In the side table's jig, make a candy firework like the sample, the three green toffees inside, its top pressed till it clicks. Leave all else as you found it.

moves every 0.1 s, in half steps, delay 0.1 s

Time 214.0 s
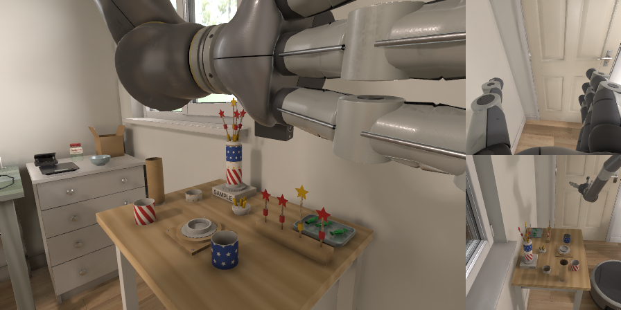C513 R532492276577507437437513424152t500408676i530590678m500590678r470590678e428402327

hold
B503500506
B511500521
B520501539
R502502506 B526501552
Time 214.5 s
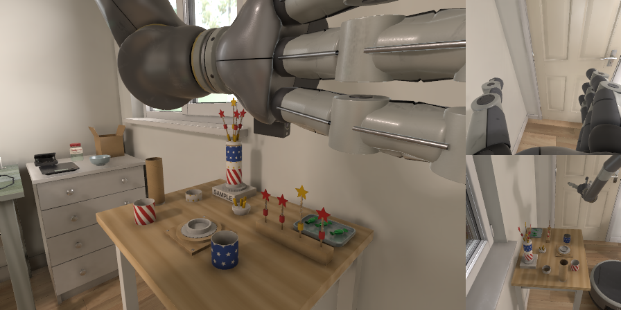C513 R533492283580507441440513421152t500408676i530590678m500590678r470590678e428402328

B527501553
B524501547
B517501534
B507500515
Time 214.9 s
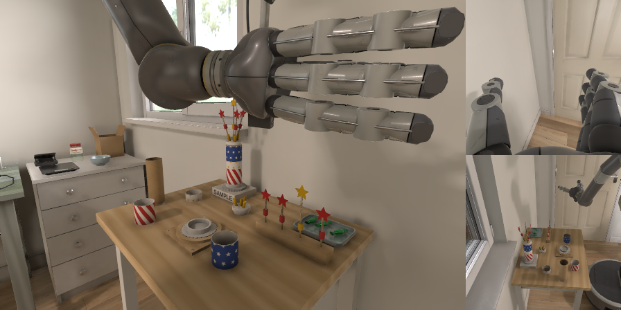C513 R536492310588507453453513413152t500408676i530590678m500590678r470590678e425403338

R500498496
R500498494
hold
hold
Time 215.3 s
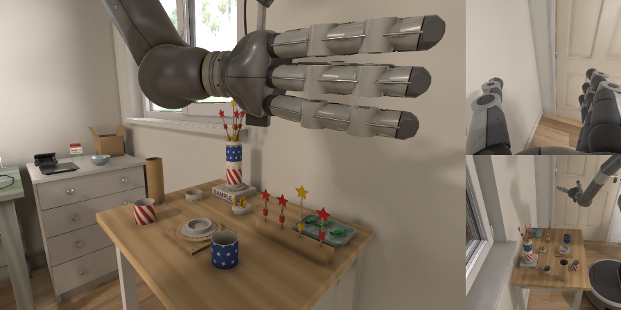C513 R536492311589507454454513412152t500408676i530590678m500590678r470590678e424402340

hold
hold
hold
R499502503502500499500
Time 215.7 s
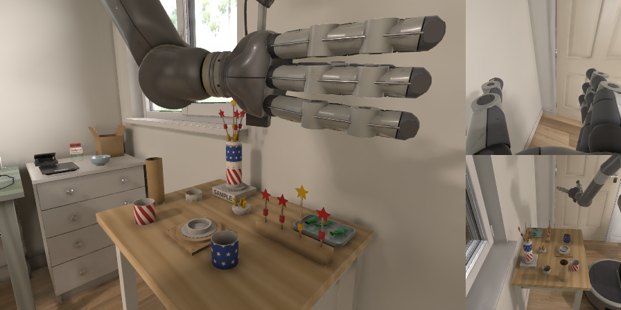C513 R536492311589507454454513412152t500408676i530590678m500590678r470590678e424402340

R497504503506500500500
R495506504510502498500
R495508504514502497500
R493512509516502498500
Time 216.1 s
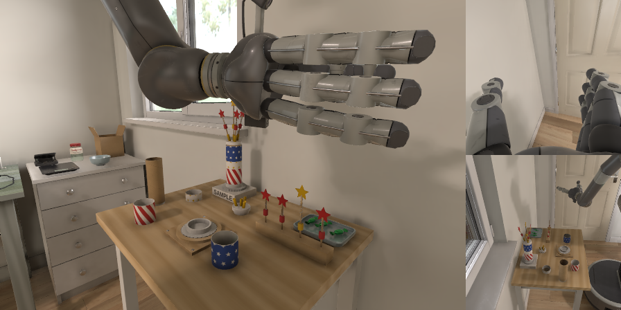C513 R536493312588509454453519413152t500408676i530590678m500590678r470590678e424402340

R490514512521504499500e495496498
R488516513525506497500e493496498
R485520516528506496500e496494495
R484522519533506496500e497492492
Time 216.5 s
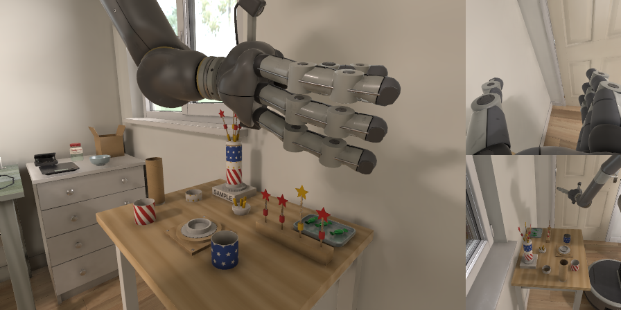C513 R533497315587515453451534420152t500408676i530590678m500590678r470590678e424401339

R480524522537508497500e497490491
R477526525539510496500
R475528531541510496500
R472528534545512496500e497488491
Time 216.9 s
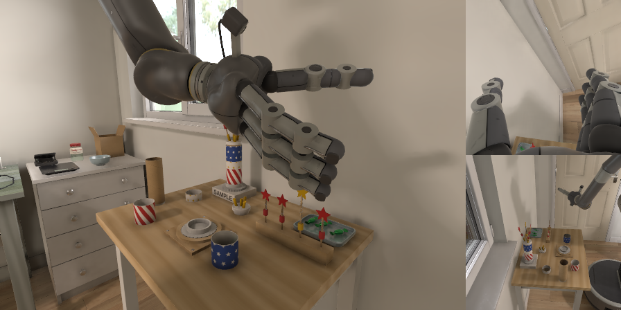C513 R528503321585525453448557436152t500408676i530590678m500590678r470590678e423400337

R467530533547514495500e494488489
R464530537550516497500e496488489
R462530542552518496500e497486486
R458532547552520498500e497486486
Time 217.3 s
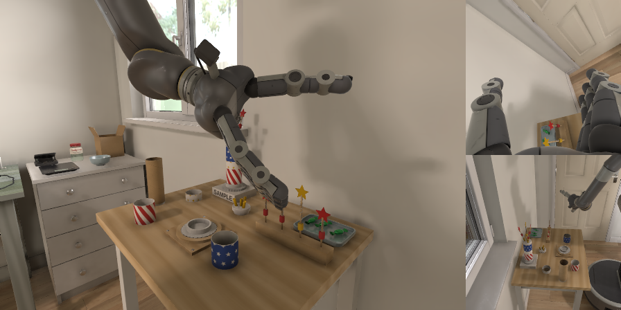C513 R521510329581539456446578468152t500408676i530590678m500590678r470590678e422397335

R454532549555522499500e497488486
R450530555557526498500
R444528557558528500500
R443526559556530503500
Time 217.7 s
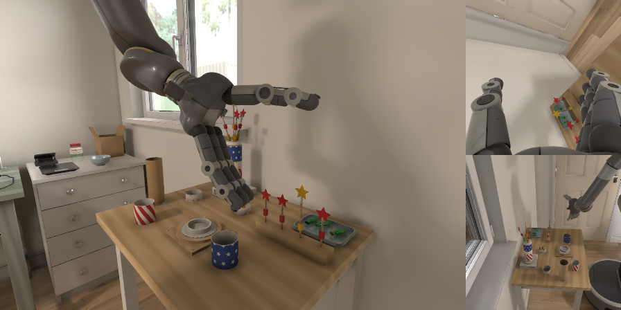C513 R510517341575554461447583514152t500408676i530590678m500590678r470590678e421395333

R442524562556532503500
R440524563556536503500
R442522564557540505500
R447520564557542505500
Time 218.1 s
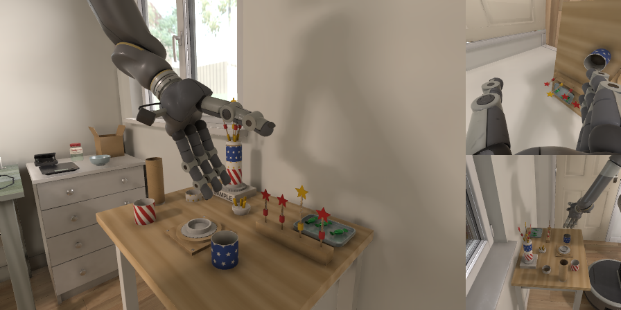C513 R498522353566568469454570555152t500408676i530590678m500590678r470590678e421392330

R451518565555546505500
R452516567552548509500
R453514570550548509500
R453510570550550509500
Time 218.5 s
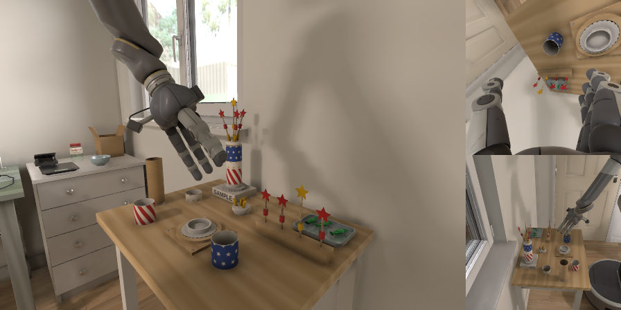C513 R485527370553582481483532593152t500408676i530590678m500590678r470590678e421392329

R449506570549550512500
R450500572546550515500
R452498571544550516500
R452496571542550516500e509498497
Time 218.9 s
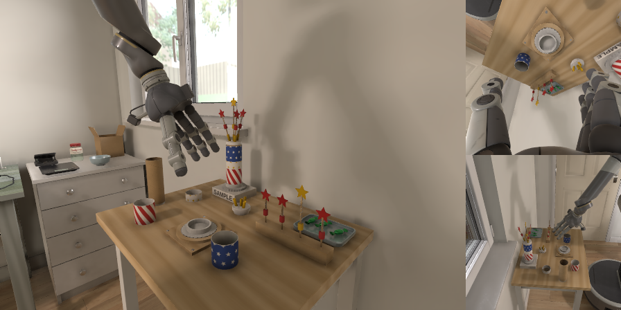C513 R473528387541591494521497598152t500408676i530590678m500590678r470590678e421392329

R451494569539550518500e510498498
R452490567537550518500e508500499
R453490562533550520500
R453490558531548521500
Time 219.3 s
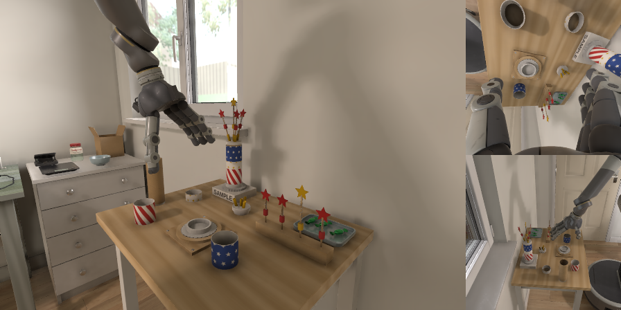C513 R462527403530595508559476577152t500408676i530590678m500590678r470590678e422392329

R455488557529546521500
R455486553525542521500
R459484551523540521500e509500501
R462486548521538522500e511500500
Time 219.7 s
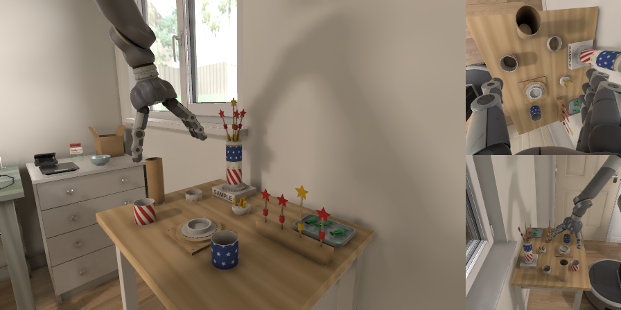C513 R452524415519596519585474546152t500408676i530590678m500590678r470590678e421392330

R465484545520536520500e506500500
R466484540518534519500e504500500
R471482536515530518500
R474484533513526517500
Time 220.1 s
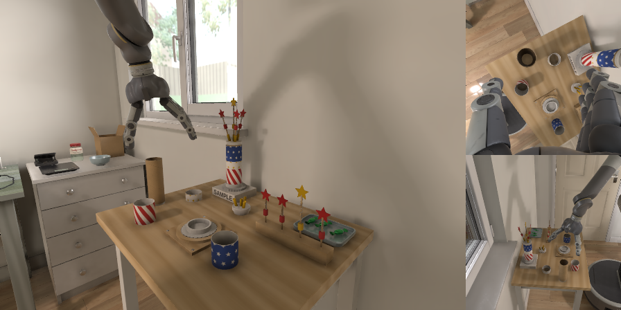C513 R444520425511595528597484517152t500408676i530590678m500590678r470590678e422392330

R477486530512524515500
R477486525509522514500
R482488521509518512500
R487490517506514511500
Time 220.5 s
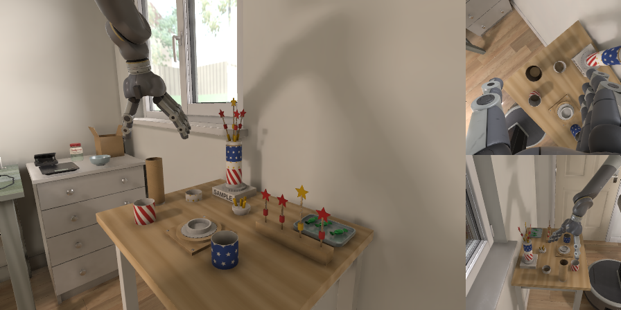C513 R439517432506594534600494498152t500408676i530590678m500590678r470590678e421393331

R490492512505510509500
R493494509504508505500e510500498
R496496506503504503500e508500499
hold
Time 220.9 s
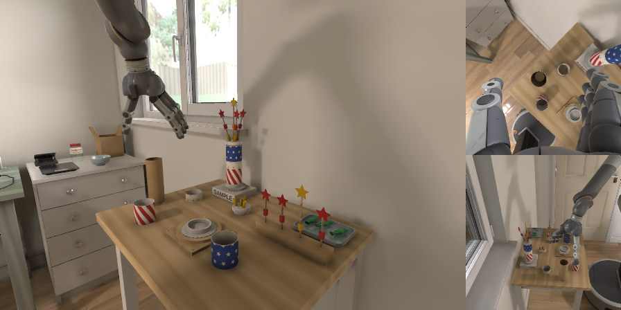C513 R437516435504593536599499490152t500408676i530590678m500590678r470590678e422393331

hold
R499510498t500502500i500498500m500498500r500498500
R500520500t500511500i500489500m500489500r500489500
R498524501t500512500i500488500m500488500r500488500
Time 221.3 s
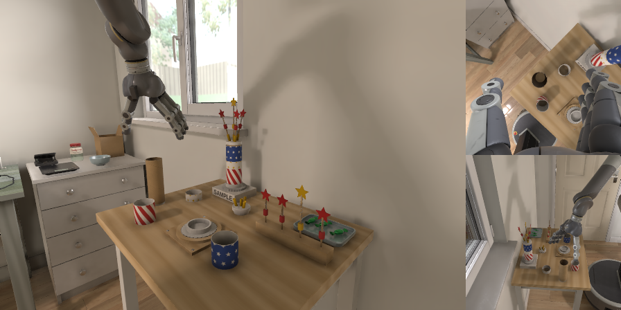C513 R436517435504593537600500490152t500409676i530588678m500588678r470588678e423393331

R498522501t500510499i500489499m500489499r500489499
R498522501t500508499i500490499m500490499r500490499
R498522501t500507500i500489500m500489500r500489500
R498522501t500506500i500488500m500488500r500488500
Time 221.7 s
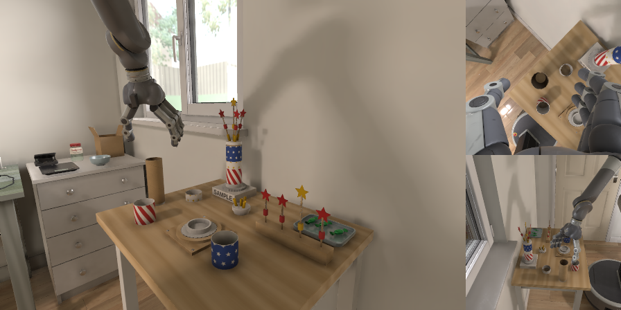C513 R436522435504593537600500490126t500423676i530572678m500572678r470572678e423395333

R498524501t500507500i500488500m500488500r500488500
R498522501t500508499i500488500m500488500r500488500
R498522501t500508499i500488500m500488500r500488500
R498522501t500509499i500488500m500488500r500488500
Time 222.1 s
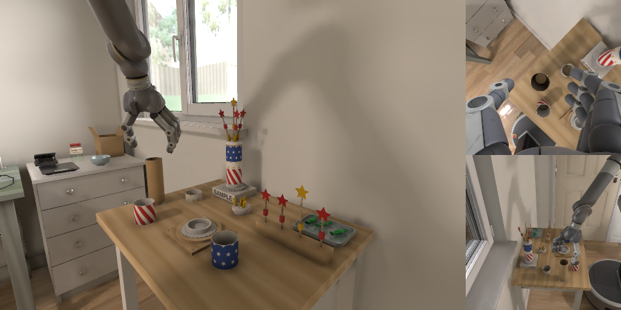C513 R436527436504593537600500490103t500431676i530558678m500558678r470558678e423398336

R498524501t500510500i500488500m500488500r500488500
R498522501t500511500i500495500m500495500r500495500
R498522501t500511500i500495500m500495500r500495500
R498522501t500511500i500496500m500496500r500496500
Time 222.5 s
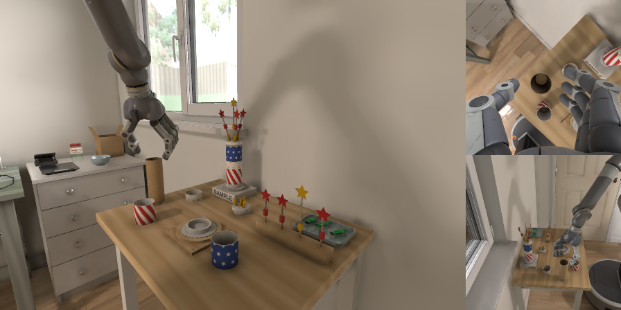C513 R435533436504593537600500490081t500442676i530546678m500546678r470546678e423400338

R498524501t500512500
R500534500t500502500
R499544498t500502500
R500546500t500501500
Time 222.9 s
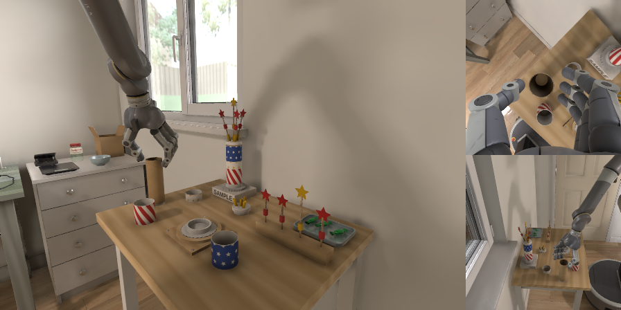C513 R435540436504593537600500490068t500451676i530543678m500543678r470543678e423404341

R500542500t500505500i500498500m500498500r500498500
R500524500t500501500i500499500m500499500r500499500
Rt500503500i500498500m500498500r500498500
Ri500501500m500501500r500501500
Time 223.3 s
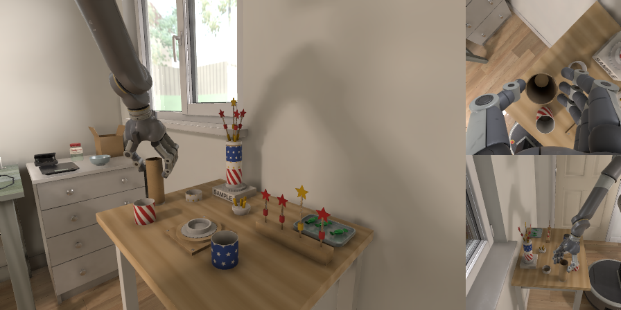C513 R435547436504593537600500490065t500453676i530542678m500542678r470542678e423409345

Rt500504500i500496500m500496500r500496500
Rt500511500i500495500m500495500r500495500
Rt500506500i500495500m500495500r500495500
Rt500505500i500495500m500495500r500495500
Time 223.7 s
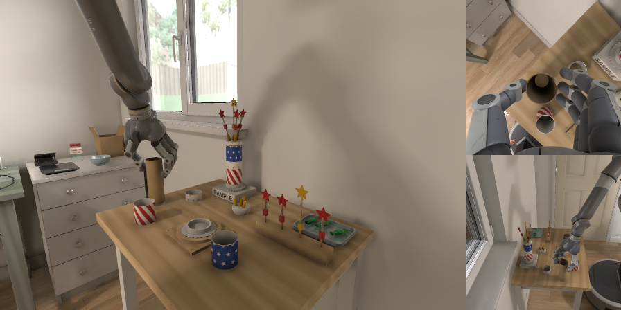C513 R435547436504593537600500490055t500459676i530538678m500538678r470538678e423409345

Rt500501500i500499500m500499500r500499500
Rt500504499i500498499m500498499r500498499
Rt500504500i500497500m500497500r500497500
Rt500503500i500498500m500498500r500498500
Rt500504499i500498500m500497500r500498500
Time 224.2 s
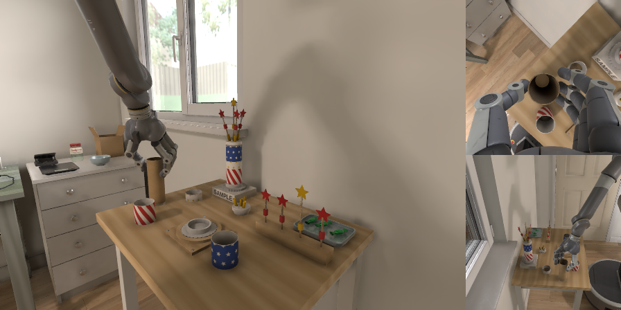C513 R435547436504593537600500490049t500463676i530534678m500535678r470534678e423409345

Rt500507498i500497499m500495499r500497499
Rt500506498
Rt500506499i500497500m500494499r500497500
Rm500493499
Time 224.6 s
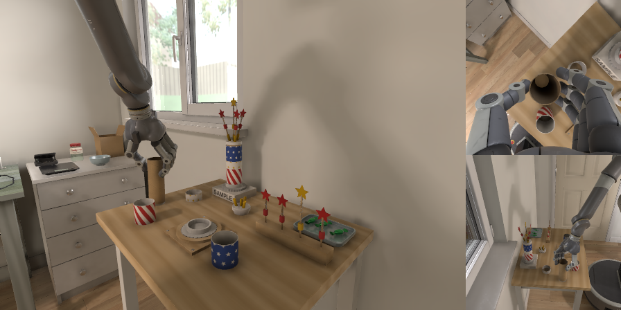C513 R435547436504593537600500490047t500465675i530531677m500536678r470531677e423409345

Rt500504500
Rm500494499
R501496497t500502500i500501500m500495499r500501500
R503480497500502500500t500501500i500502500m500496499
R507460491t500501500r500502500
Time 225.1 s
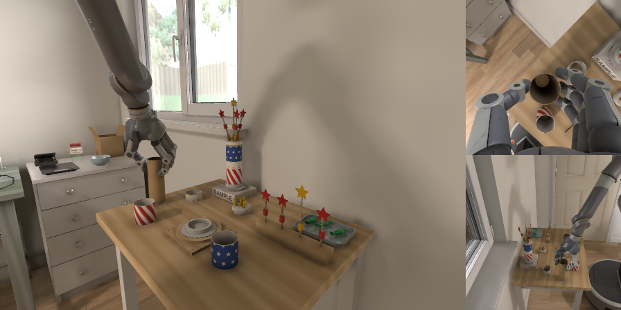C513 R435546436504593537600500490048t500465676i530530678m500536678r470530678e423408345

R520444473500506500500t500501500
R538440454499512498500
R552452438499514498500
R557468428499514498500
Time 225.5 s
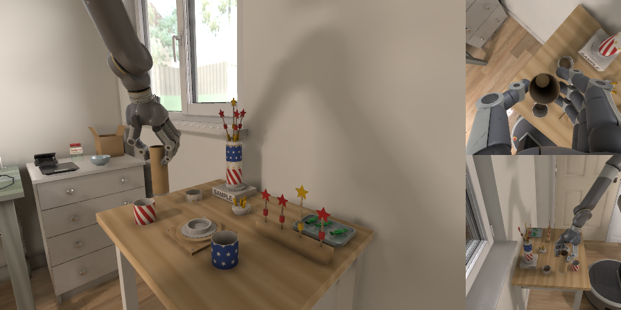C513 R441534428507593537599499484048t500464676i530532678m500535678r470532678e423400337

R562480424497514499500
R563486423497514499500
R565492423499514498500
R563494423499514498500
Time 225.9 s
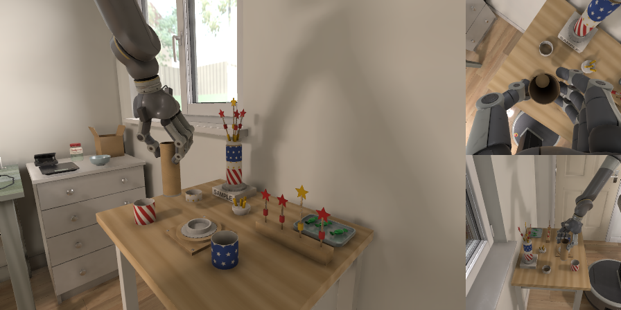C513 R455530411512593535596498473048t500464676i530532678m500535678r470532678e426391328

R563496423499514498500
R562500424499516498500
R555510431499514498500
R547520442497510499500
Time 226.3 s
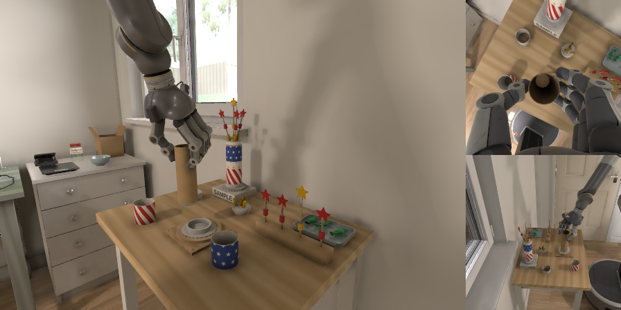C513 R468529394517592534593497462048t500464676i530532678m500535678r470532678e431385320

R534524460498508501500
R520526478500506500500
R508526488
R504524494
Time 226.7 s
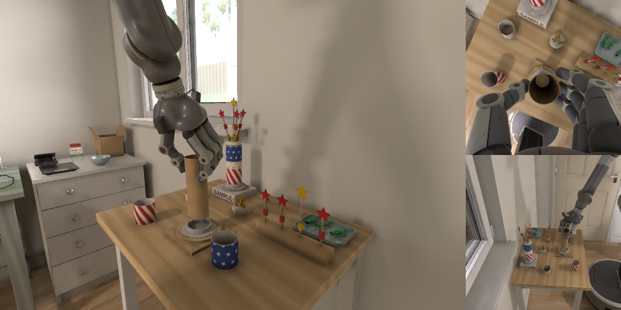C513 R475535387519593533591497458048t500464676i530532678m500535678r470532678e437386319

R501514497
R502504499
hold
hold
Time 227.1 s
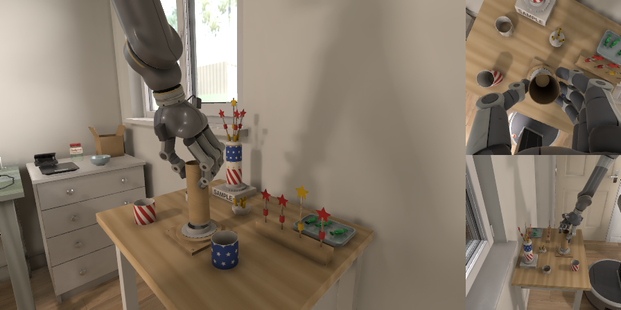C513 R475538386519593533591497458048t500464676i530532678m500535678r470532678e439387321

hold
R500504500498500501500
R500508500
R501510502499500503500
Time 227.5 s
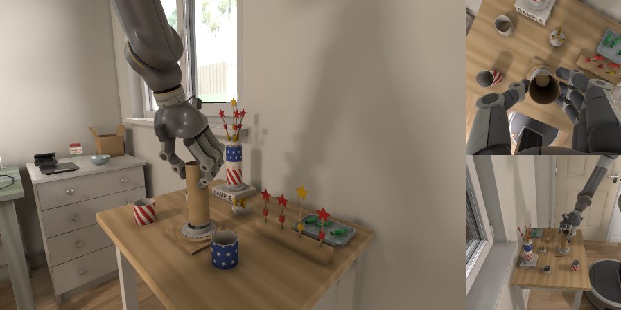C513 R475538386518593532591497458048t500464676i530532678m500535678r470532678e439388321

R500512500
R500512500
R500510500
R500510500
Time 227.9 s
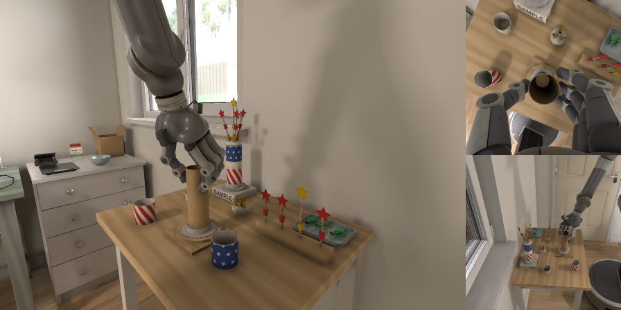C513 R475541386518593532591497458048t500464676i530532678m500535678r470532678e441389323

R501510497
hold
hold
R500500500
hold
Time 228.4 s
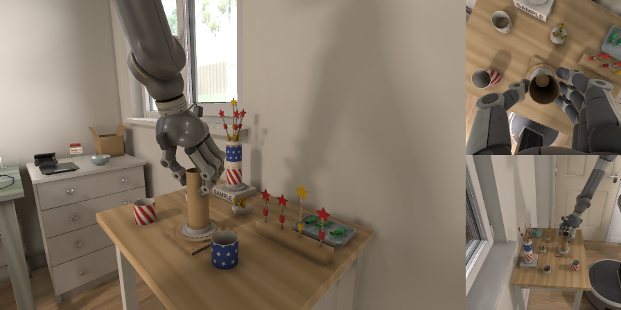C513 R475543386517593532591497458048t500464676i530532678m500535678r470532678e442390324

Ri500501500m500496500
Rt500494502i500514503m500504502r500514503
Rt500475506i500543503m500520505r500543503
Rt500455503i500565494m500543502r500565494
Rt500455499i500572479m500546498r500572479
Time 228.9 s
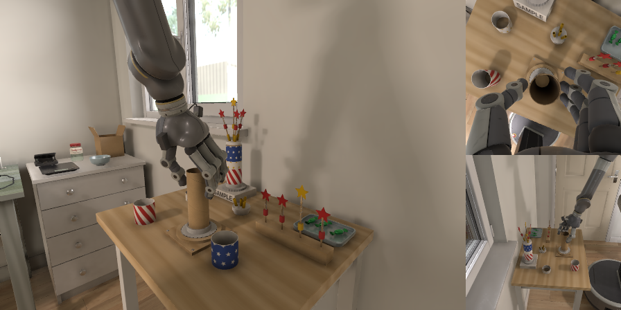C513 R475543386517593532591497458074t500450681i530560682m500548682r470560682e442390324

Rt500467495i500543483m500530496r500544483
Rt500481495i500521487m500517496r500522487
Ri500512490m500507498r500512490
hold
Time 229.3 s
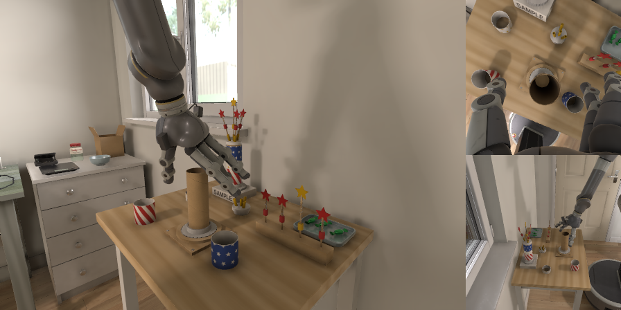C513 R475543386518593532591497458152t500411678i530616663m500588679r470617663e442391324

R500496500t500501499m500497500r500506495
R500482500t500511499m500489499
R500464500
R504444500t500509499m500490499
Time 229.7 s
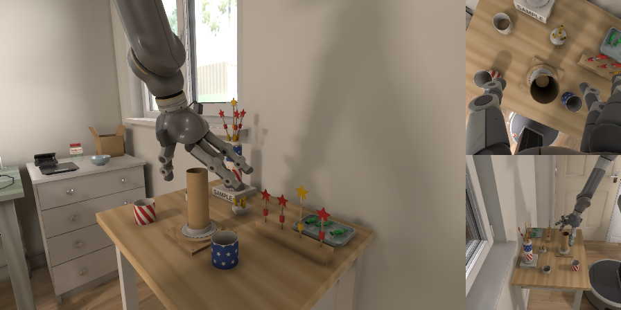C513 R475541386518593532591497458148t500413677i530624657m500584679r470625657e441389323

R516434503500502500500t500507499m500489499
R543446508498504501500t500507500m500488500
R572468510497508503500t500507500m500488500e531500486
R591486509496514506500t500507500m500487501e548512497
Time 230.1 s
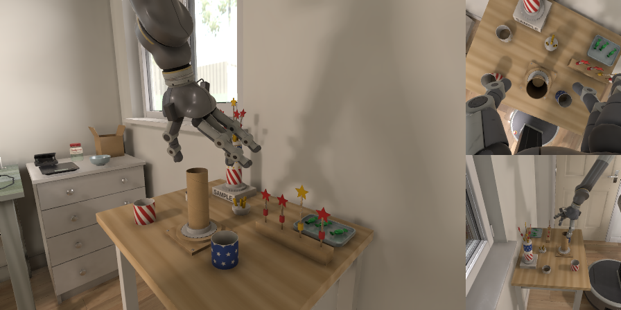C513 R482528387518593531590497456120t500425676i530624657m500568678r470625657e438384316

R593496504496518506500t500507499m500487500
R592502500496518506500t500508499m500488500
R592506500496518506500t500508500m500488500
R594512500496518506500t500509500m500488493
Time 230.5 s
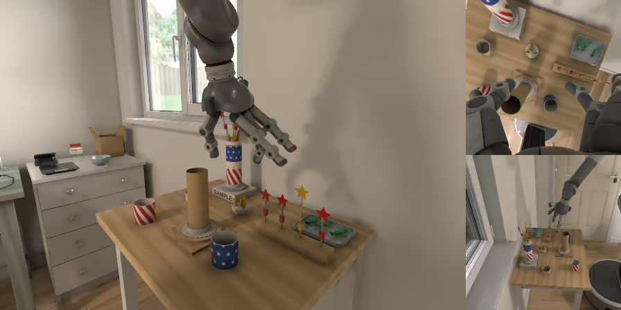C513 R502527388517595525583500444096t500433676i530624657m500553678r470625657e448388317

R592516496496520506500t500510500m500488488
R589520493495520504500t500510500m500487484
R586526492497518503500t500510500m500489489
R586534490498518505500t500510499m500490494
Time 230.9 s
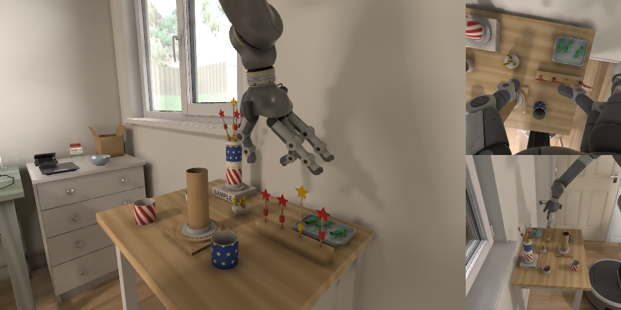C513 R523531387516597519574501433068t500444676i530624657m500535664r470625657e458396322

R581542489496520506500t500512492m500491498
R578550491494522507500t500512487m500489499
R572556493494524507500t500512484m500494500
R569560496494526507500t500511489m500495500
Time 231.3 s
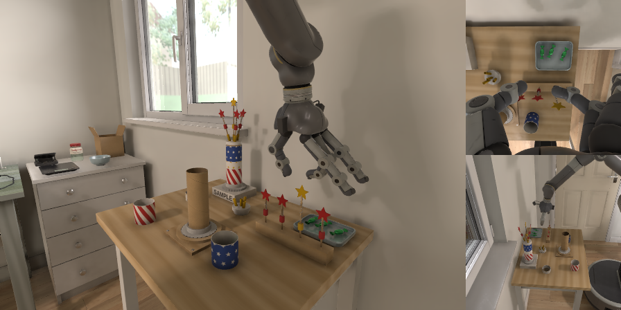C513 R540541384513598513562502421041t500459667i530624657m500523660r470625657e469409327

R566564495494526507500t500509494m500497500
R563568496495526508500t500507498
R561568497495528508500t500505500
R553562500496524506500t500505501
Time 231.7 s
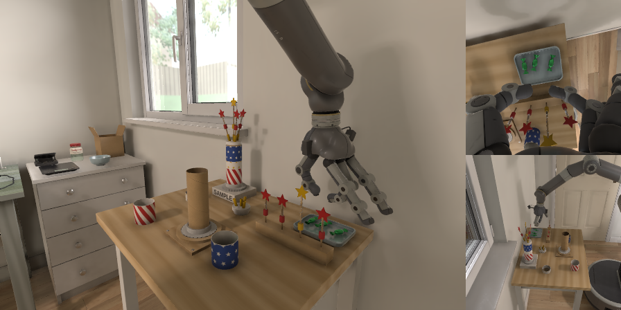C513 R553554383509599506547501412027t500469657i530624657m500520660r470625657e480430333

R542554499497518503500t500506501
R525542499498512501500t500506500
R515532499500508500500t500501500
R507516502t500501499i500498502m500497499r500498502
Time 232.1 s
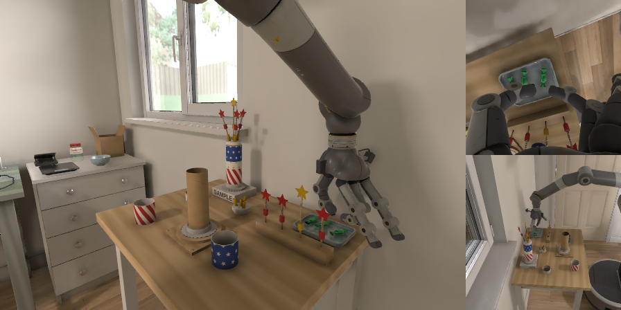C513 R562567383505600501532500405020t500476658i530624657m500519660r470625657e486449334

Rt500502500i500501500m500500499r500500501
Rt500502499i500500501m500498499r500499501
Rt500502500i500501500m500501501r500500499
R500502500m500501501r500501499
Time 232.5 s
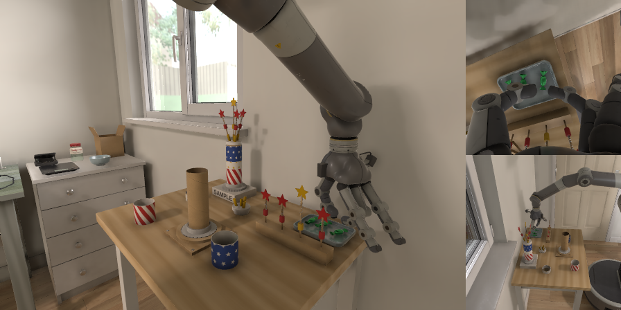C513 R563568383505600502531500405018t500477658i530625657m500518659r470623658e487452334

R500514500r500504497
R502526499t500501500
R502530499r500502498
R502526499
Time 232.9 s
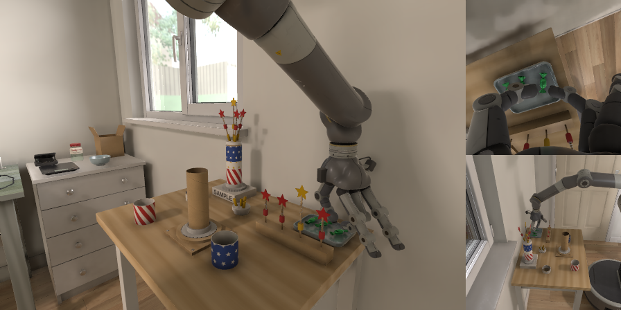C513 R563572383505600502532500405018t500478658i530624657m500519660r470625657e488454334

R502516499
R502508499
R499506498
hold
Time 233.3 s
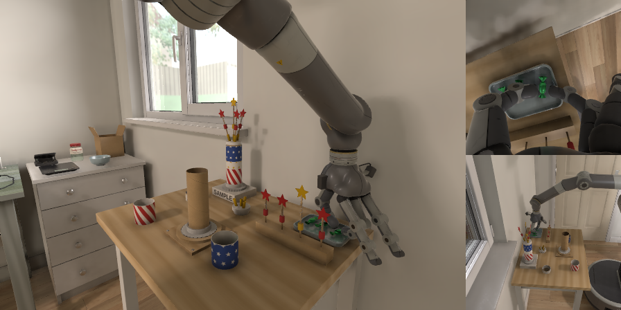C513 R564576383505600502532500405017t500478658i530625657m500519660r470625657e488458334

R500502500
Rm500501500
Rt500505500m500495500
hold
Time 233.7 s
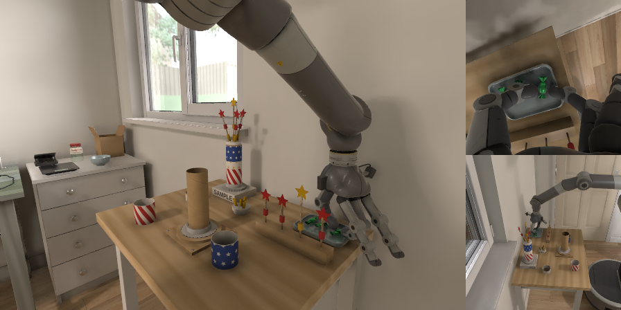C513 R564576383505600502532500405017t500478658i530625657m500519660r470625657e488458334

Rt500505500
Rt500504500m500495500
Rt500503500m500495500
Rt500499499m500499499
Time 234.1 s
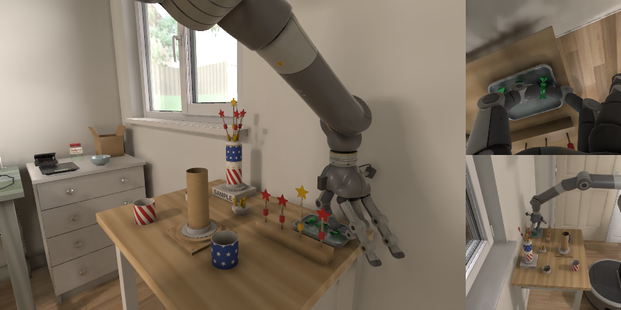C513 R564576383505600502532500405007t500483658i530625657m500514661r470625657e488458334

Rt500501498i500496503m500496497r500496503
Ri500493506m500497497r500493506
Rt500502499i500492506m500497499r500493506
Ri500493505r500492506
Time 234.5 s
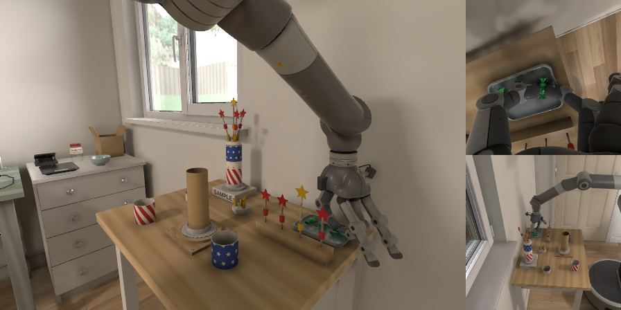C513 R564576383505600502532500405007t500482658i530620661m500513660r470620661e488458334

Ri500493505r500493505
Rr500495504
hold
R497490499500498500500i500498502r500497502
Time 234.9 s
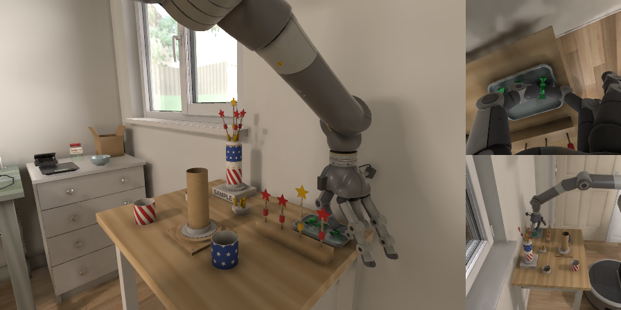C513 R564576383505600502532500405007t500482658i530612666m500513660r470613666e488458334

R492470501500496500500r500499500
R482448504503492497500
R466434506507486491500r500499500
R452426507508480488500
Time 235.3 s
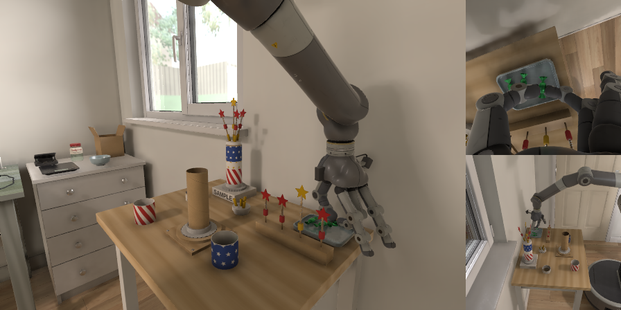C513 R561568383507600504536501407006t500483658i530611668m500512660r470611667e486450334

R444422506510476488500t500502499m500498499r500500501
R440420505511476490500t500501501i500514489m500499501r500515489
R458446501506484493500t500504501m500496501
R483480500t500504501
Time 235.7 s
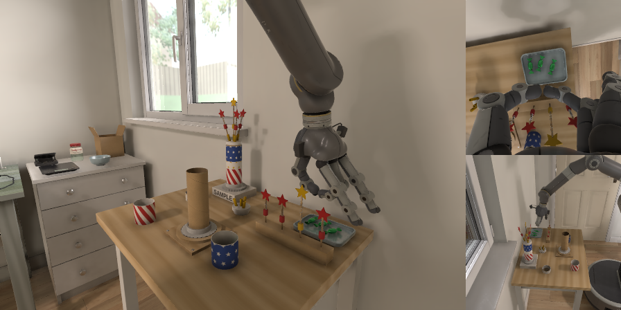C513 R549551385515598515552505415002t500485657i530618663m500510660r470618663e477423331

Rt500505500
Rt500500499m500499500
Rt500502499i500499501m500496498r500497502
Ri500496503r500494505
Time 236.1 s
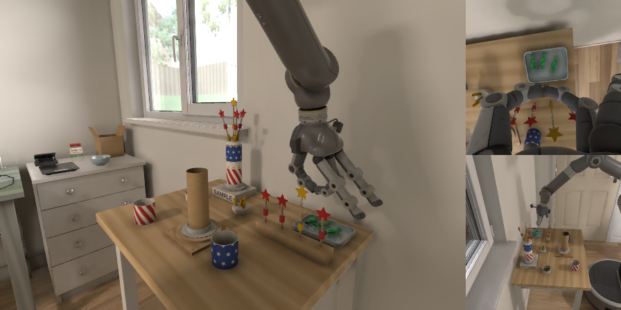C513 R548550385515598514553504415000t500487658i530624657m500508661r470624657e475420331

Rt500502499i500494505r500493506
R502502499r500494505
R508510499499506503500t500499499i500500501m500500499r500498501
R519524499496512506500t500494500i500503497m500507500r500504496
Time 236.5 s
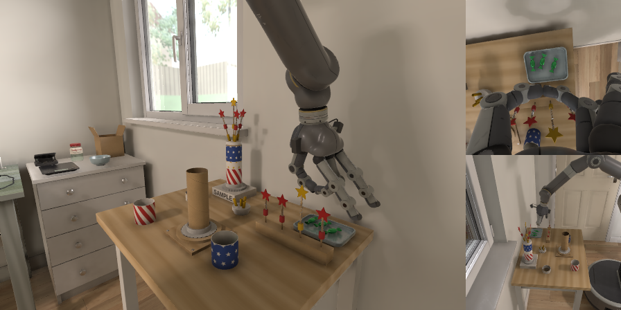C513 R548551385515598514552504415000t500487658i530619662m500507660r470617664e476420331

R532540499491518510500t500491501i500505496m500512500r500508493
R540548498489522510500t500492500i500505496
R538550499491522510500i500505496
R533548498493520509500i500503497r500502499
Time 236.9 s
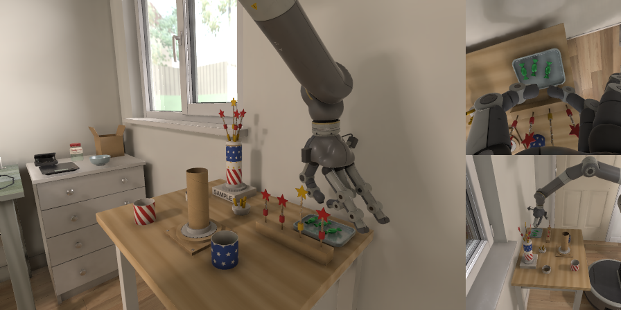C513 R555560384509599506539502408015t500480658i530623659m500518660r470623658e480434335

R525542497496514506500
R515534499497508503500
R506518500i500503497
hold
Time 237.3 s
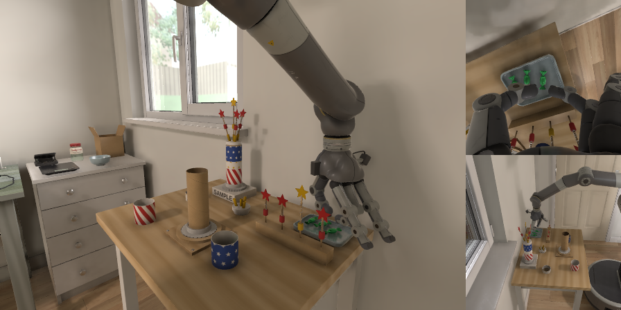C513 R560568384504600501530500405017t500478658i530622660m500519660r470625657e485450336

R500498500
hold
R500502500
R500512500
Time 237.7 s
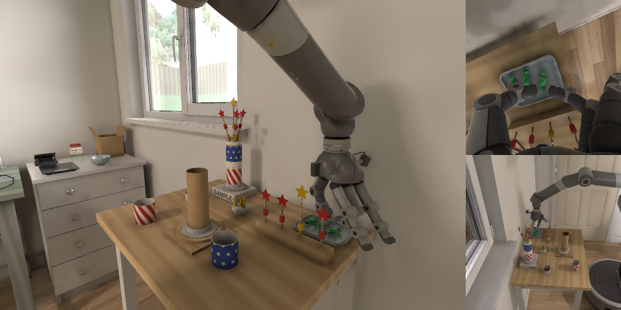C513 R560568384505600501530500405018t500478658i530622660m500519660r470625657e485450336

R500524500
R500530500
R499528498
R499516498
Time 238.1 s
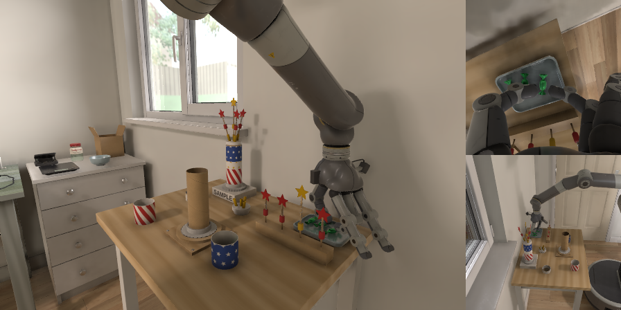C513 R560574384505600501530500405018t500478658i530622660m500519660r470625657e486454336

R500508500
R503506501
R500506500
hold
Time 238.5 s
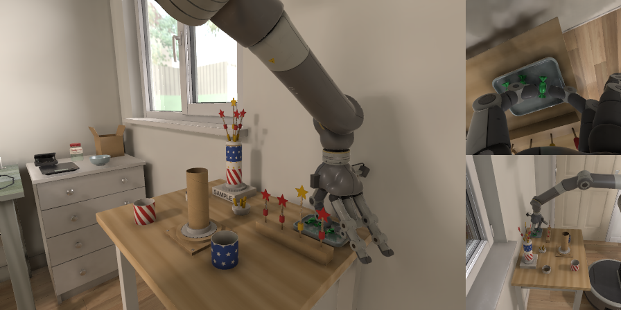C513 R560576384505600501530500405018t500478657i530622660m500519660r470625657e486456336

Rt500500501
R500502500
Rt500505501i500503497m500495500
Rt500505500
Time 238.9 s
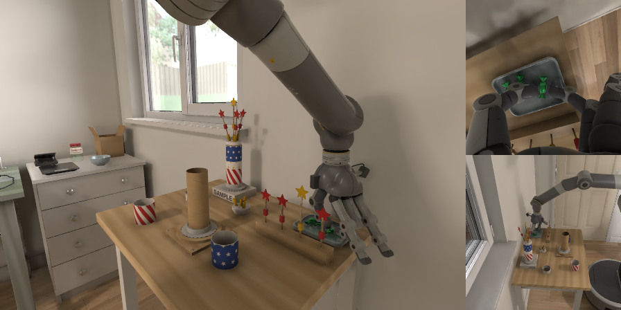C513 R560576384505600502530500405017t500478658i530622660m500519660r470625657e486456336

Rt500505500m500495500
Rt500504500m500495500
Rt500503500m500495500
Rt500499500m500498499
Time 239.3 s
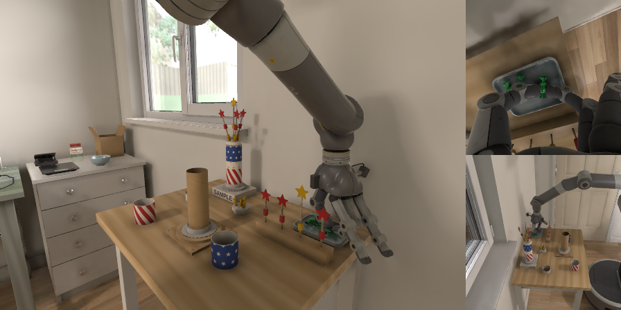C513 R560576384505600502530500405007t500483658i530621660m500514661r470625657e486456336

Rt500501498i500501499m500496496r500498502
Rt500502498i500497502m500495496r500493506
Rt500503498i500494504m500494497r500491508
Ri500495504r500491507
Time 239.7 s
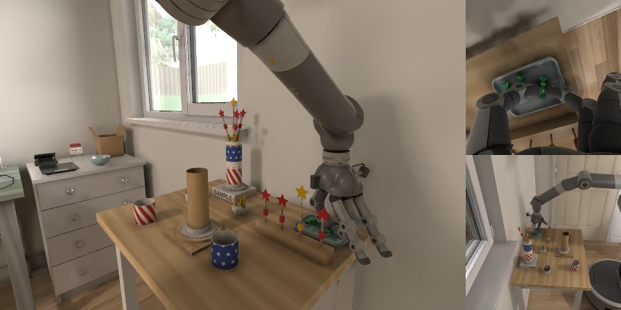C513 R560576384505600502530500405007t500483658i530617664m500513660r470621661e486456336

Ri500498501m500495498r500493505
Ri500500499r500496503
hold
R497490499
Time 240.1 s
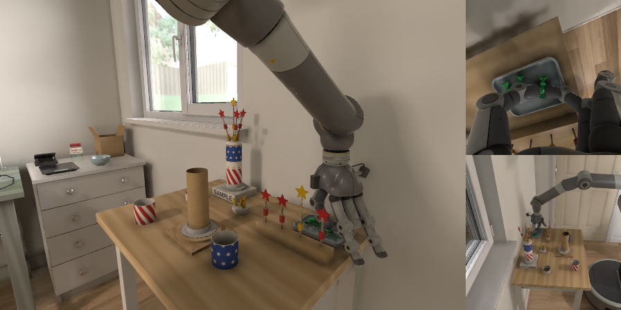C513 R560576384505600502530500405007t500483658i530607671m500513660r470609670e486456336

R496470500501498497500i500504497r500502499
R487440500502492495500
R472416500506486493500
R464404500507480491500
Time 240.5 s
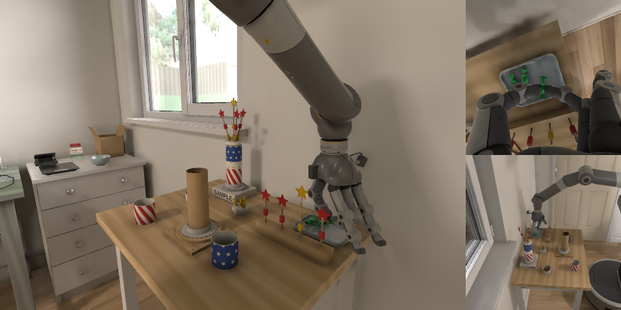C513 R558567384507600504534501406007t500483658i530606672m500513660r470611669e484448336

R463402497507480491500
R455406499509480490500
R444412499509478490500
R432420500509476490500
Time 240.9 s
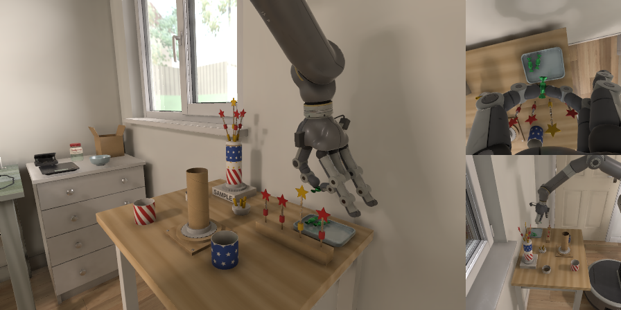C513 R548546384514598513549504413007t500483658i530606672m500513660r470611668e475421332

R419432500509476490500
R411446501509478490500
R404458501507480491500
R402464500507480491500
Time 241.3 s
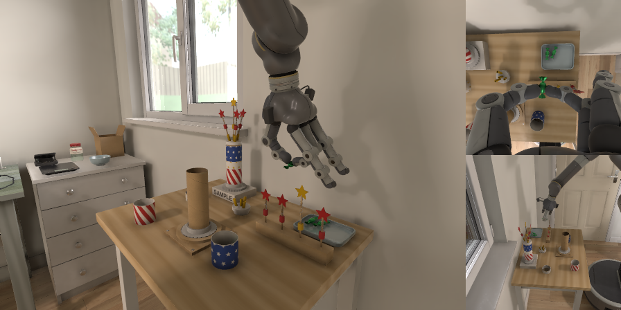C513 R530531385520595523564506423007t500483658i530606672m500513660r470611668e463400323

R400466501509480490500
R399466499509480490500
R400468501507478491500
R400474501507478491500
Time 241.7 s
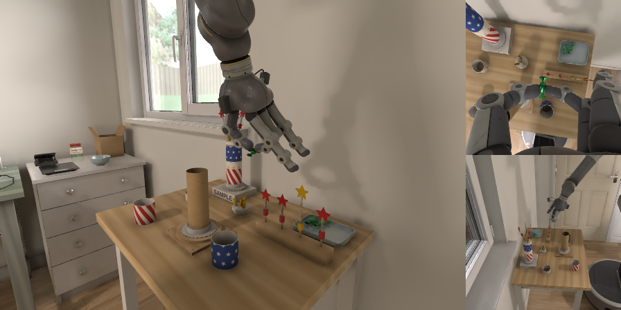C513 R508523385523591533576504435007t500483658i530606672m500513660r470611668e451387314

R398482501509478490500
R400502501509478490500
R411530501509478490500
R430548502508482493500
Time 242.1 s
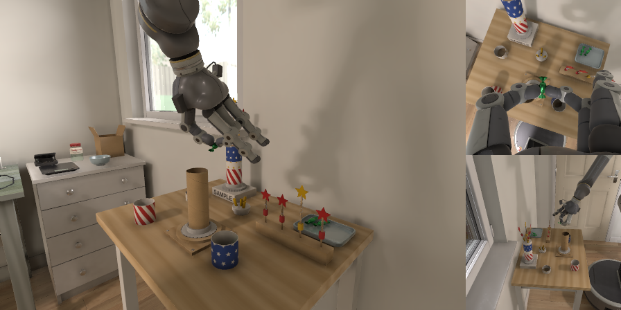C513 R486522385524587543586501449007t500483658i530606672m500513660r470611668e442380307

R453550500507486495500
R472544500506492498500e525522527
R487540500502496499500e519522529
R496530500t500502500i500503498m500497499
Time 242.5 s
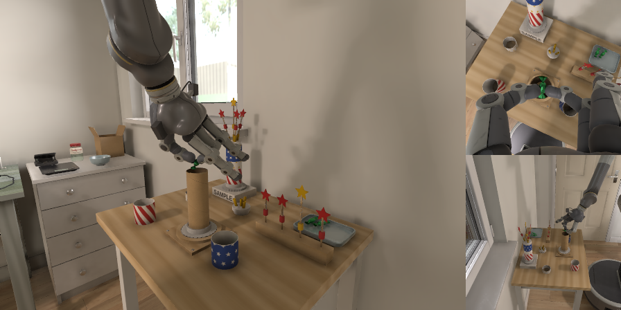C513 R476532386523584549590500457007t500483658i530606672m500513660r470611668e447384311

R500512500t500499500i500501500m500499500
Rt500498500m500502500
Rt500497500m500503500
Rt500494500i500504498m500507500r500502498
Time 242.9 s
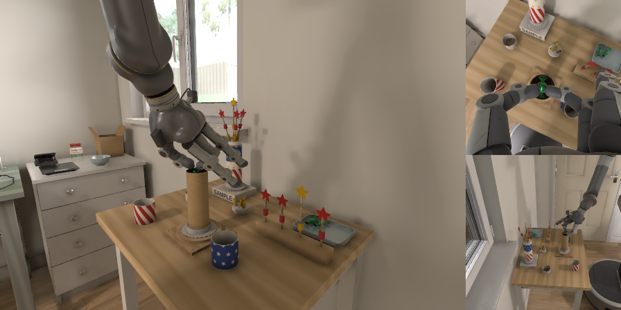C513 R476535386523584549590500457008t500482658i530606672m500514660r470611668e449386314

Rt500493500i500511492m500509500r500508494
Ri500511492r500510492
Ri500510492r500510492
Ri500509493
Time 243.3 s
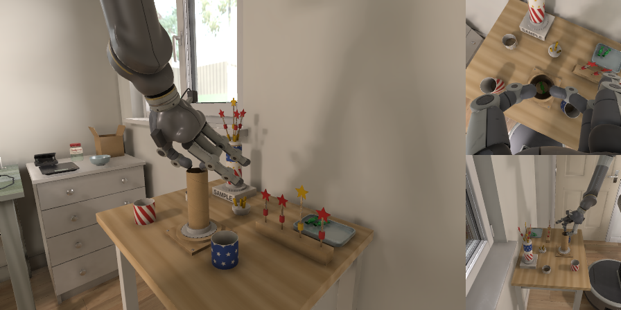C513 R476535386523584549590500457023t500475658i530615666m500522660r470619662e449386314

Ri500508493r500505496
Ri500505496r500503497
Ri500505496
Ri500504496r500503497
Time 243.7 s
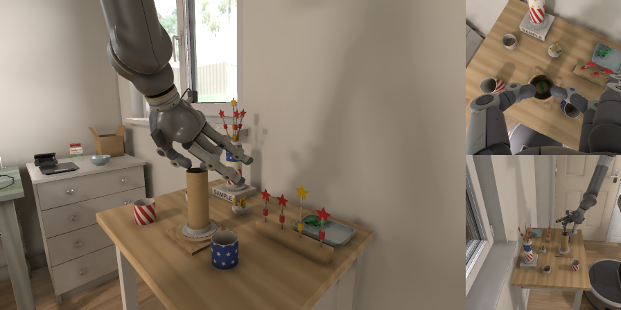C513 R476535386523584549590500457026t500474658i530621660m500523660r470622660e449386314

hold
Ri500503497r500505496
Ri500505496
Rr500502498
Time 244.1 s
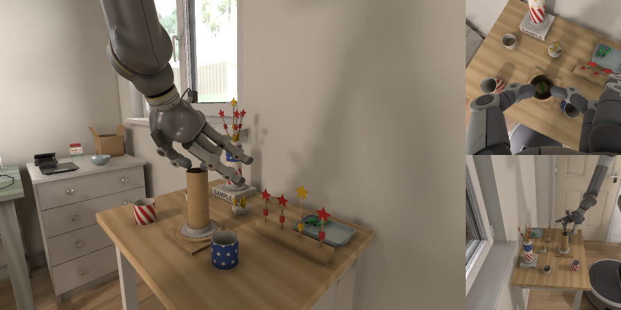C513 R476535386523584549590500457026t500474658i530621660m500523660r470624658e449386314

Ri500503497
hold
R504490499t500501500i500499500m500498499
R512470498500502500500t500503499i500497503m500495498r500498502
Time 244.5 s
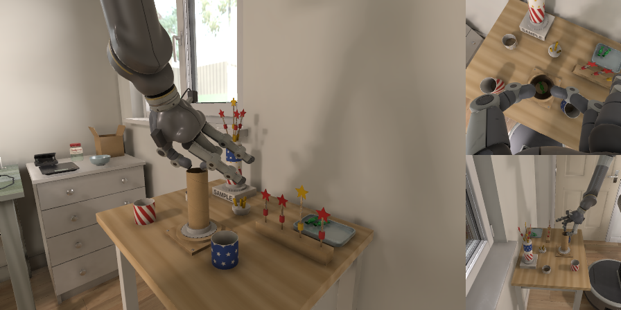C513 R476535386523584549590500457026t500474658i530625657m500523660r470624657e449386314

R538466499497508503500t500501500i500501500m500499500r500500499
R572482499493514509500t500503499i500498502m500496499r500498502
R599500502490520512500t500502501i500500499m500499501r500501499
R610510502490522512500t500501500i500501499m500498500
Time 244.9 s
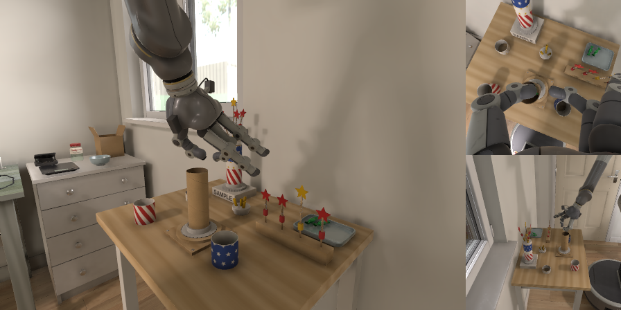C513 R488530385523587544587502450020t500476657i530622659m500519659r470624658e449384310

R605512502489522510500t500503499i500500499m500494498r500497503
R604512500489522510500t500501500i500503497m500501500r500503497
R603514502489522510500t500501500i500505496m500502501r500503497
R608516503489524510500i500505496
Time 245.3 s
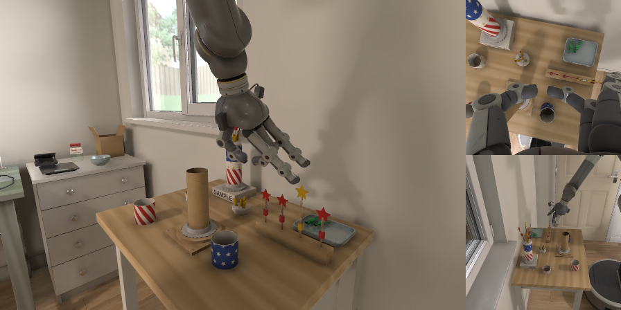C513 R508532385522591534578505438015t500478657i530618662m500516659r470622659e457390314

R605520506489524510500i500505496
R603524507489524510500i500504497
R596536512487524511500e548578544
R586554519488524513500e550596550
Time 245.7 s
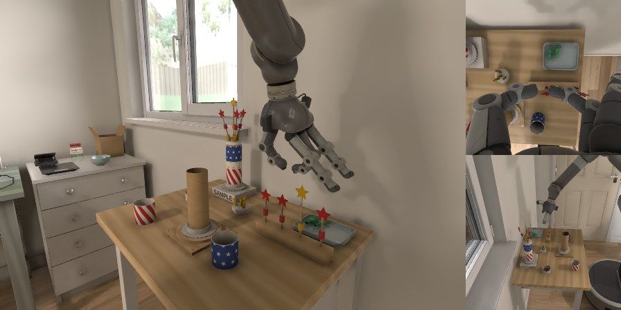C513 R534538386517596520563505422018t500478658i530623658m500519660r470625657e465402324

R572570522490526512500e545610552
R558578524489526510500e546616543
R550578520489524510500e541620532
R544572516491520510500e538620522
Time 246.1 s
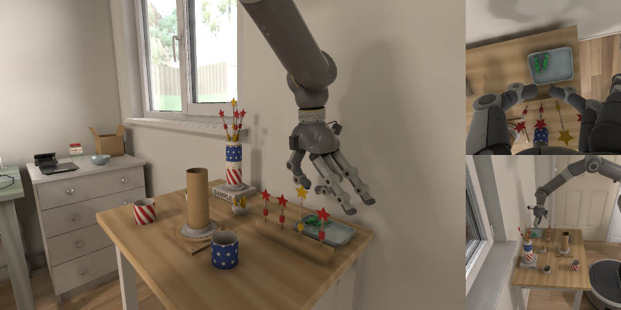C513 R549553391510599508546503411018t500478658i530625657m500519660r470625657e476426334

R537566514494518507500e530610512
R525552510497512503500e523584504
R513536506498506501500
R505518502500502500500
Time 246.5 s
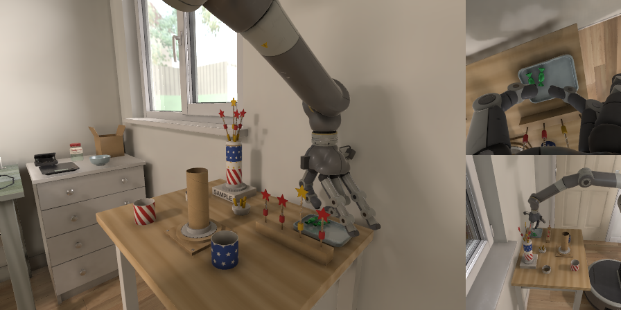C513 R556567393505600501535500406018t500478658i530625657m500519660r470625657e483451337

hold
hold
hold
hold
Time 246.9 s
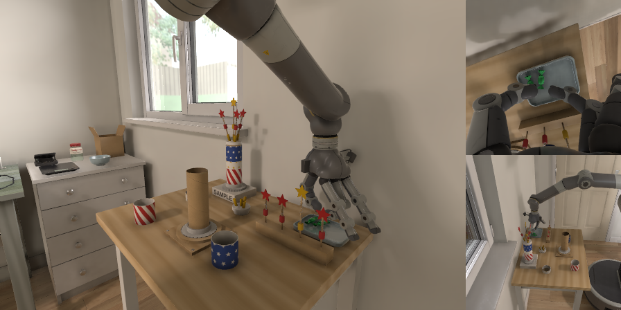C513 R556568393505600502535500406018t500478658i530625657m500519660r470625657e484454337

R503512501
R504526499
R504532499
R504526499
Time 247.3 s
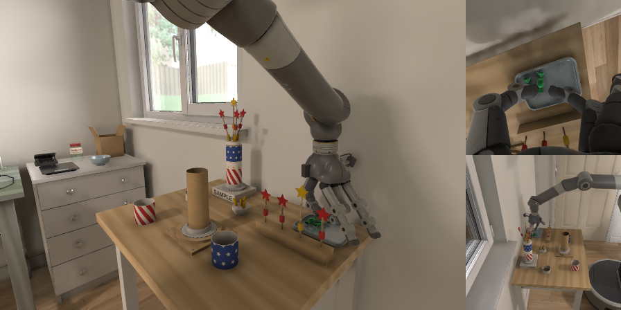C513 R557572393505600501535500406018t500478658i530625657m500519660r470625657e485457337

R502516495
R504508488
R504506488
R503506490
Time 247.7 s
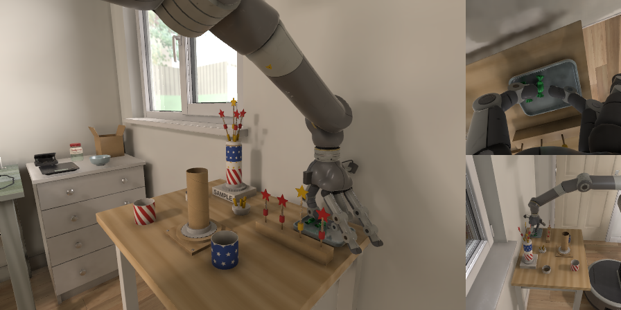C513 R558576391505600502535500406018t500478658i530625657m500519660r470625657e485460337

R502502495
hold
hold
Rt500504500m500496500
Rt500505500m500495500
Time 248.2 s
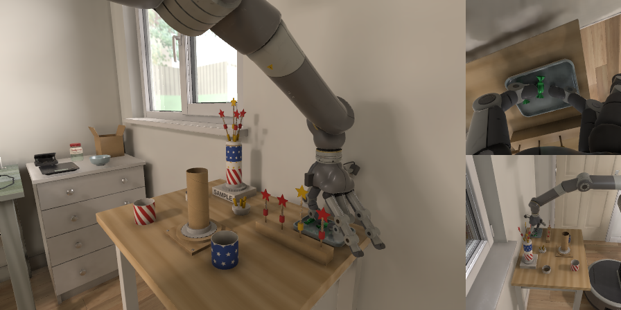C513 R558576390505600502535500406018t500478658i530625657m500519660r470625657e486460336

Rm500495500
Rt500504500m500495500
Rt500503500m500495500
Rt500499500m500498500
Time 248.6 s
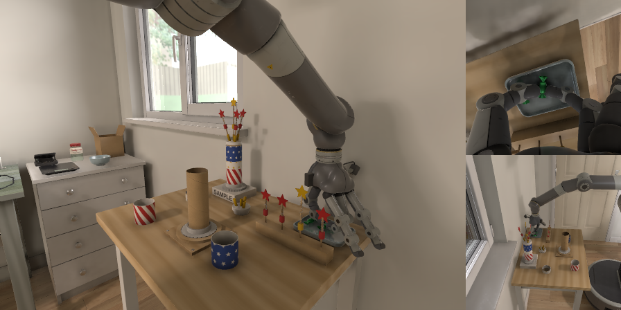C513 R558576390505600502535500406007t500483658i530625657m500514660r470625657e486460336

Rt500500499i500498501m500497498r500498501
Rt500502498i500493506m500495497r500493506
Ri500493506m500496497r500493506
Rt500504498i500492506m500495497r500492506
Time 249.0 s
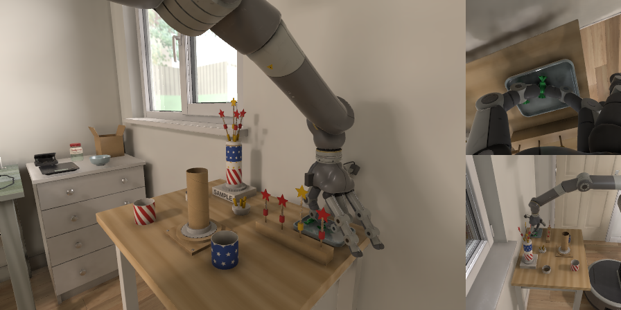C513 R558576390505600502535500406007t500482658i530621660m500512660r470621660e486460336

Ri500492506m500495498r500492506
Ri500492506r500492506
Ri500492505r500492505
R500496500i500492505r500492505
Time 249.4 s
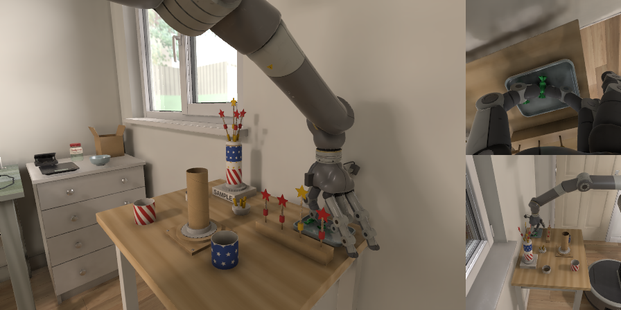C513 R558576390505600502535500406007t500482658i530611667m500513660r470611667e486460336

R497478499502498499500i500492505r500492505
R491456499501496497500i500493504r500492504
R480430499504490494500
R471412498508484493500
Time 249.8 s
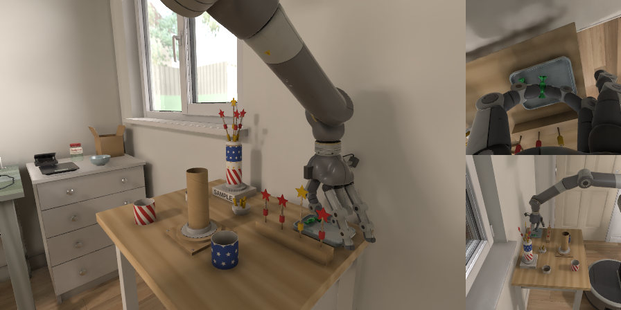C513 R557569390506600503537500407007t500482658i530602673m500513660r470601673e485453337

R464402496509482490500
R459402494509480490500
R449408495507478491500
R438416495507480491500
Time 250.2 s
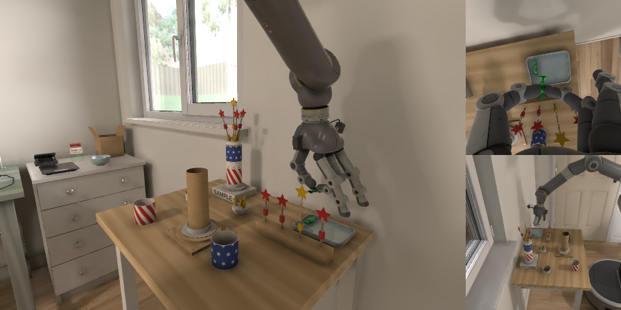C513 R549548389513598512551504414007t500482658i530601673m500513660r470600673e477426333

R428428495509480490500
R418438492509478490500
R408452493509480490500
R404462493509480490500
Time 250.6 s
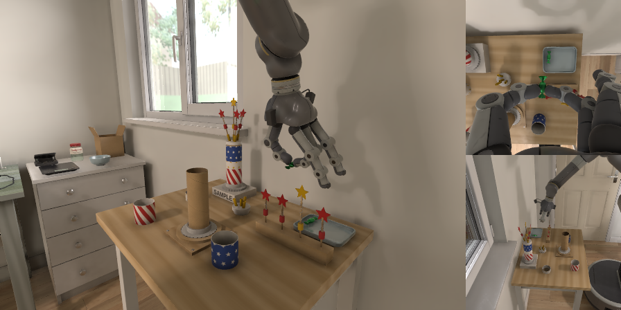C513 R532533388519596522565505424007t500482658i530601673m500513660r470600673e466403325

R402466494507480491500
R402466494508480493500
R401466492510480492500
R401468492509480490500
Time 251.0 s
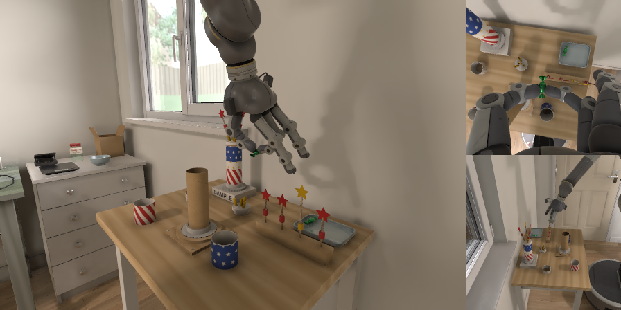C513 R510525387522592532576505435007t500482658i530601673m500513660r470600673e454389315

R399478492509480490500
R398492495509480490500
R408518493509480490500
R419542494509480490500
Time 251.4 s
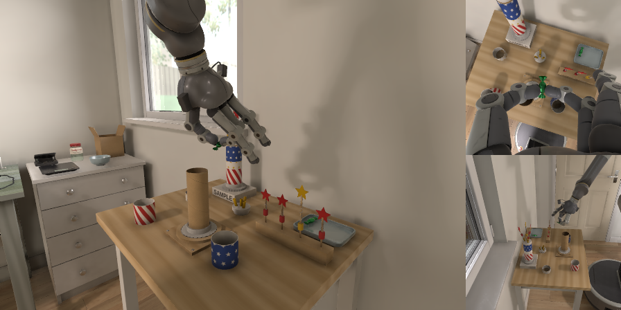C513 R488521386524587543585502448007t500482658i530601673m500513660r470600673e443381307

R443550495506484493500
R465548498504490499500e517522528
R483542500504496499500e517522530
R493534498502498499500t500503499m500496498e518520525
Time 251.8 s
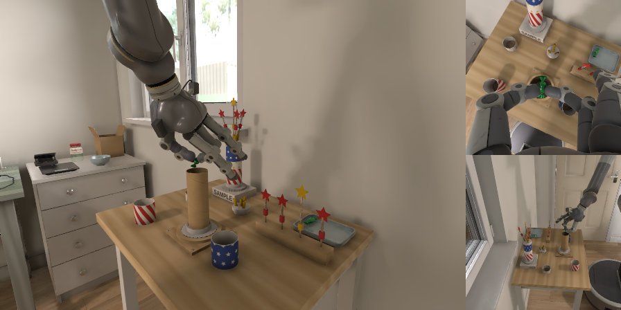C513 R477531385523584549590500457007t500482658i530600673m500513660r470600673e445383311

R499520498t500501499m500499499e511512513
R500506500t500499500m500501500e503504503
Rt500497500m500502500e502500499
Rt500496500m500504500
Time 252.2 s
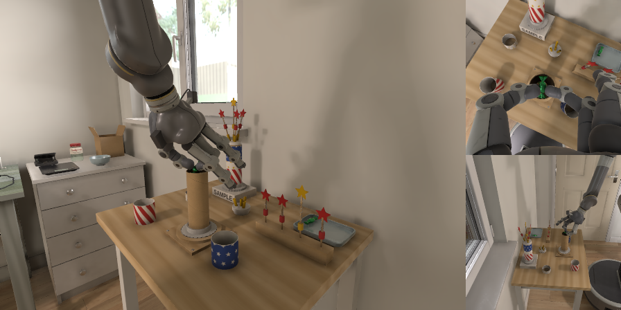C513 R476535385523584549590500457007t500482658i530600673m500513660r470600673e447386315

Rt500492500i500510494m500510500r500510494
Rt500494500i500516490r500517490
Ri500516489r500518489
Ri500513491r500514490
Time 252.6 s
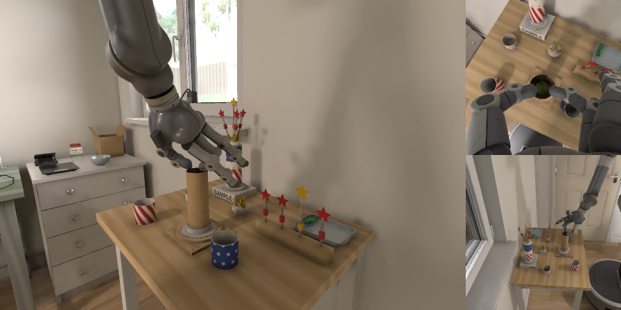C513 R476535385523584549590500457023t500475658i530612667m500522660r470612666e447386315

Ri500509493r500509493
Ri500506495
hold
Ri500505496r500501499
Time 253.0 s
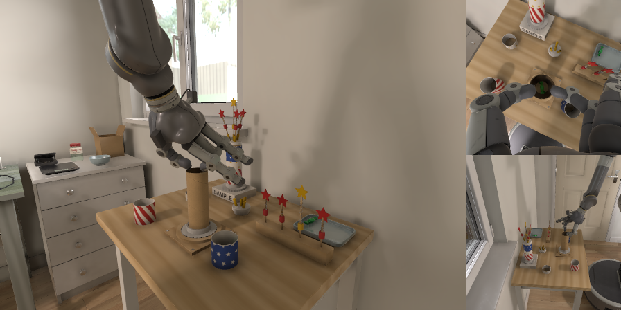C513 R476535385523584549590500457026t500474658i530621661m500523660r470624658e447386315

hold
Ri500503497
hold
hold
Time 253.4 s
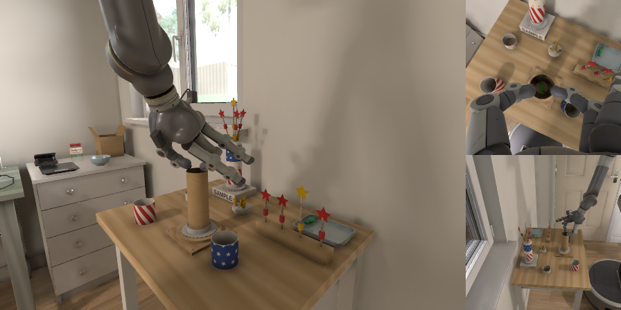C513 R476535385523584549590500457026t500474658i530624657m500523660r470624657e447386315

R509478501498502501500t500501500m500498499
R520456503497504503500t500503499i500498502m500495498r500498502
R548448508494508507500t500501500i500501500m500499500r500501500
R577452512488512509500t500503499i500498502m500496499r500498502
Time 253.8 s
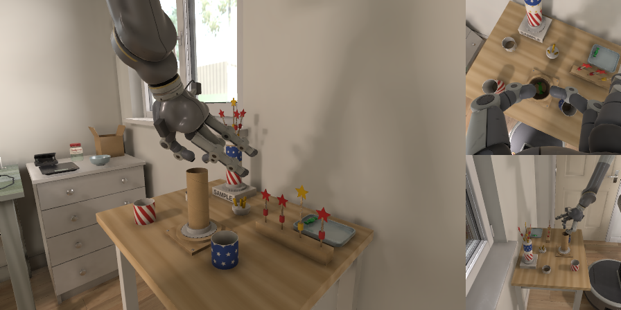C513 R479529386523585547589501455022t500475658i530624658m500520659r470624658e446383311

R596474518486514509500t500502500i500501499m500499501r500501499
R603498520487514511500t500501499i500500499m500498499r500500499
R607516518487514511500t500503499i500499501m500495498r500498502
R607522518486514509500t500501500i500502498m500499500r500502498
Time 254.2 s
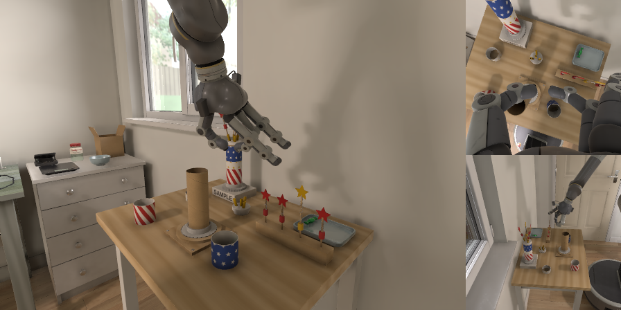C513 R500525389520591536584503446018t500477657i530621660m500519659r470622660e450385311

R602526518486514509500t500502500i500502498m500497500r500502498
R602528518488516509500t500500501i500504496m500503502r500504496
R602534516488516509500i500505496r500505496
R597542515486514509500m500503501
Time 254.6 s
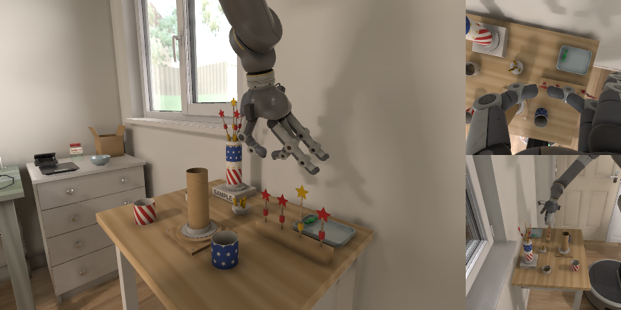C513 R524531393516596524577503436016t500478658i530620661m500517660r470621661e461397321

R589556516486514509500r500504497
R578570516488516509500i500501499r500501499e558604541
R562584511488516509500
R550590509488514509500
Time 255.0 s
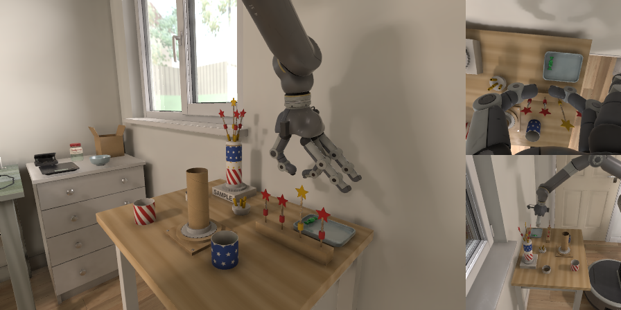C513 R542545396510599512569502427018t500478658i530625657m500519660r470624657e474418331

R538588510490512508500
R531582508491512505500r500502498
R521562505495508504500
R511544502
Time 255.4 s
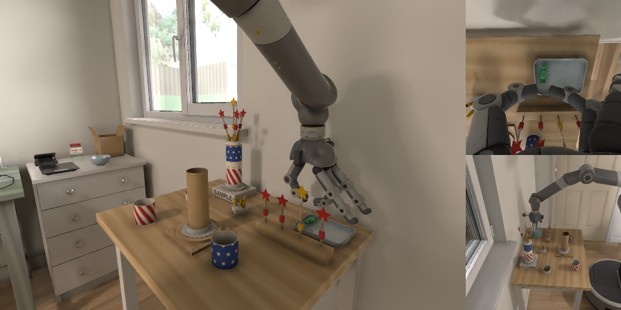C513 R550564397504600503562500421018t500478658i530625657m500519660r470623659e482445337

R504520500r500503497
R500506500
hold
hold
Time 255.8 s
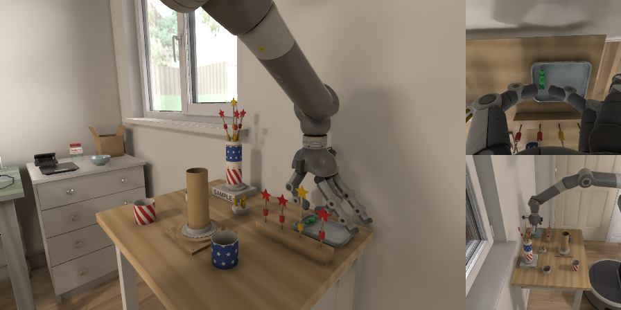C513 R551568397504600503561500421018t500478658i530625657m500519660r470622659e483452337

R503510501
R506524500
R506532500
R504526500
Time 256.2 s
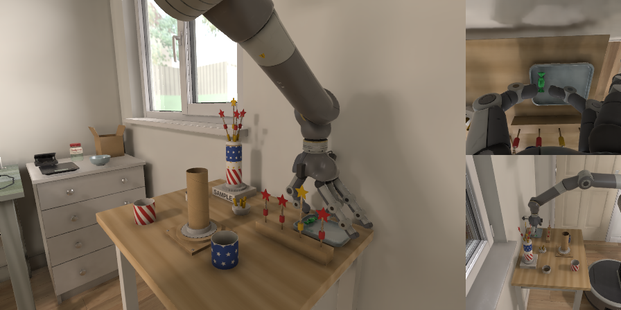C513 R552572397504600503561500421018t500478658i530625657m500519660r470622659e484454337

R500518500
R500508500
R500506500
R500504500
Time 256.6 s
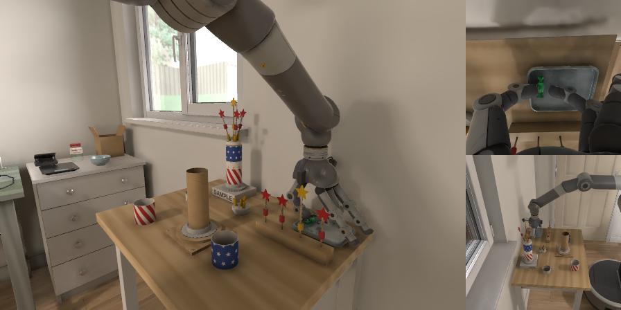C513 R552575397504600503561500421018t500478658i530625657m500519660r470622659e485458337

hold
Rt500504500m500496500r500502498
R499504498t500505500m500495500
Rm500495500
Rt500503501m500495500r500503497
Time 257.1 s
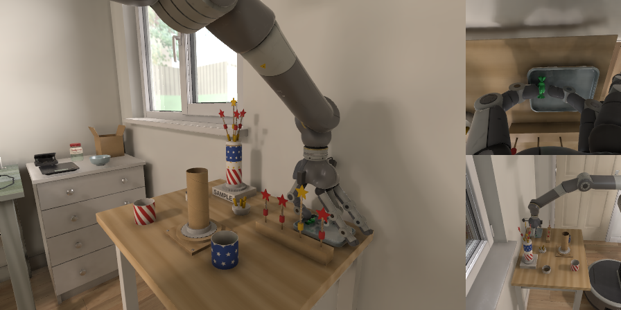C513 R552576397504600504561500421012t500481657i530625657m500517660r470622660e485459337

Rt500503501m500495500
Rt500498500m500499499
Rt500500499i500497502m500496497r500502498
Rt500501498i500493506m500495496r500498502
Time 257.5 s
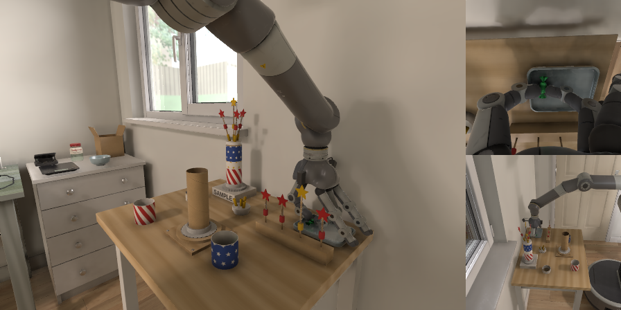C513 R552576397504600504561500421007t500483658i530625657m500514661r470621660e485459337

Ri500493506m500496498r500495504
Rt500503499i500492506m500495498r500494504
Ri500492506r500495504
Ri500492506r500493504
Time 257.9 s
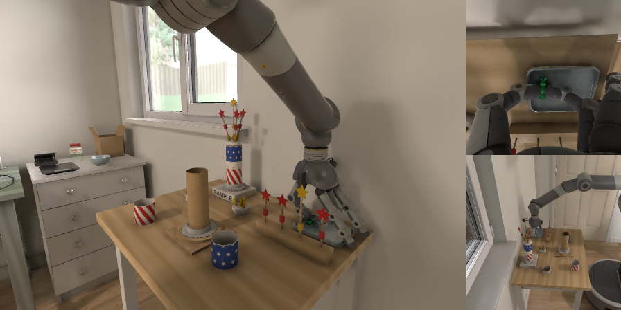C513 R552576397504600503561500421007t500483657i530618662m500513660r470617664e485459337

Ri500492505r500493505
R498498501i500492505r500495504
R496480501r500493504
R494458500501498497500i500494503r500496502
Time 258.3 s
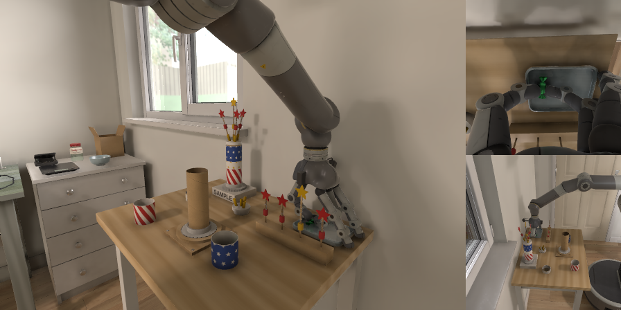C513 R552576397504600503561500421007t500483658i530608669m500513660r470612667e484459337

R484430497507494495500
R475412494510492492500i500496502r500496502
R469404492510490492500
R466406493510488492500r500494503
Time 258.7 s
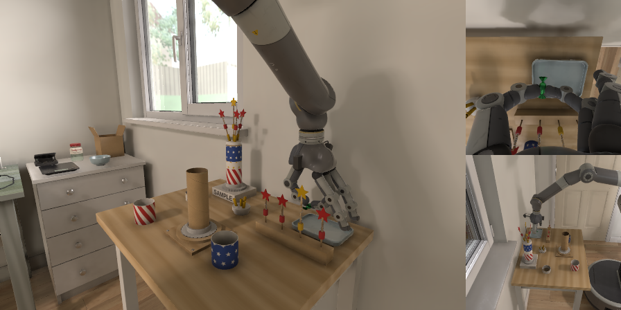C513 R549562397508599508564501423007t500483658i530601673m500513660r470606671e481440336

R457410492510486492500
R447416490510486492500
R434424488510488492500
R423436488510488492500
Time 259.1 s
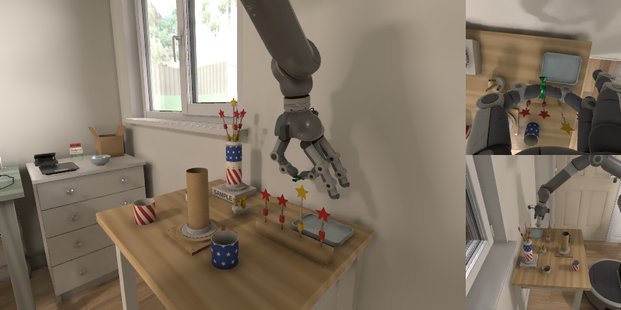C513 R539542395513598517572502431007t500483658i530600674m500513660r470601673e472414329

R416450486510486492500
R411458484510488492500
R409462484510488492500
R405464486511488494500
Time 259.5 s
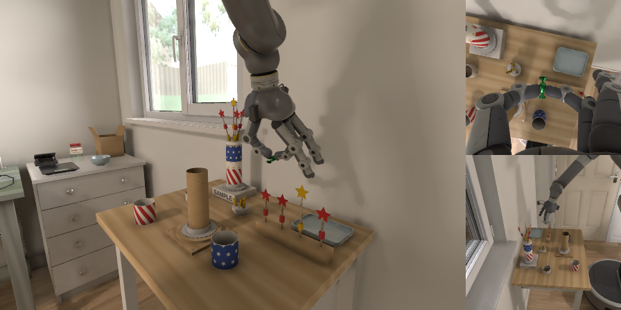C513 R521530392518594527578502438007t500483658i530600674m500513660r470601673e461396320

R405466484511488494500
R406468483510488492500
R405478484510486492500
R403492485510486492500
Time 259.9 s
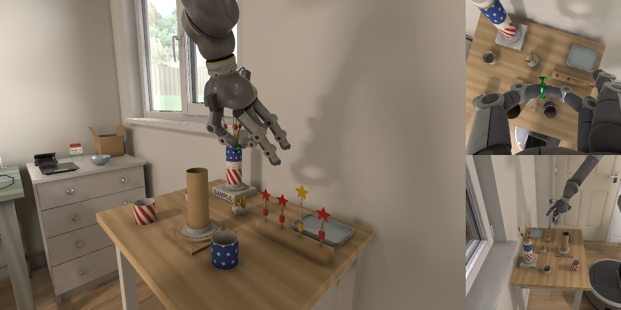C513 R500522389521590537584502446007t500483658i530600674m500513660r470601673e449384310

R413520485512488491500
R428544488510488492500
R450550493507490495500
R471546496506494498500e515520529
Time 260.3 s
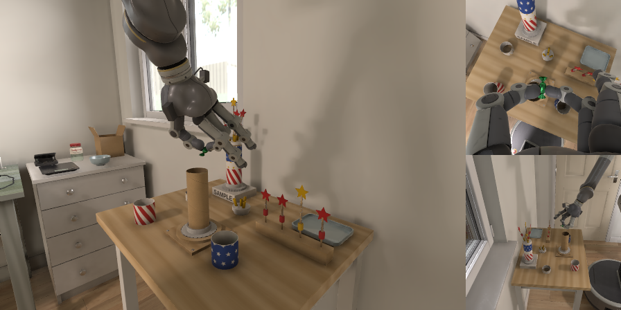C513 R481525386524585546589500455007t500483658i530600674m500513660r470601673e443381308

R486540497e513520529
R493534498t500502499m500497499e515520524
R497520499500500500500t500501500m500499500e511512513
Rt500499500m500501500
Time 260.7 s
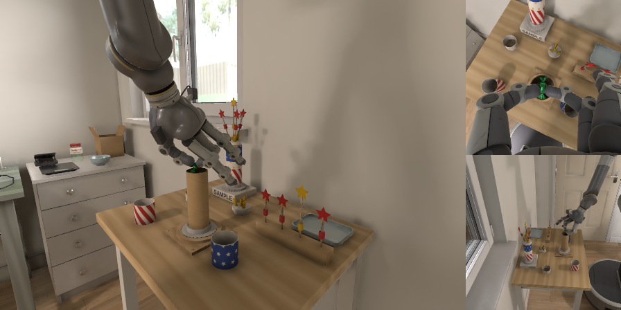C513 R476533386523584549590500457007t500483658i530600674m500513660r470601673e446386314

Rt500497500m500502500
Rt500496500m500504500
Rt500492500i500511494m500510500r500511494
Ri500516490r500515491
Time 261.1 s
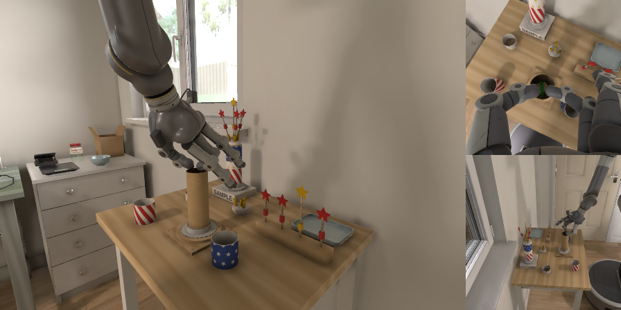C513 R476535386523584549590500457011t500480658i530600674m500515660r470601673e447386315

Ri500516489r500516489
Rt500498500i500514490r500513490
Ri500510493r500510492
Ri500506495
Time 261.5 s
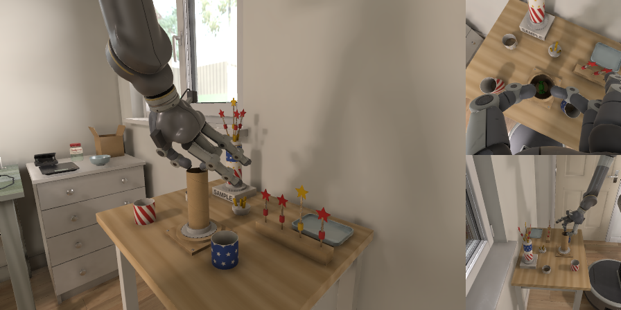C513 R476535386523584549590500457025t500475658i530618662m500523660r470618662e447386315

hold
R500496500i500502498
R500480500r500501499
R500466500
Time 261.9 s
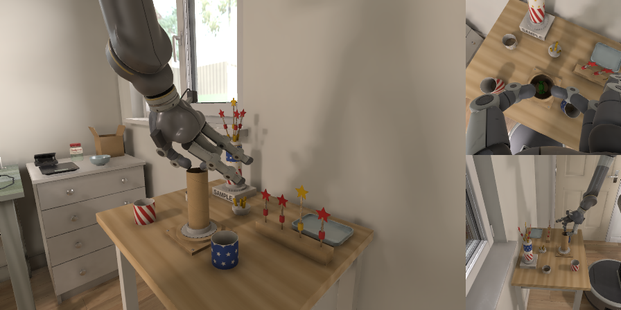C513 R476535386523584549590500457026t500474658i530622660m500524660r470624658e447386314

R500460500
R500466500
R500480500
hold
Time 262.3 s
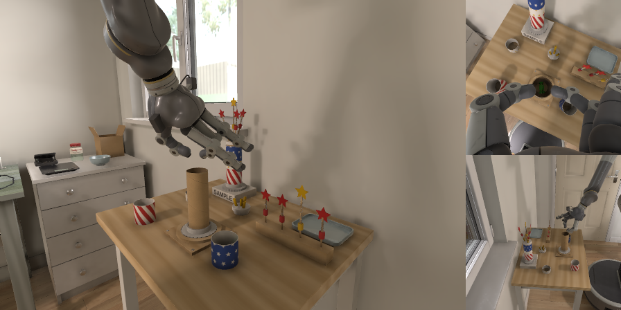C513 R476527386523584549590500457026t500474658i530623659m500524660r470624657e443382309

R502500499
hold
hold
Rt500493508m500508507
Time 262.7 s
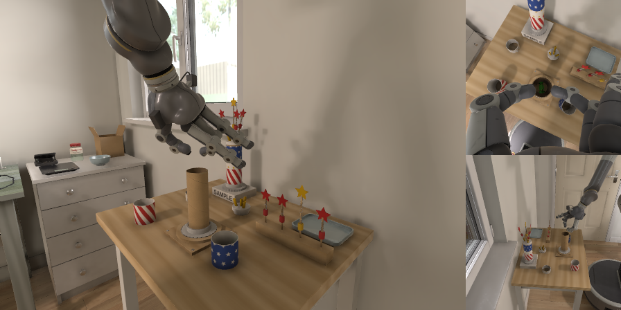C513 R476526386523584549590500457026t500474658i530623659m500524660r470624657e443381308

Rt500474519m500528518
Rt500450520m500551518
Rt500445510m500555508
Rt500462501
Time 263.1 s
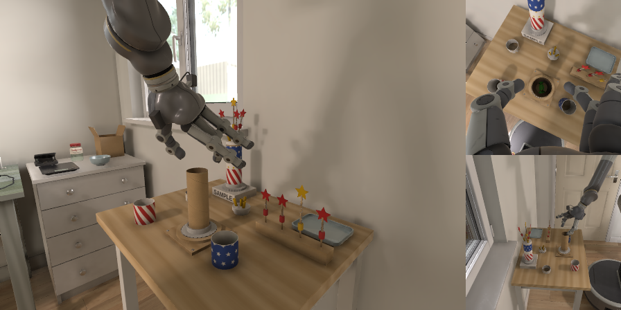C513 R476526386523584549590500457100t500440679i530623659m500563680r470624657e443381308

Rt500480497m500518497
Rt500489497
hold
R499498503t500501499i500502498m500495500
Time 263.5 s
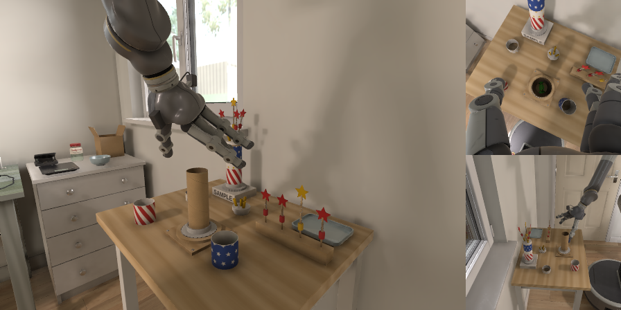C513 R476526386523584549590500457152t500410677i530623659m500590678r470624657e443381308

R488494515498494501500t500511499m500487500
R478488532494488500500t500511500m500488500
R465486549490482502500t500510499m500489500
R449490564488476502500t500508500m500488500
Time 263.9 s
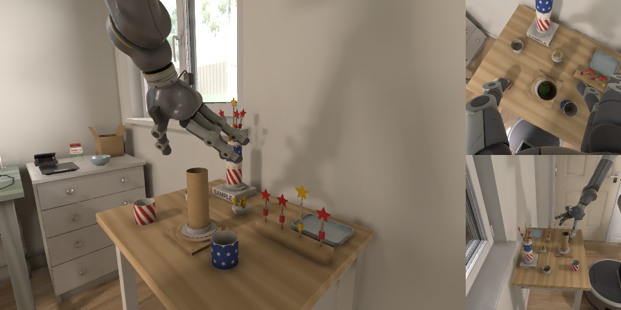C513 R473524391520586548593499463135t500419676i530622659m500577678r470624657e441381309

R442502568488472502500t500507500m500488500
R437516566486472503500t500507500m500488500
R434530558486474503500t500507500m500488500
R433540550490476502500t500507499m500488500
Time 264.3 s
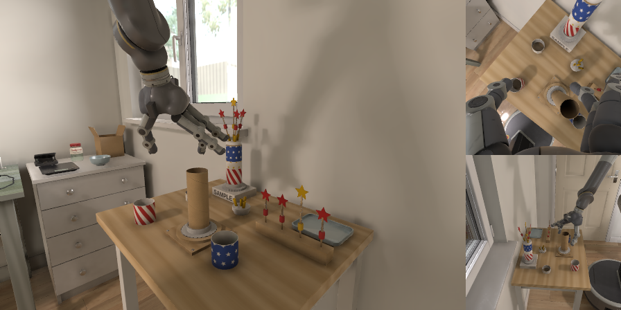C513 R459526405509591542599498483112t500428676i530622659m500563678r470624657e437385317

R433552538492482503500t500508499m500488500
R435562522494486502500t500509500m500495500
R441570501494486502500t500509500m500495500
R447572483494488502500t500510500
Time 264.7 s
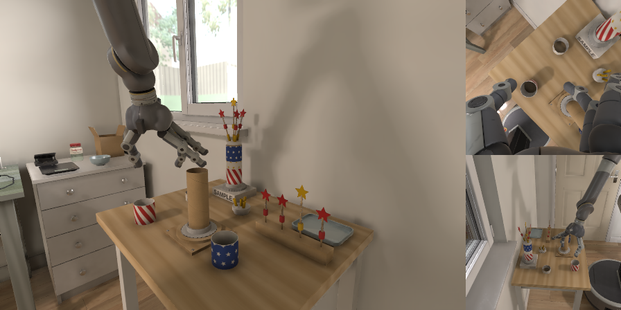C513 R445539412502593536600499497091t500436676i530622659m500551678r470624657e435393329

R459566470496490501500t500510500
R470556466496490501500t500499500
R483544476498492501500t500501500i500501499m500493499r500498502
R493534488t500503500i500503497m500499500r500501500
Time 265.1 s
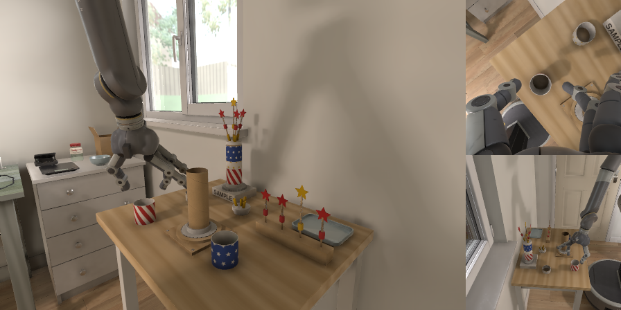C513 R436553406499594533600500505082t500443676i530622659m500548678r470624657e435400336

R496520495i500503497m500501500
Rt500505500
R499498498t500501500i500503497m500499500r500499500
Rt500503500i500505496m500501500r500501499
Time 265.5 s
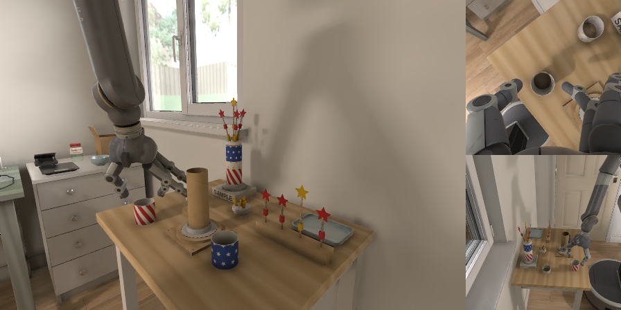C513 R435556405498594533600500506077t500447676i530621660m500547678r470624658e436403338

hold
Ri500503497r500503497
R500510500t500505500m500496500
R500530500
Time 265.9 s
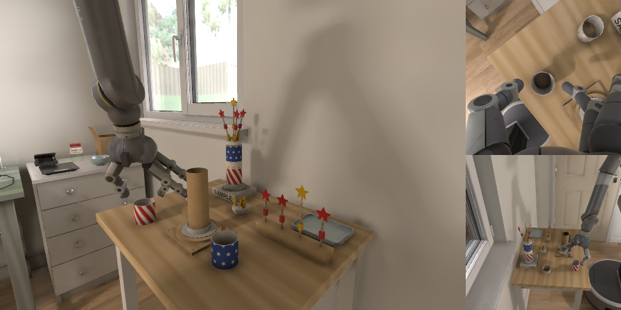C513 R435556405498594533600500506075t500449676i530625657m500548678r470622659e436402338

R502544499t500501500m500499500
R503544501t500502500i500498502m500498500r500502498
R500530500t500502500i500500501m500499500r500504496
Ri500498502m500497500r500503497
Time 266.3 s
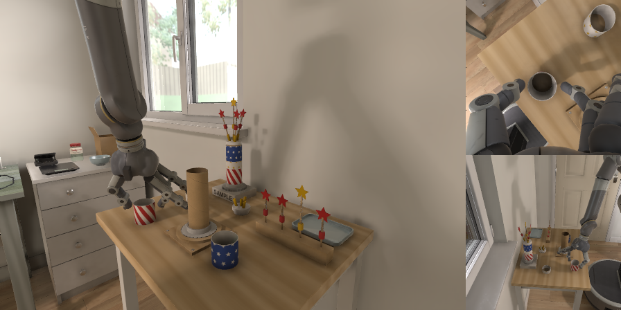C513 R436565405498594533600500506069t500452676i530624657m500545678r470620661e437409343

Ri500498502r500502498
R499500498t500501500i500501499m500499500r500503497
Rt500505500i500502498m500495500r500505495
hold
Rt500505500m500495500
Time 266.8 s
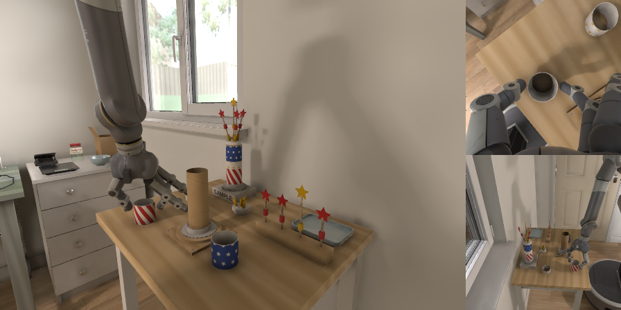C513 R435566405498594533600500506064t500454676i530623659m500542678r470619662e437410343

Rt500505500m500495500
Rt500506500m500495500
Rt500506500m500495500
Rt500502499i500502498m500498499r500505496
Ri500501499m500498499r500504497
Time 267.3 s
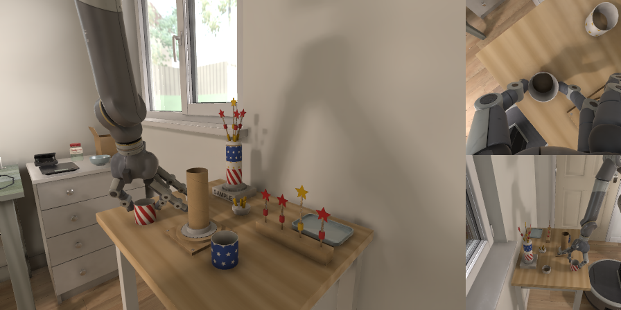C513 R435566405498594533600500506052t500461676i530622660m500537678r470619662e437410343

Rt500500499i500500499r500502498
hold
Ri500501499r500499501
Rr500497502
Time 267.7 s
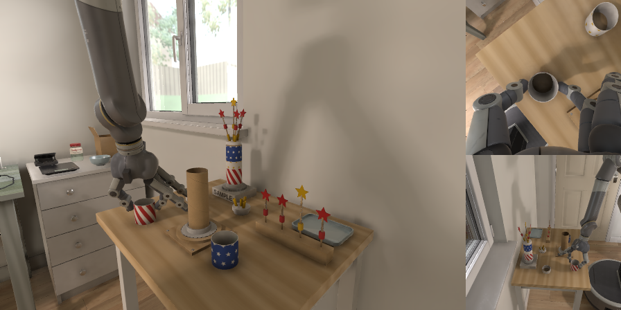C513 R435566405498594533600500506053t500460676i530617664m500537678r470621660e437410343

hold
R503490501
R503470501
R509448507500502500500
R522430520500504500500
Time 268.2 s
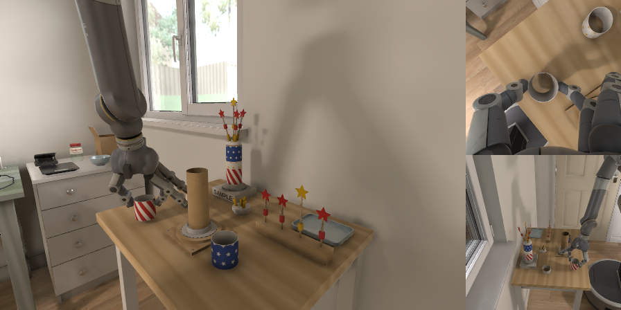C513 R436562405498594533600500506053t500460676i530618663m500536678r470618662e437408342

R531420527498506501500
R537414525498506501500e506456457
R540414515500506500500
R546414502
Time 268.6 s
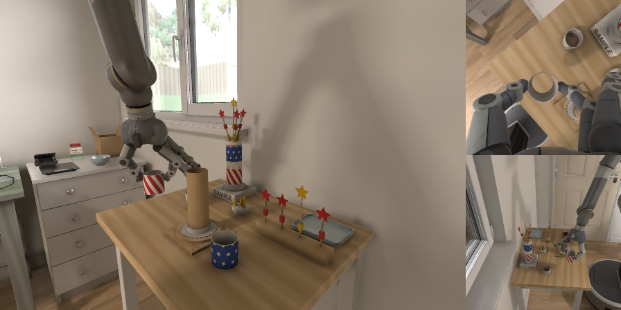C513 R443544410500594533600500501053t500460676i530618663m500536678r470618662e437398334

R549422484500504500500
R557430469500508500500
R561440456500510500500
R561450446498512501500
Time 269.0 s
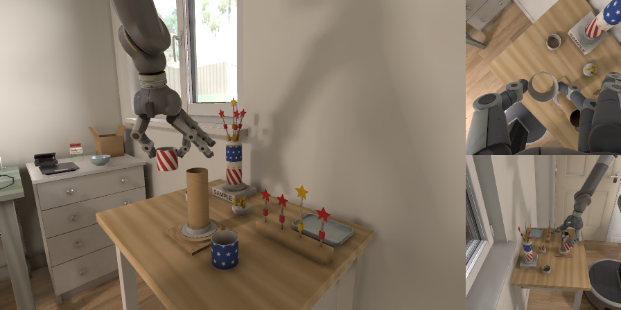C513 R455527406502594533600500496053t500460676i530618663m500536678r470618662e439388321

R564460442498516501500
R567466439500518500500
R562478443500518500500
R552496451500520500500
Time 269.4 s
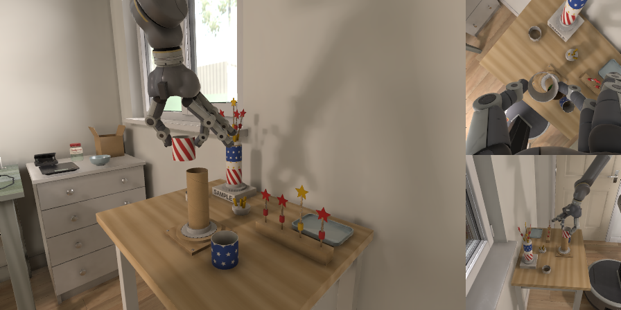C513 R469518393506594533599500484053t500460676i530618663m500536678r470618662e441381308

R539514467499518498500
R519524482497510499500
R508522493
hold
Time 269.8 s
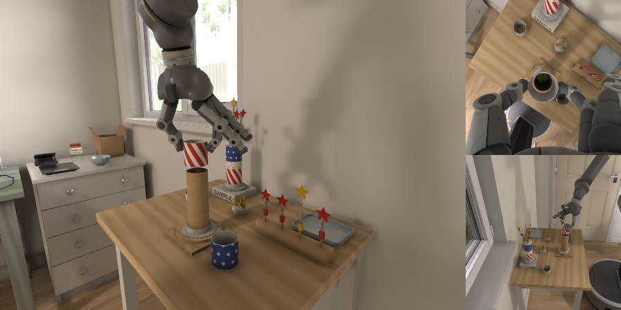C513 R476521386509594532597500474053t500460676i530618663m500536678r470618662e442380306

hold
hold
hold
R500508500502502499500
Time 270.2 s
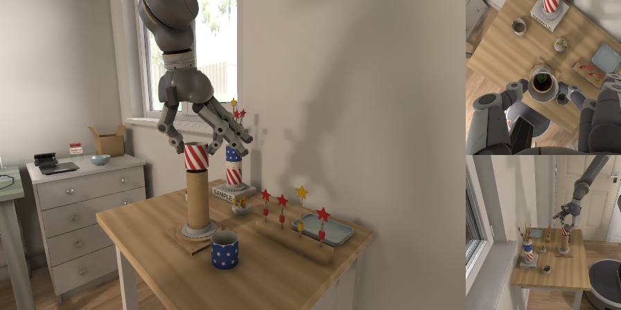C513 R476522386509594531597499474053t500460676i530618663m500536678r470618662e443381307

R497516499
R497518499
R500520500
R500532500
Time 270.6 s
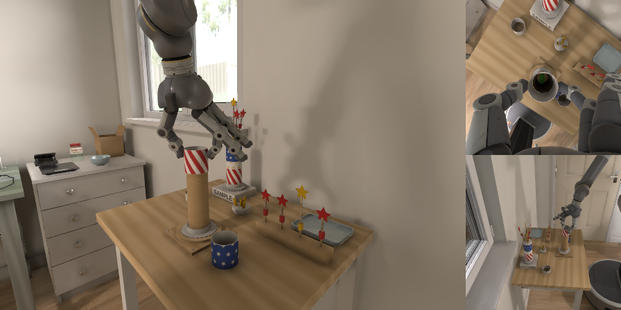C513 R476525386510594532596499473053t500460676i530618663m500536678r470618662e444382308

R500546500
R500558500
R500564500
R502566499
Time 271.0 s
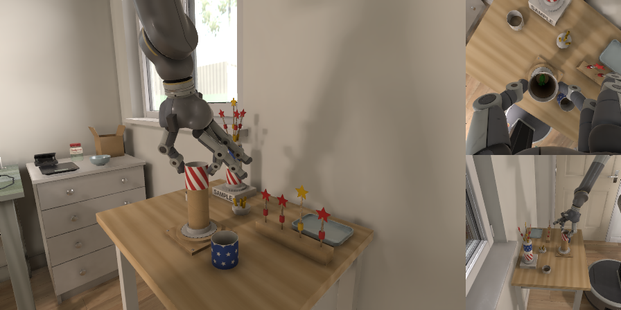C513 R476536386509594532596499473053t500460676i530618663m500536678r470618662e448386314

R502566499
R500566500
R497564499
R499556498
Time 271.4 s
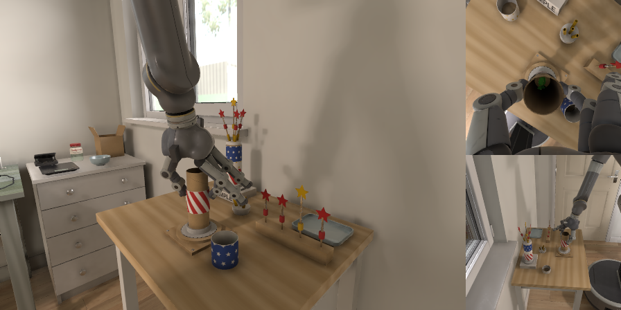C513 R476551386509594532596499473053t500460676i530618663m500536678r470618662e455395323

R500544500t500501500i500502498
R500524500i500501499m500499500
Rt500499500i500501500m500501500
Rt500498500m500502500
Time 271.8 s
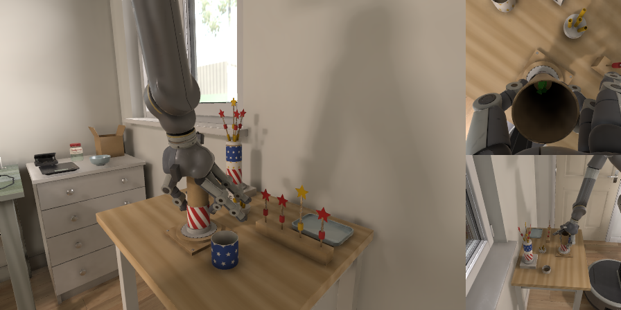C513 R476559386510594532596499473054t500459676i530616665m500537678r470618662e459402328

Rt500496500m500504500
Rt500495500i500501500m500505500
Rt500494500i500504497m500507500r500503498
Rt500496500i500505496r500505496
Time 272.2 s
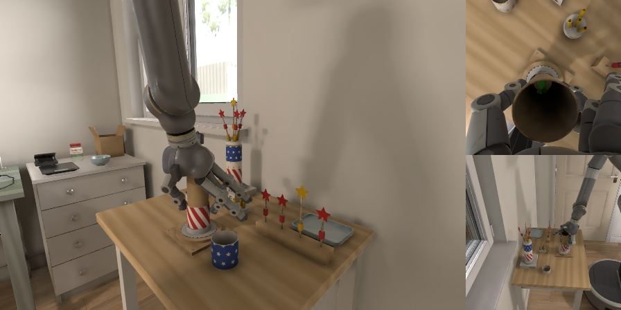C513 R476559386510594532596499473060t500456676i530618663m500540678r470618662e459402328

Ri500505496r500505496
hold
Ri500503497r500502498
hold
Ri500503497r500501499
Ri500504496
hold
R500496500t500497500m500502500
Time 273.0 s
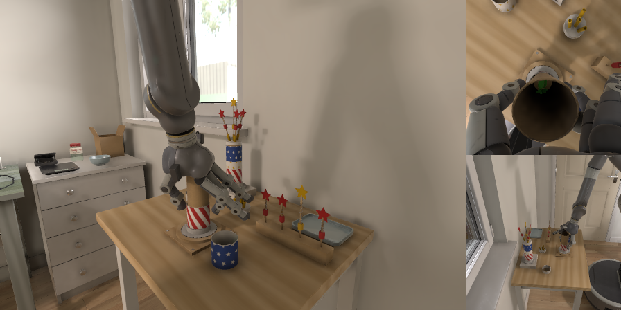C513 R476559386510594532596499473069t500453676i530622660m500545678r470625657e459402328

R500478500
R500454500
R500426500
R500408500t500498500m500502500
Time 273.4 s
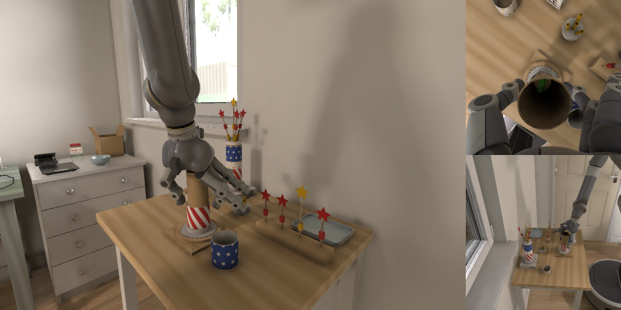C513 R476554386510594532596499473072t500451676i530622660m500547678r470625657e456398326

R499398503
R497402514500502500500t500499500
R489432547500508500500e450476491
R480470580500514500500
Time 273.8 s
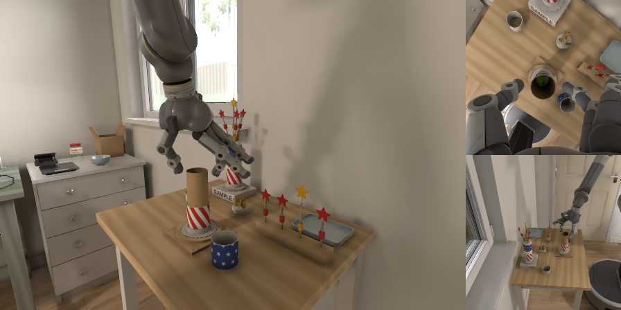C513 R476533387510594533596499472075t500450676i530622660m500548678r470625657e446386314

R480508597502518499500
R478532597502518499500
R479544593502518499500
R478548591503518497500
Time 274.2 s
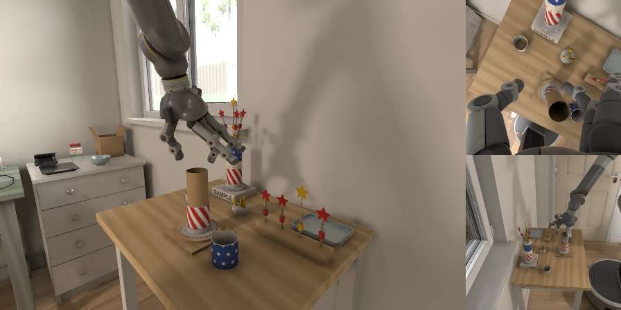C513 R472532406514594532592500461075t500450676i530622660m500548678r470625657e436391327

R478552591503518497500
R479554589504516499500
R482558585506516498500
R483564581506518498500
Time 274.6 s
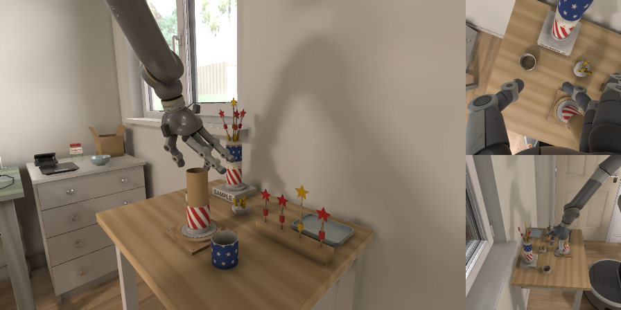C513 R467543427519593530586500449075t500450676i530622660m500548678r470625657e426407343

R482568566504516499500
R487568552503512497500
R495556532504508499500
R499542515502506499500
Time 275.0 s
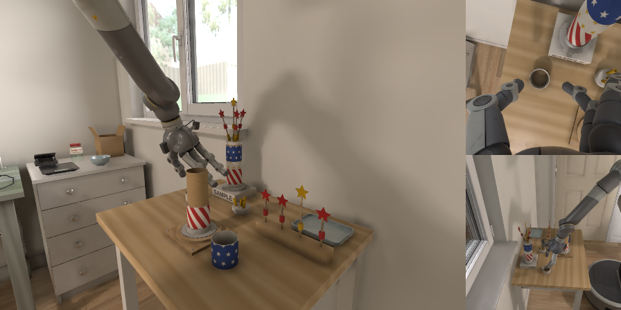C513 R463557442523593529579499439075t500450676i530622660m500548678r470625657e417426355

R501524504
hold
hold
hold
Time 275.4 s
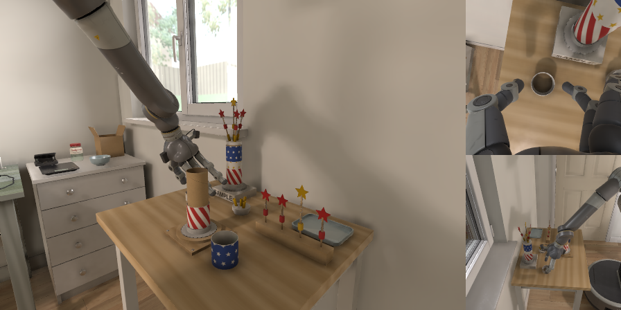C513 R463563444524592529578500437075t500450676i530622660m500548678r470625657e416432357

hold
R502520499t500504500i500503497m500496500
R502540499t500501500i500502498m500498500r500499501
R500546500t500501500i500501499r500497502
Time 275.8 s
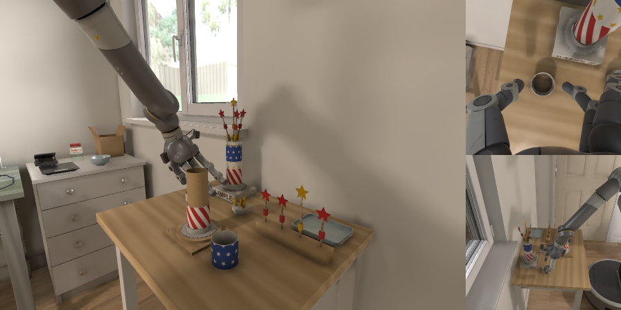C513 R463565444524592530578500437074t500450676i530622660m500548678r470625657e416433358

R500538500t500501500i500503497m500499500r500500501
R499522498i500503497r500499501
Rt500503500i500504496m500497500r500502499
Rt500501500i500504496m500499500r500500501
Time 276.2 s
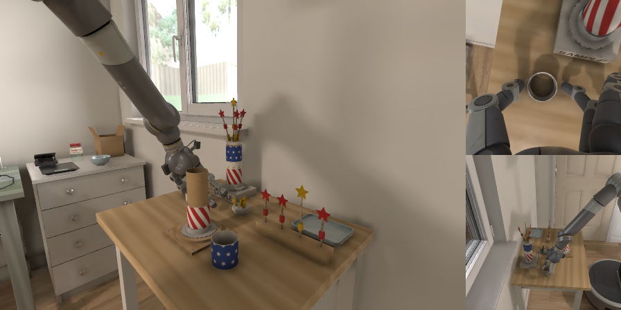C513 R464573444524592529578500437071t500451676i530620661m500546678r470623658e417439360

Rt500503500i500505495m500497500r500501499
R500500500t500505500m500495500
hold
Rt500505500m500495500
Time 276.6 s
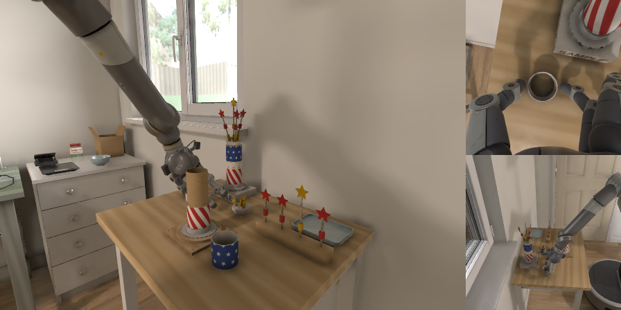C513 R463573444524592530578500437065t500454676i530619662m500543678r470624657e417439360

Rt500505500m500495500
Rt500505500m500495500
Rt500505500m500495500
Rt500501500m500499500
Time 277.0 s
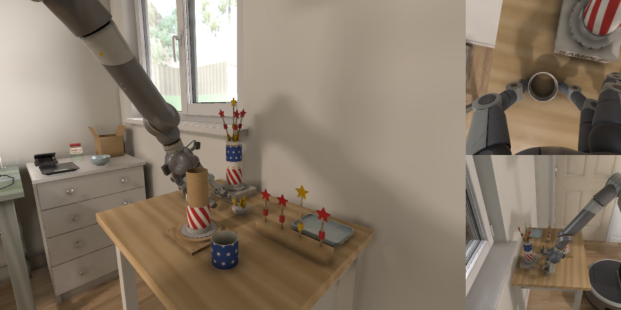C513 R464573444524592530578500437054t500459676i530619662m500537678r470625657e417439360

Ri500504496r500498502
Ri500503497r500497503
Rr500497503
hold
Rt500501500m500498500
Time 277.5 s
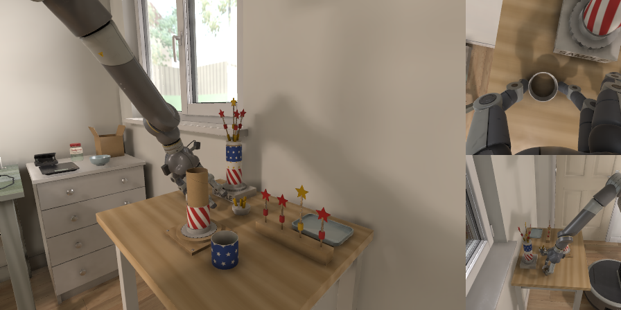C513 R463573444524592530578500437054t500460676i530618663m500537678r470622659e417439360

R500496500
R499476498i500505496r500500499
R502452493500498500500
R505426483500496500500
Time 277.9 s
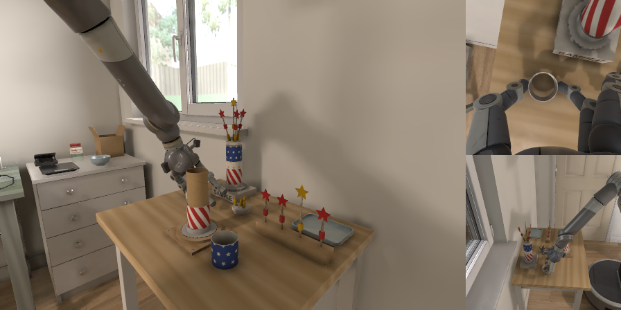C513 R463569444524592530578500437053t500460676i530619662m500537678r470620661e417438359

R509412471500494500500i500502498
R509404460500492500500
R511406449500490500500
R515416437498490501500i500498501
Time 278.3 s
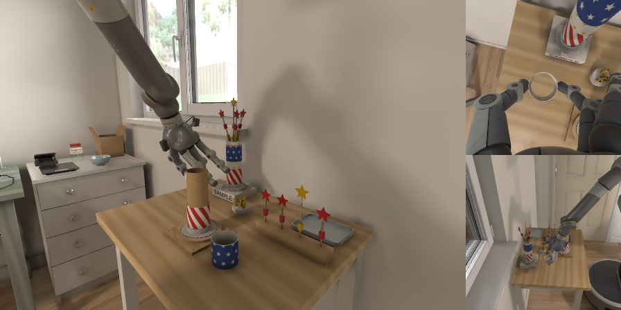C513 R465550436523592532581500441053t500460676i530622660m500537678r470617664e418420352

R520426427498492501500
R519436418498492501500i500499501
R521442411498492501500
R521446407498492501500e540428423
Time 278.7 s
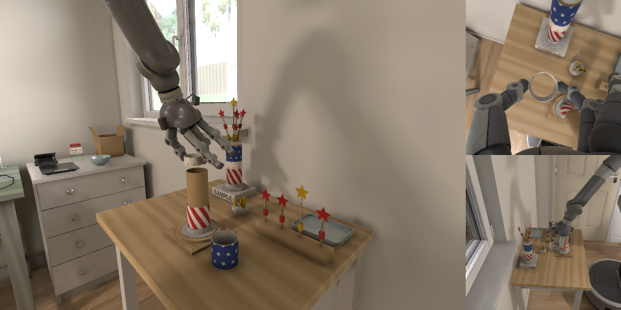C513 R469534420521592533585500447053t500460676i530620660m500537678r470617664e423401338

R523450406498490501500e541434419
R522456404498490501500
R520466405498492501500
R520492416498492501500
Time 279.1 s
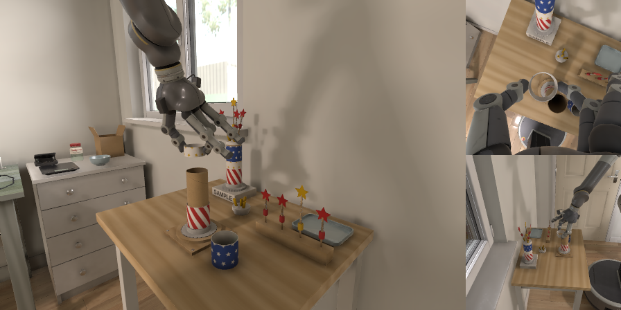C513 R473524399519592534589500454053t500460676i530620661m500536678r470617664e430386321

R517516432498494501500
R511530460
R504532482501498502500
R502520493
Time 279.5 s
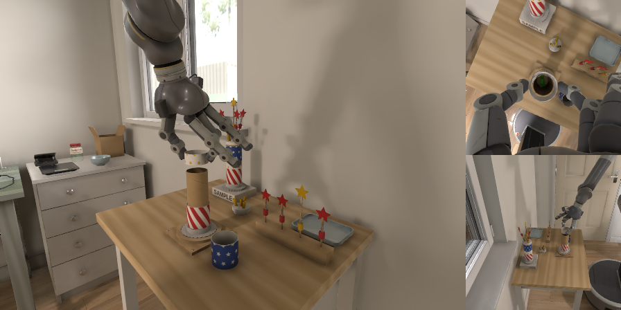C513 R476527387517592535590500457053t500460676i530620661m500536678r470617664e437382312

hold
hold
R498500501
R500502500
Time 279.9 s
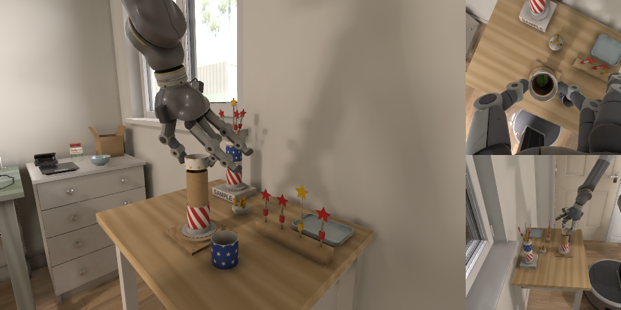C513 R476529386516592535590500457053t500460676i530620661m500536678r470617664e440383313

R500508500
R500512500497500499500
R500514500
R498516501
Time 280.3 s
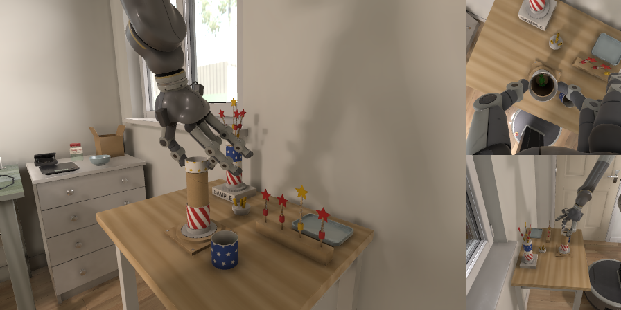C513 R476531386517592534591499457053t500460676i530620661m500536678r470617664e440384314

R500520500
R500528500
R500540500
R500550500
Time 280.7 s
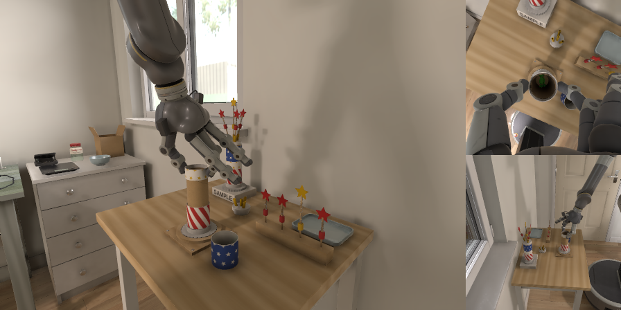C513 R476536386517592534590499457053t500460676i530620661m500536678r470617664e441386318

R500556500
R500556500
R501546497
R499534498r500505496
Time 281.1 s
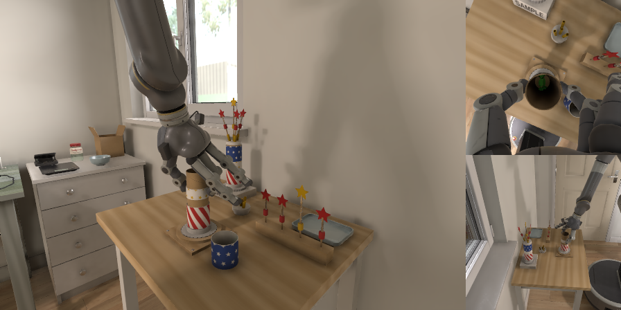C513 R476548386517593534590499457053t500460676i530620661m500536678r470617664e447393325

R499518498m500499500r500502499
R500506500t500499500m500501500r500499500
Rt500497500m500502500r500498501
Rt500496500m500504500r500498502
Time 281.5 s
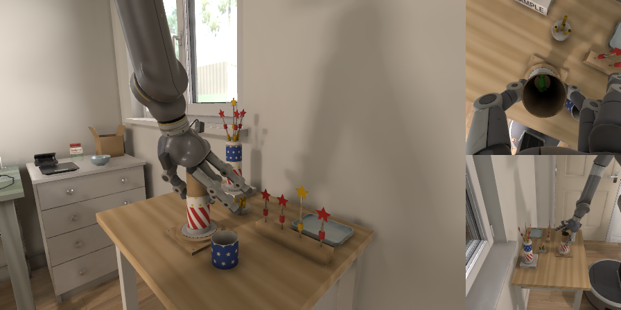C513 R476552386517592534590499457054t500460676i530620661m500537678r470616664e449397328

Rt500495500m500505500r500498502
Rt500494500i500502498m500507500r500503498
Ri500503497r500506495
Ri500503497r500507494
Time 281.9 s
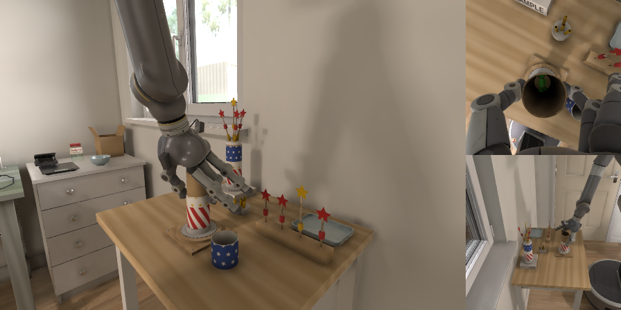C513 R476552386517592534590499457065t500455676i530621660m500543678r470618663e449397328

Ri500503498r500505495
hold
Rr500505496
hold
hold
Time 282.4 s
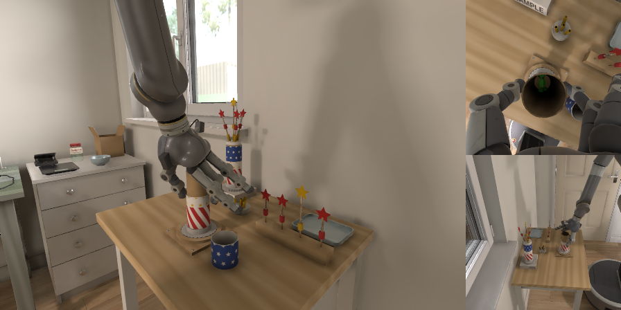C513 R476552386517592534590499457069t500453676i530625657m500545678r470621661e449397328

R500478500t500498500m500503500
R500454500
R499430498t500498500m500502500
R499414496t500498500m500502500
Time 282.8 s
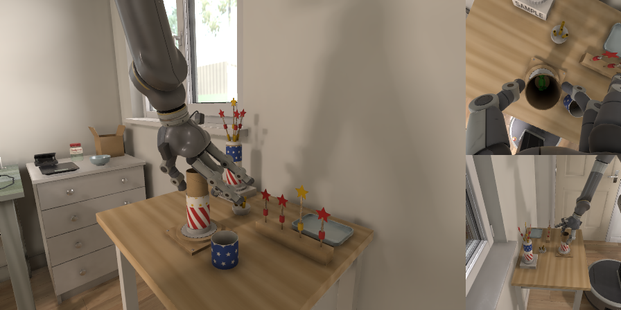C513 R476545386517592534590499457072t500452676i530624657m500547678r470623659e447393325

R498414488498504501500t500498500
R497432474498508501500
R496480448497510503500
R498528426495512504500
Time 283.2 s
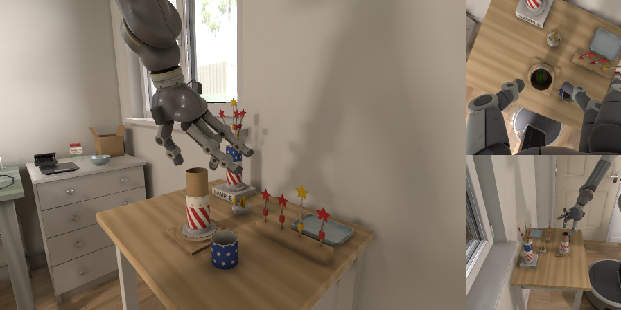C513 R475529382518593533589500454075t500450676i530624657m500548678r470623659e437382313

R515554420495512504500
R531558427495512504500
R553556442495514504500
R568556458496512501500
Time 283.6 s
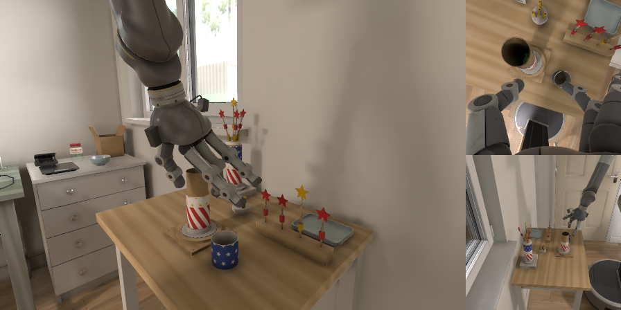C513 R480540365518594528584500445075t500450676i530624657m500548678r470623659e445383311

R566558471496512501500
R553558481496510501500
R529550492498506501500
R508540497498504501500
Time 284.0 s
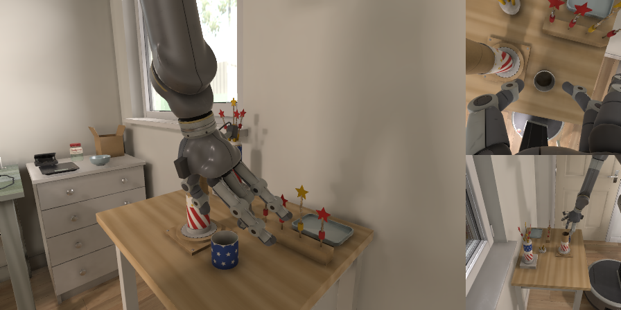C513 R493553359518595524579500439075t500450676i530624657m500548678r470623659e460392315

R499522498
hold
hold
hold
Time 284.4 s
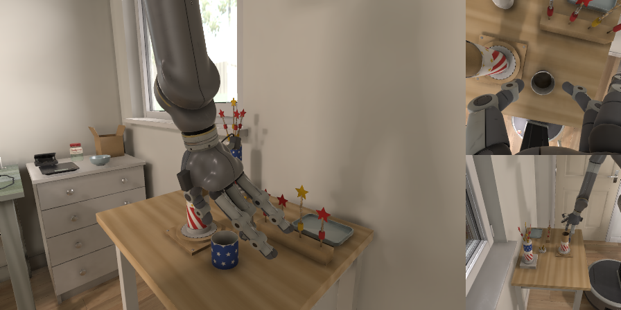C513 R493557359518596523578500438075t500450676i530624657m500548678r470623659e463397318

hold
R500520500t500501500m500499500
R500540500t500502500i500499501m500497500r500500499e521532522
R502546499t500503500i500500499r500502498e524536523
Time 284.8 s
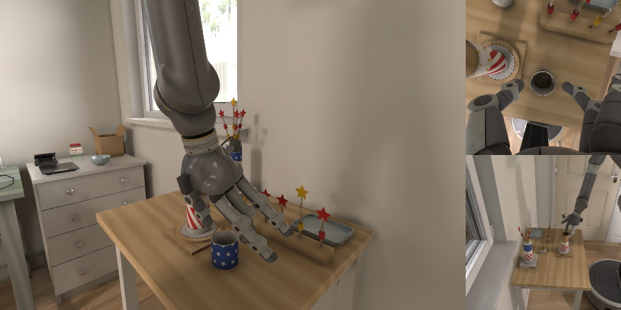C513 R493560359519596523578500438075t500450676i530624657m500548678r470623659e464398319

R502538499t500502500i500499500r500502498e521532518
R499522498t500502500i500499501m500498500r500502498e512518510
Ri500503497m500498500r500503497e503506503
Rt500502500i500503497m500497500r500502498
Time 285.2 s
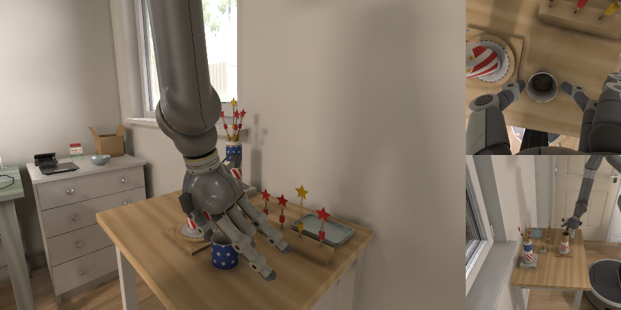C513 R493567359519596523578500438070t500452676i530620661m500545678r470620661e468404323

Ri500503497r500505496
Rt500502500i500502498m500498500r500503497
Rt500505500i500505495m500495500r500505495
Rt500505500m500495500r500504496
Rt500505500m500495500
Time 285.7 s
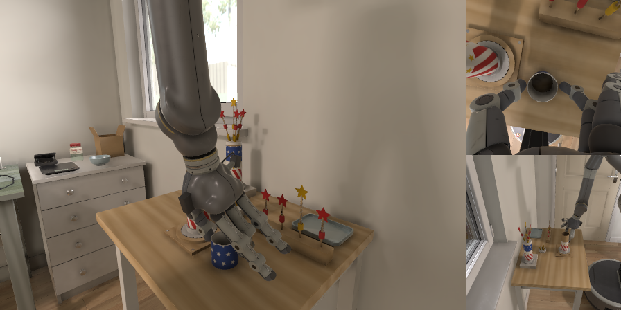C513 R493567359519595523578500438064t500454676i530619662m500542678r470620661e468404323

Rt500505500m500495500
Rt500505500m500494500
Rt500505500m500494500
Rt500501499i500505496m500497499r500504496
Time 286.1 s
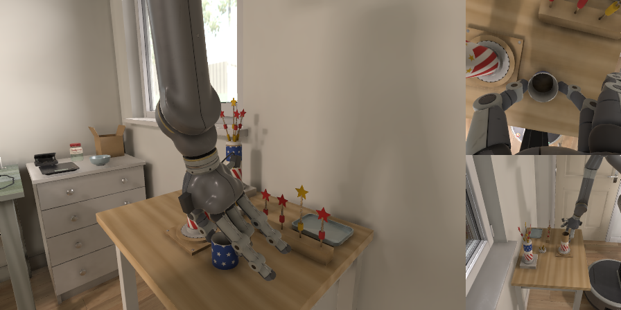C513 R493567359519595523578500438054t500459676i530619662m500537678r470620661e468404323

Ri500503497r500503497
Ri500502498r500502498
Ri500501499
hold
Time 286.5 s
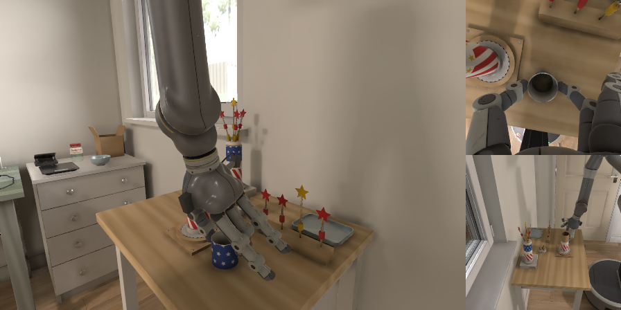C513 R493567359519595523578500438053t500459675i530618663m500536678r470618663e468404323

hold
R500478500t500502500i500503498m500499500r500503497
R498454501500498500500
R495430504500494500500
R495412508500492500500
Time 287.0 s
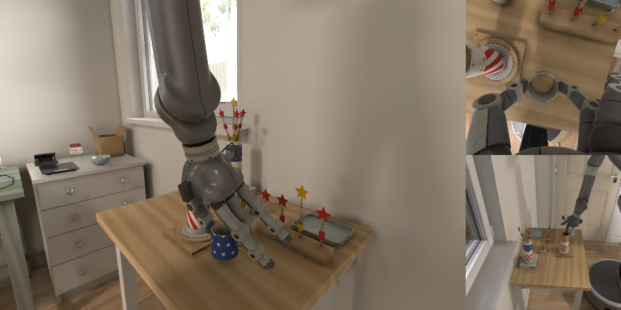C513 R493562359519595523579500439053t500459675i530620661m500536678r470616664e466400321

R494402513500492500500
R490400514500490500500i500499501m500498499
R486404520498490501500
R483408530498490501500
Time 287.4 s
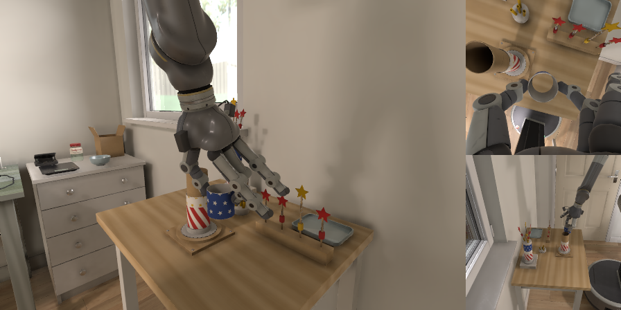C513 R491538362517595525583500445053t500460676i530621661m500536678r470615665e454386310

R474416546500490500500i500500499m500498500e451468465
R466426557500490500500e458478477
R461442568498490501500e463490497
R457458573499490503500e470498511
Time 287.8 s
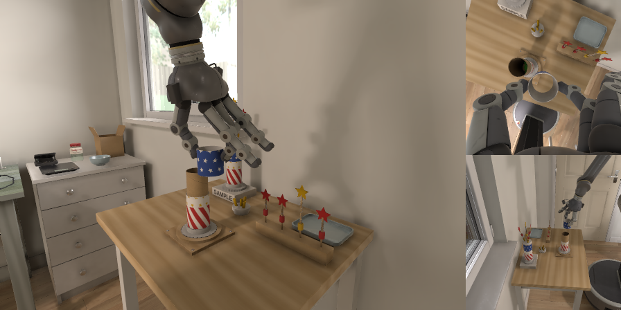C513 R484520373515595526587499451053t500460676i530616664m500537678r470615665e441378302

R462486565501490502500e484508525
R469514550500492500500e498514535
R483530530500496500500
R492530514
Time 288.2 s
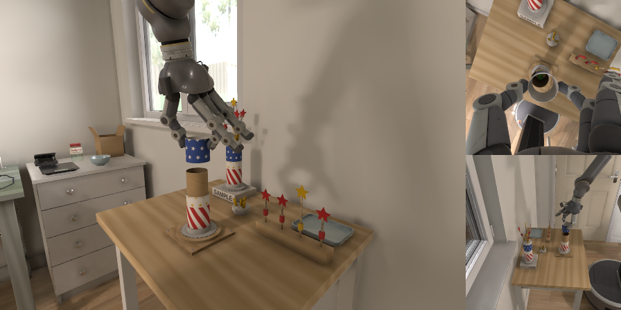C513 R477519386513596526590499457053t500460676i530615665m500536678r470615665e437379307

R496520501
R499506498
hold
hold
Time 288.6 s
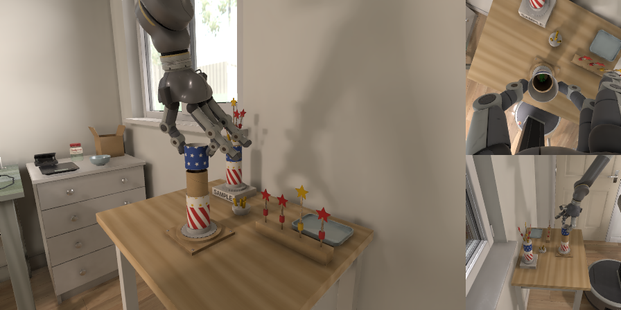C513 R476523386513596526590500457053t500460676i530615665m500536678r470615665e438381311

R499506498
R499512496
R499514498
R500516500
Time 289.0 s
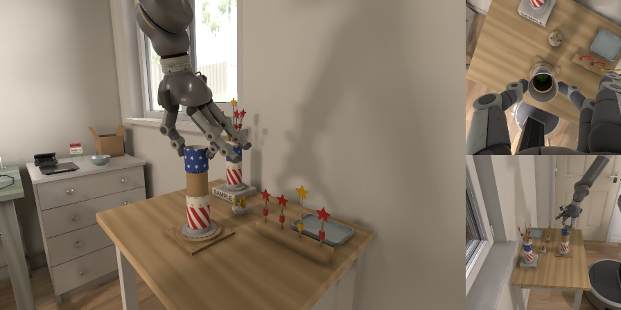C513 R476524386513596526590500457053t500460676i530615665m500536678r470615665e439382311

R500520500
R500526500
R502540499
R502550499
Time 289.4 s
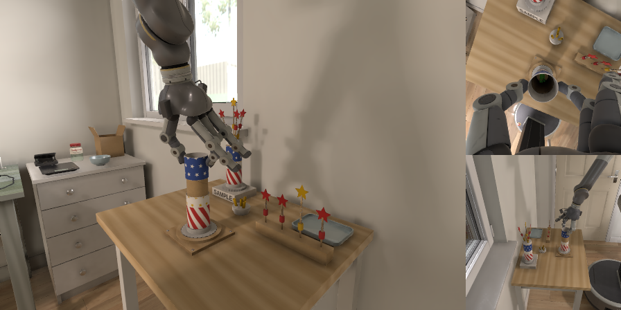C513 R476530386513596527590500457053t500460676i530615665m500536678r470615665e440384314

R500546500
R500534500t500501500i500505496r500505496
R499518498i500502499m500499500r500502499
Rt500499500i500500501m500501500r500500501
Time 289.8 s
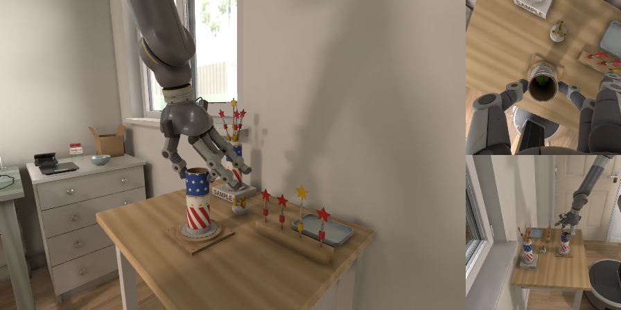C513 R476539386513596526590500457053t500460676i530616665m500536678r470616664e444389320

Rt500498500m500502500r500499501
R500498500t500496500i500499501m500504500
Rt500495500m500505500
Rt500494500i500504496m500507500r500504496
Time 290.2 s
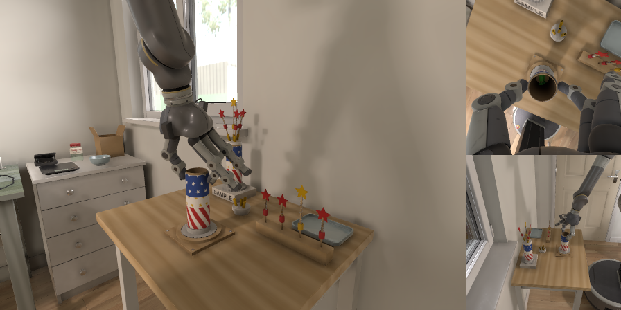C513 R476539386513596527590500457057t500458676i530615665m500538678r470616665e444389321

Ri500507494r500507494
Ri500508493r500508494
Ri500506495r500506495
hold
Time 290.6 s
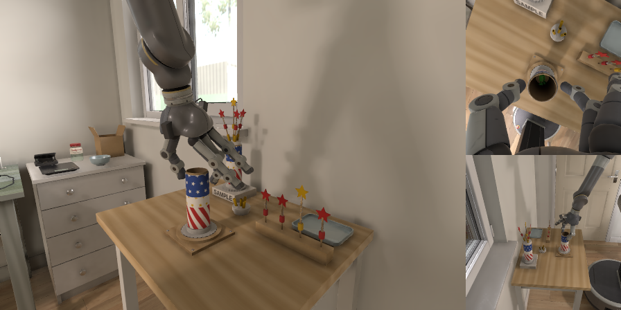C513 R476539386513596527590500457069t500453676i530622659m500545678r470623659e444389321

hold
R500480500t500498500i500501499m500502500r500502498
R501456502500498500500
R510434511502496499500m500502500
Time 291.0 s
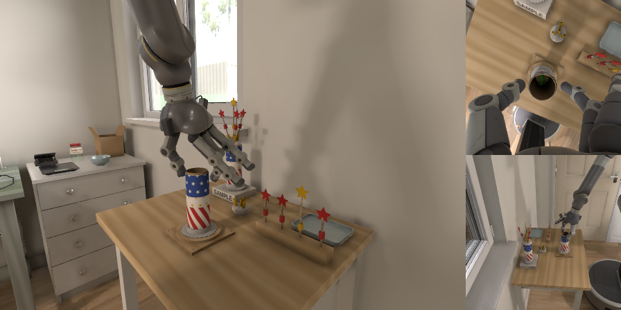C513 R476536386513596527590500457070t500452676i530624657m500546678r470623659e443388320

R524428525502496499500
R543458546502492499500r500503497
R557500562504490499500
R563532568504490499500
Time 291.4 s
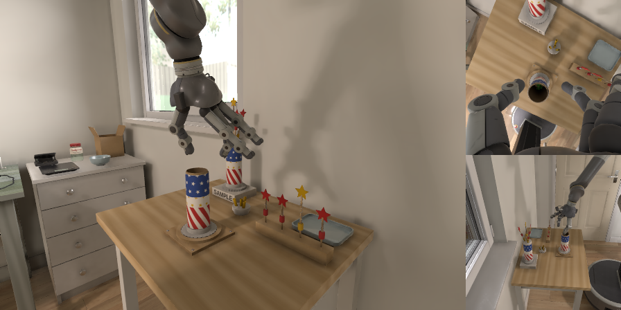C513 R483525394512595529592500462072t500451676i530625657m500547678r470623659e443384314

R561546567504492499500
R556556560504492499500
R552564555506490500500
R545574547506492500500
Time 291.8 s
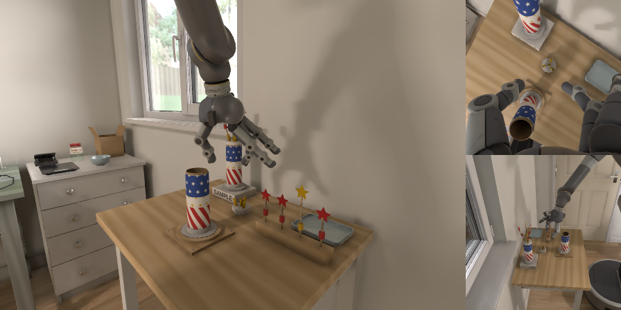C513 R496535408511594531595500468073t500451676i530625657m500547678r470622659e455397324

R537582536506492498500
R524582525506492498500
R515574518504494499500
R510560509
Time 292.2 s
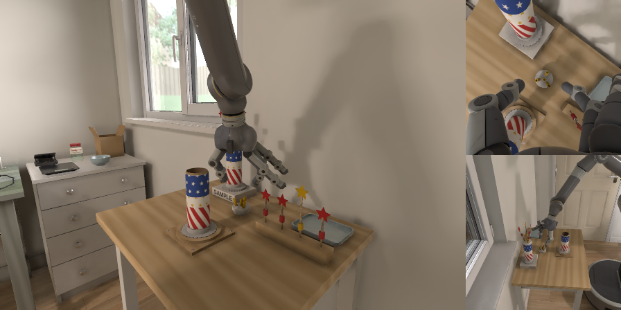C513 R503553415509593535597501474073t500451676i530625657m500547678r470622659e467412332

R501542504504498499500
R498520501
R499506498
hold
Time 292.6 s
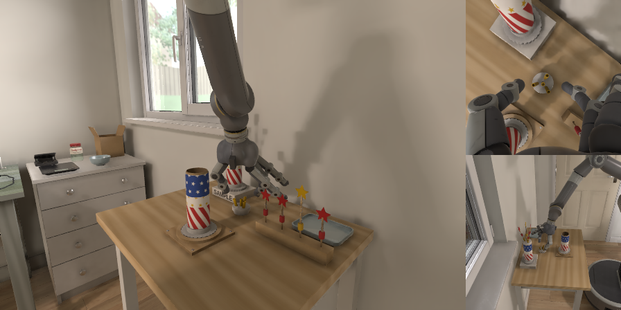C513 R504560416509593536597500476073t500451676i530625657m500547678r470622659e471420334

hold
R500516500t500503500m500497500r500502498
R500530500i500499501m500495500
R500542500i500499500m500497500
R501544502t500503500i500499501m500496500
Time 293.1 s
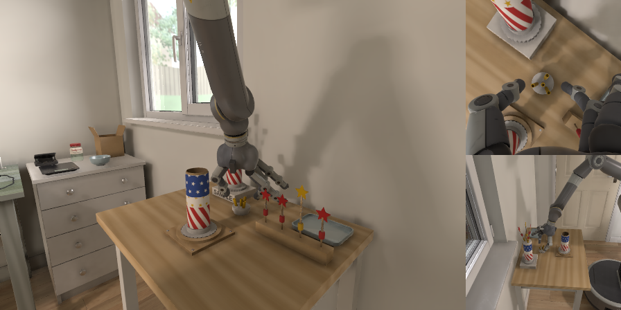C513 R504564416509593536597500476069t500452676i530625657m500545678r470622660e472422335

R500540500t500501500i500501499m500499500r500504496
R500530500m500501500
R500516500m500501500
Rr500505496
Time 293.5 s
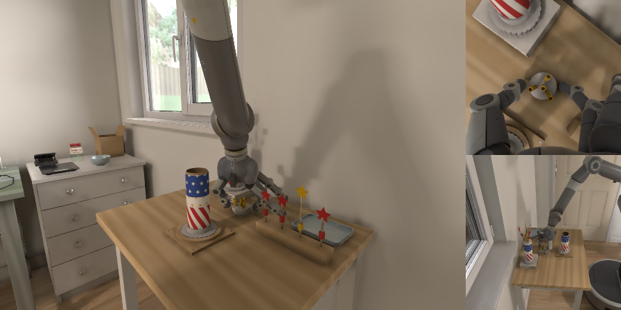C513 R504572417509593536597500476065t500454676i530624657m500543678r470621660e474429338

hold
Rt500504500m500496500r500502498
Rt500505500m500495500
Rm500495500
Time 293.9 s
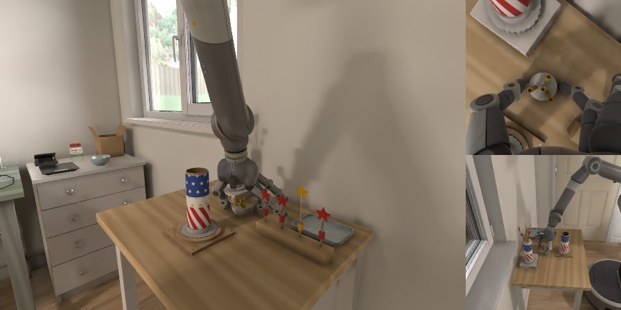C513 R504573417509593536597500476065t500455676i530625657m500543678r470625657e474429338

Rt500505500m500495500
Rt500505500m500495500
Rt500505500m500495500
Rt500501500m500498500
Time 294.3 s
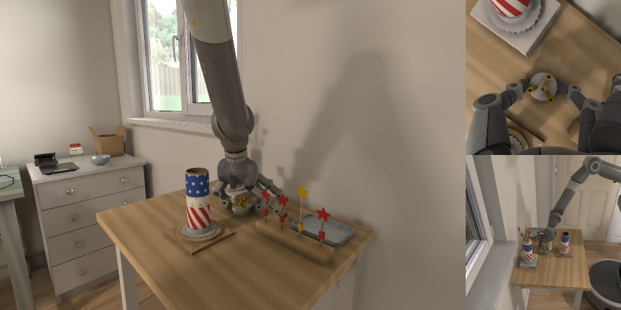C513 R504573417509593536597500476053t500460676i530625657m500537678r470624657e474429338

Rt500503499i500498502m500494498r500498502
Rt500506499i500493506m500489497r500493506
Rt500507499i500493506m500487497
Ri500492506m500489498r500492506
Rt500508499i500492506m500488498r500492506
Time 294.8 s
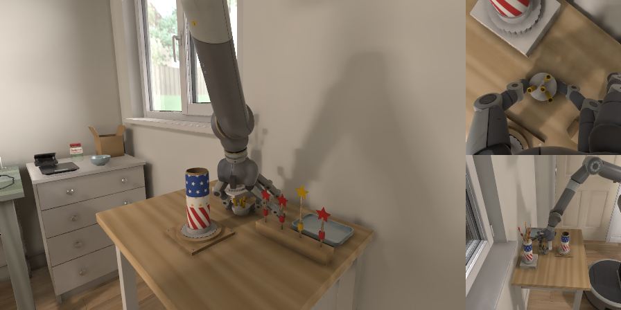C513 R504573417509593536597500476051t500461676i530619662m500535678r470618663e474429338

Ri500492506r500492506
Ri500492505r500492505
Rt500508498i500492505r500492505
R500496500i500492505r500493504
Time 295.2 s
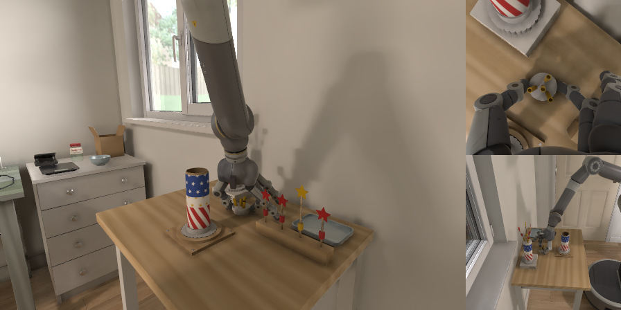C513 R504573417509593536597500476050t500461676i530609669m500535678r470608670e474429338

R499478498i500492505r500492504
R497454497i500492504
R486430492500498500500r500494503
R477414485498496501500i500496502r500494503
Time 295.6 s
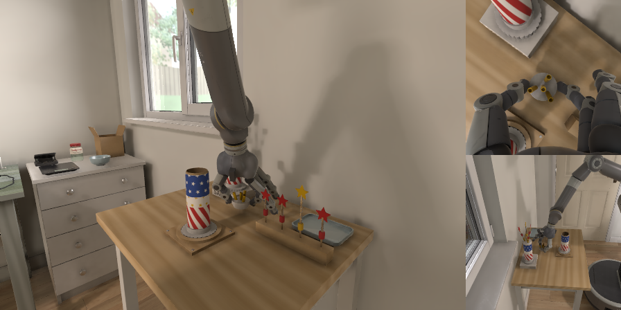C513 R503566416509593537597500476050t500462676i530599674m500535678r470600674e473425336

R472406481498496501500i500496501e477422460
R468404478500494500500e475422454
R466406470e469422452
R463410464498496501500
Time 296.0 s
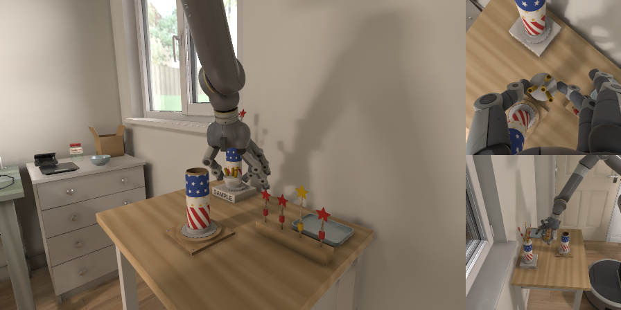C513 R498548412508593537598500479050t500461676i530594676m500535678r470595676e467408328

R457418454498496501500
R452430445499496503500
R446444435501496502500
R444462429500496500500
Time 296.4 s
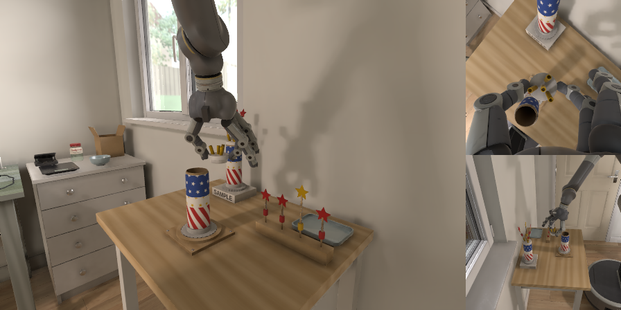C513 R487528401507593537598500482050t500462676i530594676m500535678r470595677e459392316

R449486431498496501500
R460508442498494501500
R477524466
R490528484499498503500
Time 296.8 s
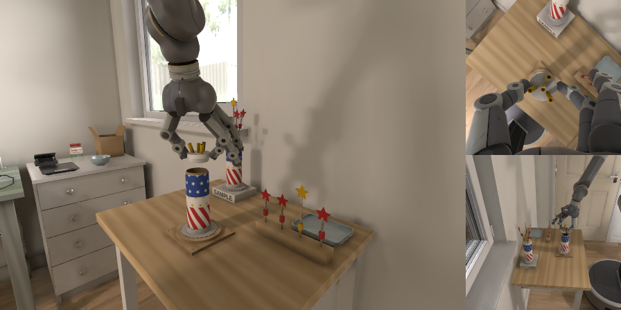C513 R477526387506592538599499485050t500461676i530594676m500535678r470595677e453383306

R496520495
hold
hold
hold
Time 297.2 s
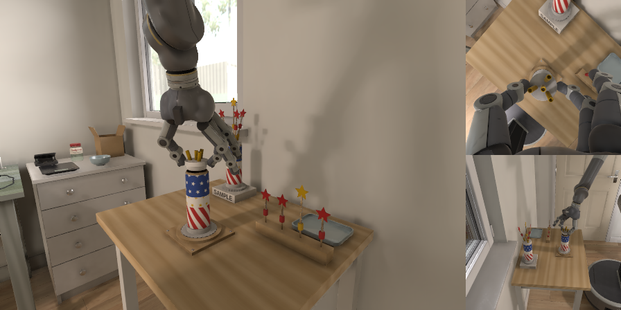C513 R476530386505593537599500485050t500461676i530594676m500535678r470595677e455385306

hold
R500504500
R500506500
R500508500
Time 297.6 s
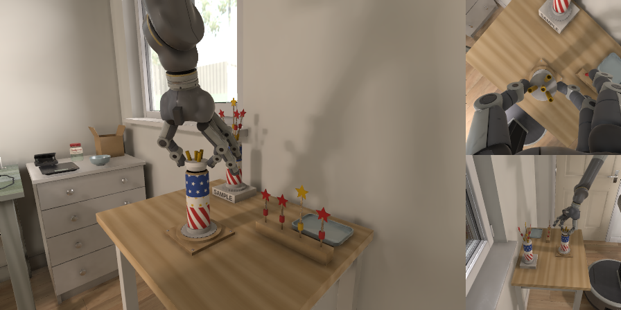C513 R476530386505593537599500486050t500461676i530594676m500535678r470595677e455385307

R500508500
R500508500499500498500
R500508500
R500508500
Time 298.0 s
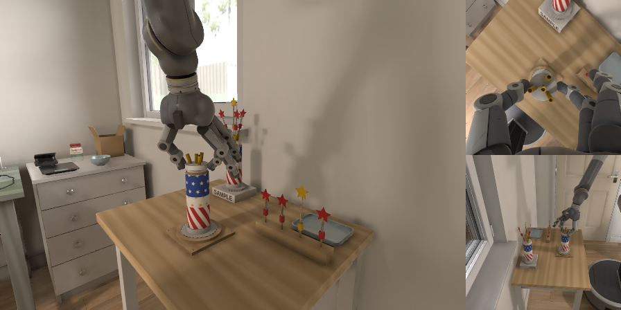C513 R476532386506593537599500486050t500461676i530594676m500535678r470595677e455386308

R502508499
hold
hold
hold
R500504500t500513497i500504499m500479494r500503498
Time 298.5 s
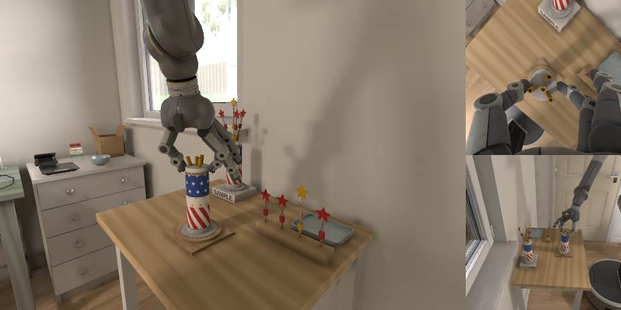C513 R476533386506593537599500486050t500462676i530594676m500535678r470595677e456386309

R500508500t500521494m500468489r500504498
R499512498t500522494i500502500m500466488r500502499
R499514498t500522494i500498501m500466488r500499500
R499516498t500522494r500498501
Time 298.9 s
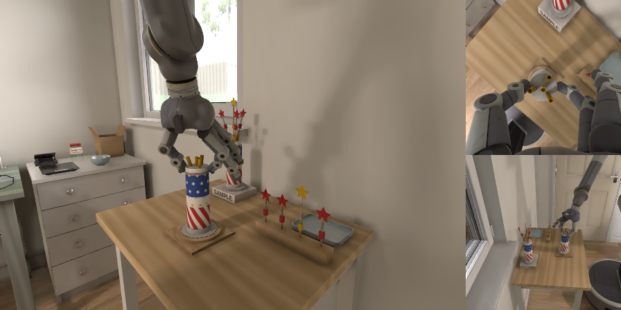C513 R476534386506593537599499486049t500463675i530598675m500535677r470598675e456387310

R499520498r500498501
hold
hold
R499510498t500520495i500499500m500468490
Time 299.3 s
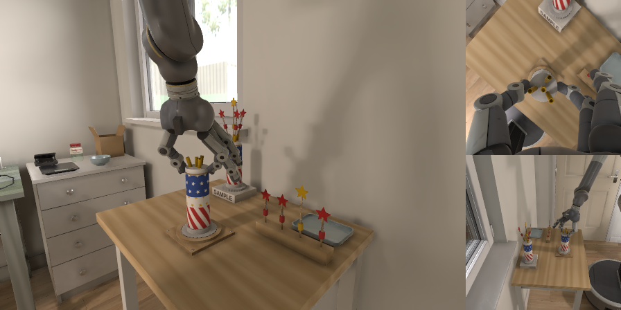C513 R476534386506592538599499486048t500463675i530596676m500535677r470595676e457387310

R499504498t500514497m500478494
R500502500500500500500t500505499m500492499
Rt500499500i500501500m500501500
Rt500498500m500501500
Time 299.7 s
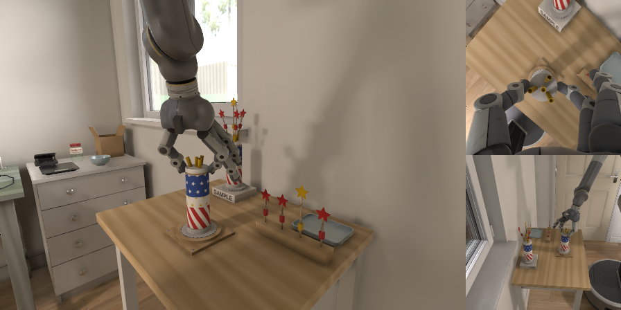C513 R476534386506593537599500486050t500462675i530594676m500535678r470595676e456387309

Rt500497500m500502500
Rt500496500m500503500
Rt500491500i500514492m500509500r500514492
Rt500493500i500519489m500508500r500517491
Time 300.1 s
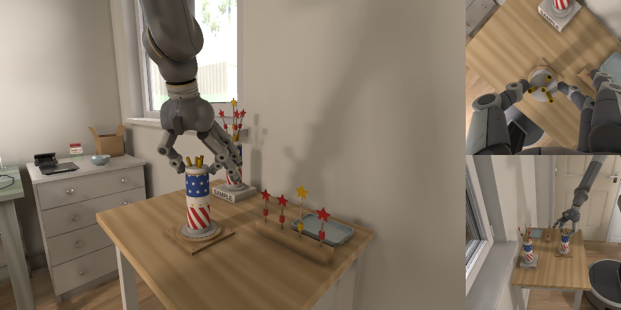C513 R476534386506593537599500486055t500459675i530596676m500538678r470595676e456387310

Ri500520488m500505500r500517490
Rt500498501i500516489r500515490
Ri500510492r500513490
Ri500506495
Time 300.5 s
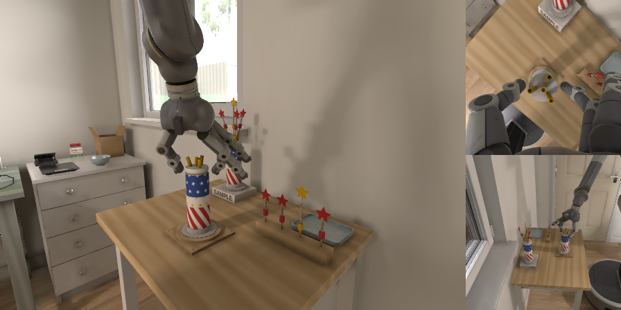C513 R476534386506593537599500486069t500453675i530618663m500545678r470615665e456387310

R500496500i500503497r500505496
R500478500i500503497
R501458497t500504500m500496500r500501499
R508436493t500512500m500488500
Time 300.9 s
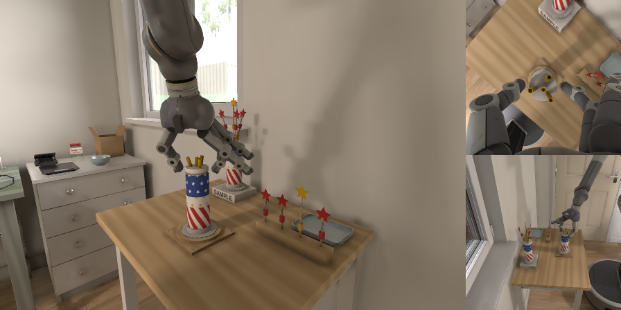C513 R476532387506593537599499486069t500452676i530622660m500545678r470624657e456386308

R518422491498500501500t500512500
R534418483496502501500t500512500m500488500
R551428471496502501500t500512500m500488500
R566458459496502501500t500502500m500499500
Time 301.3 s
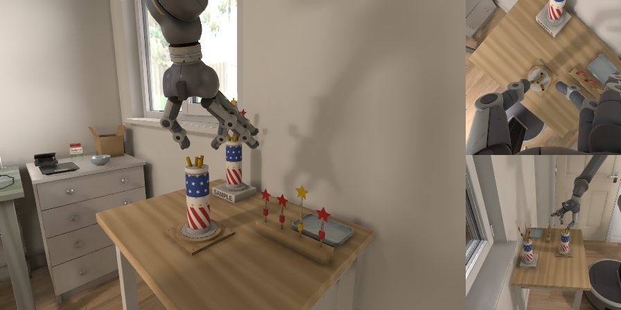C513 R480516384506593536599499485047t500463676i530621660m500533678r470624657e450379298

R576494446494502502500t500505499i500502498m500494499r500498502
R577524444494502502500t500506500i500504497m500496500r500501500
R573540443496502501500t500505500m500496500
R570548442496502501500t500501500m500500501
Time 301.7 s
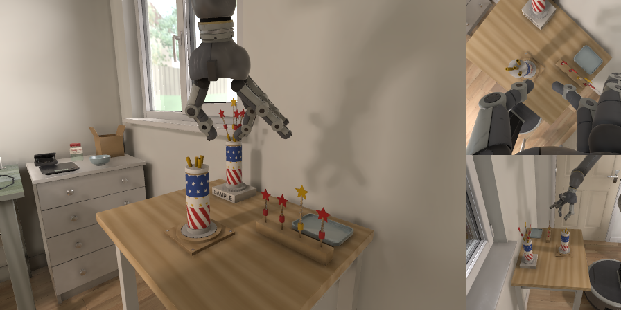C513 R496513373506594533599500483032t500470676i530621660m500526677r470624658e454378291

R568550443t500504499i500499500m500494499r500499501e559526487
R567550445497502499500t500502500i500501499m500498500r500501499e558528485
R569548445496504500500t500504499i500500501m500495499r500500499e555530486
R570550447t500500501i500502499m500501500r500501499
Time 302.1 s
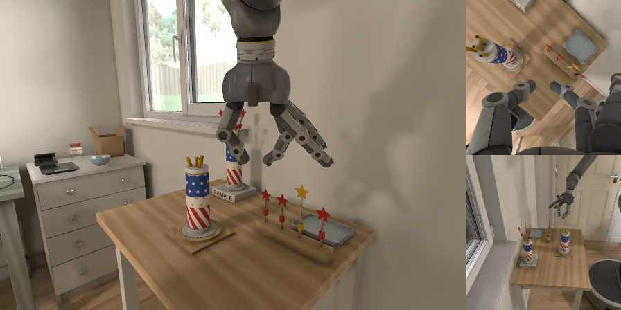C513 R511524360505595531598500482025t500474676i530623658m500522677r470624658e467384288

R569554449496502500500r500503497
R571558461496502500500m500502501r500503497
R569564479496504500500r500504496
R566568499
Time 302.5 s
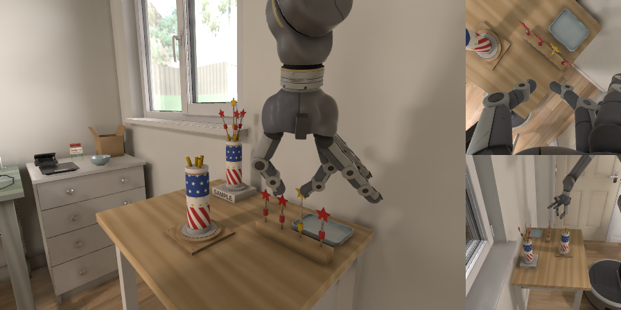C513 R527536350505596528598501481025t500474676i530625657m500523678r470622659e480393286

R559568517497502499500t500500499
R545556524497502499500
R529544526497502499500
R515532522
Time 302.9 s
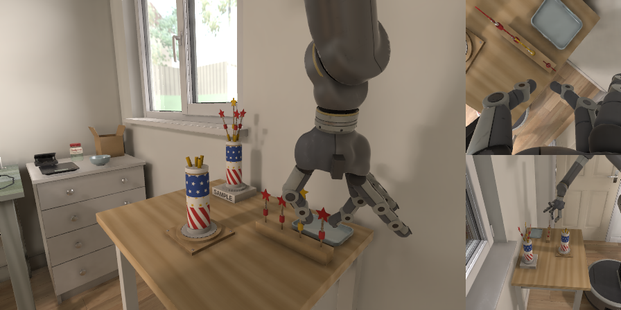C513 R540551351505597526598501479026t500474676i530625657m500523678r470622660e491406292

R508526521
R504514511
R501504504
hold
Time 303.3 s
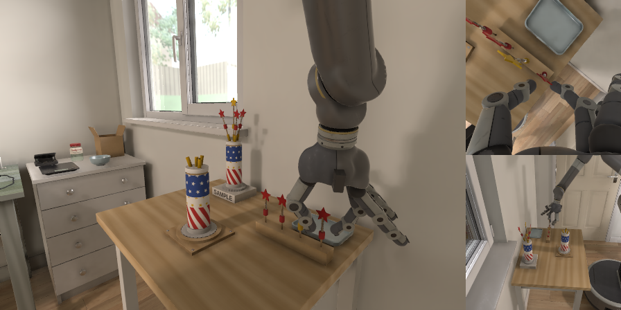C513 R542556355505597525598500478026t500474675i530625657m500523678r470622660e494412296

hold
R503512509t500503501m500498500r500503497
R507526519t500502500i500499501m500495499r500502498
R508530521t500502500i500500499m500498500r500503497
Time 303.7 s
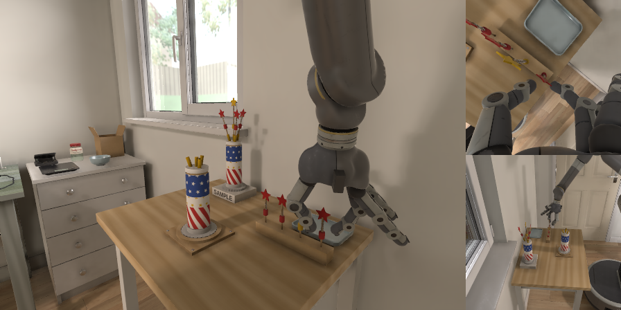C513 R543557356506597525598500478025t500474676i530625657m500523678r470622660e494413297

R505524519t500502499i500499500m500496499r500503497
R502514512t500501500i500501499m500501500r500505496
Ri500503497r500503497
Ri500503497r500504496
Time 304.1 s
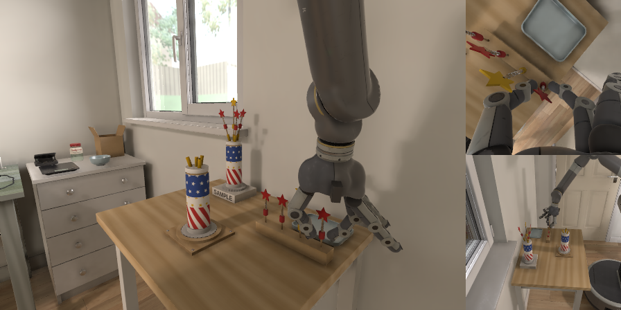C513 R544563360505597525598500478019t500476675i530620661m500519678r470621660e496418301

Rt500503500i500503497m500496500r500502498
Rt500505500
hold
Rt500504500m500496500
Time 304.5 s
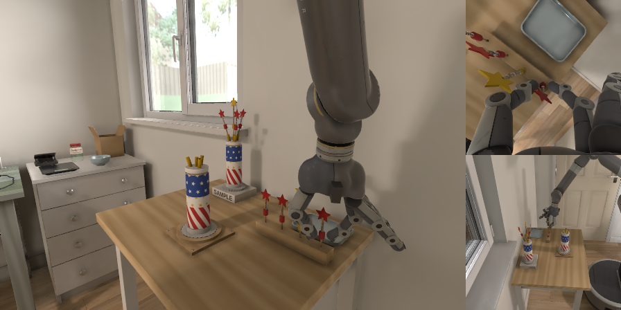C513 R544563360506597525598500478016t500479676i530620661m500518678r470625657e496418301

Rt500504500m500496500
Rt500504500m500496500
Rt500501499m500498499r500499501
Rt500503498i500502498m500494497r500496504
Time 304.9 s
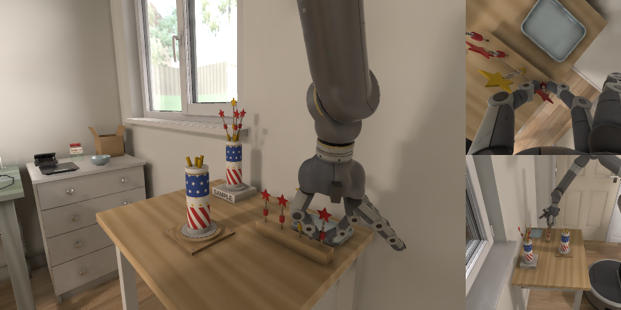C513 R544563360506597525598500478010t500482676i530620661m500515678r470625656e496418301

Rt500504498i500497502m500491496r500493506
Rt500505498i500494505m500492497r500493506
Ri500494505r500492506
Ri500496503r500492506
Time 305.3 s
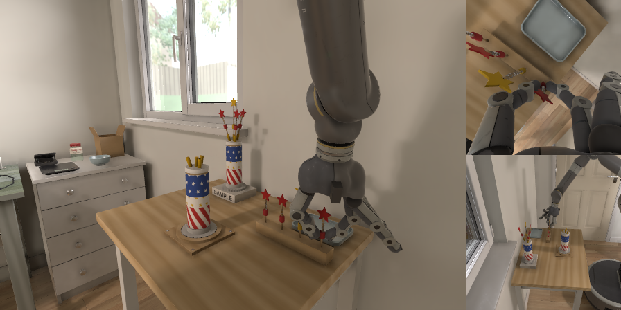C513 R544563360506597525598500478008t500483675i530614666m500514677r470619662e496418301

Ri500496503r500492506
R500496500r500492505
R500478500r500492505
R497458499i500498501r500493504
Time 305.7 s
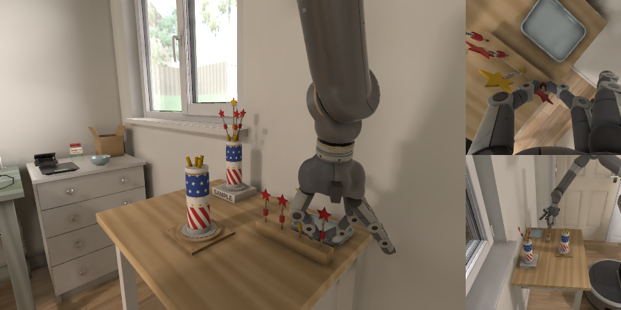C513 R544562360506597525598500478008t500483675i530610669m500514677r470610669e496418301

R485442495498502501500r500492504
R469436490495502504500
R450428486493504505500i500497502r500494503
R435424486491506503500i500496502r500494503
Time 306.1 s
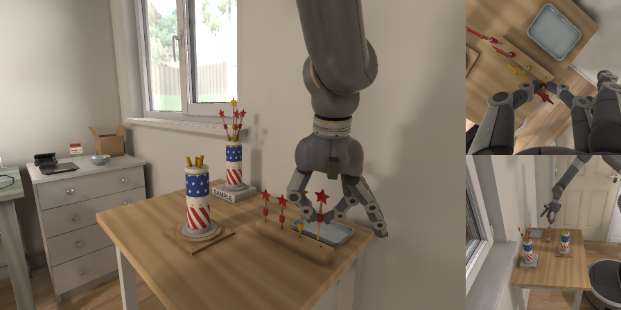C513 R540551359505597524597500477008t500483675i530607670m500514677r470600674e490408299

R425424498489506504500
R420428515489506506500
R422432531489506506500i500496502r500499500
R423436539488504507500e437464519
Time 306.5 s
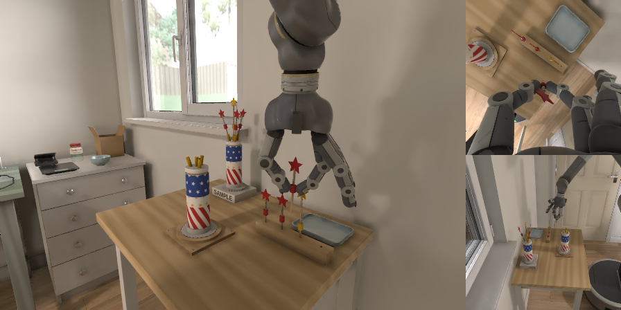C513 R527536358504598518596501473008t500483675i530603673m500514677r470595676e474393301

R421438546488504507500e442472517
R424440549489506504500i500497501
R425440551489506504500
R423442552489506506500i500497501
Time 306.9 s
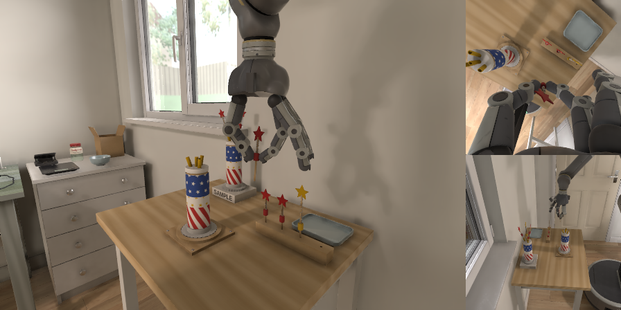C513 R508520368501600509595502468008t500483675i530599675m500514677r470594676e460386304

R425444555489506506500i500497501
R428450559489506506500
R434466571489506506500
R446486579489506506500
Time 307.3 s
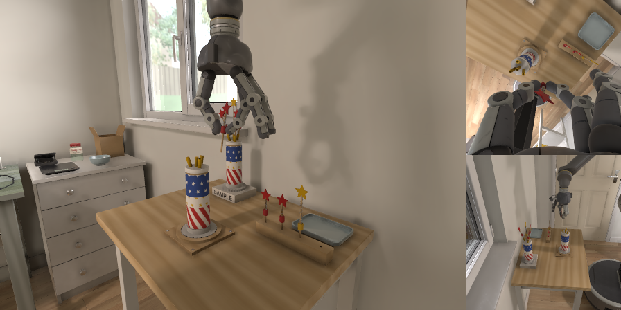C513 R491508380497600501593503463008t500483675i530595676m500514677r470594676e450384309

R464510571491504505500
R481526552495502504500
R489530528
R493528509500500500500
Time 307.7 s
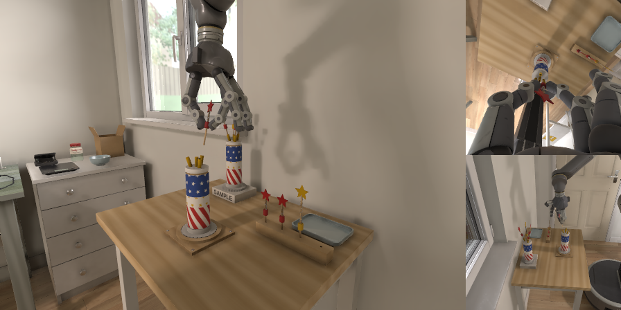C513 R482509395494600495592504460008t500483675i530595676m500514677r470595676e450391320

R496518500
R499506498
hold
hold
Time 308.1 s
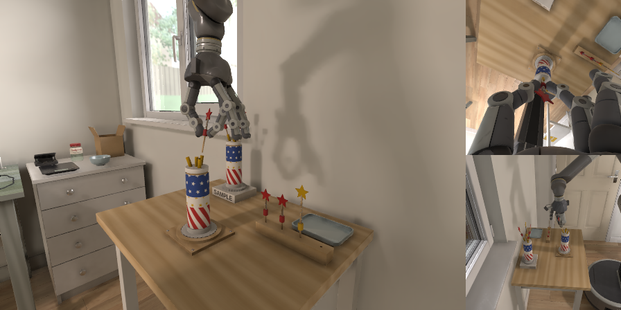C513 R481513396494600494592503460008t500483675i530595676m500514677r470595676e451393323

R499506498
R499512496501500497500
R498514494
R496514495
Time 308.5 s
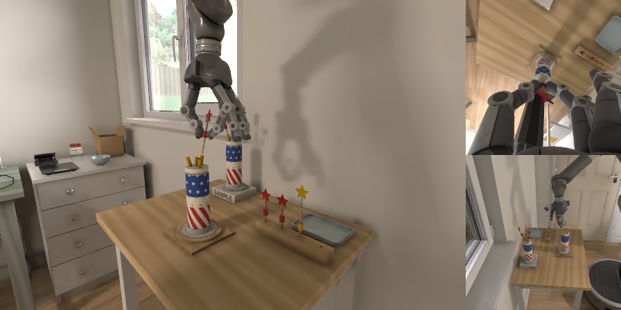C513 R481514396494600495592503460008t500483675i530595676m500514677r470595676e450393323

R495520493
R497524492
R499516496
hold
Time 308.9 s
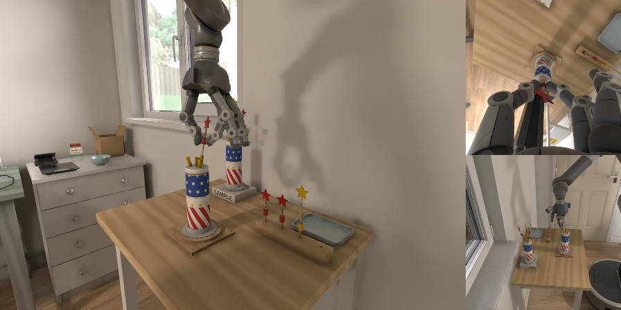C513 R481518394495600495592503460008t500483675i530595676m500514677r470595676e451394323

hold
Rt500504499m500495498
Rt500501500m500498500
Rt500499500m500501500
Rt500498500m500502500
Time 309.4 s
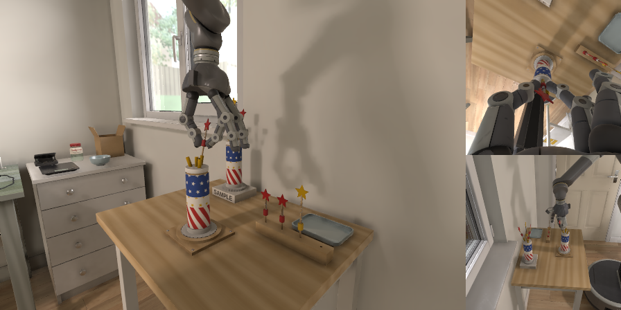C513 R480519394495600495592503460009t500483675i530595676m500515678r470595676e451394323

Rt500496500m500503500
Rt500495500m500504500
Rt500495500i500514493m500506500r500514493
Rt500496500i500520489m500505500r500520489
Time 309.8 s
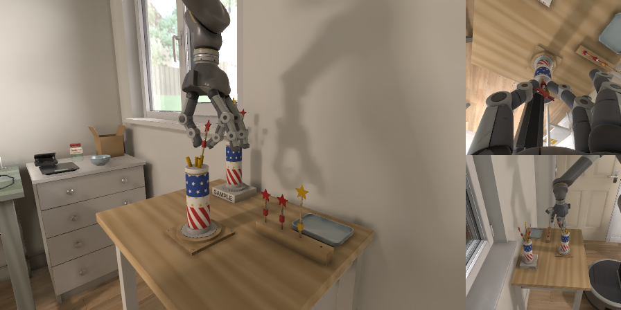C513 R480519394495600495592503460015t500479676i530595676m500518678r470595676e451394323

Rt500497500i500520488m500504500r500520488
Ri500515489r500516489
Ri500510492r500511491
Ri500507494r500507494
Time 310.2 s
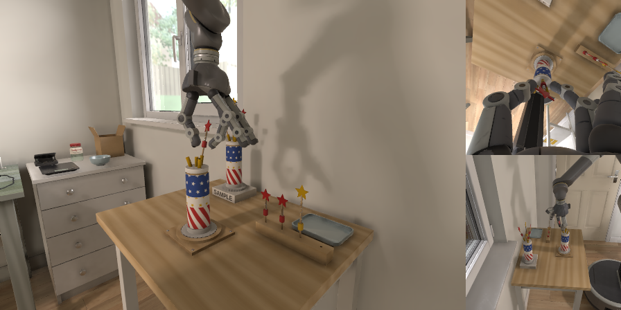C513 R480519394495600495592503460024t500475676i530617663m500523678r470617663e451394323

R499496498
R496482489r500502498
R494468477
R498458467500498500500i500501499
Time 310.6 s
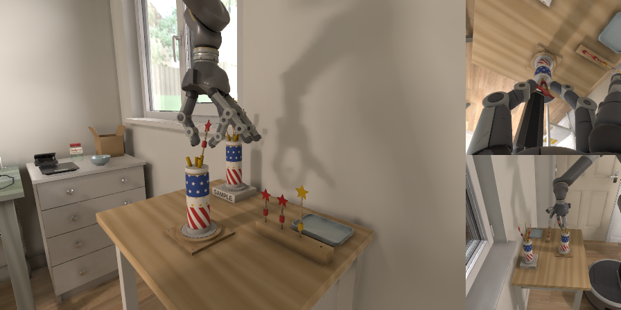C513 R480518393495600495592503460025t500475676i530624658m500523678r470624658e450393322

R509460460502496499500
R536476453506494498500
R560496444508490497500
R572518441509488497500
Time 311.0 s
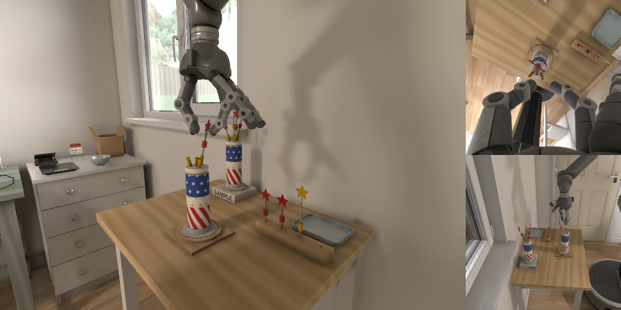C513 R483510385496600497593503463025t500475676i530624657m500523678r470624657e448386313

R574536445511488496500
R571548448510488498500
R571552448509490497500e552512479
R572552448511490496500
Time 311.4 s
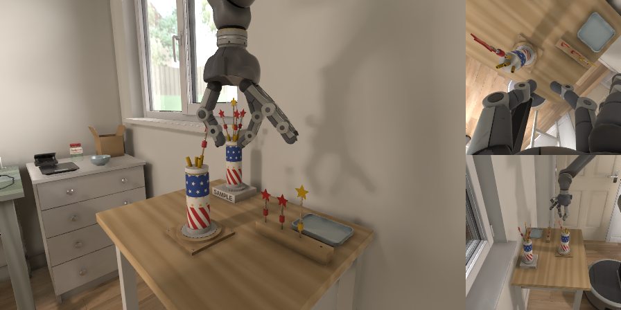C513 R499517372498600505596503472025t500475676i530625657m500523678r470624657e455385307

R571550448511488496500
R567552452511488496500
R569556455511490496500
R570562466511490496500
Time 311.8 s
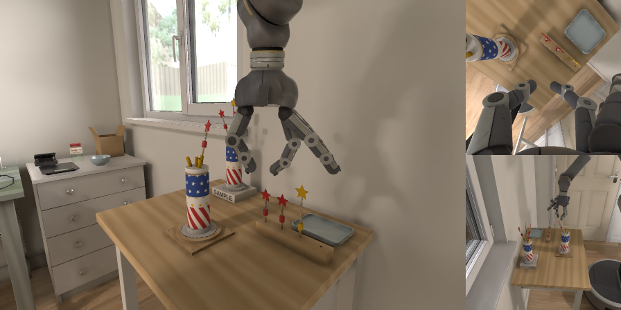C513 R514529361500599513598503481025t500475676i530625657m500523678r470624657e468389302

R569566479511488496500
R558570502511488496500
R549570523511490496500
R534560530509492497500
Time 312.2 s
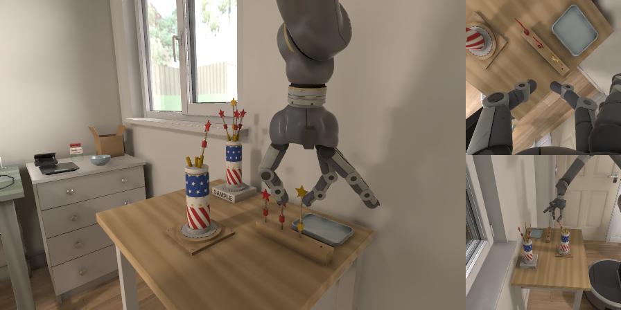C513 R529543357501598521600501490025t500475676i530625657m500523678r470624657e484400297

R520546527506496498500
R509532524504498499500
R504526522
R502516512
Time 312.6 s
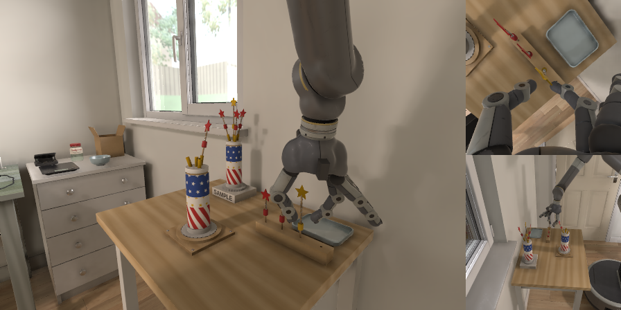C513 R535554363501597525600501495025t500475676i530625657m500523678r470624657e492411299

R501504504
hold
hold
R500512511t500502500m500498500
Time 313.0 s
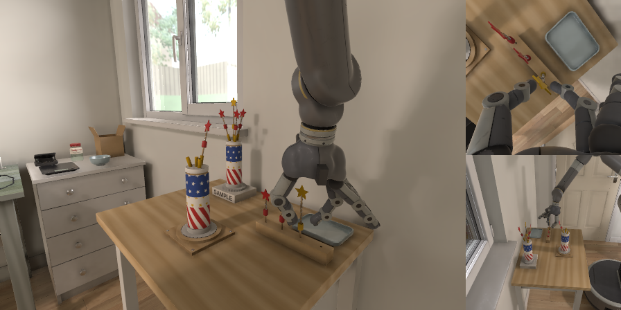C513 R535556364501597526600500495025t500475676i530625657m500523678r470624657e493413301

R501526521i500498501m500496499r500499501
R502530523i500501500m500498500r500501500
R503524520t500502499i500500501m500497499r500499501
R500514511t500499500i500501499m500501500r500500499
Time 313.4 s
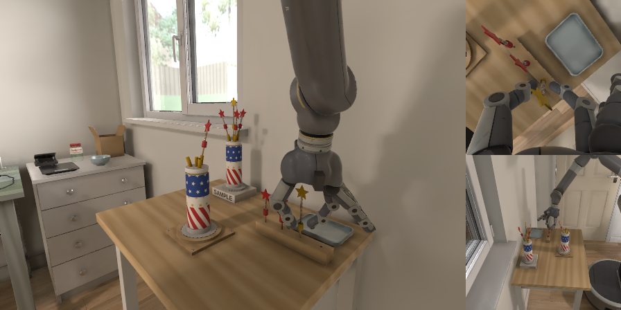C513 R535561368501597526600501495021t500476676i530623658m500521677r470625657e494417304

Rt500502499i500498502m500497499r500499501
Rt500505499i500495505m500493498r500498502
Rt500502501i500503497m500499501r500504496
Rt500503501m500498502
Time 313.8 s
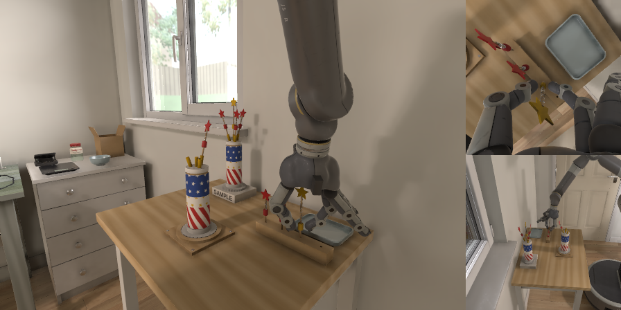C513 R535563369501597526600501495016t500478675i530621661m500518677r470621660e495418305

Rt500503501m500499502
Rt500504500m500496500
Rt500505500m500494500
Rt500505500m500494500
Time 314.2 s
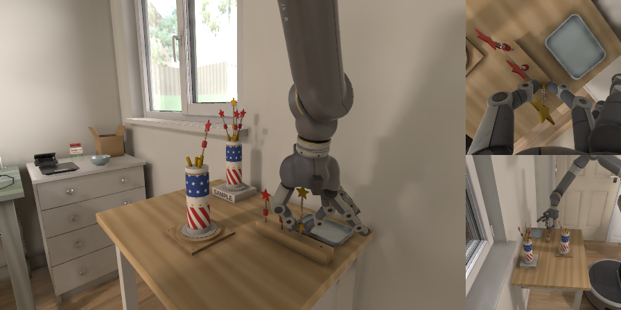C513 R535563369501597526600500495011t500482676i530624657m500516678r470621661e495418305

Rt500502499i500499501m500496498r500504497
R500500500t500504498i500494505m500492496r500500499
Rt500505497i500493506m500491495r500495504
Rt500506498i500492506m500490496r500492506
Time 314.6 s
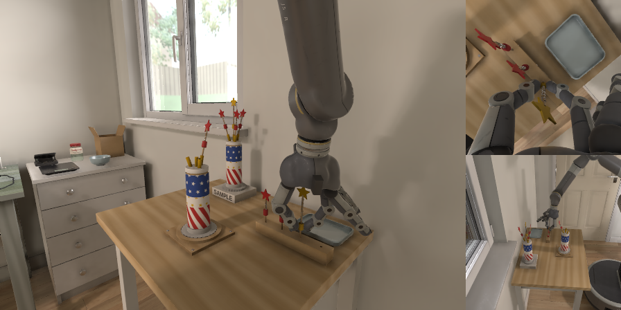C513 R535563369501597526600500495008t500483676i530623658m500514678r470622660e495418305

Ri500492506r500492506
Ri500492506r500492506
Ri500492505r500492505
R500496500i500492505r500492505
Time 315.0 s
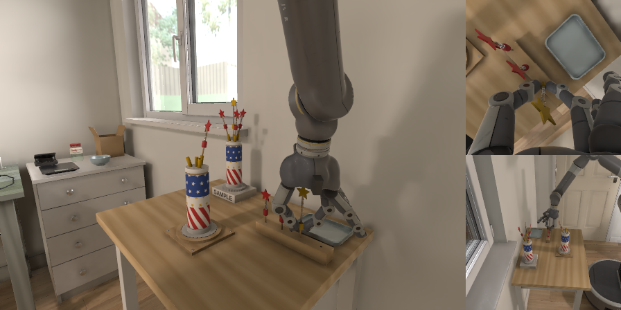C513 R535563369501597526600500495007t500483676i530613666m500514678r470612667e495418305

R500478500i500492505r500492505
R500458500i500492505r500492505
R500442500500502500500i500492504r500493504
R498430501500504500500i500493504r500496502
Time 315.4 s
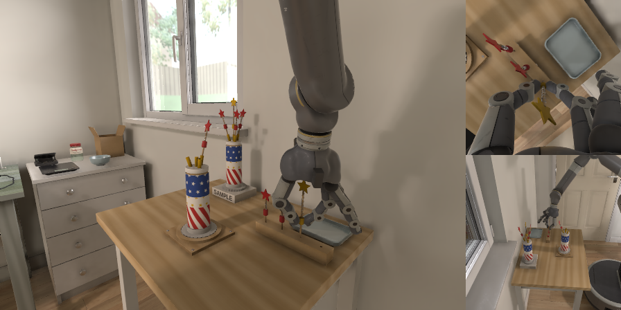C513 R535558369501597526600500495007t500483676i530603672m500514678r470603673e493415304

R488418502498508501500
R477408506498512501500t500506498i500496502r500498500
R452416514498514501500
R428430520498514501500i500499500r500497501
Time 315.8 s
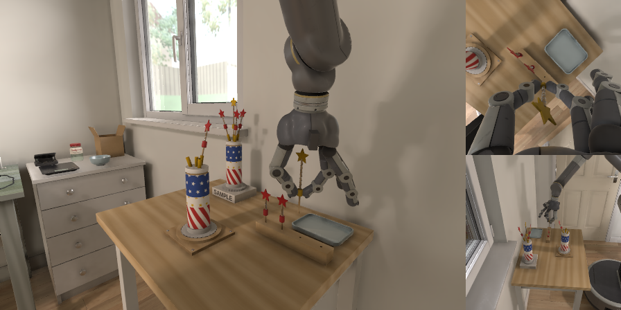C513 R533540370503597525599500488007t500483676i530596676m500514678r470598675e484402302

R415444525498512501500
R410452527498512501500
R410456527498512501500e431458504
R410454527500512500500
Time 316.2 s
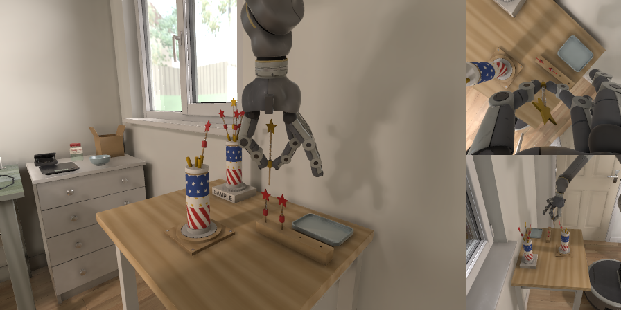C513 R515527375506597524598500478007t500483676i530595676m500514678r470595676e467390304

R409454525498512501500
R409454525498512501500
R410456527498510501500
R413458525498510501500
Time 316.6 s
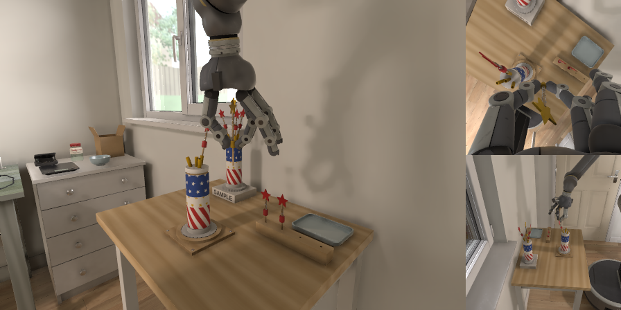C513 R498518380508597523595500470007t500483676i530595676m500514678r470595676e451382304

R425468521498510501500
R439482518501508502500
R464502511501504502500
R483518506498502501500
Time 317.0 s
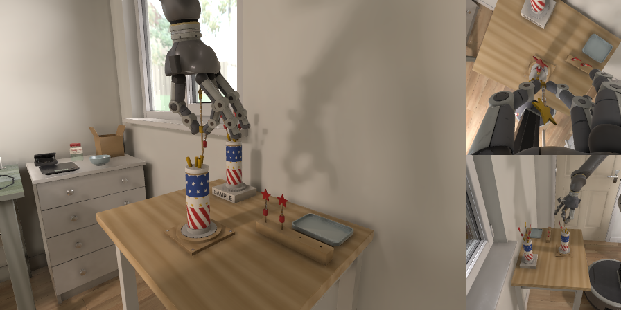C513 R478509386510597522592500462007t500483676i530595676m500514678r470595676e439378303

R492516503
hold
hold
hold
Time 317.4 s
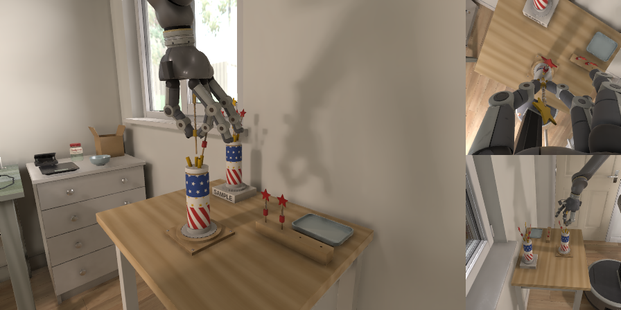C513 R476512387510597521592500461007t500483676i530595676m500514678r470595676e439378305

R502508499502500499500
R502514499
R499516498
R499518498
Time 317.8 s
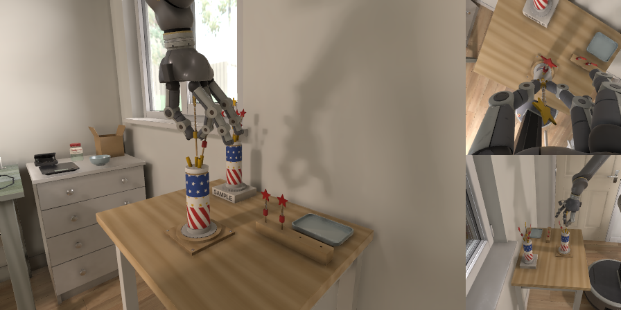C513 R476513387510597522592500461007t500483676i530595676m500514678r470595676e439379306

R500522500
R500524500
R500516500
hold
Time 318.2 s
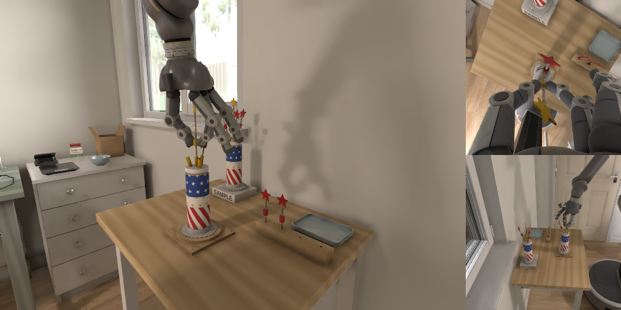C513 R476518386510597522592500461007t500483676i530595676m500514678r470595676e440380308

hold
hold
hold
Rt500503499m500495499
Rt500499500m500499500
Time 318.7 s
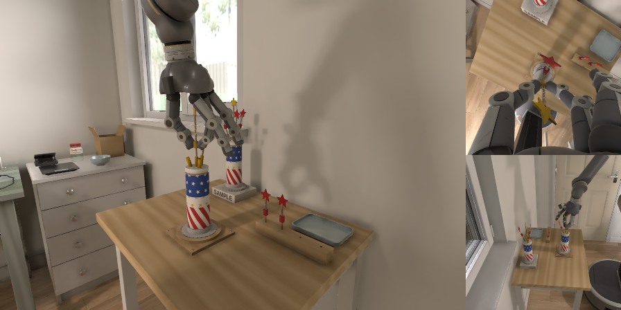C513 R476519386510597522592500461007t500483676i530595676m500514678r470595676e441381309

Rt500498500m500501500
Rt500497500m500502499
Rt500496500m500504500
Rt500493500i500508496m500508500r500508496
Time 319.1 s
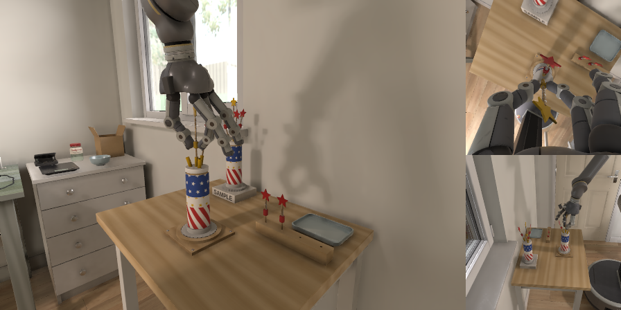C513 R476519386510597522592500461011t500481676i530595676m500516678r470595676e441381309

Ri500517491r500519490
Ri500517490r500520488
Ri500516489r500516489
Ri500513490r500511491
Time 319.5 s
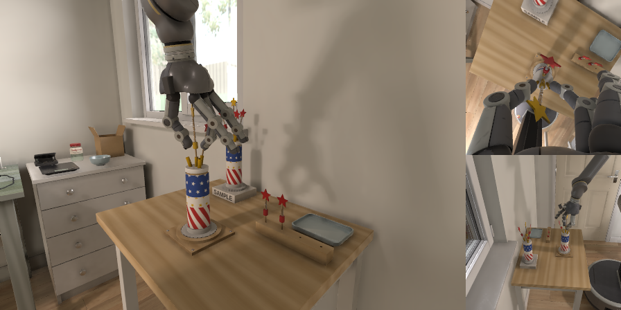C513 R476519386510597522592500461025t500475676i530610669m500523678r470611668e441381309

Ri500510492r500509493
Ri500506495
R497494492i500503497
R492482477r500501499
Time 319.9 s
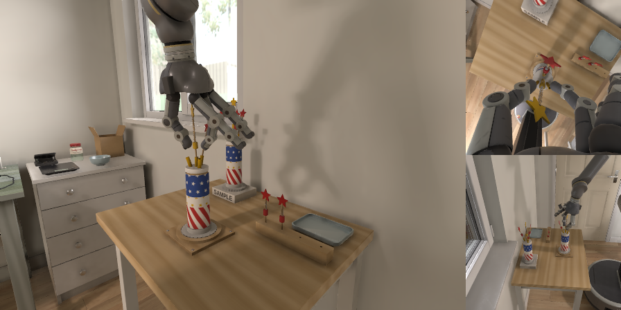C513 R476519386510597522592500461026t500474676i530622659m500524678r470623658e441381309

R485472465i500501499
R482466456500498500500
R502482459500494500500
R538514465500490500500
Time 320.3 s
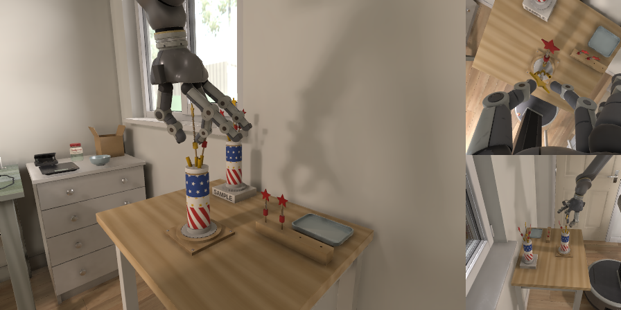C513 R473513380510597523592500461026t500474676i530624657m500524678r470625657e437376301

R567540473501486502500
R579554482501486502500
R582556487500488500500
R581556489500488500500
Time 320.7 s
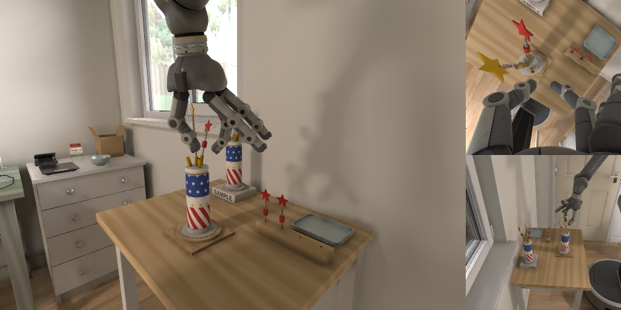C513 R485520373507597524595500470026t500474676i530624657m500524678r470625657e447379301

R581556487500488500500
R582556487502488499500
R581556489502488499500
R579556490502488499500
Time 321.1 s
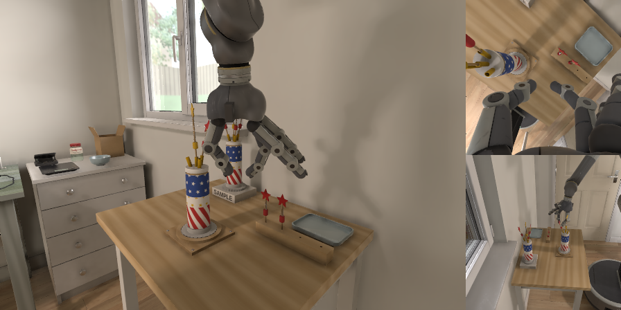C513 R503533371505597524598500480026t500474676i530624657m500524678r470625657e465388304

R578558491502488499500
R578558491502488499500
R562556501501488497500
R537550514501492497500
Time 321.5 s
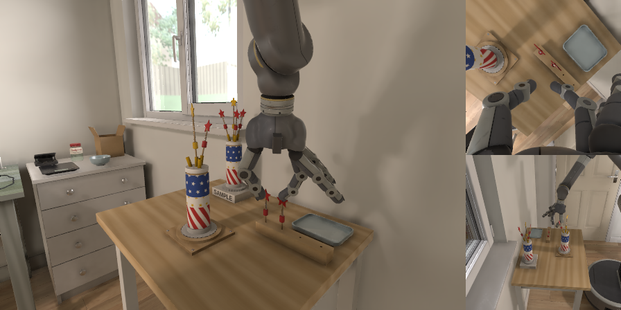C513 R521546369502597525599501489026t500474676i530624657m500524678r470625657e482401303

R515540522500496500500e526540514
R505530524
R502520516501500497500
hold
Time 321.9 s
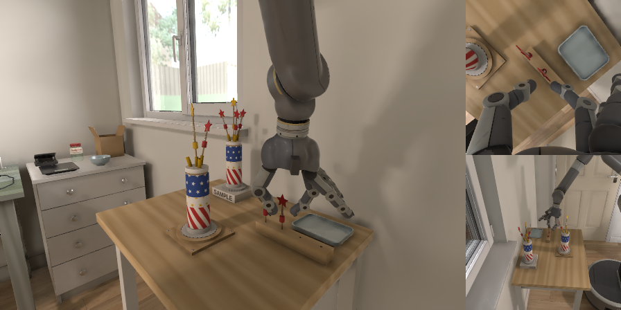C513 R526555373501597525600501494026t500474676i530624657m500524678r470625657e489411306

hold
R500498500500500500500
hold
hold
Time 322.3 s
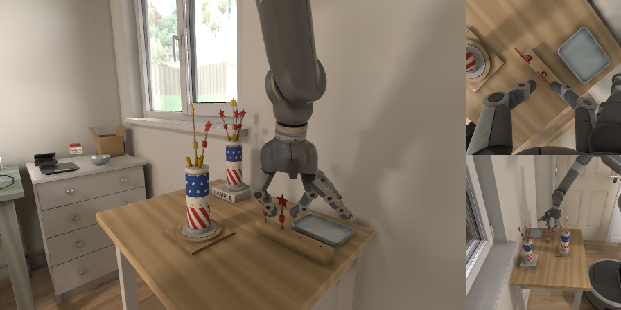C513 R526556373502597526600500494026t500474676i530624657m500524678r470625657e489411307

R500514511t500502499m500496499r500499500
R503526520t500505498i500496504m500492497r500496503
R504530522t500501499i500500501m500497499r500501500
R505524519t500503500i500497503m500496499r500498502
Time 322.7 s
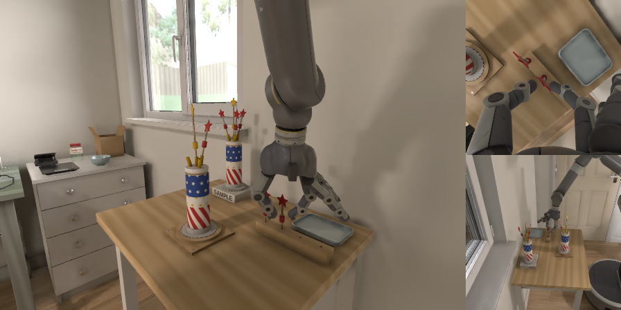C513 R526559376501597525600500494021t500476675i530624658m500520677r470623658e489414309

R502514510t500504499i500494505m500495498r500494505
Ri500491508m500495498r500492506
R500500500t500499501i500505496m500504502r500504497
Rt500501502m500502503
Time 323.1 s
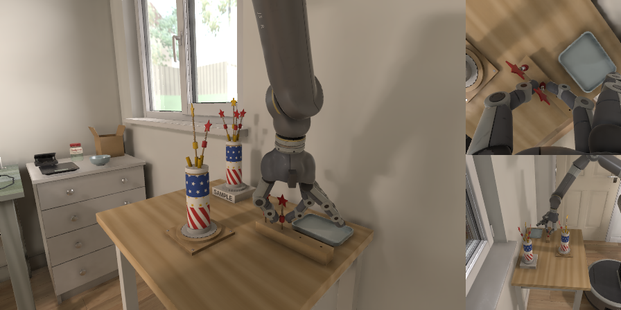C513 R527563379501597525600500494012t500480674i530616664m500515675r470618662e490418312

Rm500500502
Rt500504501m500497501
Rt500505500m500495500
Rt500506500m500495500
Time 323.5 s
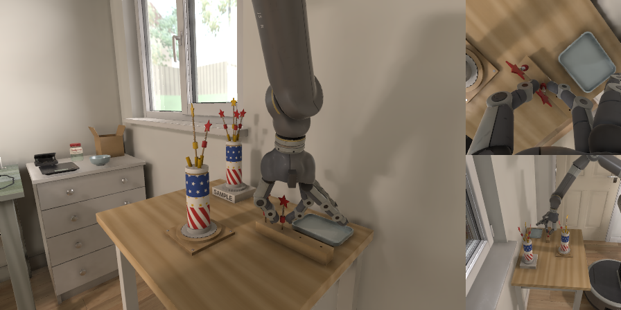C513 R527563379502597525600500494012t500480676i530622659m500516678r470625657e490418312

Rt500501500m500499500
Rt500503498i500501499m500495497r500499501
Rt500506497i500497502m500490495r500494505
Ri500493506r500491508
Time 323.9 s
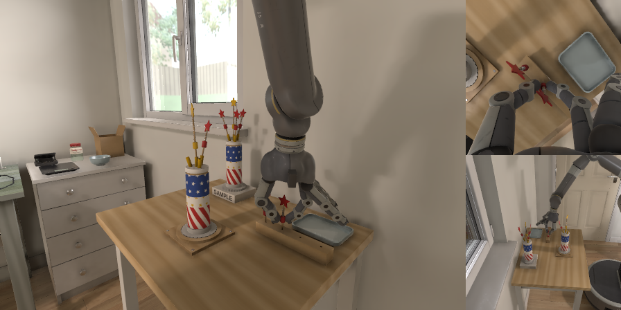C513 R527563379502597526600500494009t500483676i530622659m500515678r470625657e490418312

Ri500492506m500491497
Ri500494504r500492506
Ri500495503r500492506
Ri500493505r500492506
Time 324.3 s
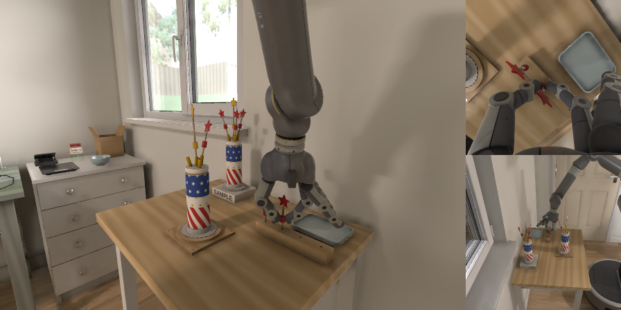C513 R527563379502597526600500494007t500483676i530612667m500514678r470616665e490418312

R500496500i500492505r500493505
R500478500i500494504r500497502
R500458500i500499500
R499442498502506499500i500499500
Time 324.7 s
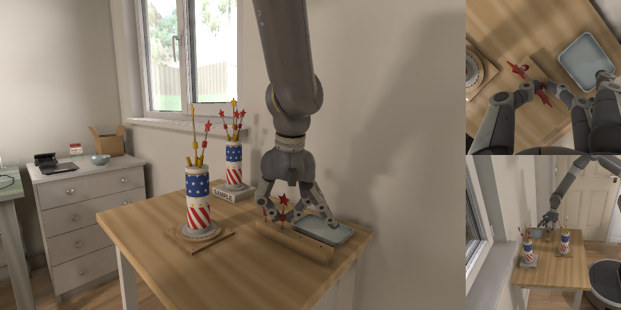C513 R527561379502597526600500494007t500483676i530604673m500514678r470607671e490416311

R494434496501512497500
R476428487500522496500i500496502
R453428477502530495500i500495502
R434436465504532492500
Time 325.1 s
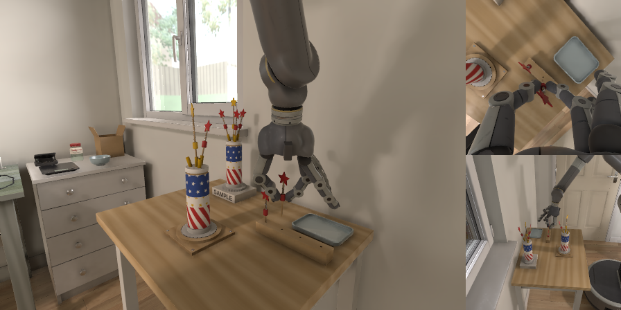C513 R525547377506596526599498484007t500483676i530602673m500514678r470605672e481404309

R424446456504532492500i500496502
R420452455502534493500i500496502
R420456461502532493500e392444495
R433464475502526495500e413460496
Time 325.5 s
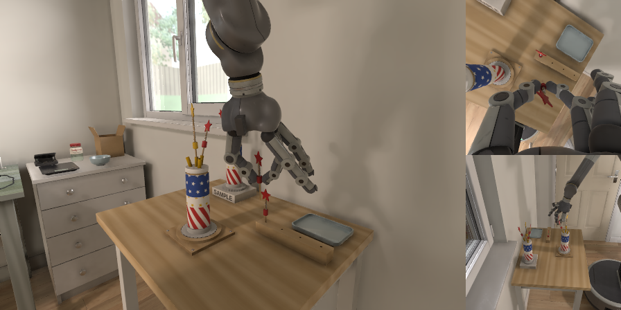C513 R509534368518595526591493460007t500483676i530597676m500514678r470605672e459387307

R453472488501520497500e430474502
R462478495499516498500e437482504
R463480497499514496500
R463478499500514496500
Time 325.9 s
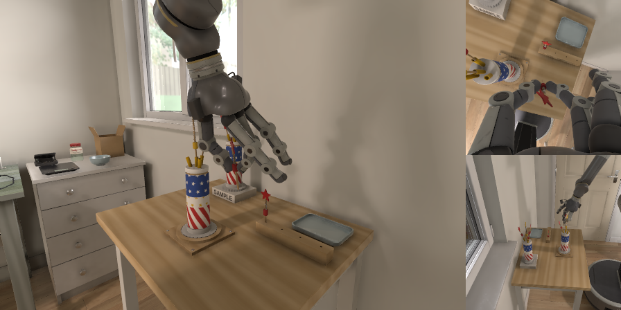C513 R497527365526594524583492445007t500483676i530595676m500514678r470605672e442380307

R465480504501514497500
R467480510499514498500
R467480510499514496500
R467480510500516496500
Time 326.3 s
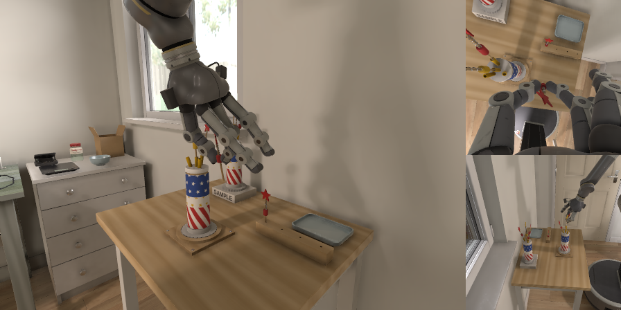C513 R490522365530593522577491437007t500483676i530595676m500514678r470605672e429378307

R465478515500516496500
R463478522500516496500
R463478526500516496500
R462474529502518495500
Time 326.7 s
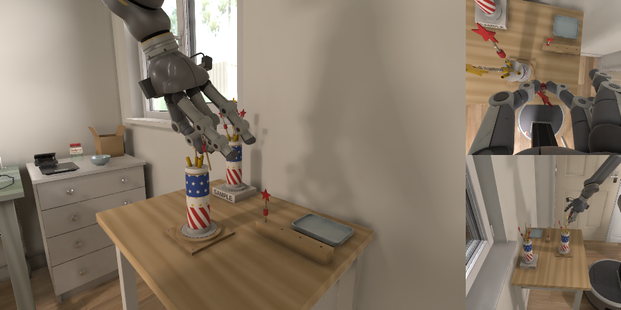C513 R482517368536592518567489427007t500483676i530595676m500514678r470605672e415378308

R455468540502522495500
R447464552502524495500e431518508
R442464562502528493500e429524515
R442468562504532492500
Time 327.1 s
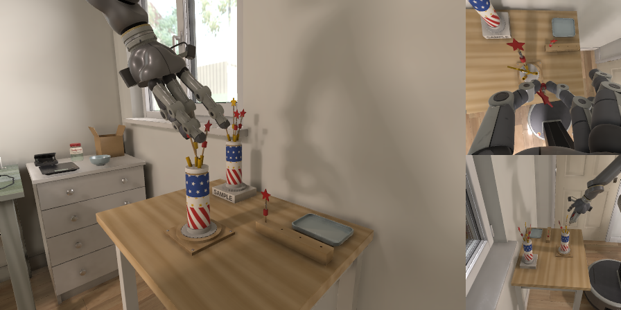C513 R472510377541590514554488417007t500483676i530595676m500514678r470605672e400381309

R458488547502526493500
R486518524500518496500
R507534508501510497500
R513536501502504499500
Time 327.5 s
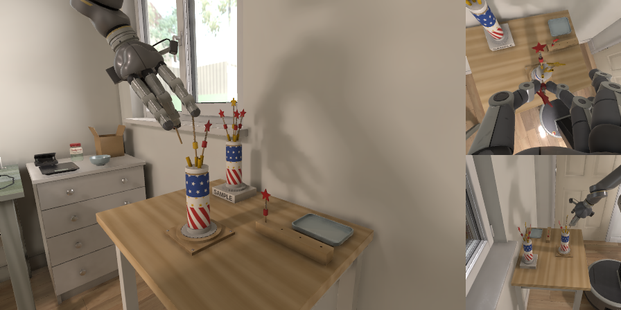C513 R463508387548588506535487407007t500483676i530595676m500514678r470605672e388388316

R508524499
hold
hold
hold
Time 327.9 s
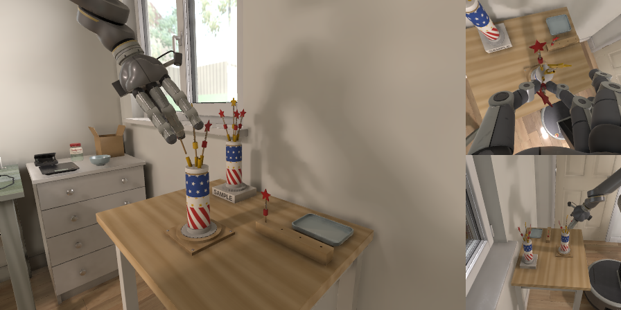C513 R465513387548587506533488407007t500483676i530595676m500514678r470605672e387391320

R499504498497500499500
R502508499497502497500
R502508499
R502508499499500498500
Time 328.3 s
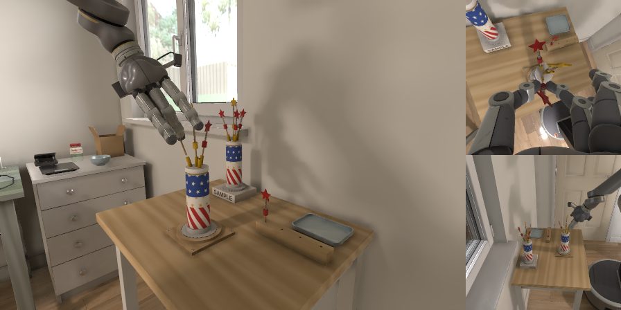C513 R466514387549587504533486407007t500483676i530595676m500514678r470605672e386392321

R504512499
R506518500
R507520502
R506518500
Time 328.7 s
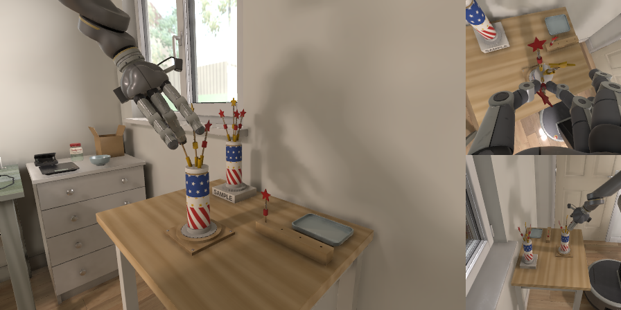C513 R466517387550586504533485407007t500483676i530595676m500514678r470605672e386394323

R504510499
hold
hold
Rt500504499m500493498r500502499
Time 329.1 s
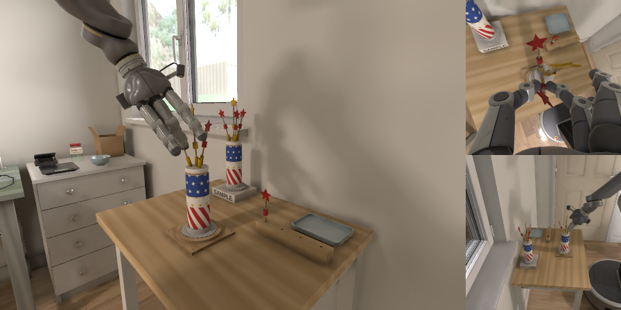C513 R467519387550586504533485407007t500483676i530595676m500514678r470605672e386395325

Rt500501499m500498499r500501500
Rt500499500m500501500
Rt500498500m500502500
Rt500497500m500503500
Rt500496500m500504500
Rt500493500i500515492m500507500r500509494
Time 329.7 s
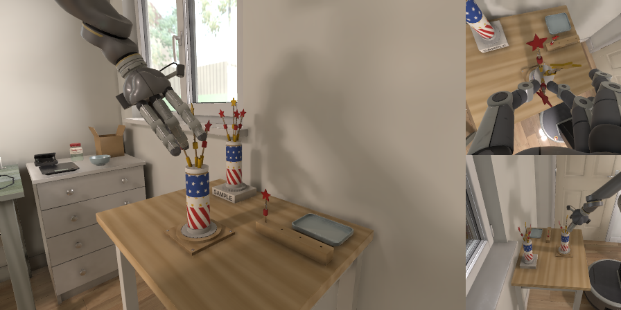C513 R467519387550586504533485407013t500481676i530595676m500517678r470605672e386395325

Ri500519489r500514489
Ri500519489r500511492
Ri500516489r500509493
Ri500511491r500508493
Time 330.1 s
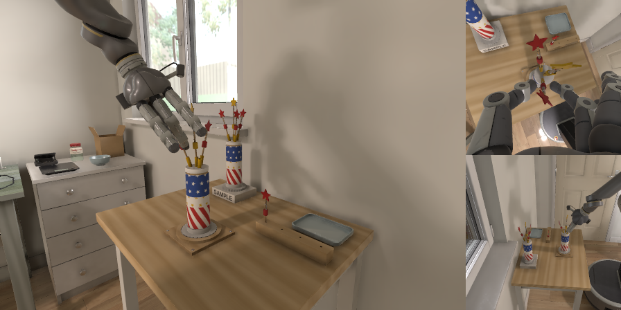C513 R467519387550586504533485407025t500475676i530615665m500523678r470617663e386395325

Ri500507494r500506495
R497498499i500505496r500504496
R483492495r500505496
R468486488
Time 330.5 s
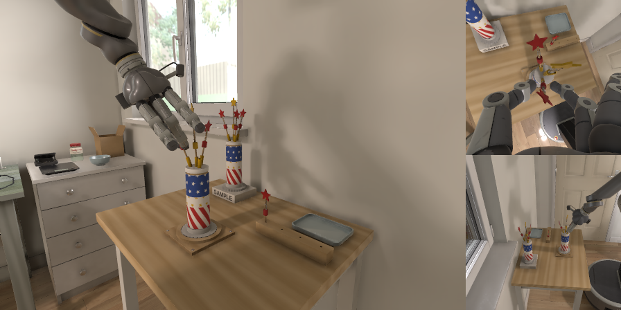C513 R466519387550587504533485407026t500474676i530623659m500523678r470622660e386395325

R459482475501496502500r500503497
R464484460500492504500r500501499
R494498438498488507500
R525514423497482510500
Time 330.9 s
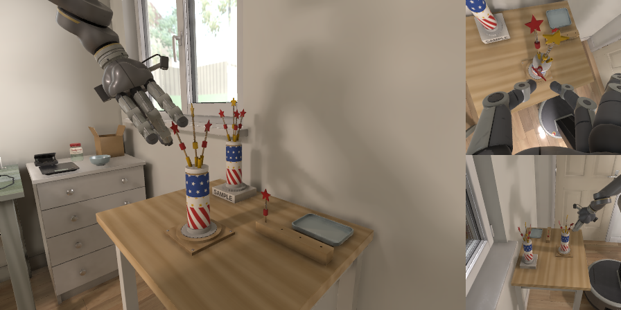C513 R459516380548588506537486408026t500474676i530623659m500523678r470625657e383390316

R551528424498480511500
R562534437500482511500
R559532459499484509500
R554526478499488509500e571494514
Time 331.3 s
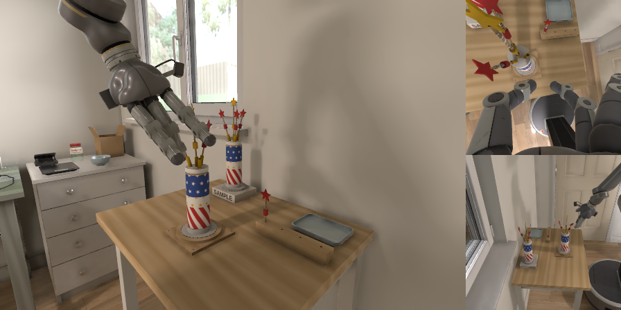C513 R470522365540591512551489415026t500474676i530623659m500523678r470625657e397382312

R551524488498488507500e568500516
R548522491500488506500e571500514
R547522495500490506500e572500512
R547522500500490506500e574504511
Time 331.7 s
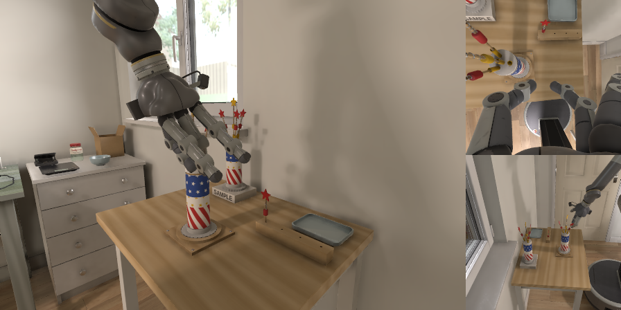C513 R480527362534593515559491420026t500474676i530623659m500523678r470625657e413382315

R545522501500488506500e575506507
R546522504500488506500e576508504
R550524507500488506500e579514505
R551528511501488508500e579518505
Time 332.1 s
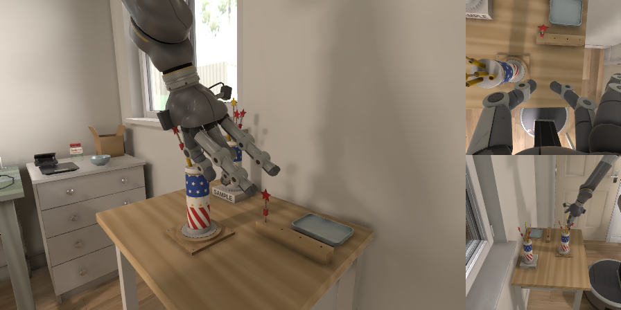C513 R491533363528594517567494426026t500474676i530623659m500523678r470625657e429383317

R550532516501488508500
R555540529500488506500
R561550544498486507500
R556554558500488506500
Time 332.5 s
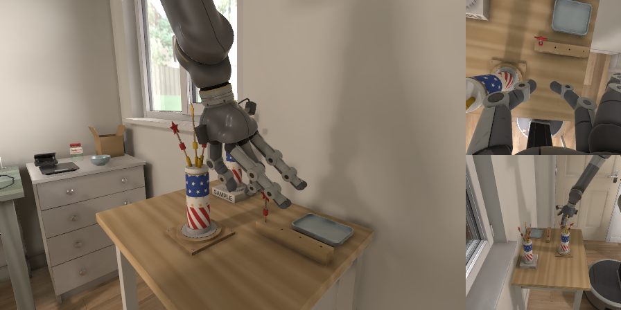C513 R503541368521596519573497432026t500474676i530623659m500523678r470625657e447389320

R546552560502492506500
R531544550501494504500
R523536539
R517528528
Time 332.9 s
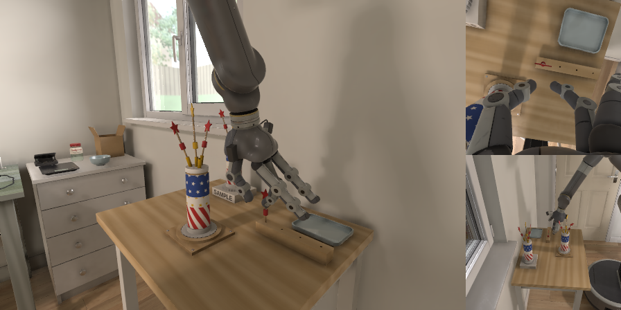C513 R512552380516597520578500437026t500474676i530623659m500523678r470625657e460402327

R513522519
R508514510
hold
hold
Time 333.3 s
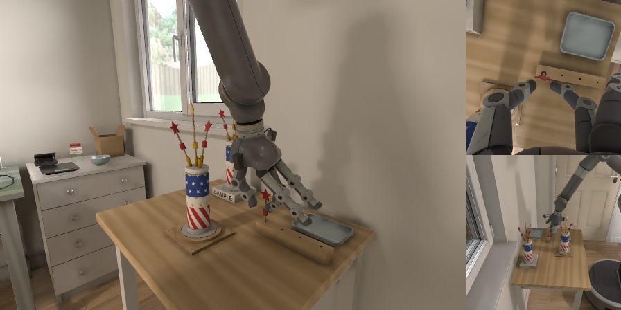C513 R514557384516597520578500437026t500474676i530623659m500523678r470625657e463408331

hold
hold
R507512508t500501500m500499500
R514524516t500503499i500500499m500495498r500498502
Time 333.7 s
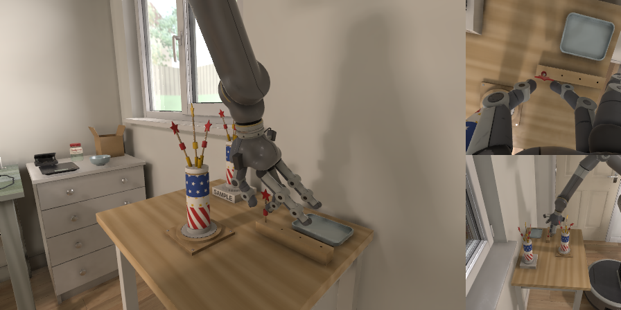C513 R515557384516597520577500437026t500474676i530623659m500523678r470625657e463408331

R517530517t500502500i500502498m500498500r500499500
R514526516t500503499i500501499m500496499r500499501
R507514508t500499500i500504496m500501501r500500499
Rt500503499i500503498m500497499r500502498
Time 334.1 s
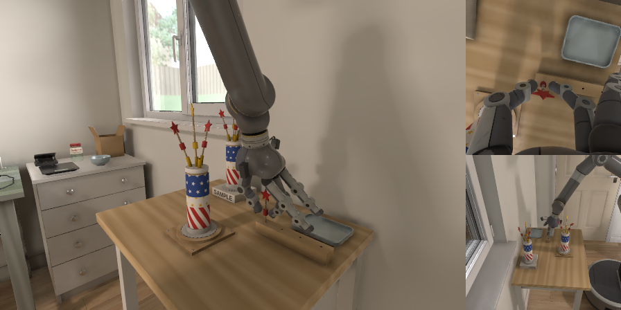C513 R518562388516597520578500437020t500477675i530621660m500520677r470622660e465414334

Rt500500501i500505496m500501501r500504496
Rt500503501i500503497m500497501r500504496
Rt500504501m500497501
Rt500505500m500495500
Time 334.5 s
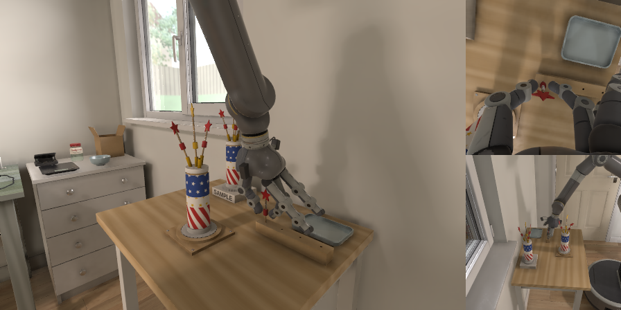C513 R518563388516597520578500437018t500478676i530623659m500519678r470621660e466415335

Rt500506500m500494500
Rt500506500m500494500
Rt500501500m500499500
Rt500503498i500503497m500494497r500503497
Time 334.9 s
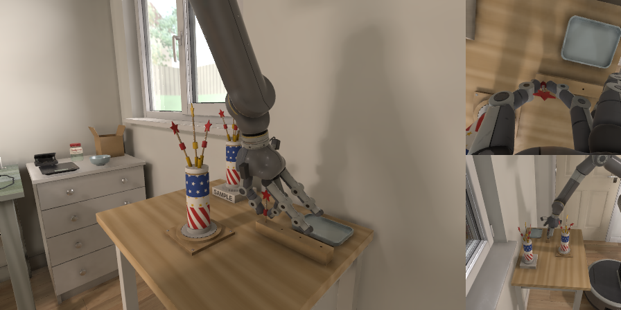C513 R518562388516597520577500437009t500483677i530621660m500515679r470620661e466415334

Rt500505497i500499501m500489495r500499501
Ri500494505r500495504
Rt500506498i500492506r500493505
Ri500492506r500493505
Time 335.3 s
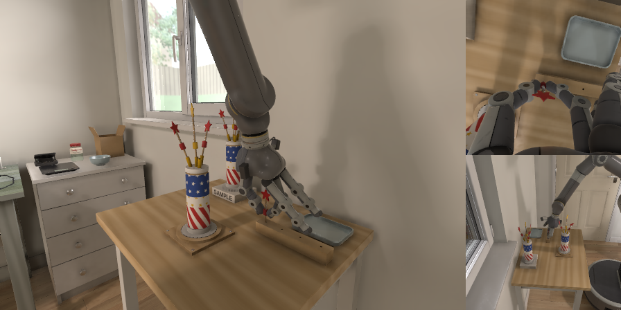C513 R518563388516597520577500437007t500483676i530617664m500514678r470616664e466415334

Ri500494504r500492505
Ri500494504r500492505
R500496500i500494504r500492505
R500478500i500494503r500492504
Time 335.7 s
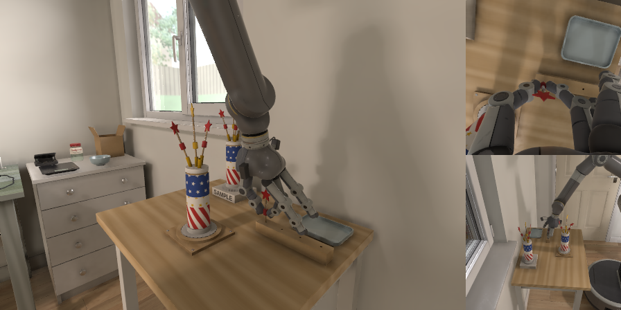C513 R518562388516597520577500437007t500483676i530608670m500514678r470607671e466415334

R499458498500498500500
R491444486503492501500i500497502r500495502
R480438473505486502500i500495503r500495502
R470430458510480503500
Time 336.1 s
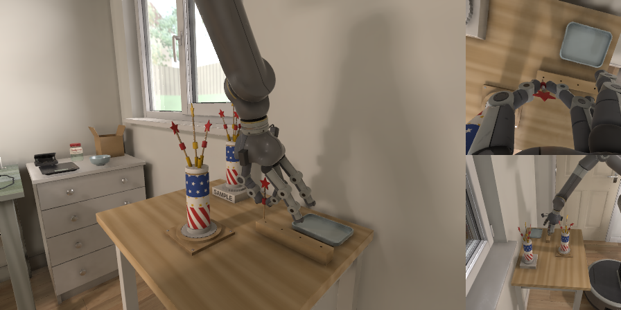C513 R516553386515596522580501440007t500483676i530603673m500514678r470599674e464408331

R459426447512472504500i500499501r500496502
R453424447512468504500i500499500r500498501
R449424455514468503500i500501499e504440394
R444424469515468505500e492448403
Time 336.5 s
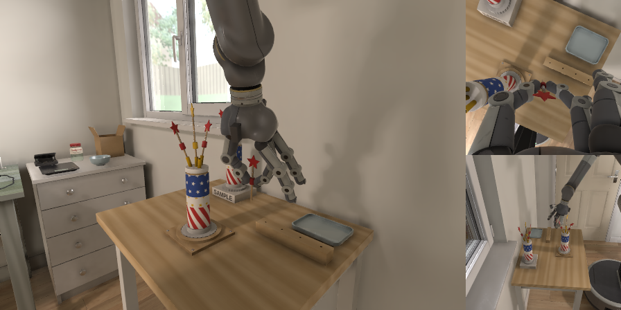C513 R507536375508594533591507458007t500483676i530599675m500514678r470595676e467393309

R436422483513466506500i500499500
R433422497513466506500
R431424510515468507500i500497501
R436436517513472506500i500496501
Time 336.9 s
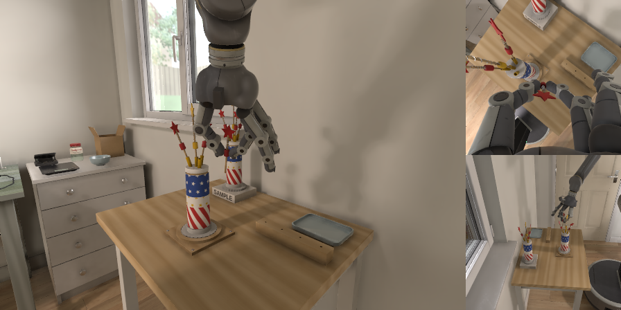C513 R493519373497590543598512483007t500483676i530598675m500514678r470595676e463382290

R447454517510476505500
R463482516508484504500
R478508515503490503500
R489512510501496504500
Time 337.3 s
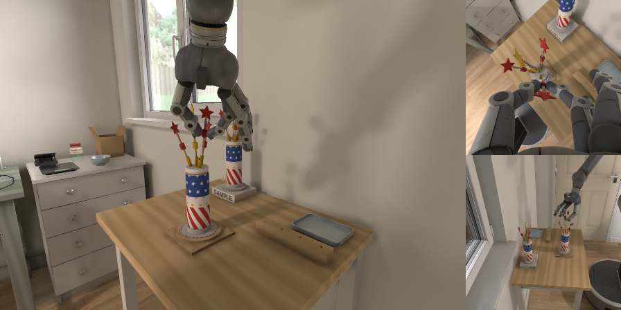C513 R482512376488587548599514499007t500483676i530595676m500514678r470595676e459379283

hold
R500500500
hold
hold
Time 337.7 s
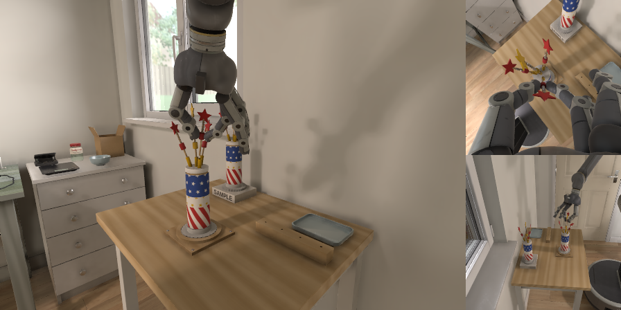C513 R481513377487587548599515500007t500483676i530595676m500514678r470595676e461380284

R500504500502500499500
R499508498503500497500
R499510498
R499510503
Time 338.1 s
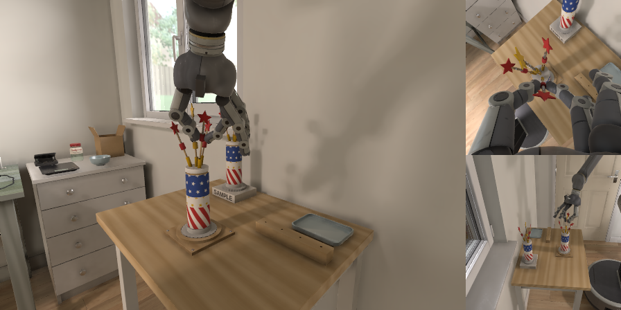C513 R481514377488586549599514500007t500483676i530595676m500514678r470595676e462380283

R498514505
R498516505
R497518503
R495518504
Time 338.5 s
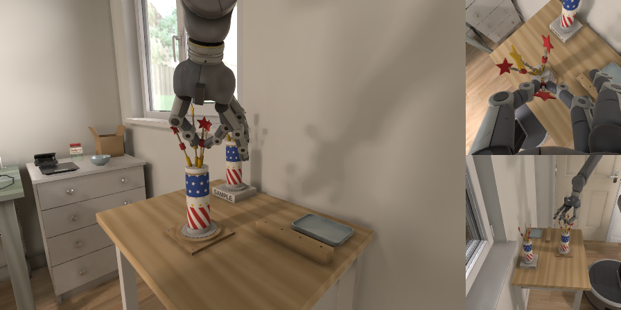C513 R481517378488586549599514500007t500483676i530595676m500514678r470595676e465382284

R497512503
hold
R500500500
hold
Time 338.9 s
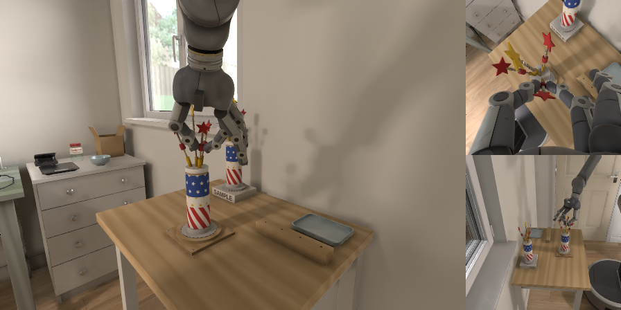C513 R480519378488586549599514500007t500483676i530595676m500514678r470595676e467383285

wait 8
Rt500503499m500495498
Rt500501500m500499500
Rt500499500m500501500
Rt500497500m500502500
Rt500496500m500503500
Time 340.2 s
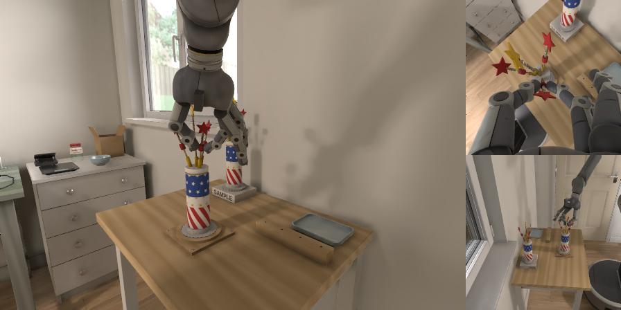C513 R480519378488586549599514500009t500482676i530595676m500515679r470595676e467383286

Rt500492500i500507497m500508500r500507497
Rt500494500i500518490r500518490
Ri500520489r500520489
Ri500519488r500518488
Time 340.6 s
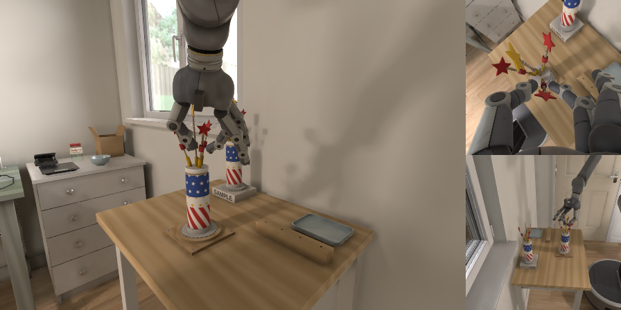C513 R480519379488586549599514500022t500476676i530602672m500522679r470602673e467383286

Ri500512491r500513490
Ri500508493r500505496
Ri500504496r500508493
R501496491t500493500i500505496m500506500r500505496
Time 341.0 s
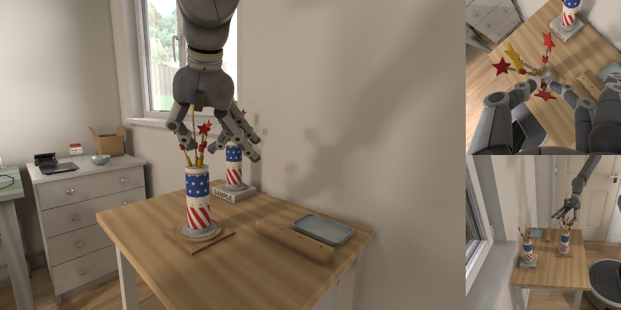C513 R480519379488586549599514500026t500475676i530619662m500524679r470619662e467383286

R500488472t500485500m500515500r500503497
R501480455499500498500t500484500i500505496m500516500
R496476444499500496500m500511499r500501499
R490470438495500491500
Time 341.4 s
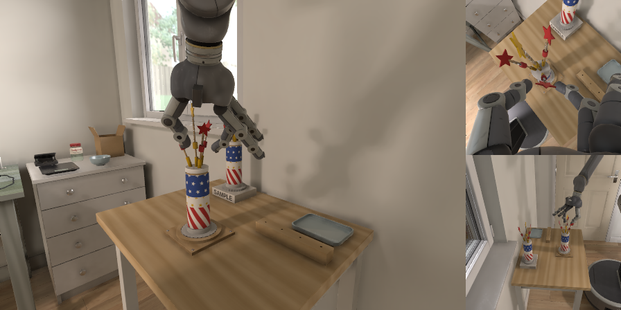C513 R481517373488586549599513500049t500463676i530624658m500536679r470624658e464381281

R481462432491500486500e403456468
R478460434490500484500i500502498e390458472
R480468446491498486500
R488480466493498492500
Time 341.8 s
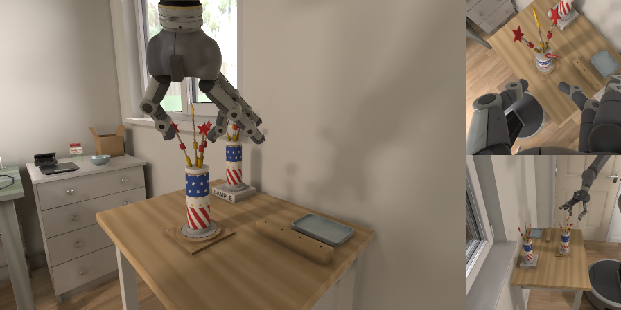C513 R477509359497589545600504499059t500458676i530623659m500540678r470625657e445372274

R495492487
hold
R502500499500500500500
hold
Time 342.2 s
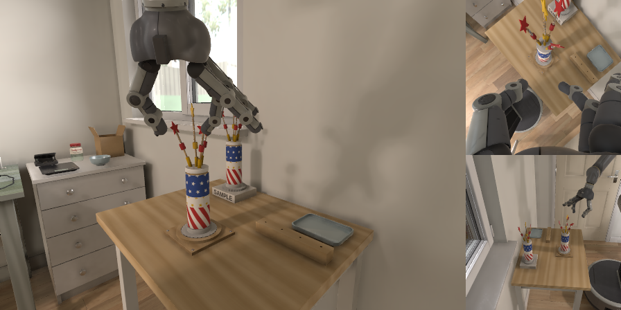C513 R476507354500591542600500499059t500458676i530623659m500540678r470625657e435370273

hold
hold
hold
hold
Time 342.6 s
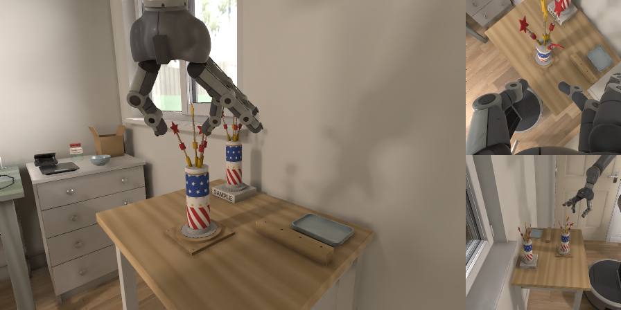C513 R476507354500591542600500499059t500458676i530623659m500540678r470625657e435370273

hold
hold
hold
hold
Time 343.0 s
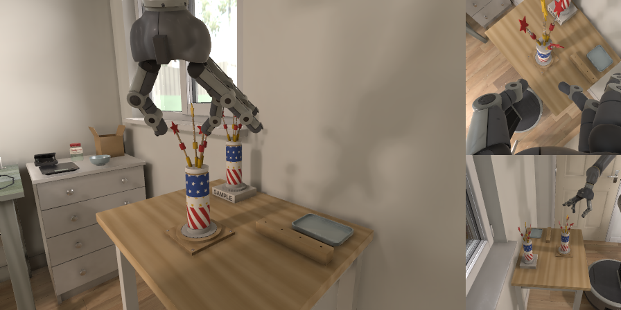C513 R476507354500591542600500499059t500458676i530623659m500540678r470625657e435370273

hold
hold
hold
hold
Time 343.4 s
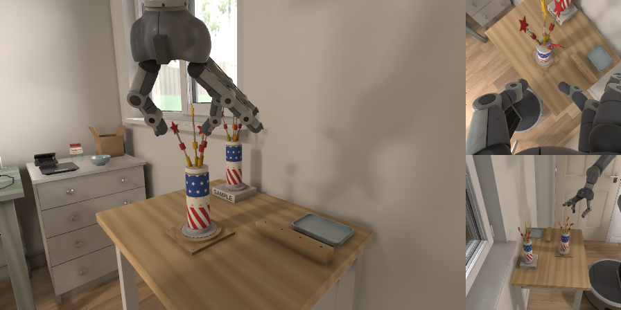C513 R476507354500591542600500499059t500458676i530623659m500540678r470625657e435370273

done
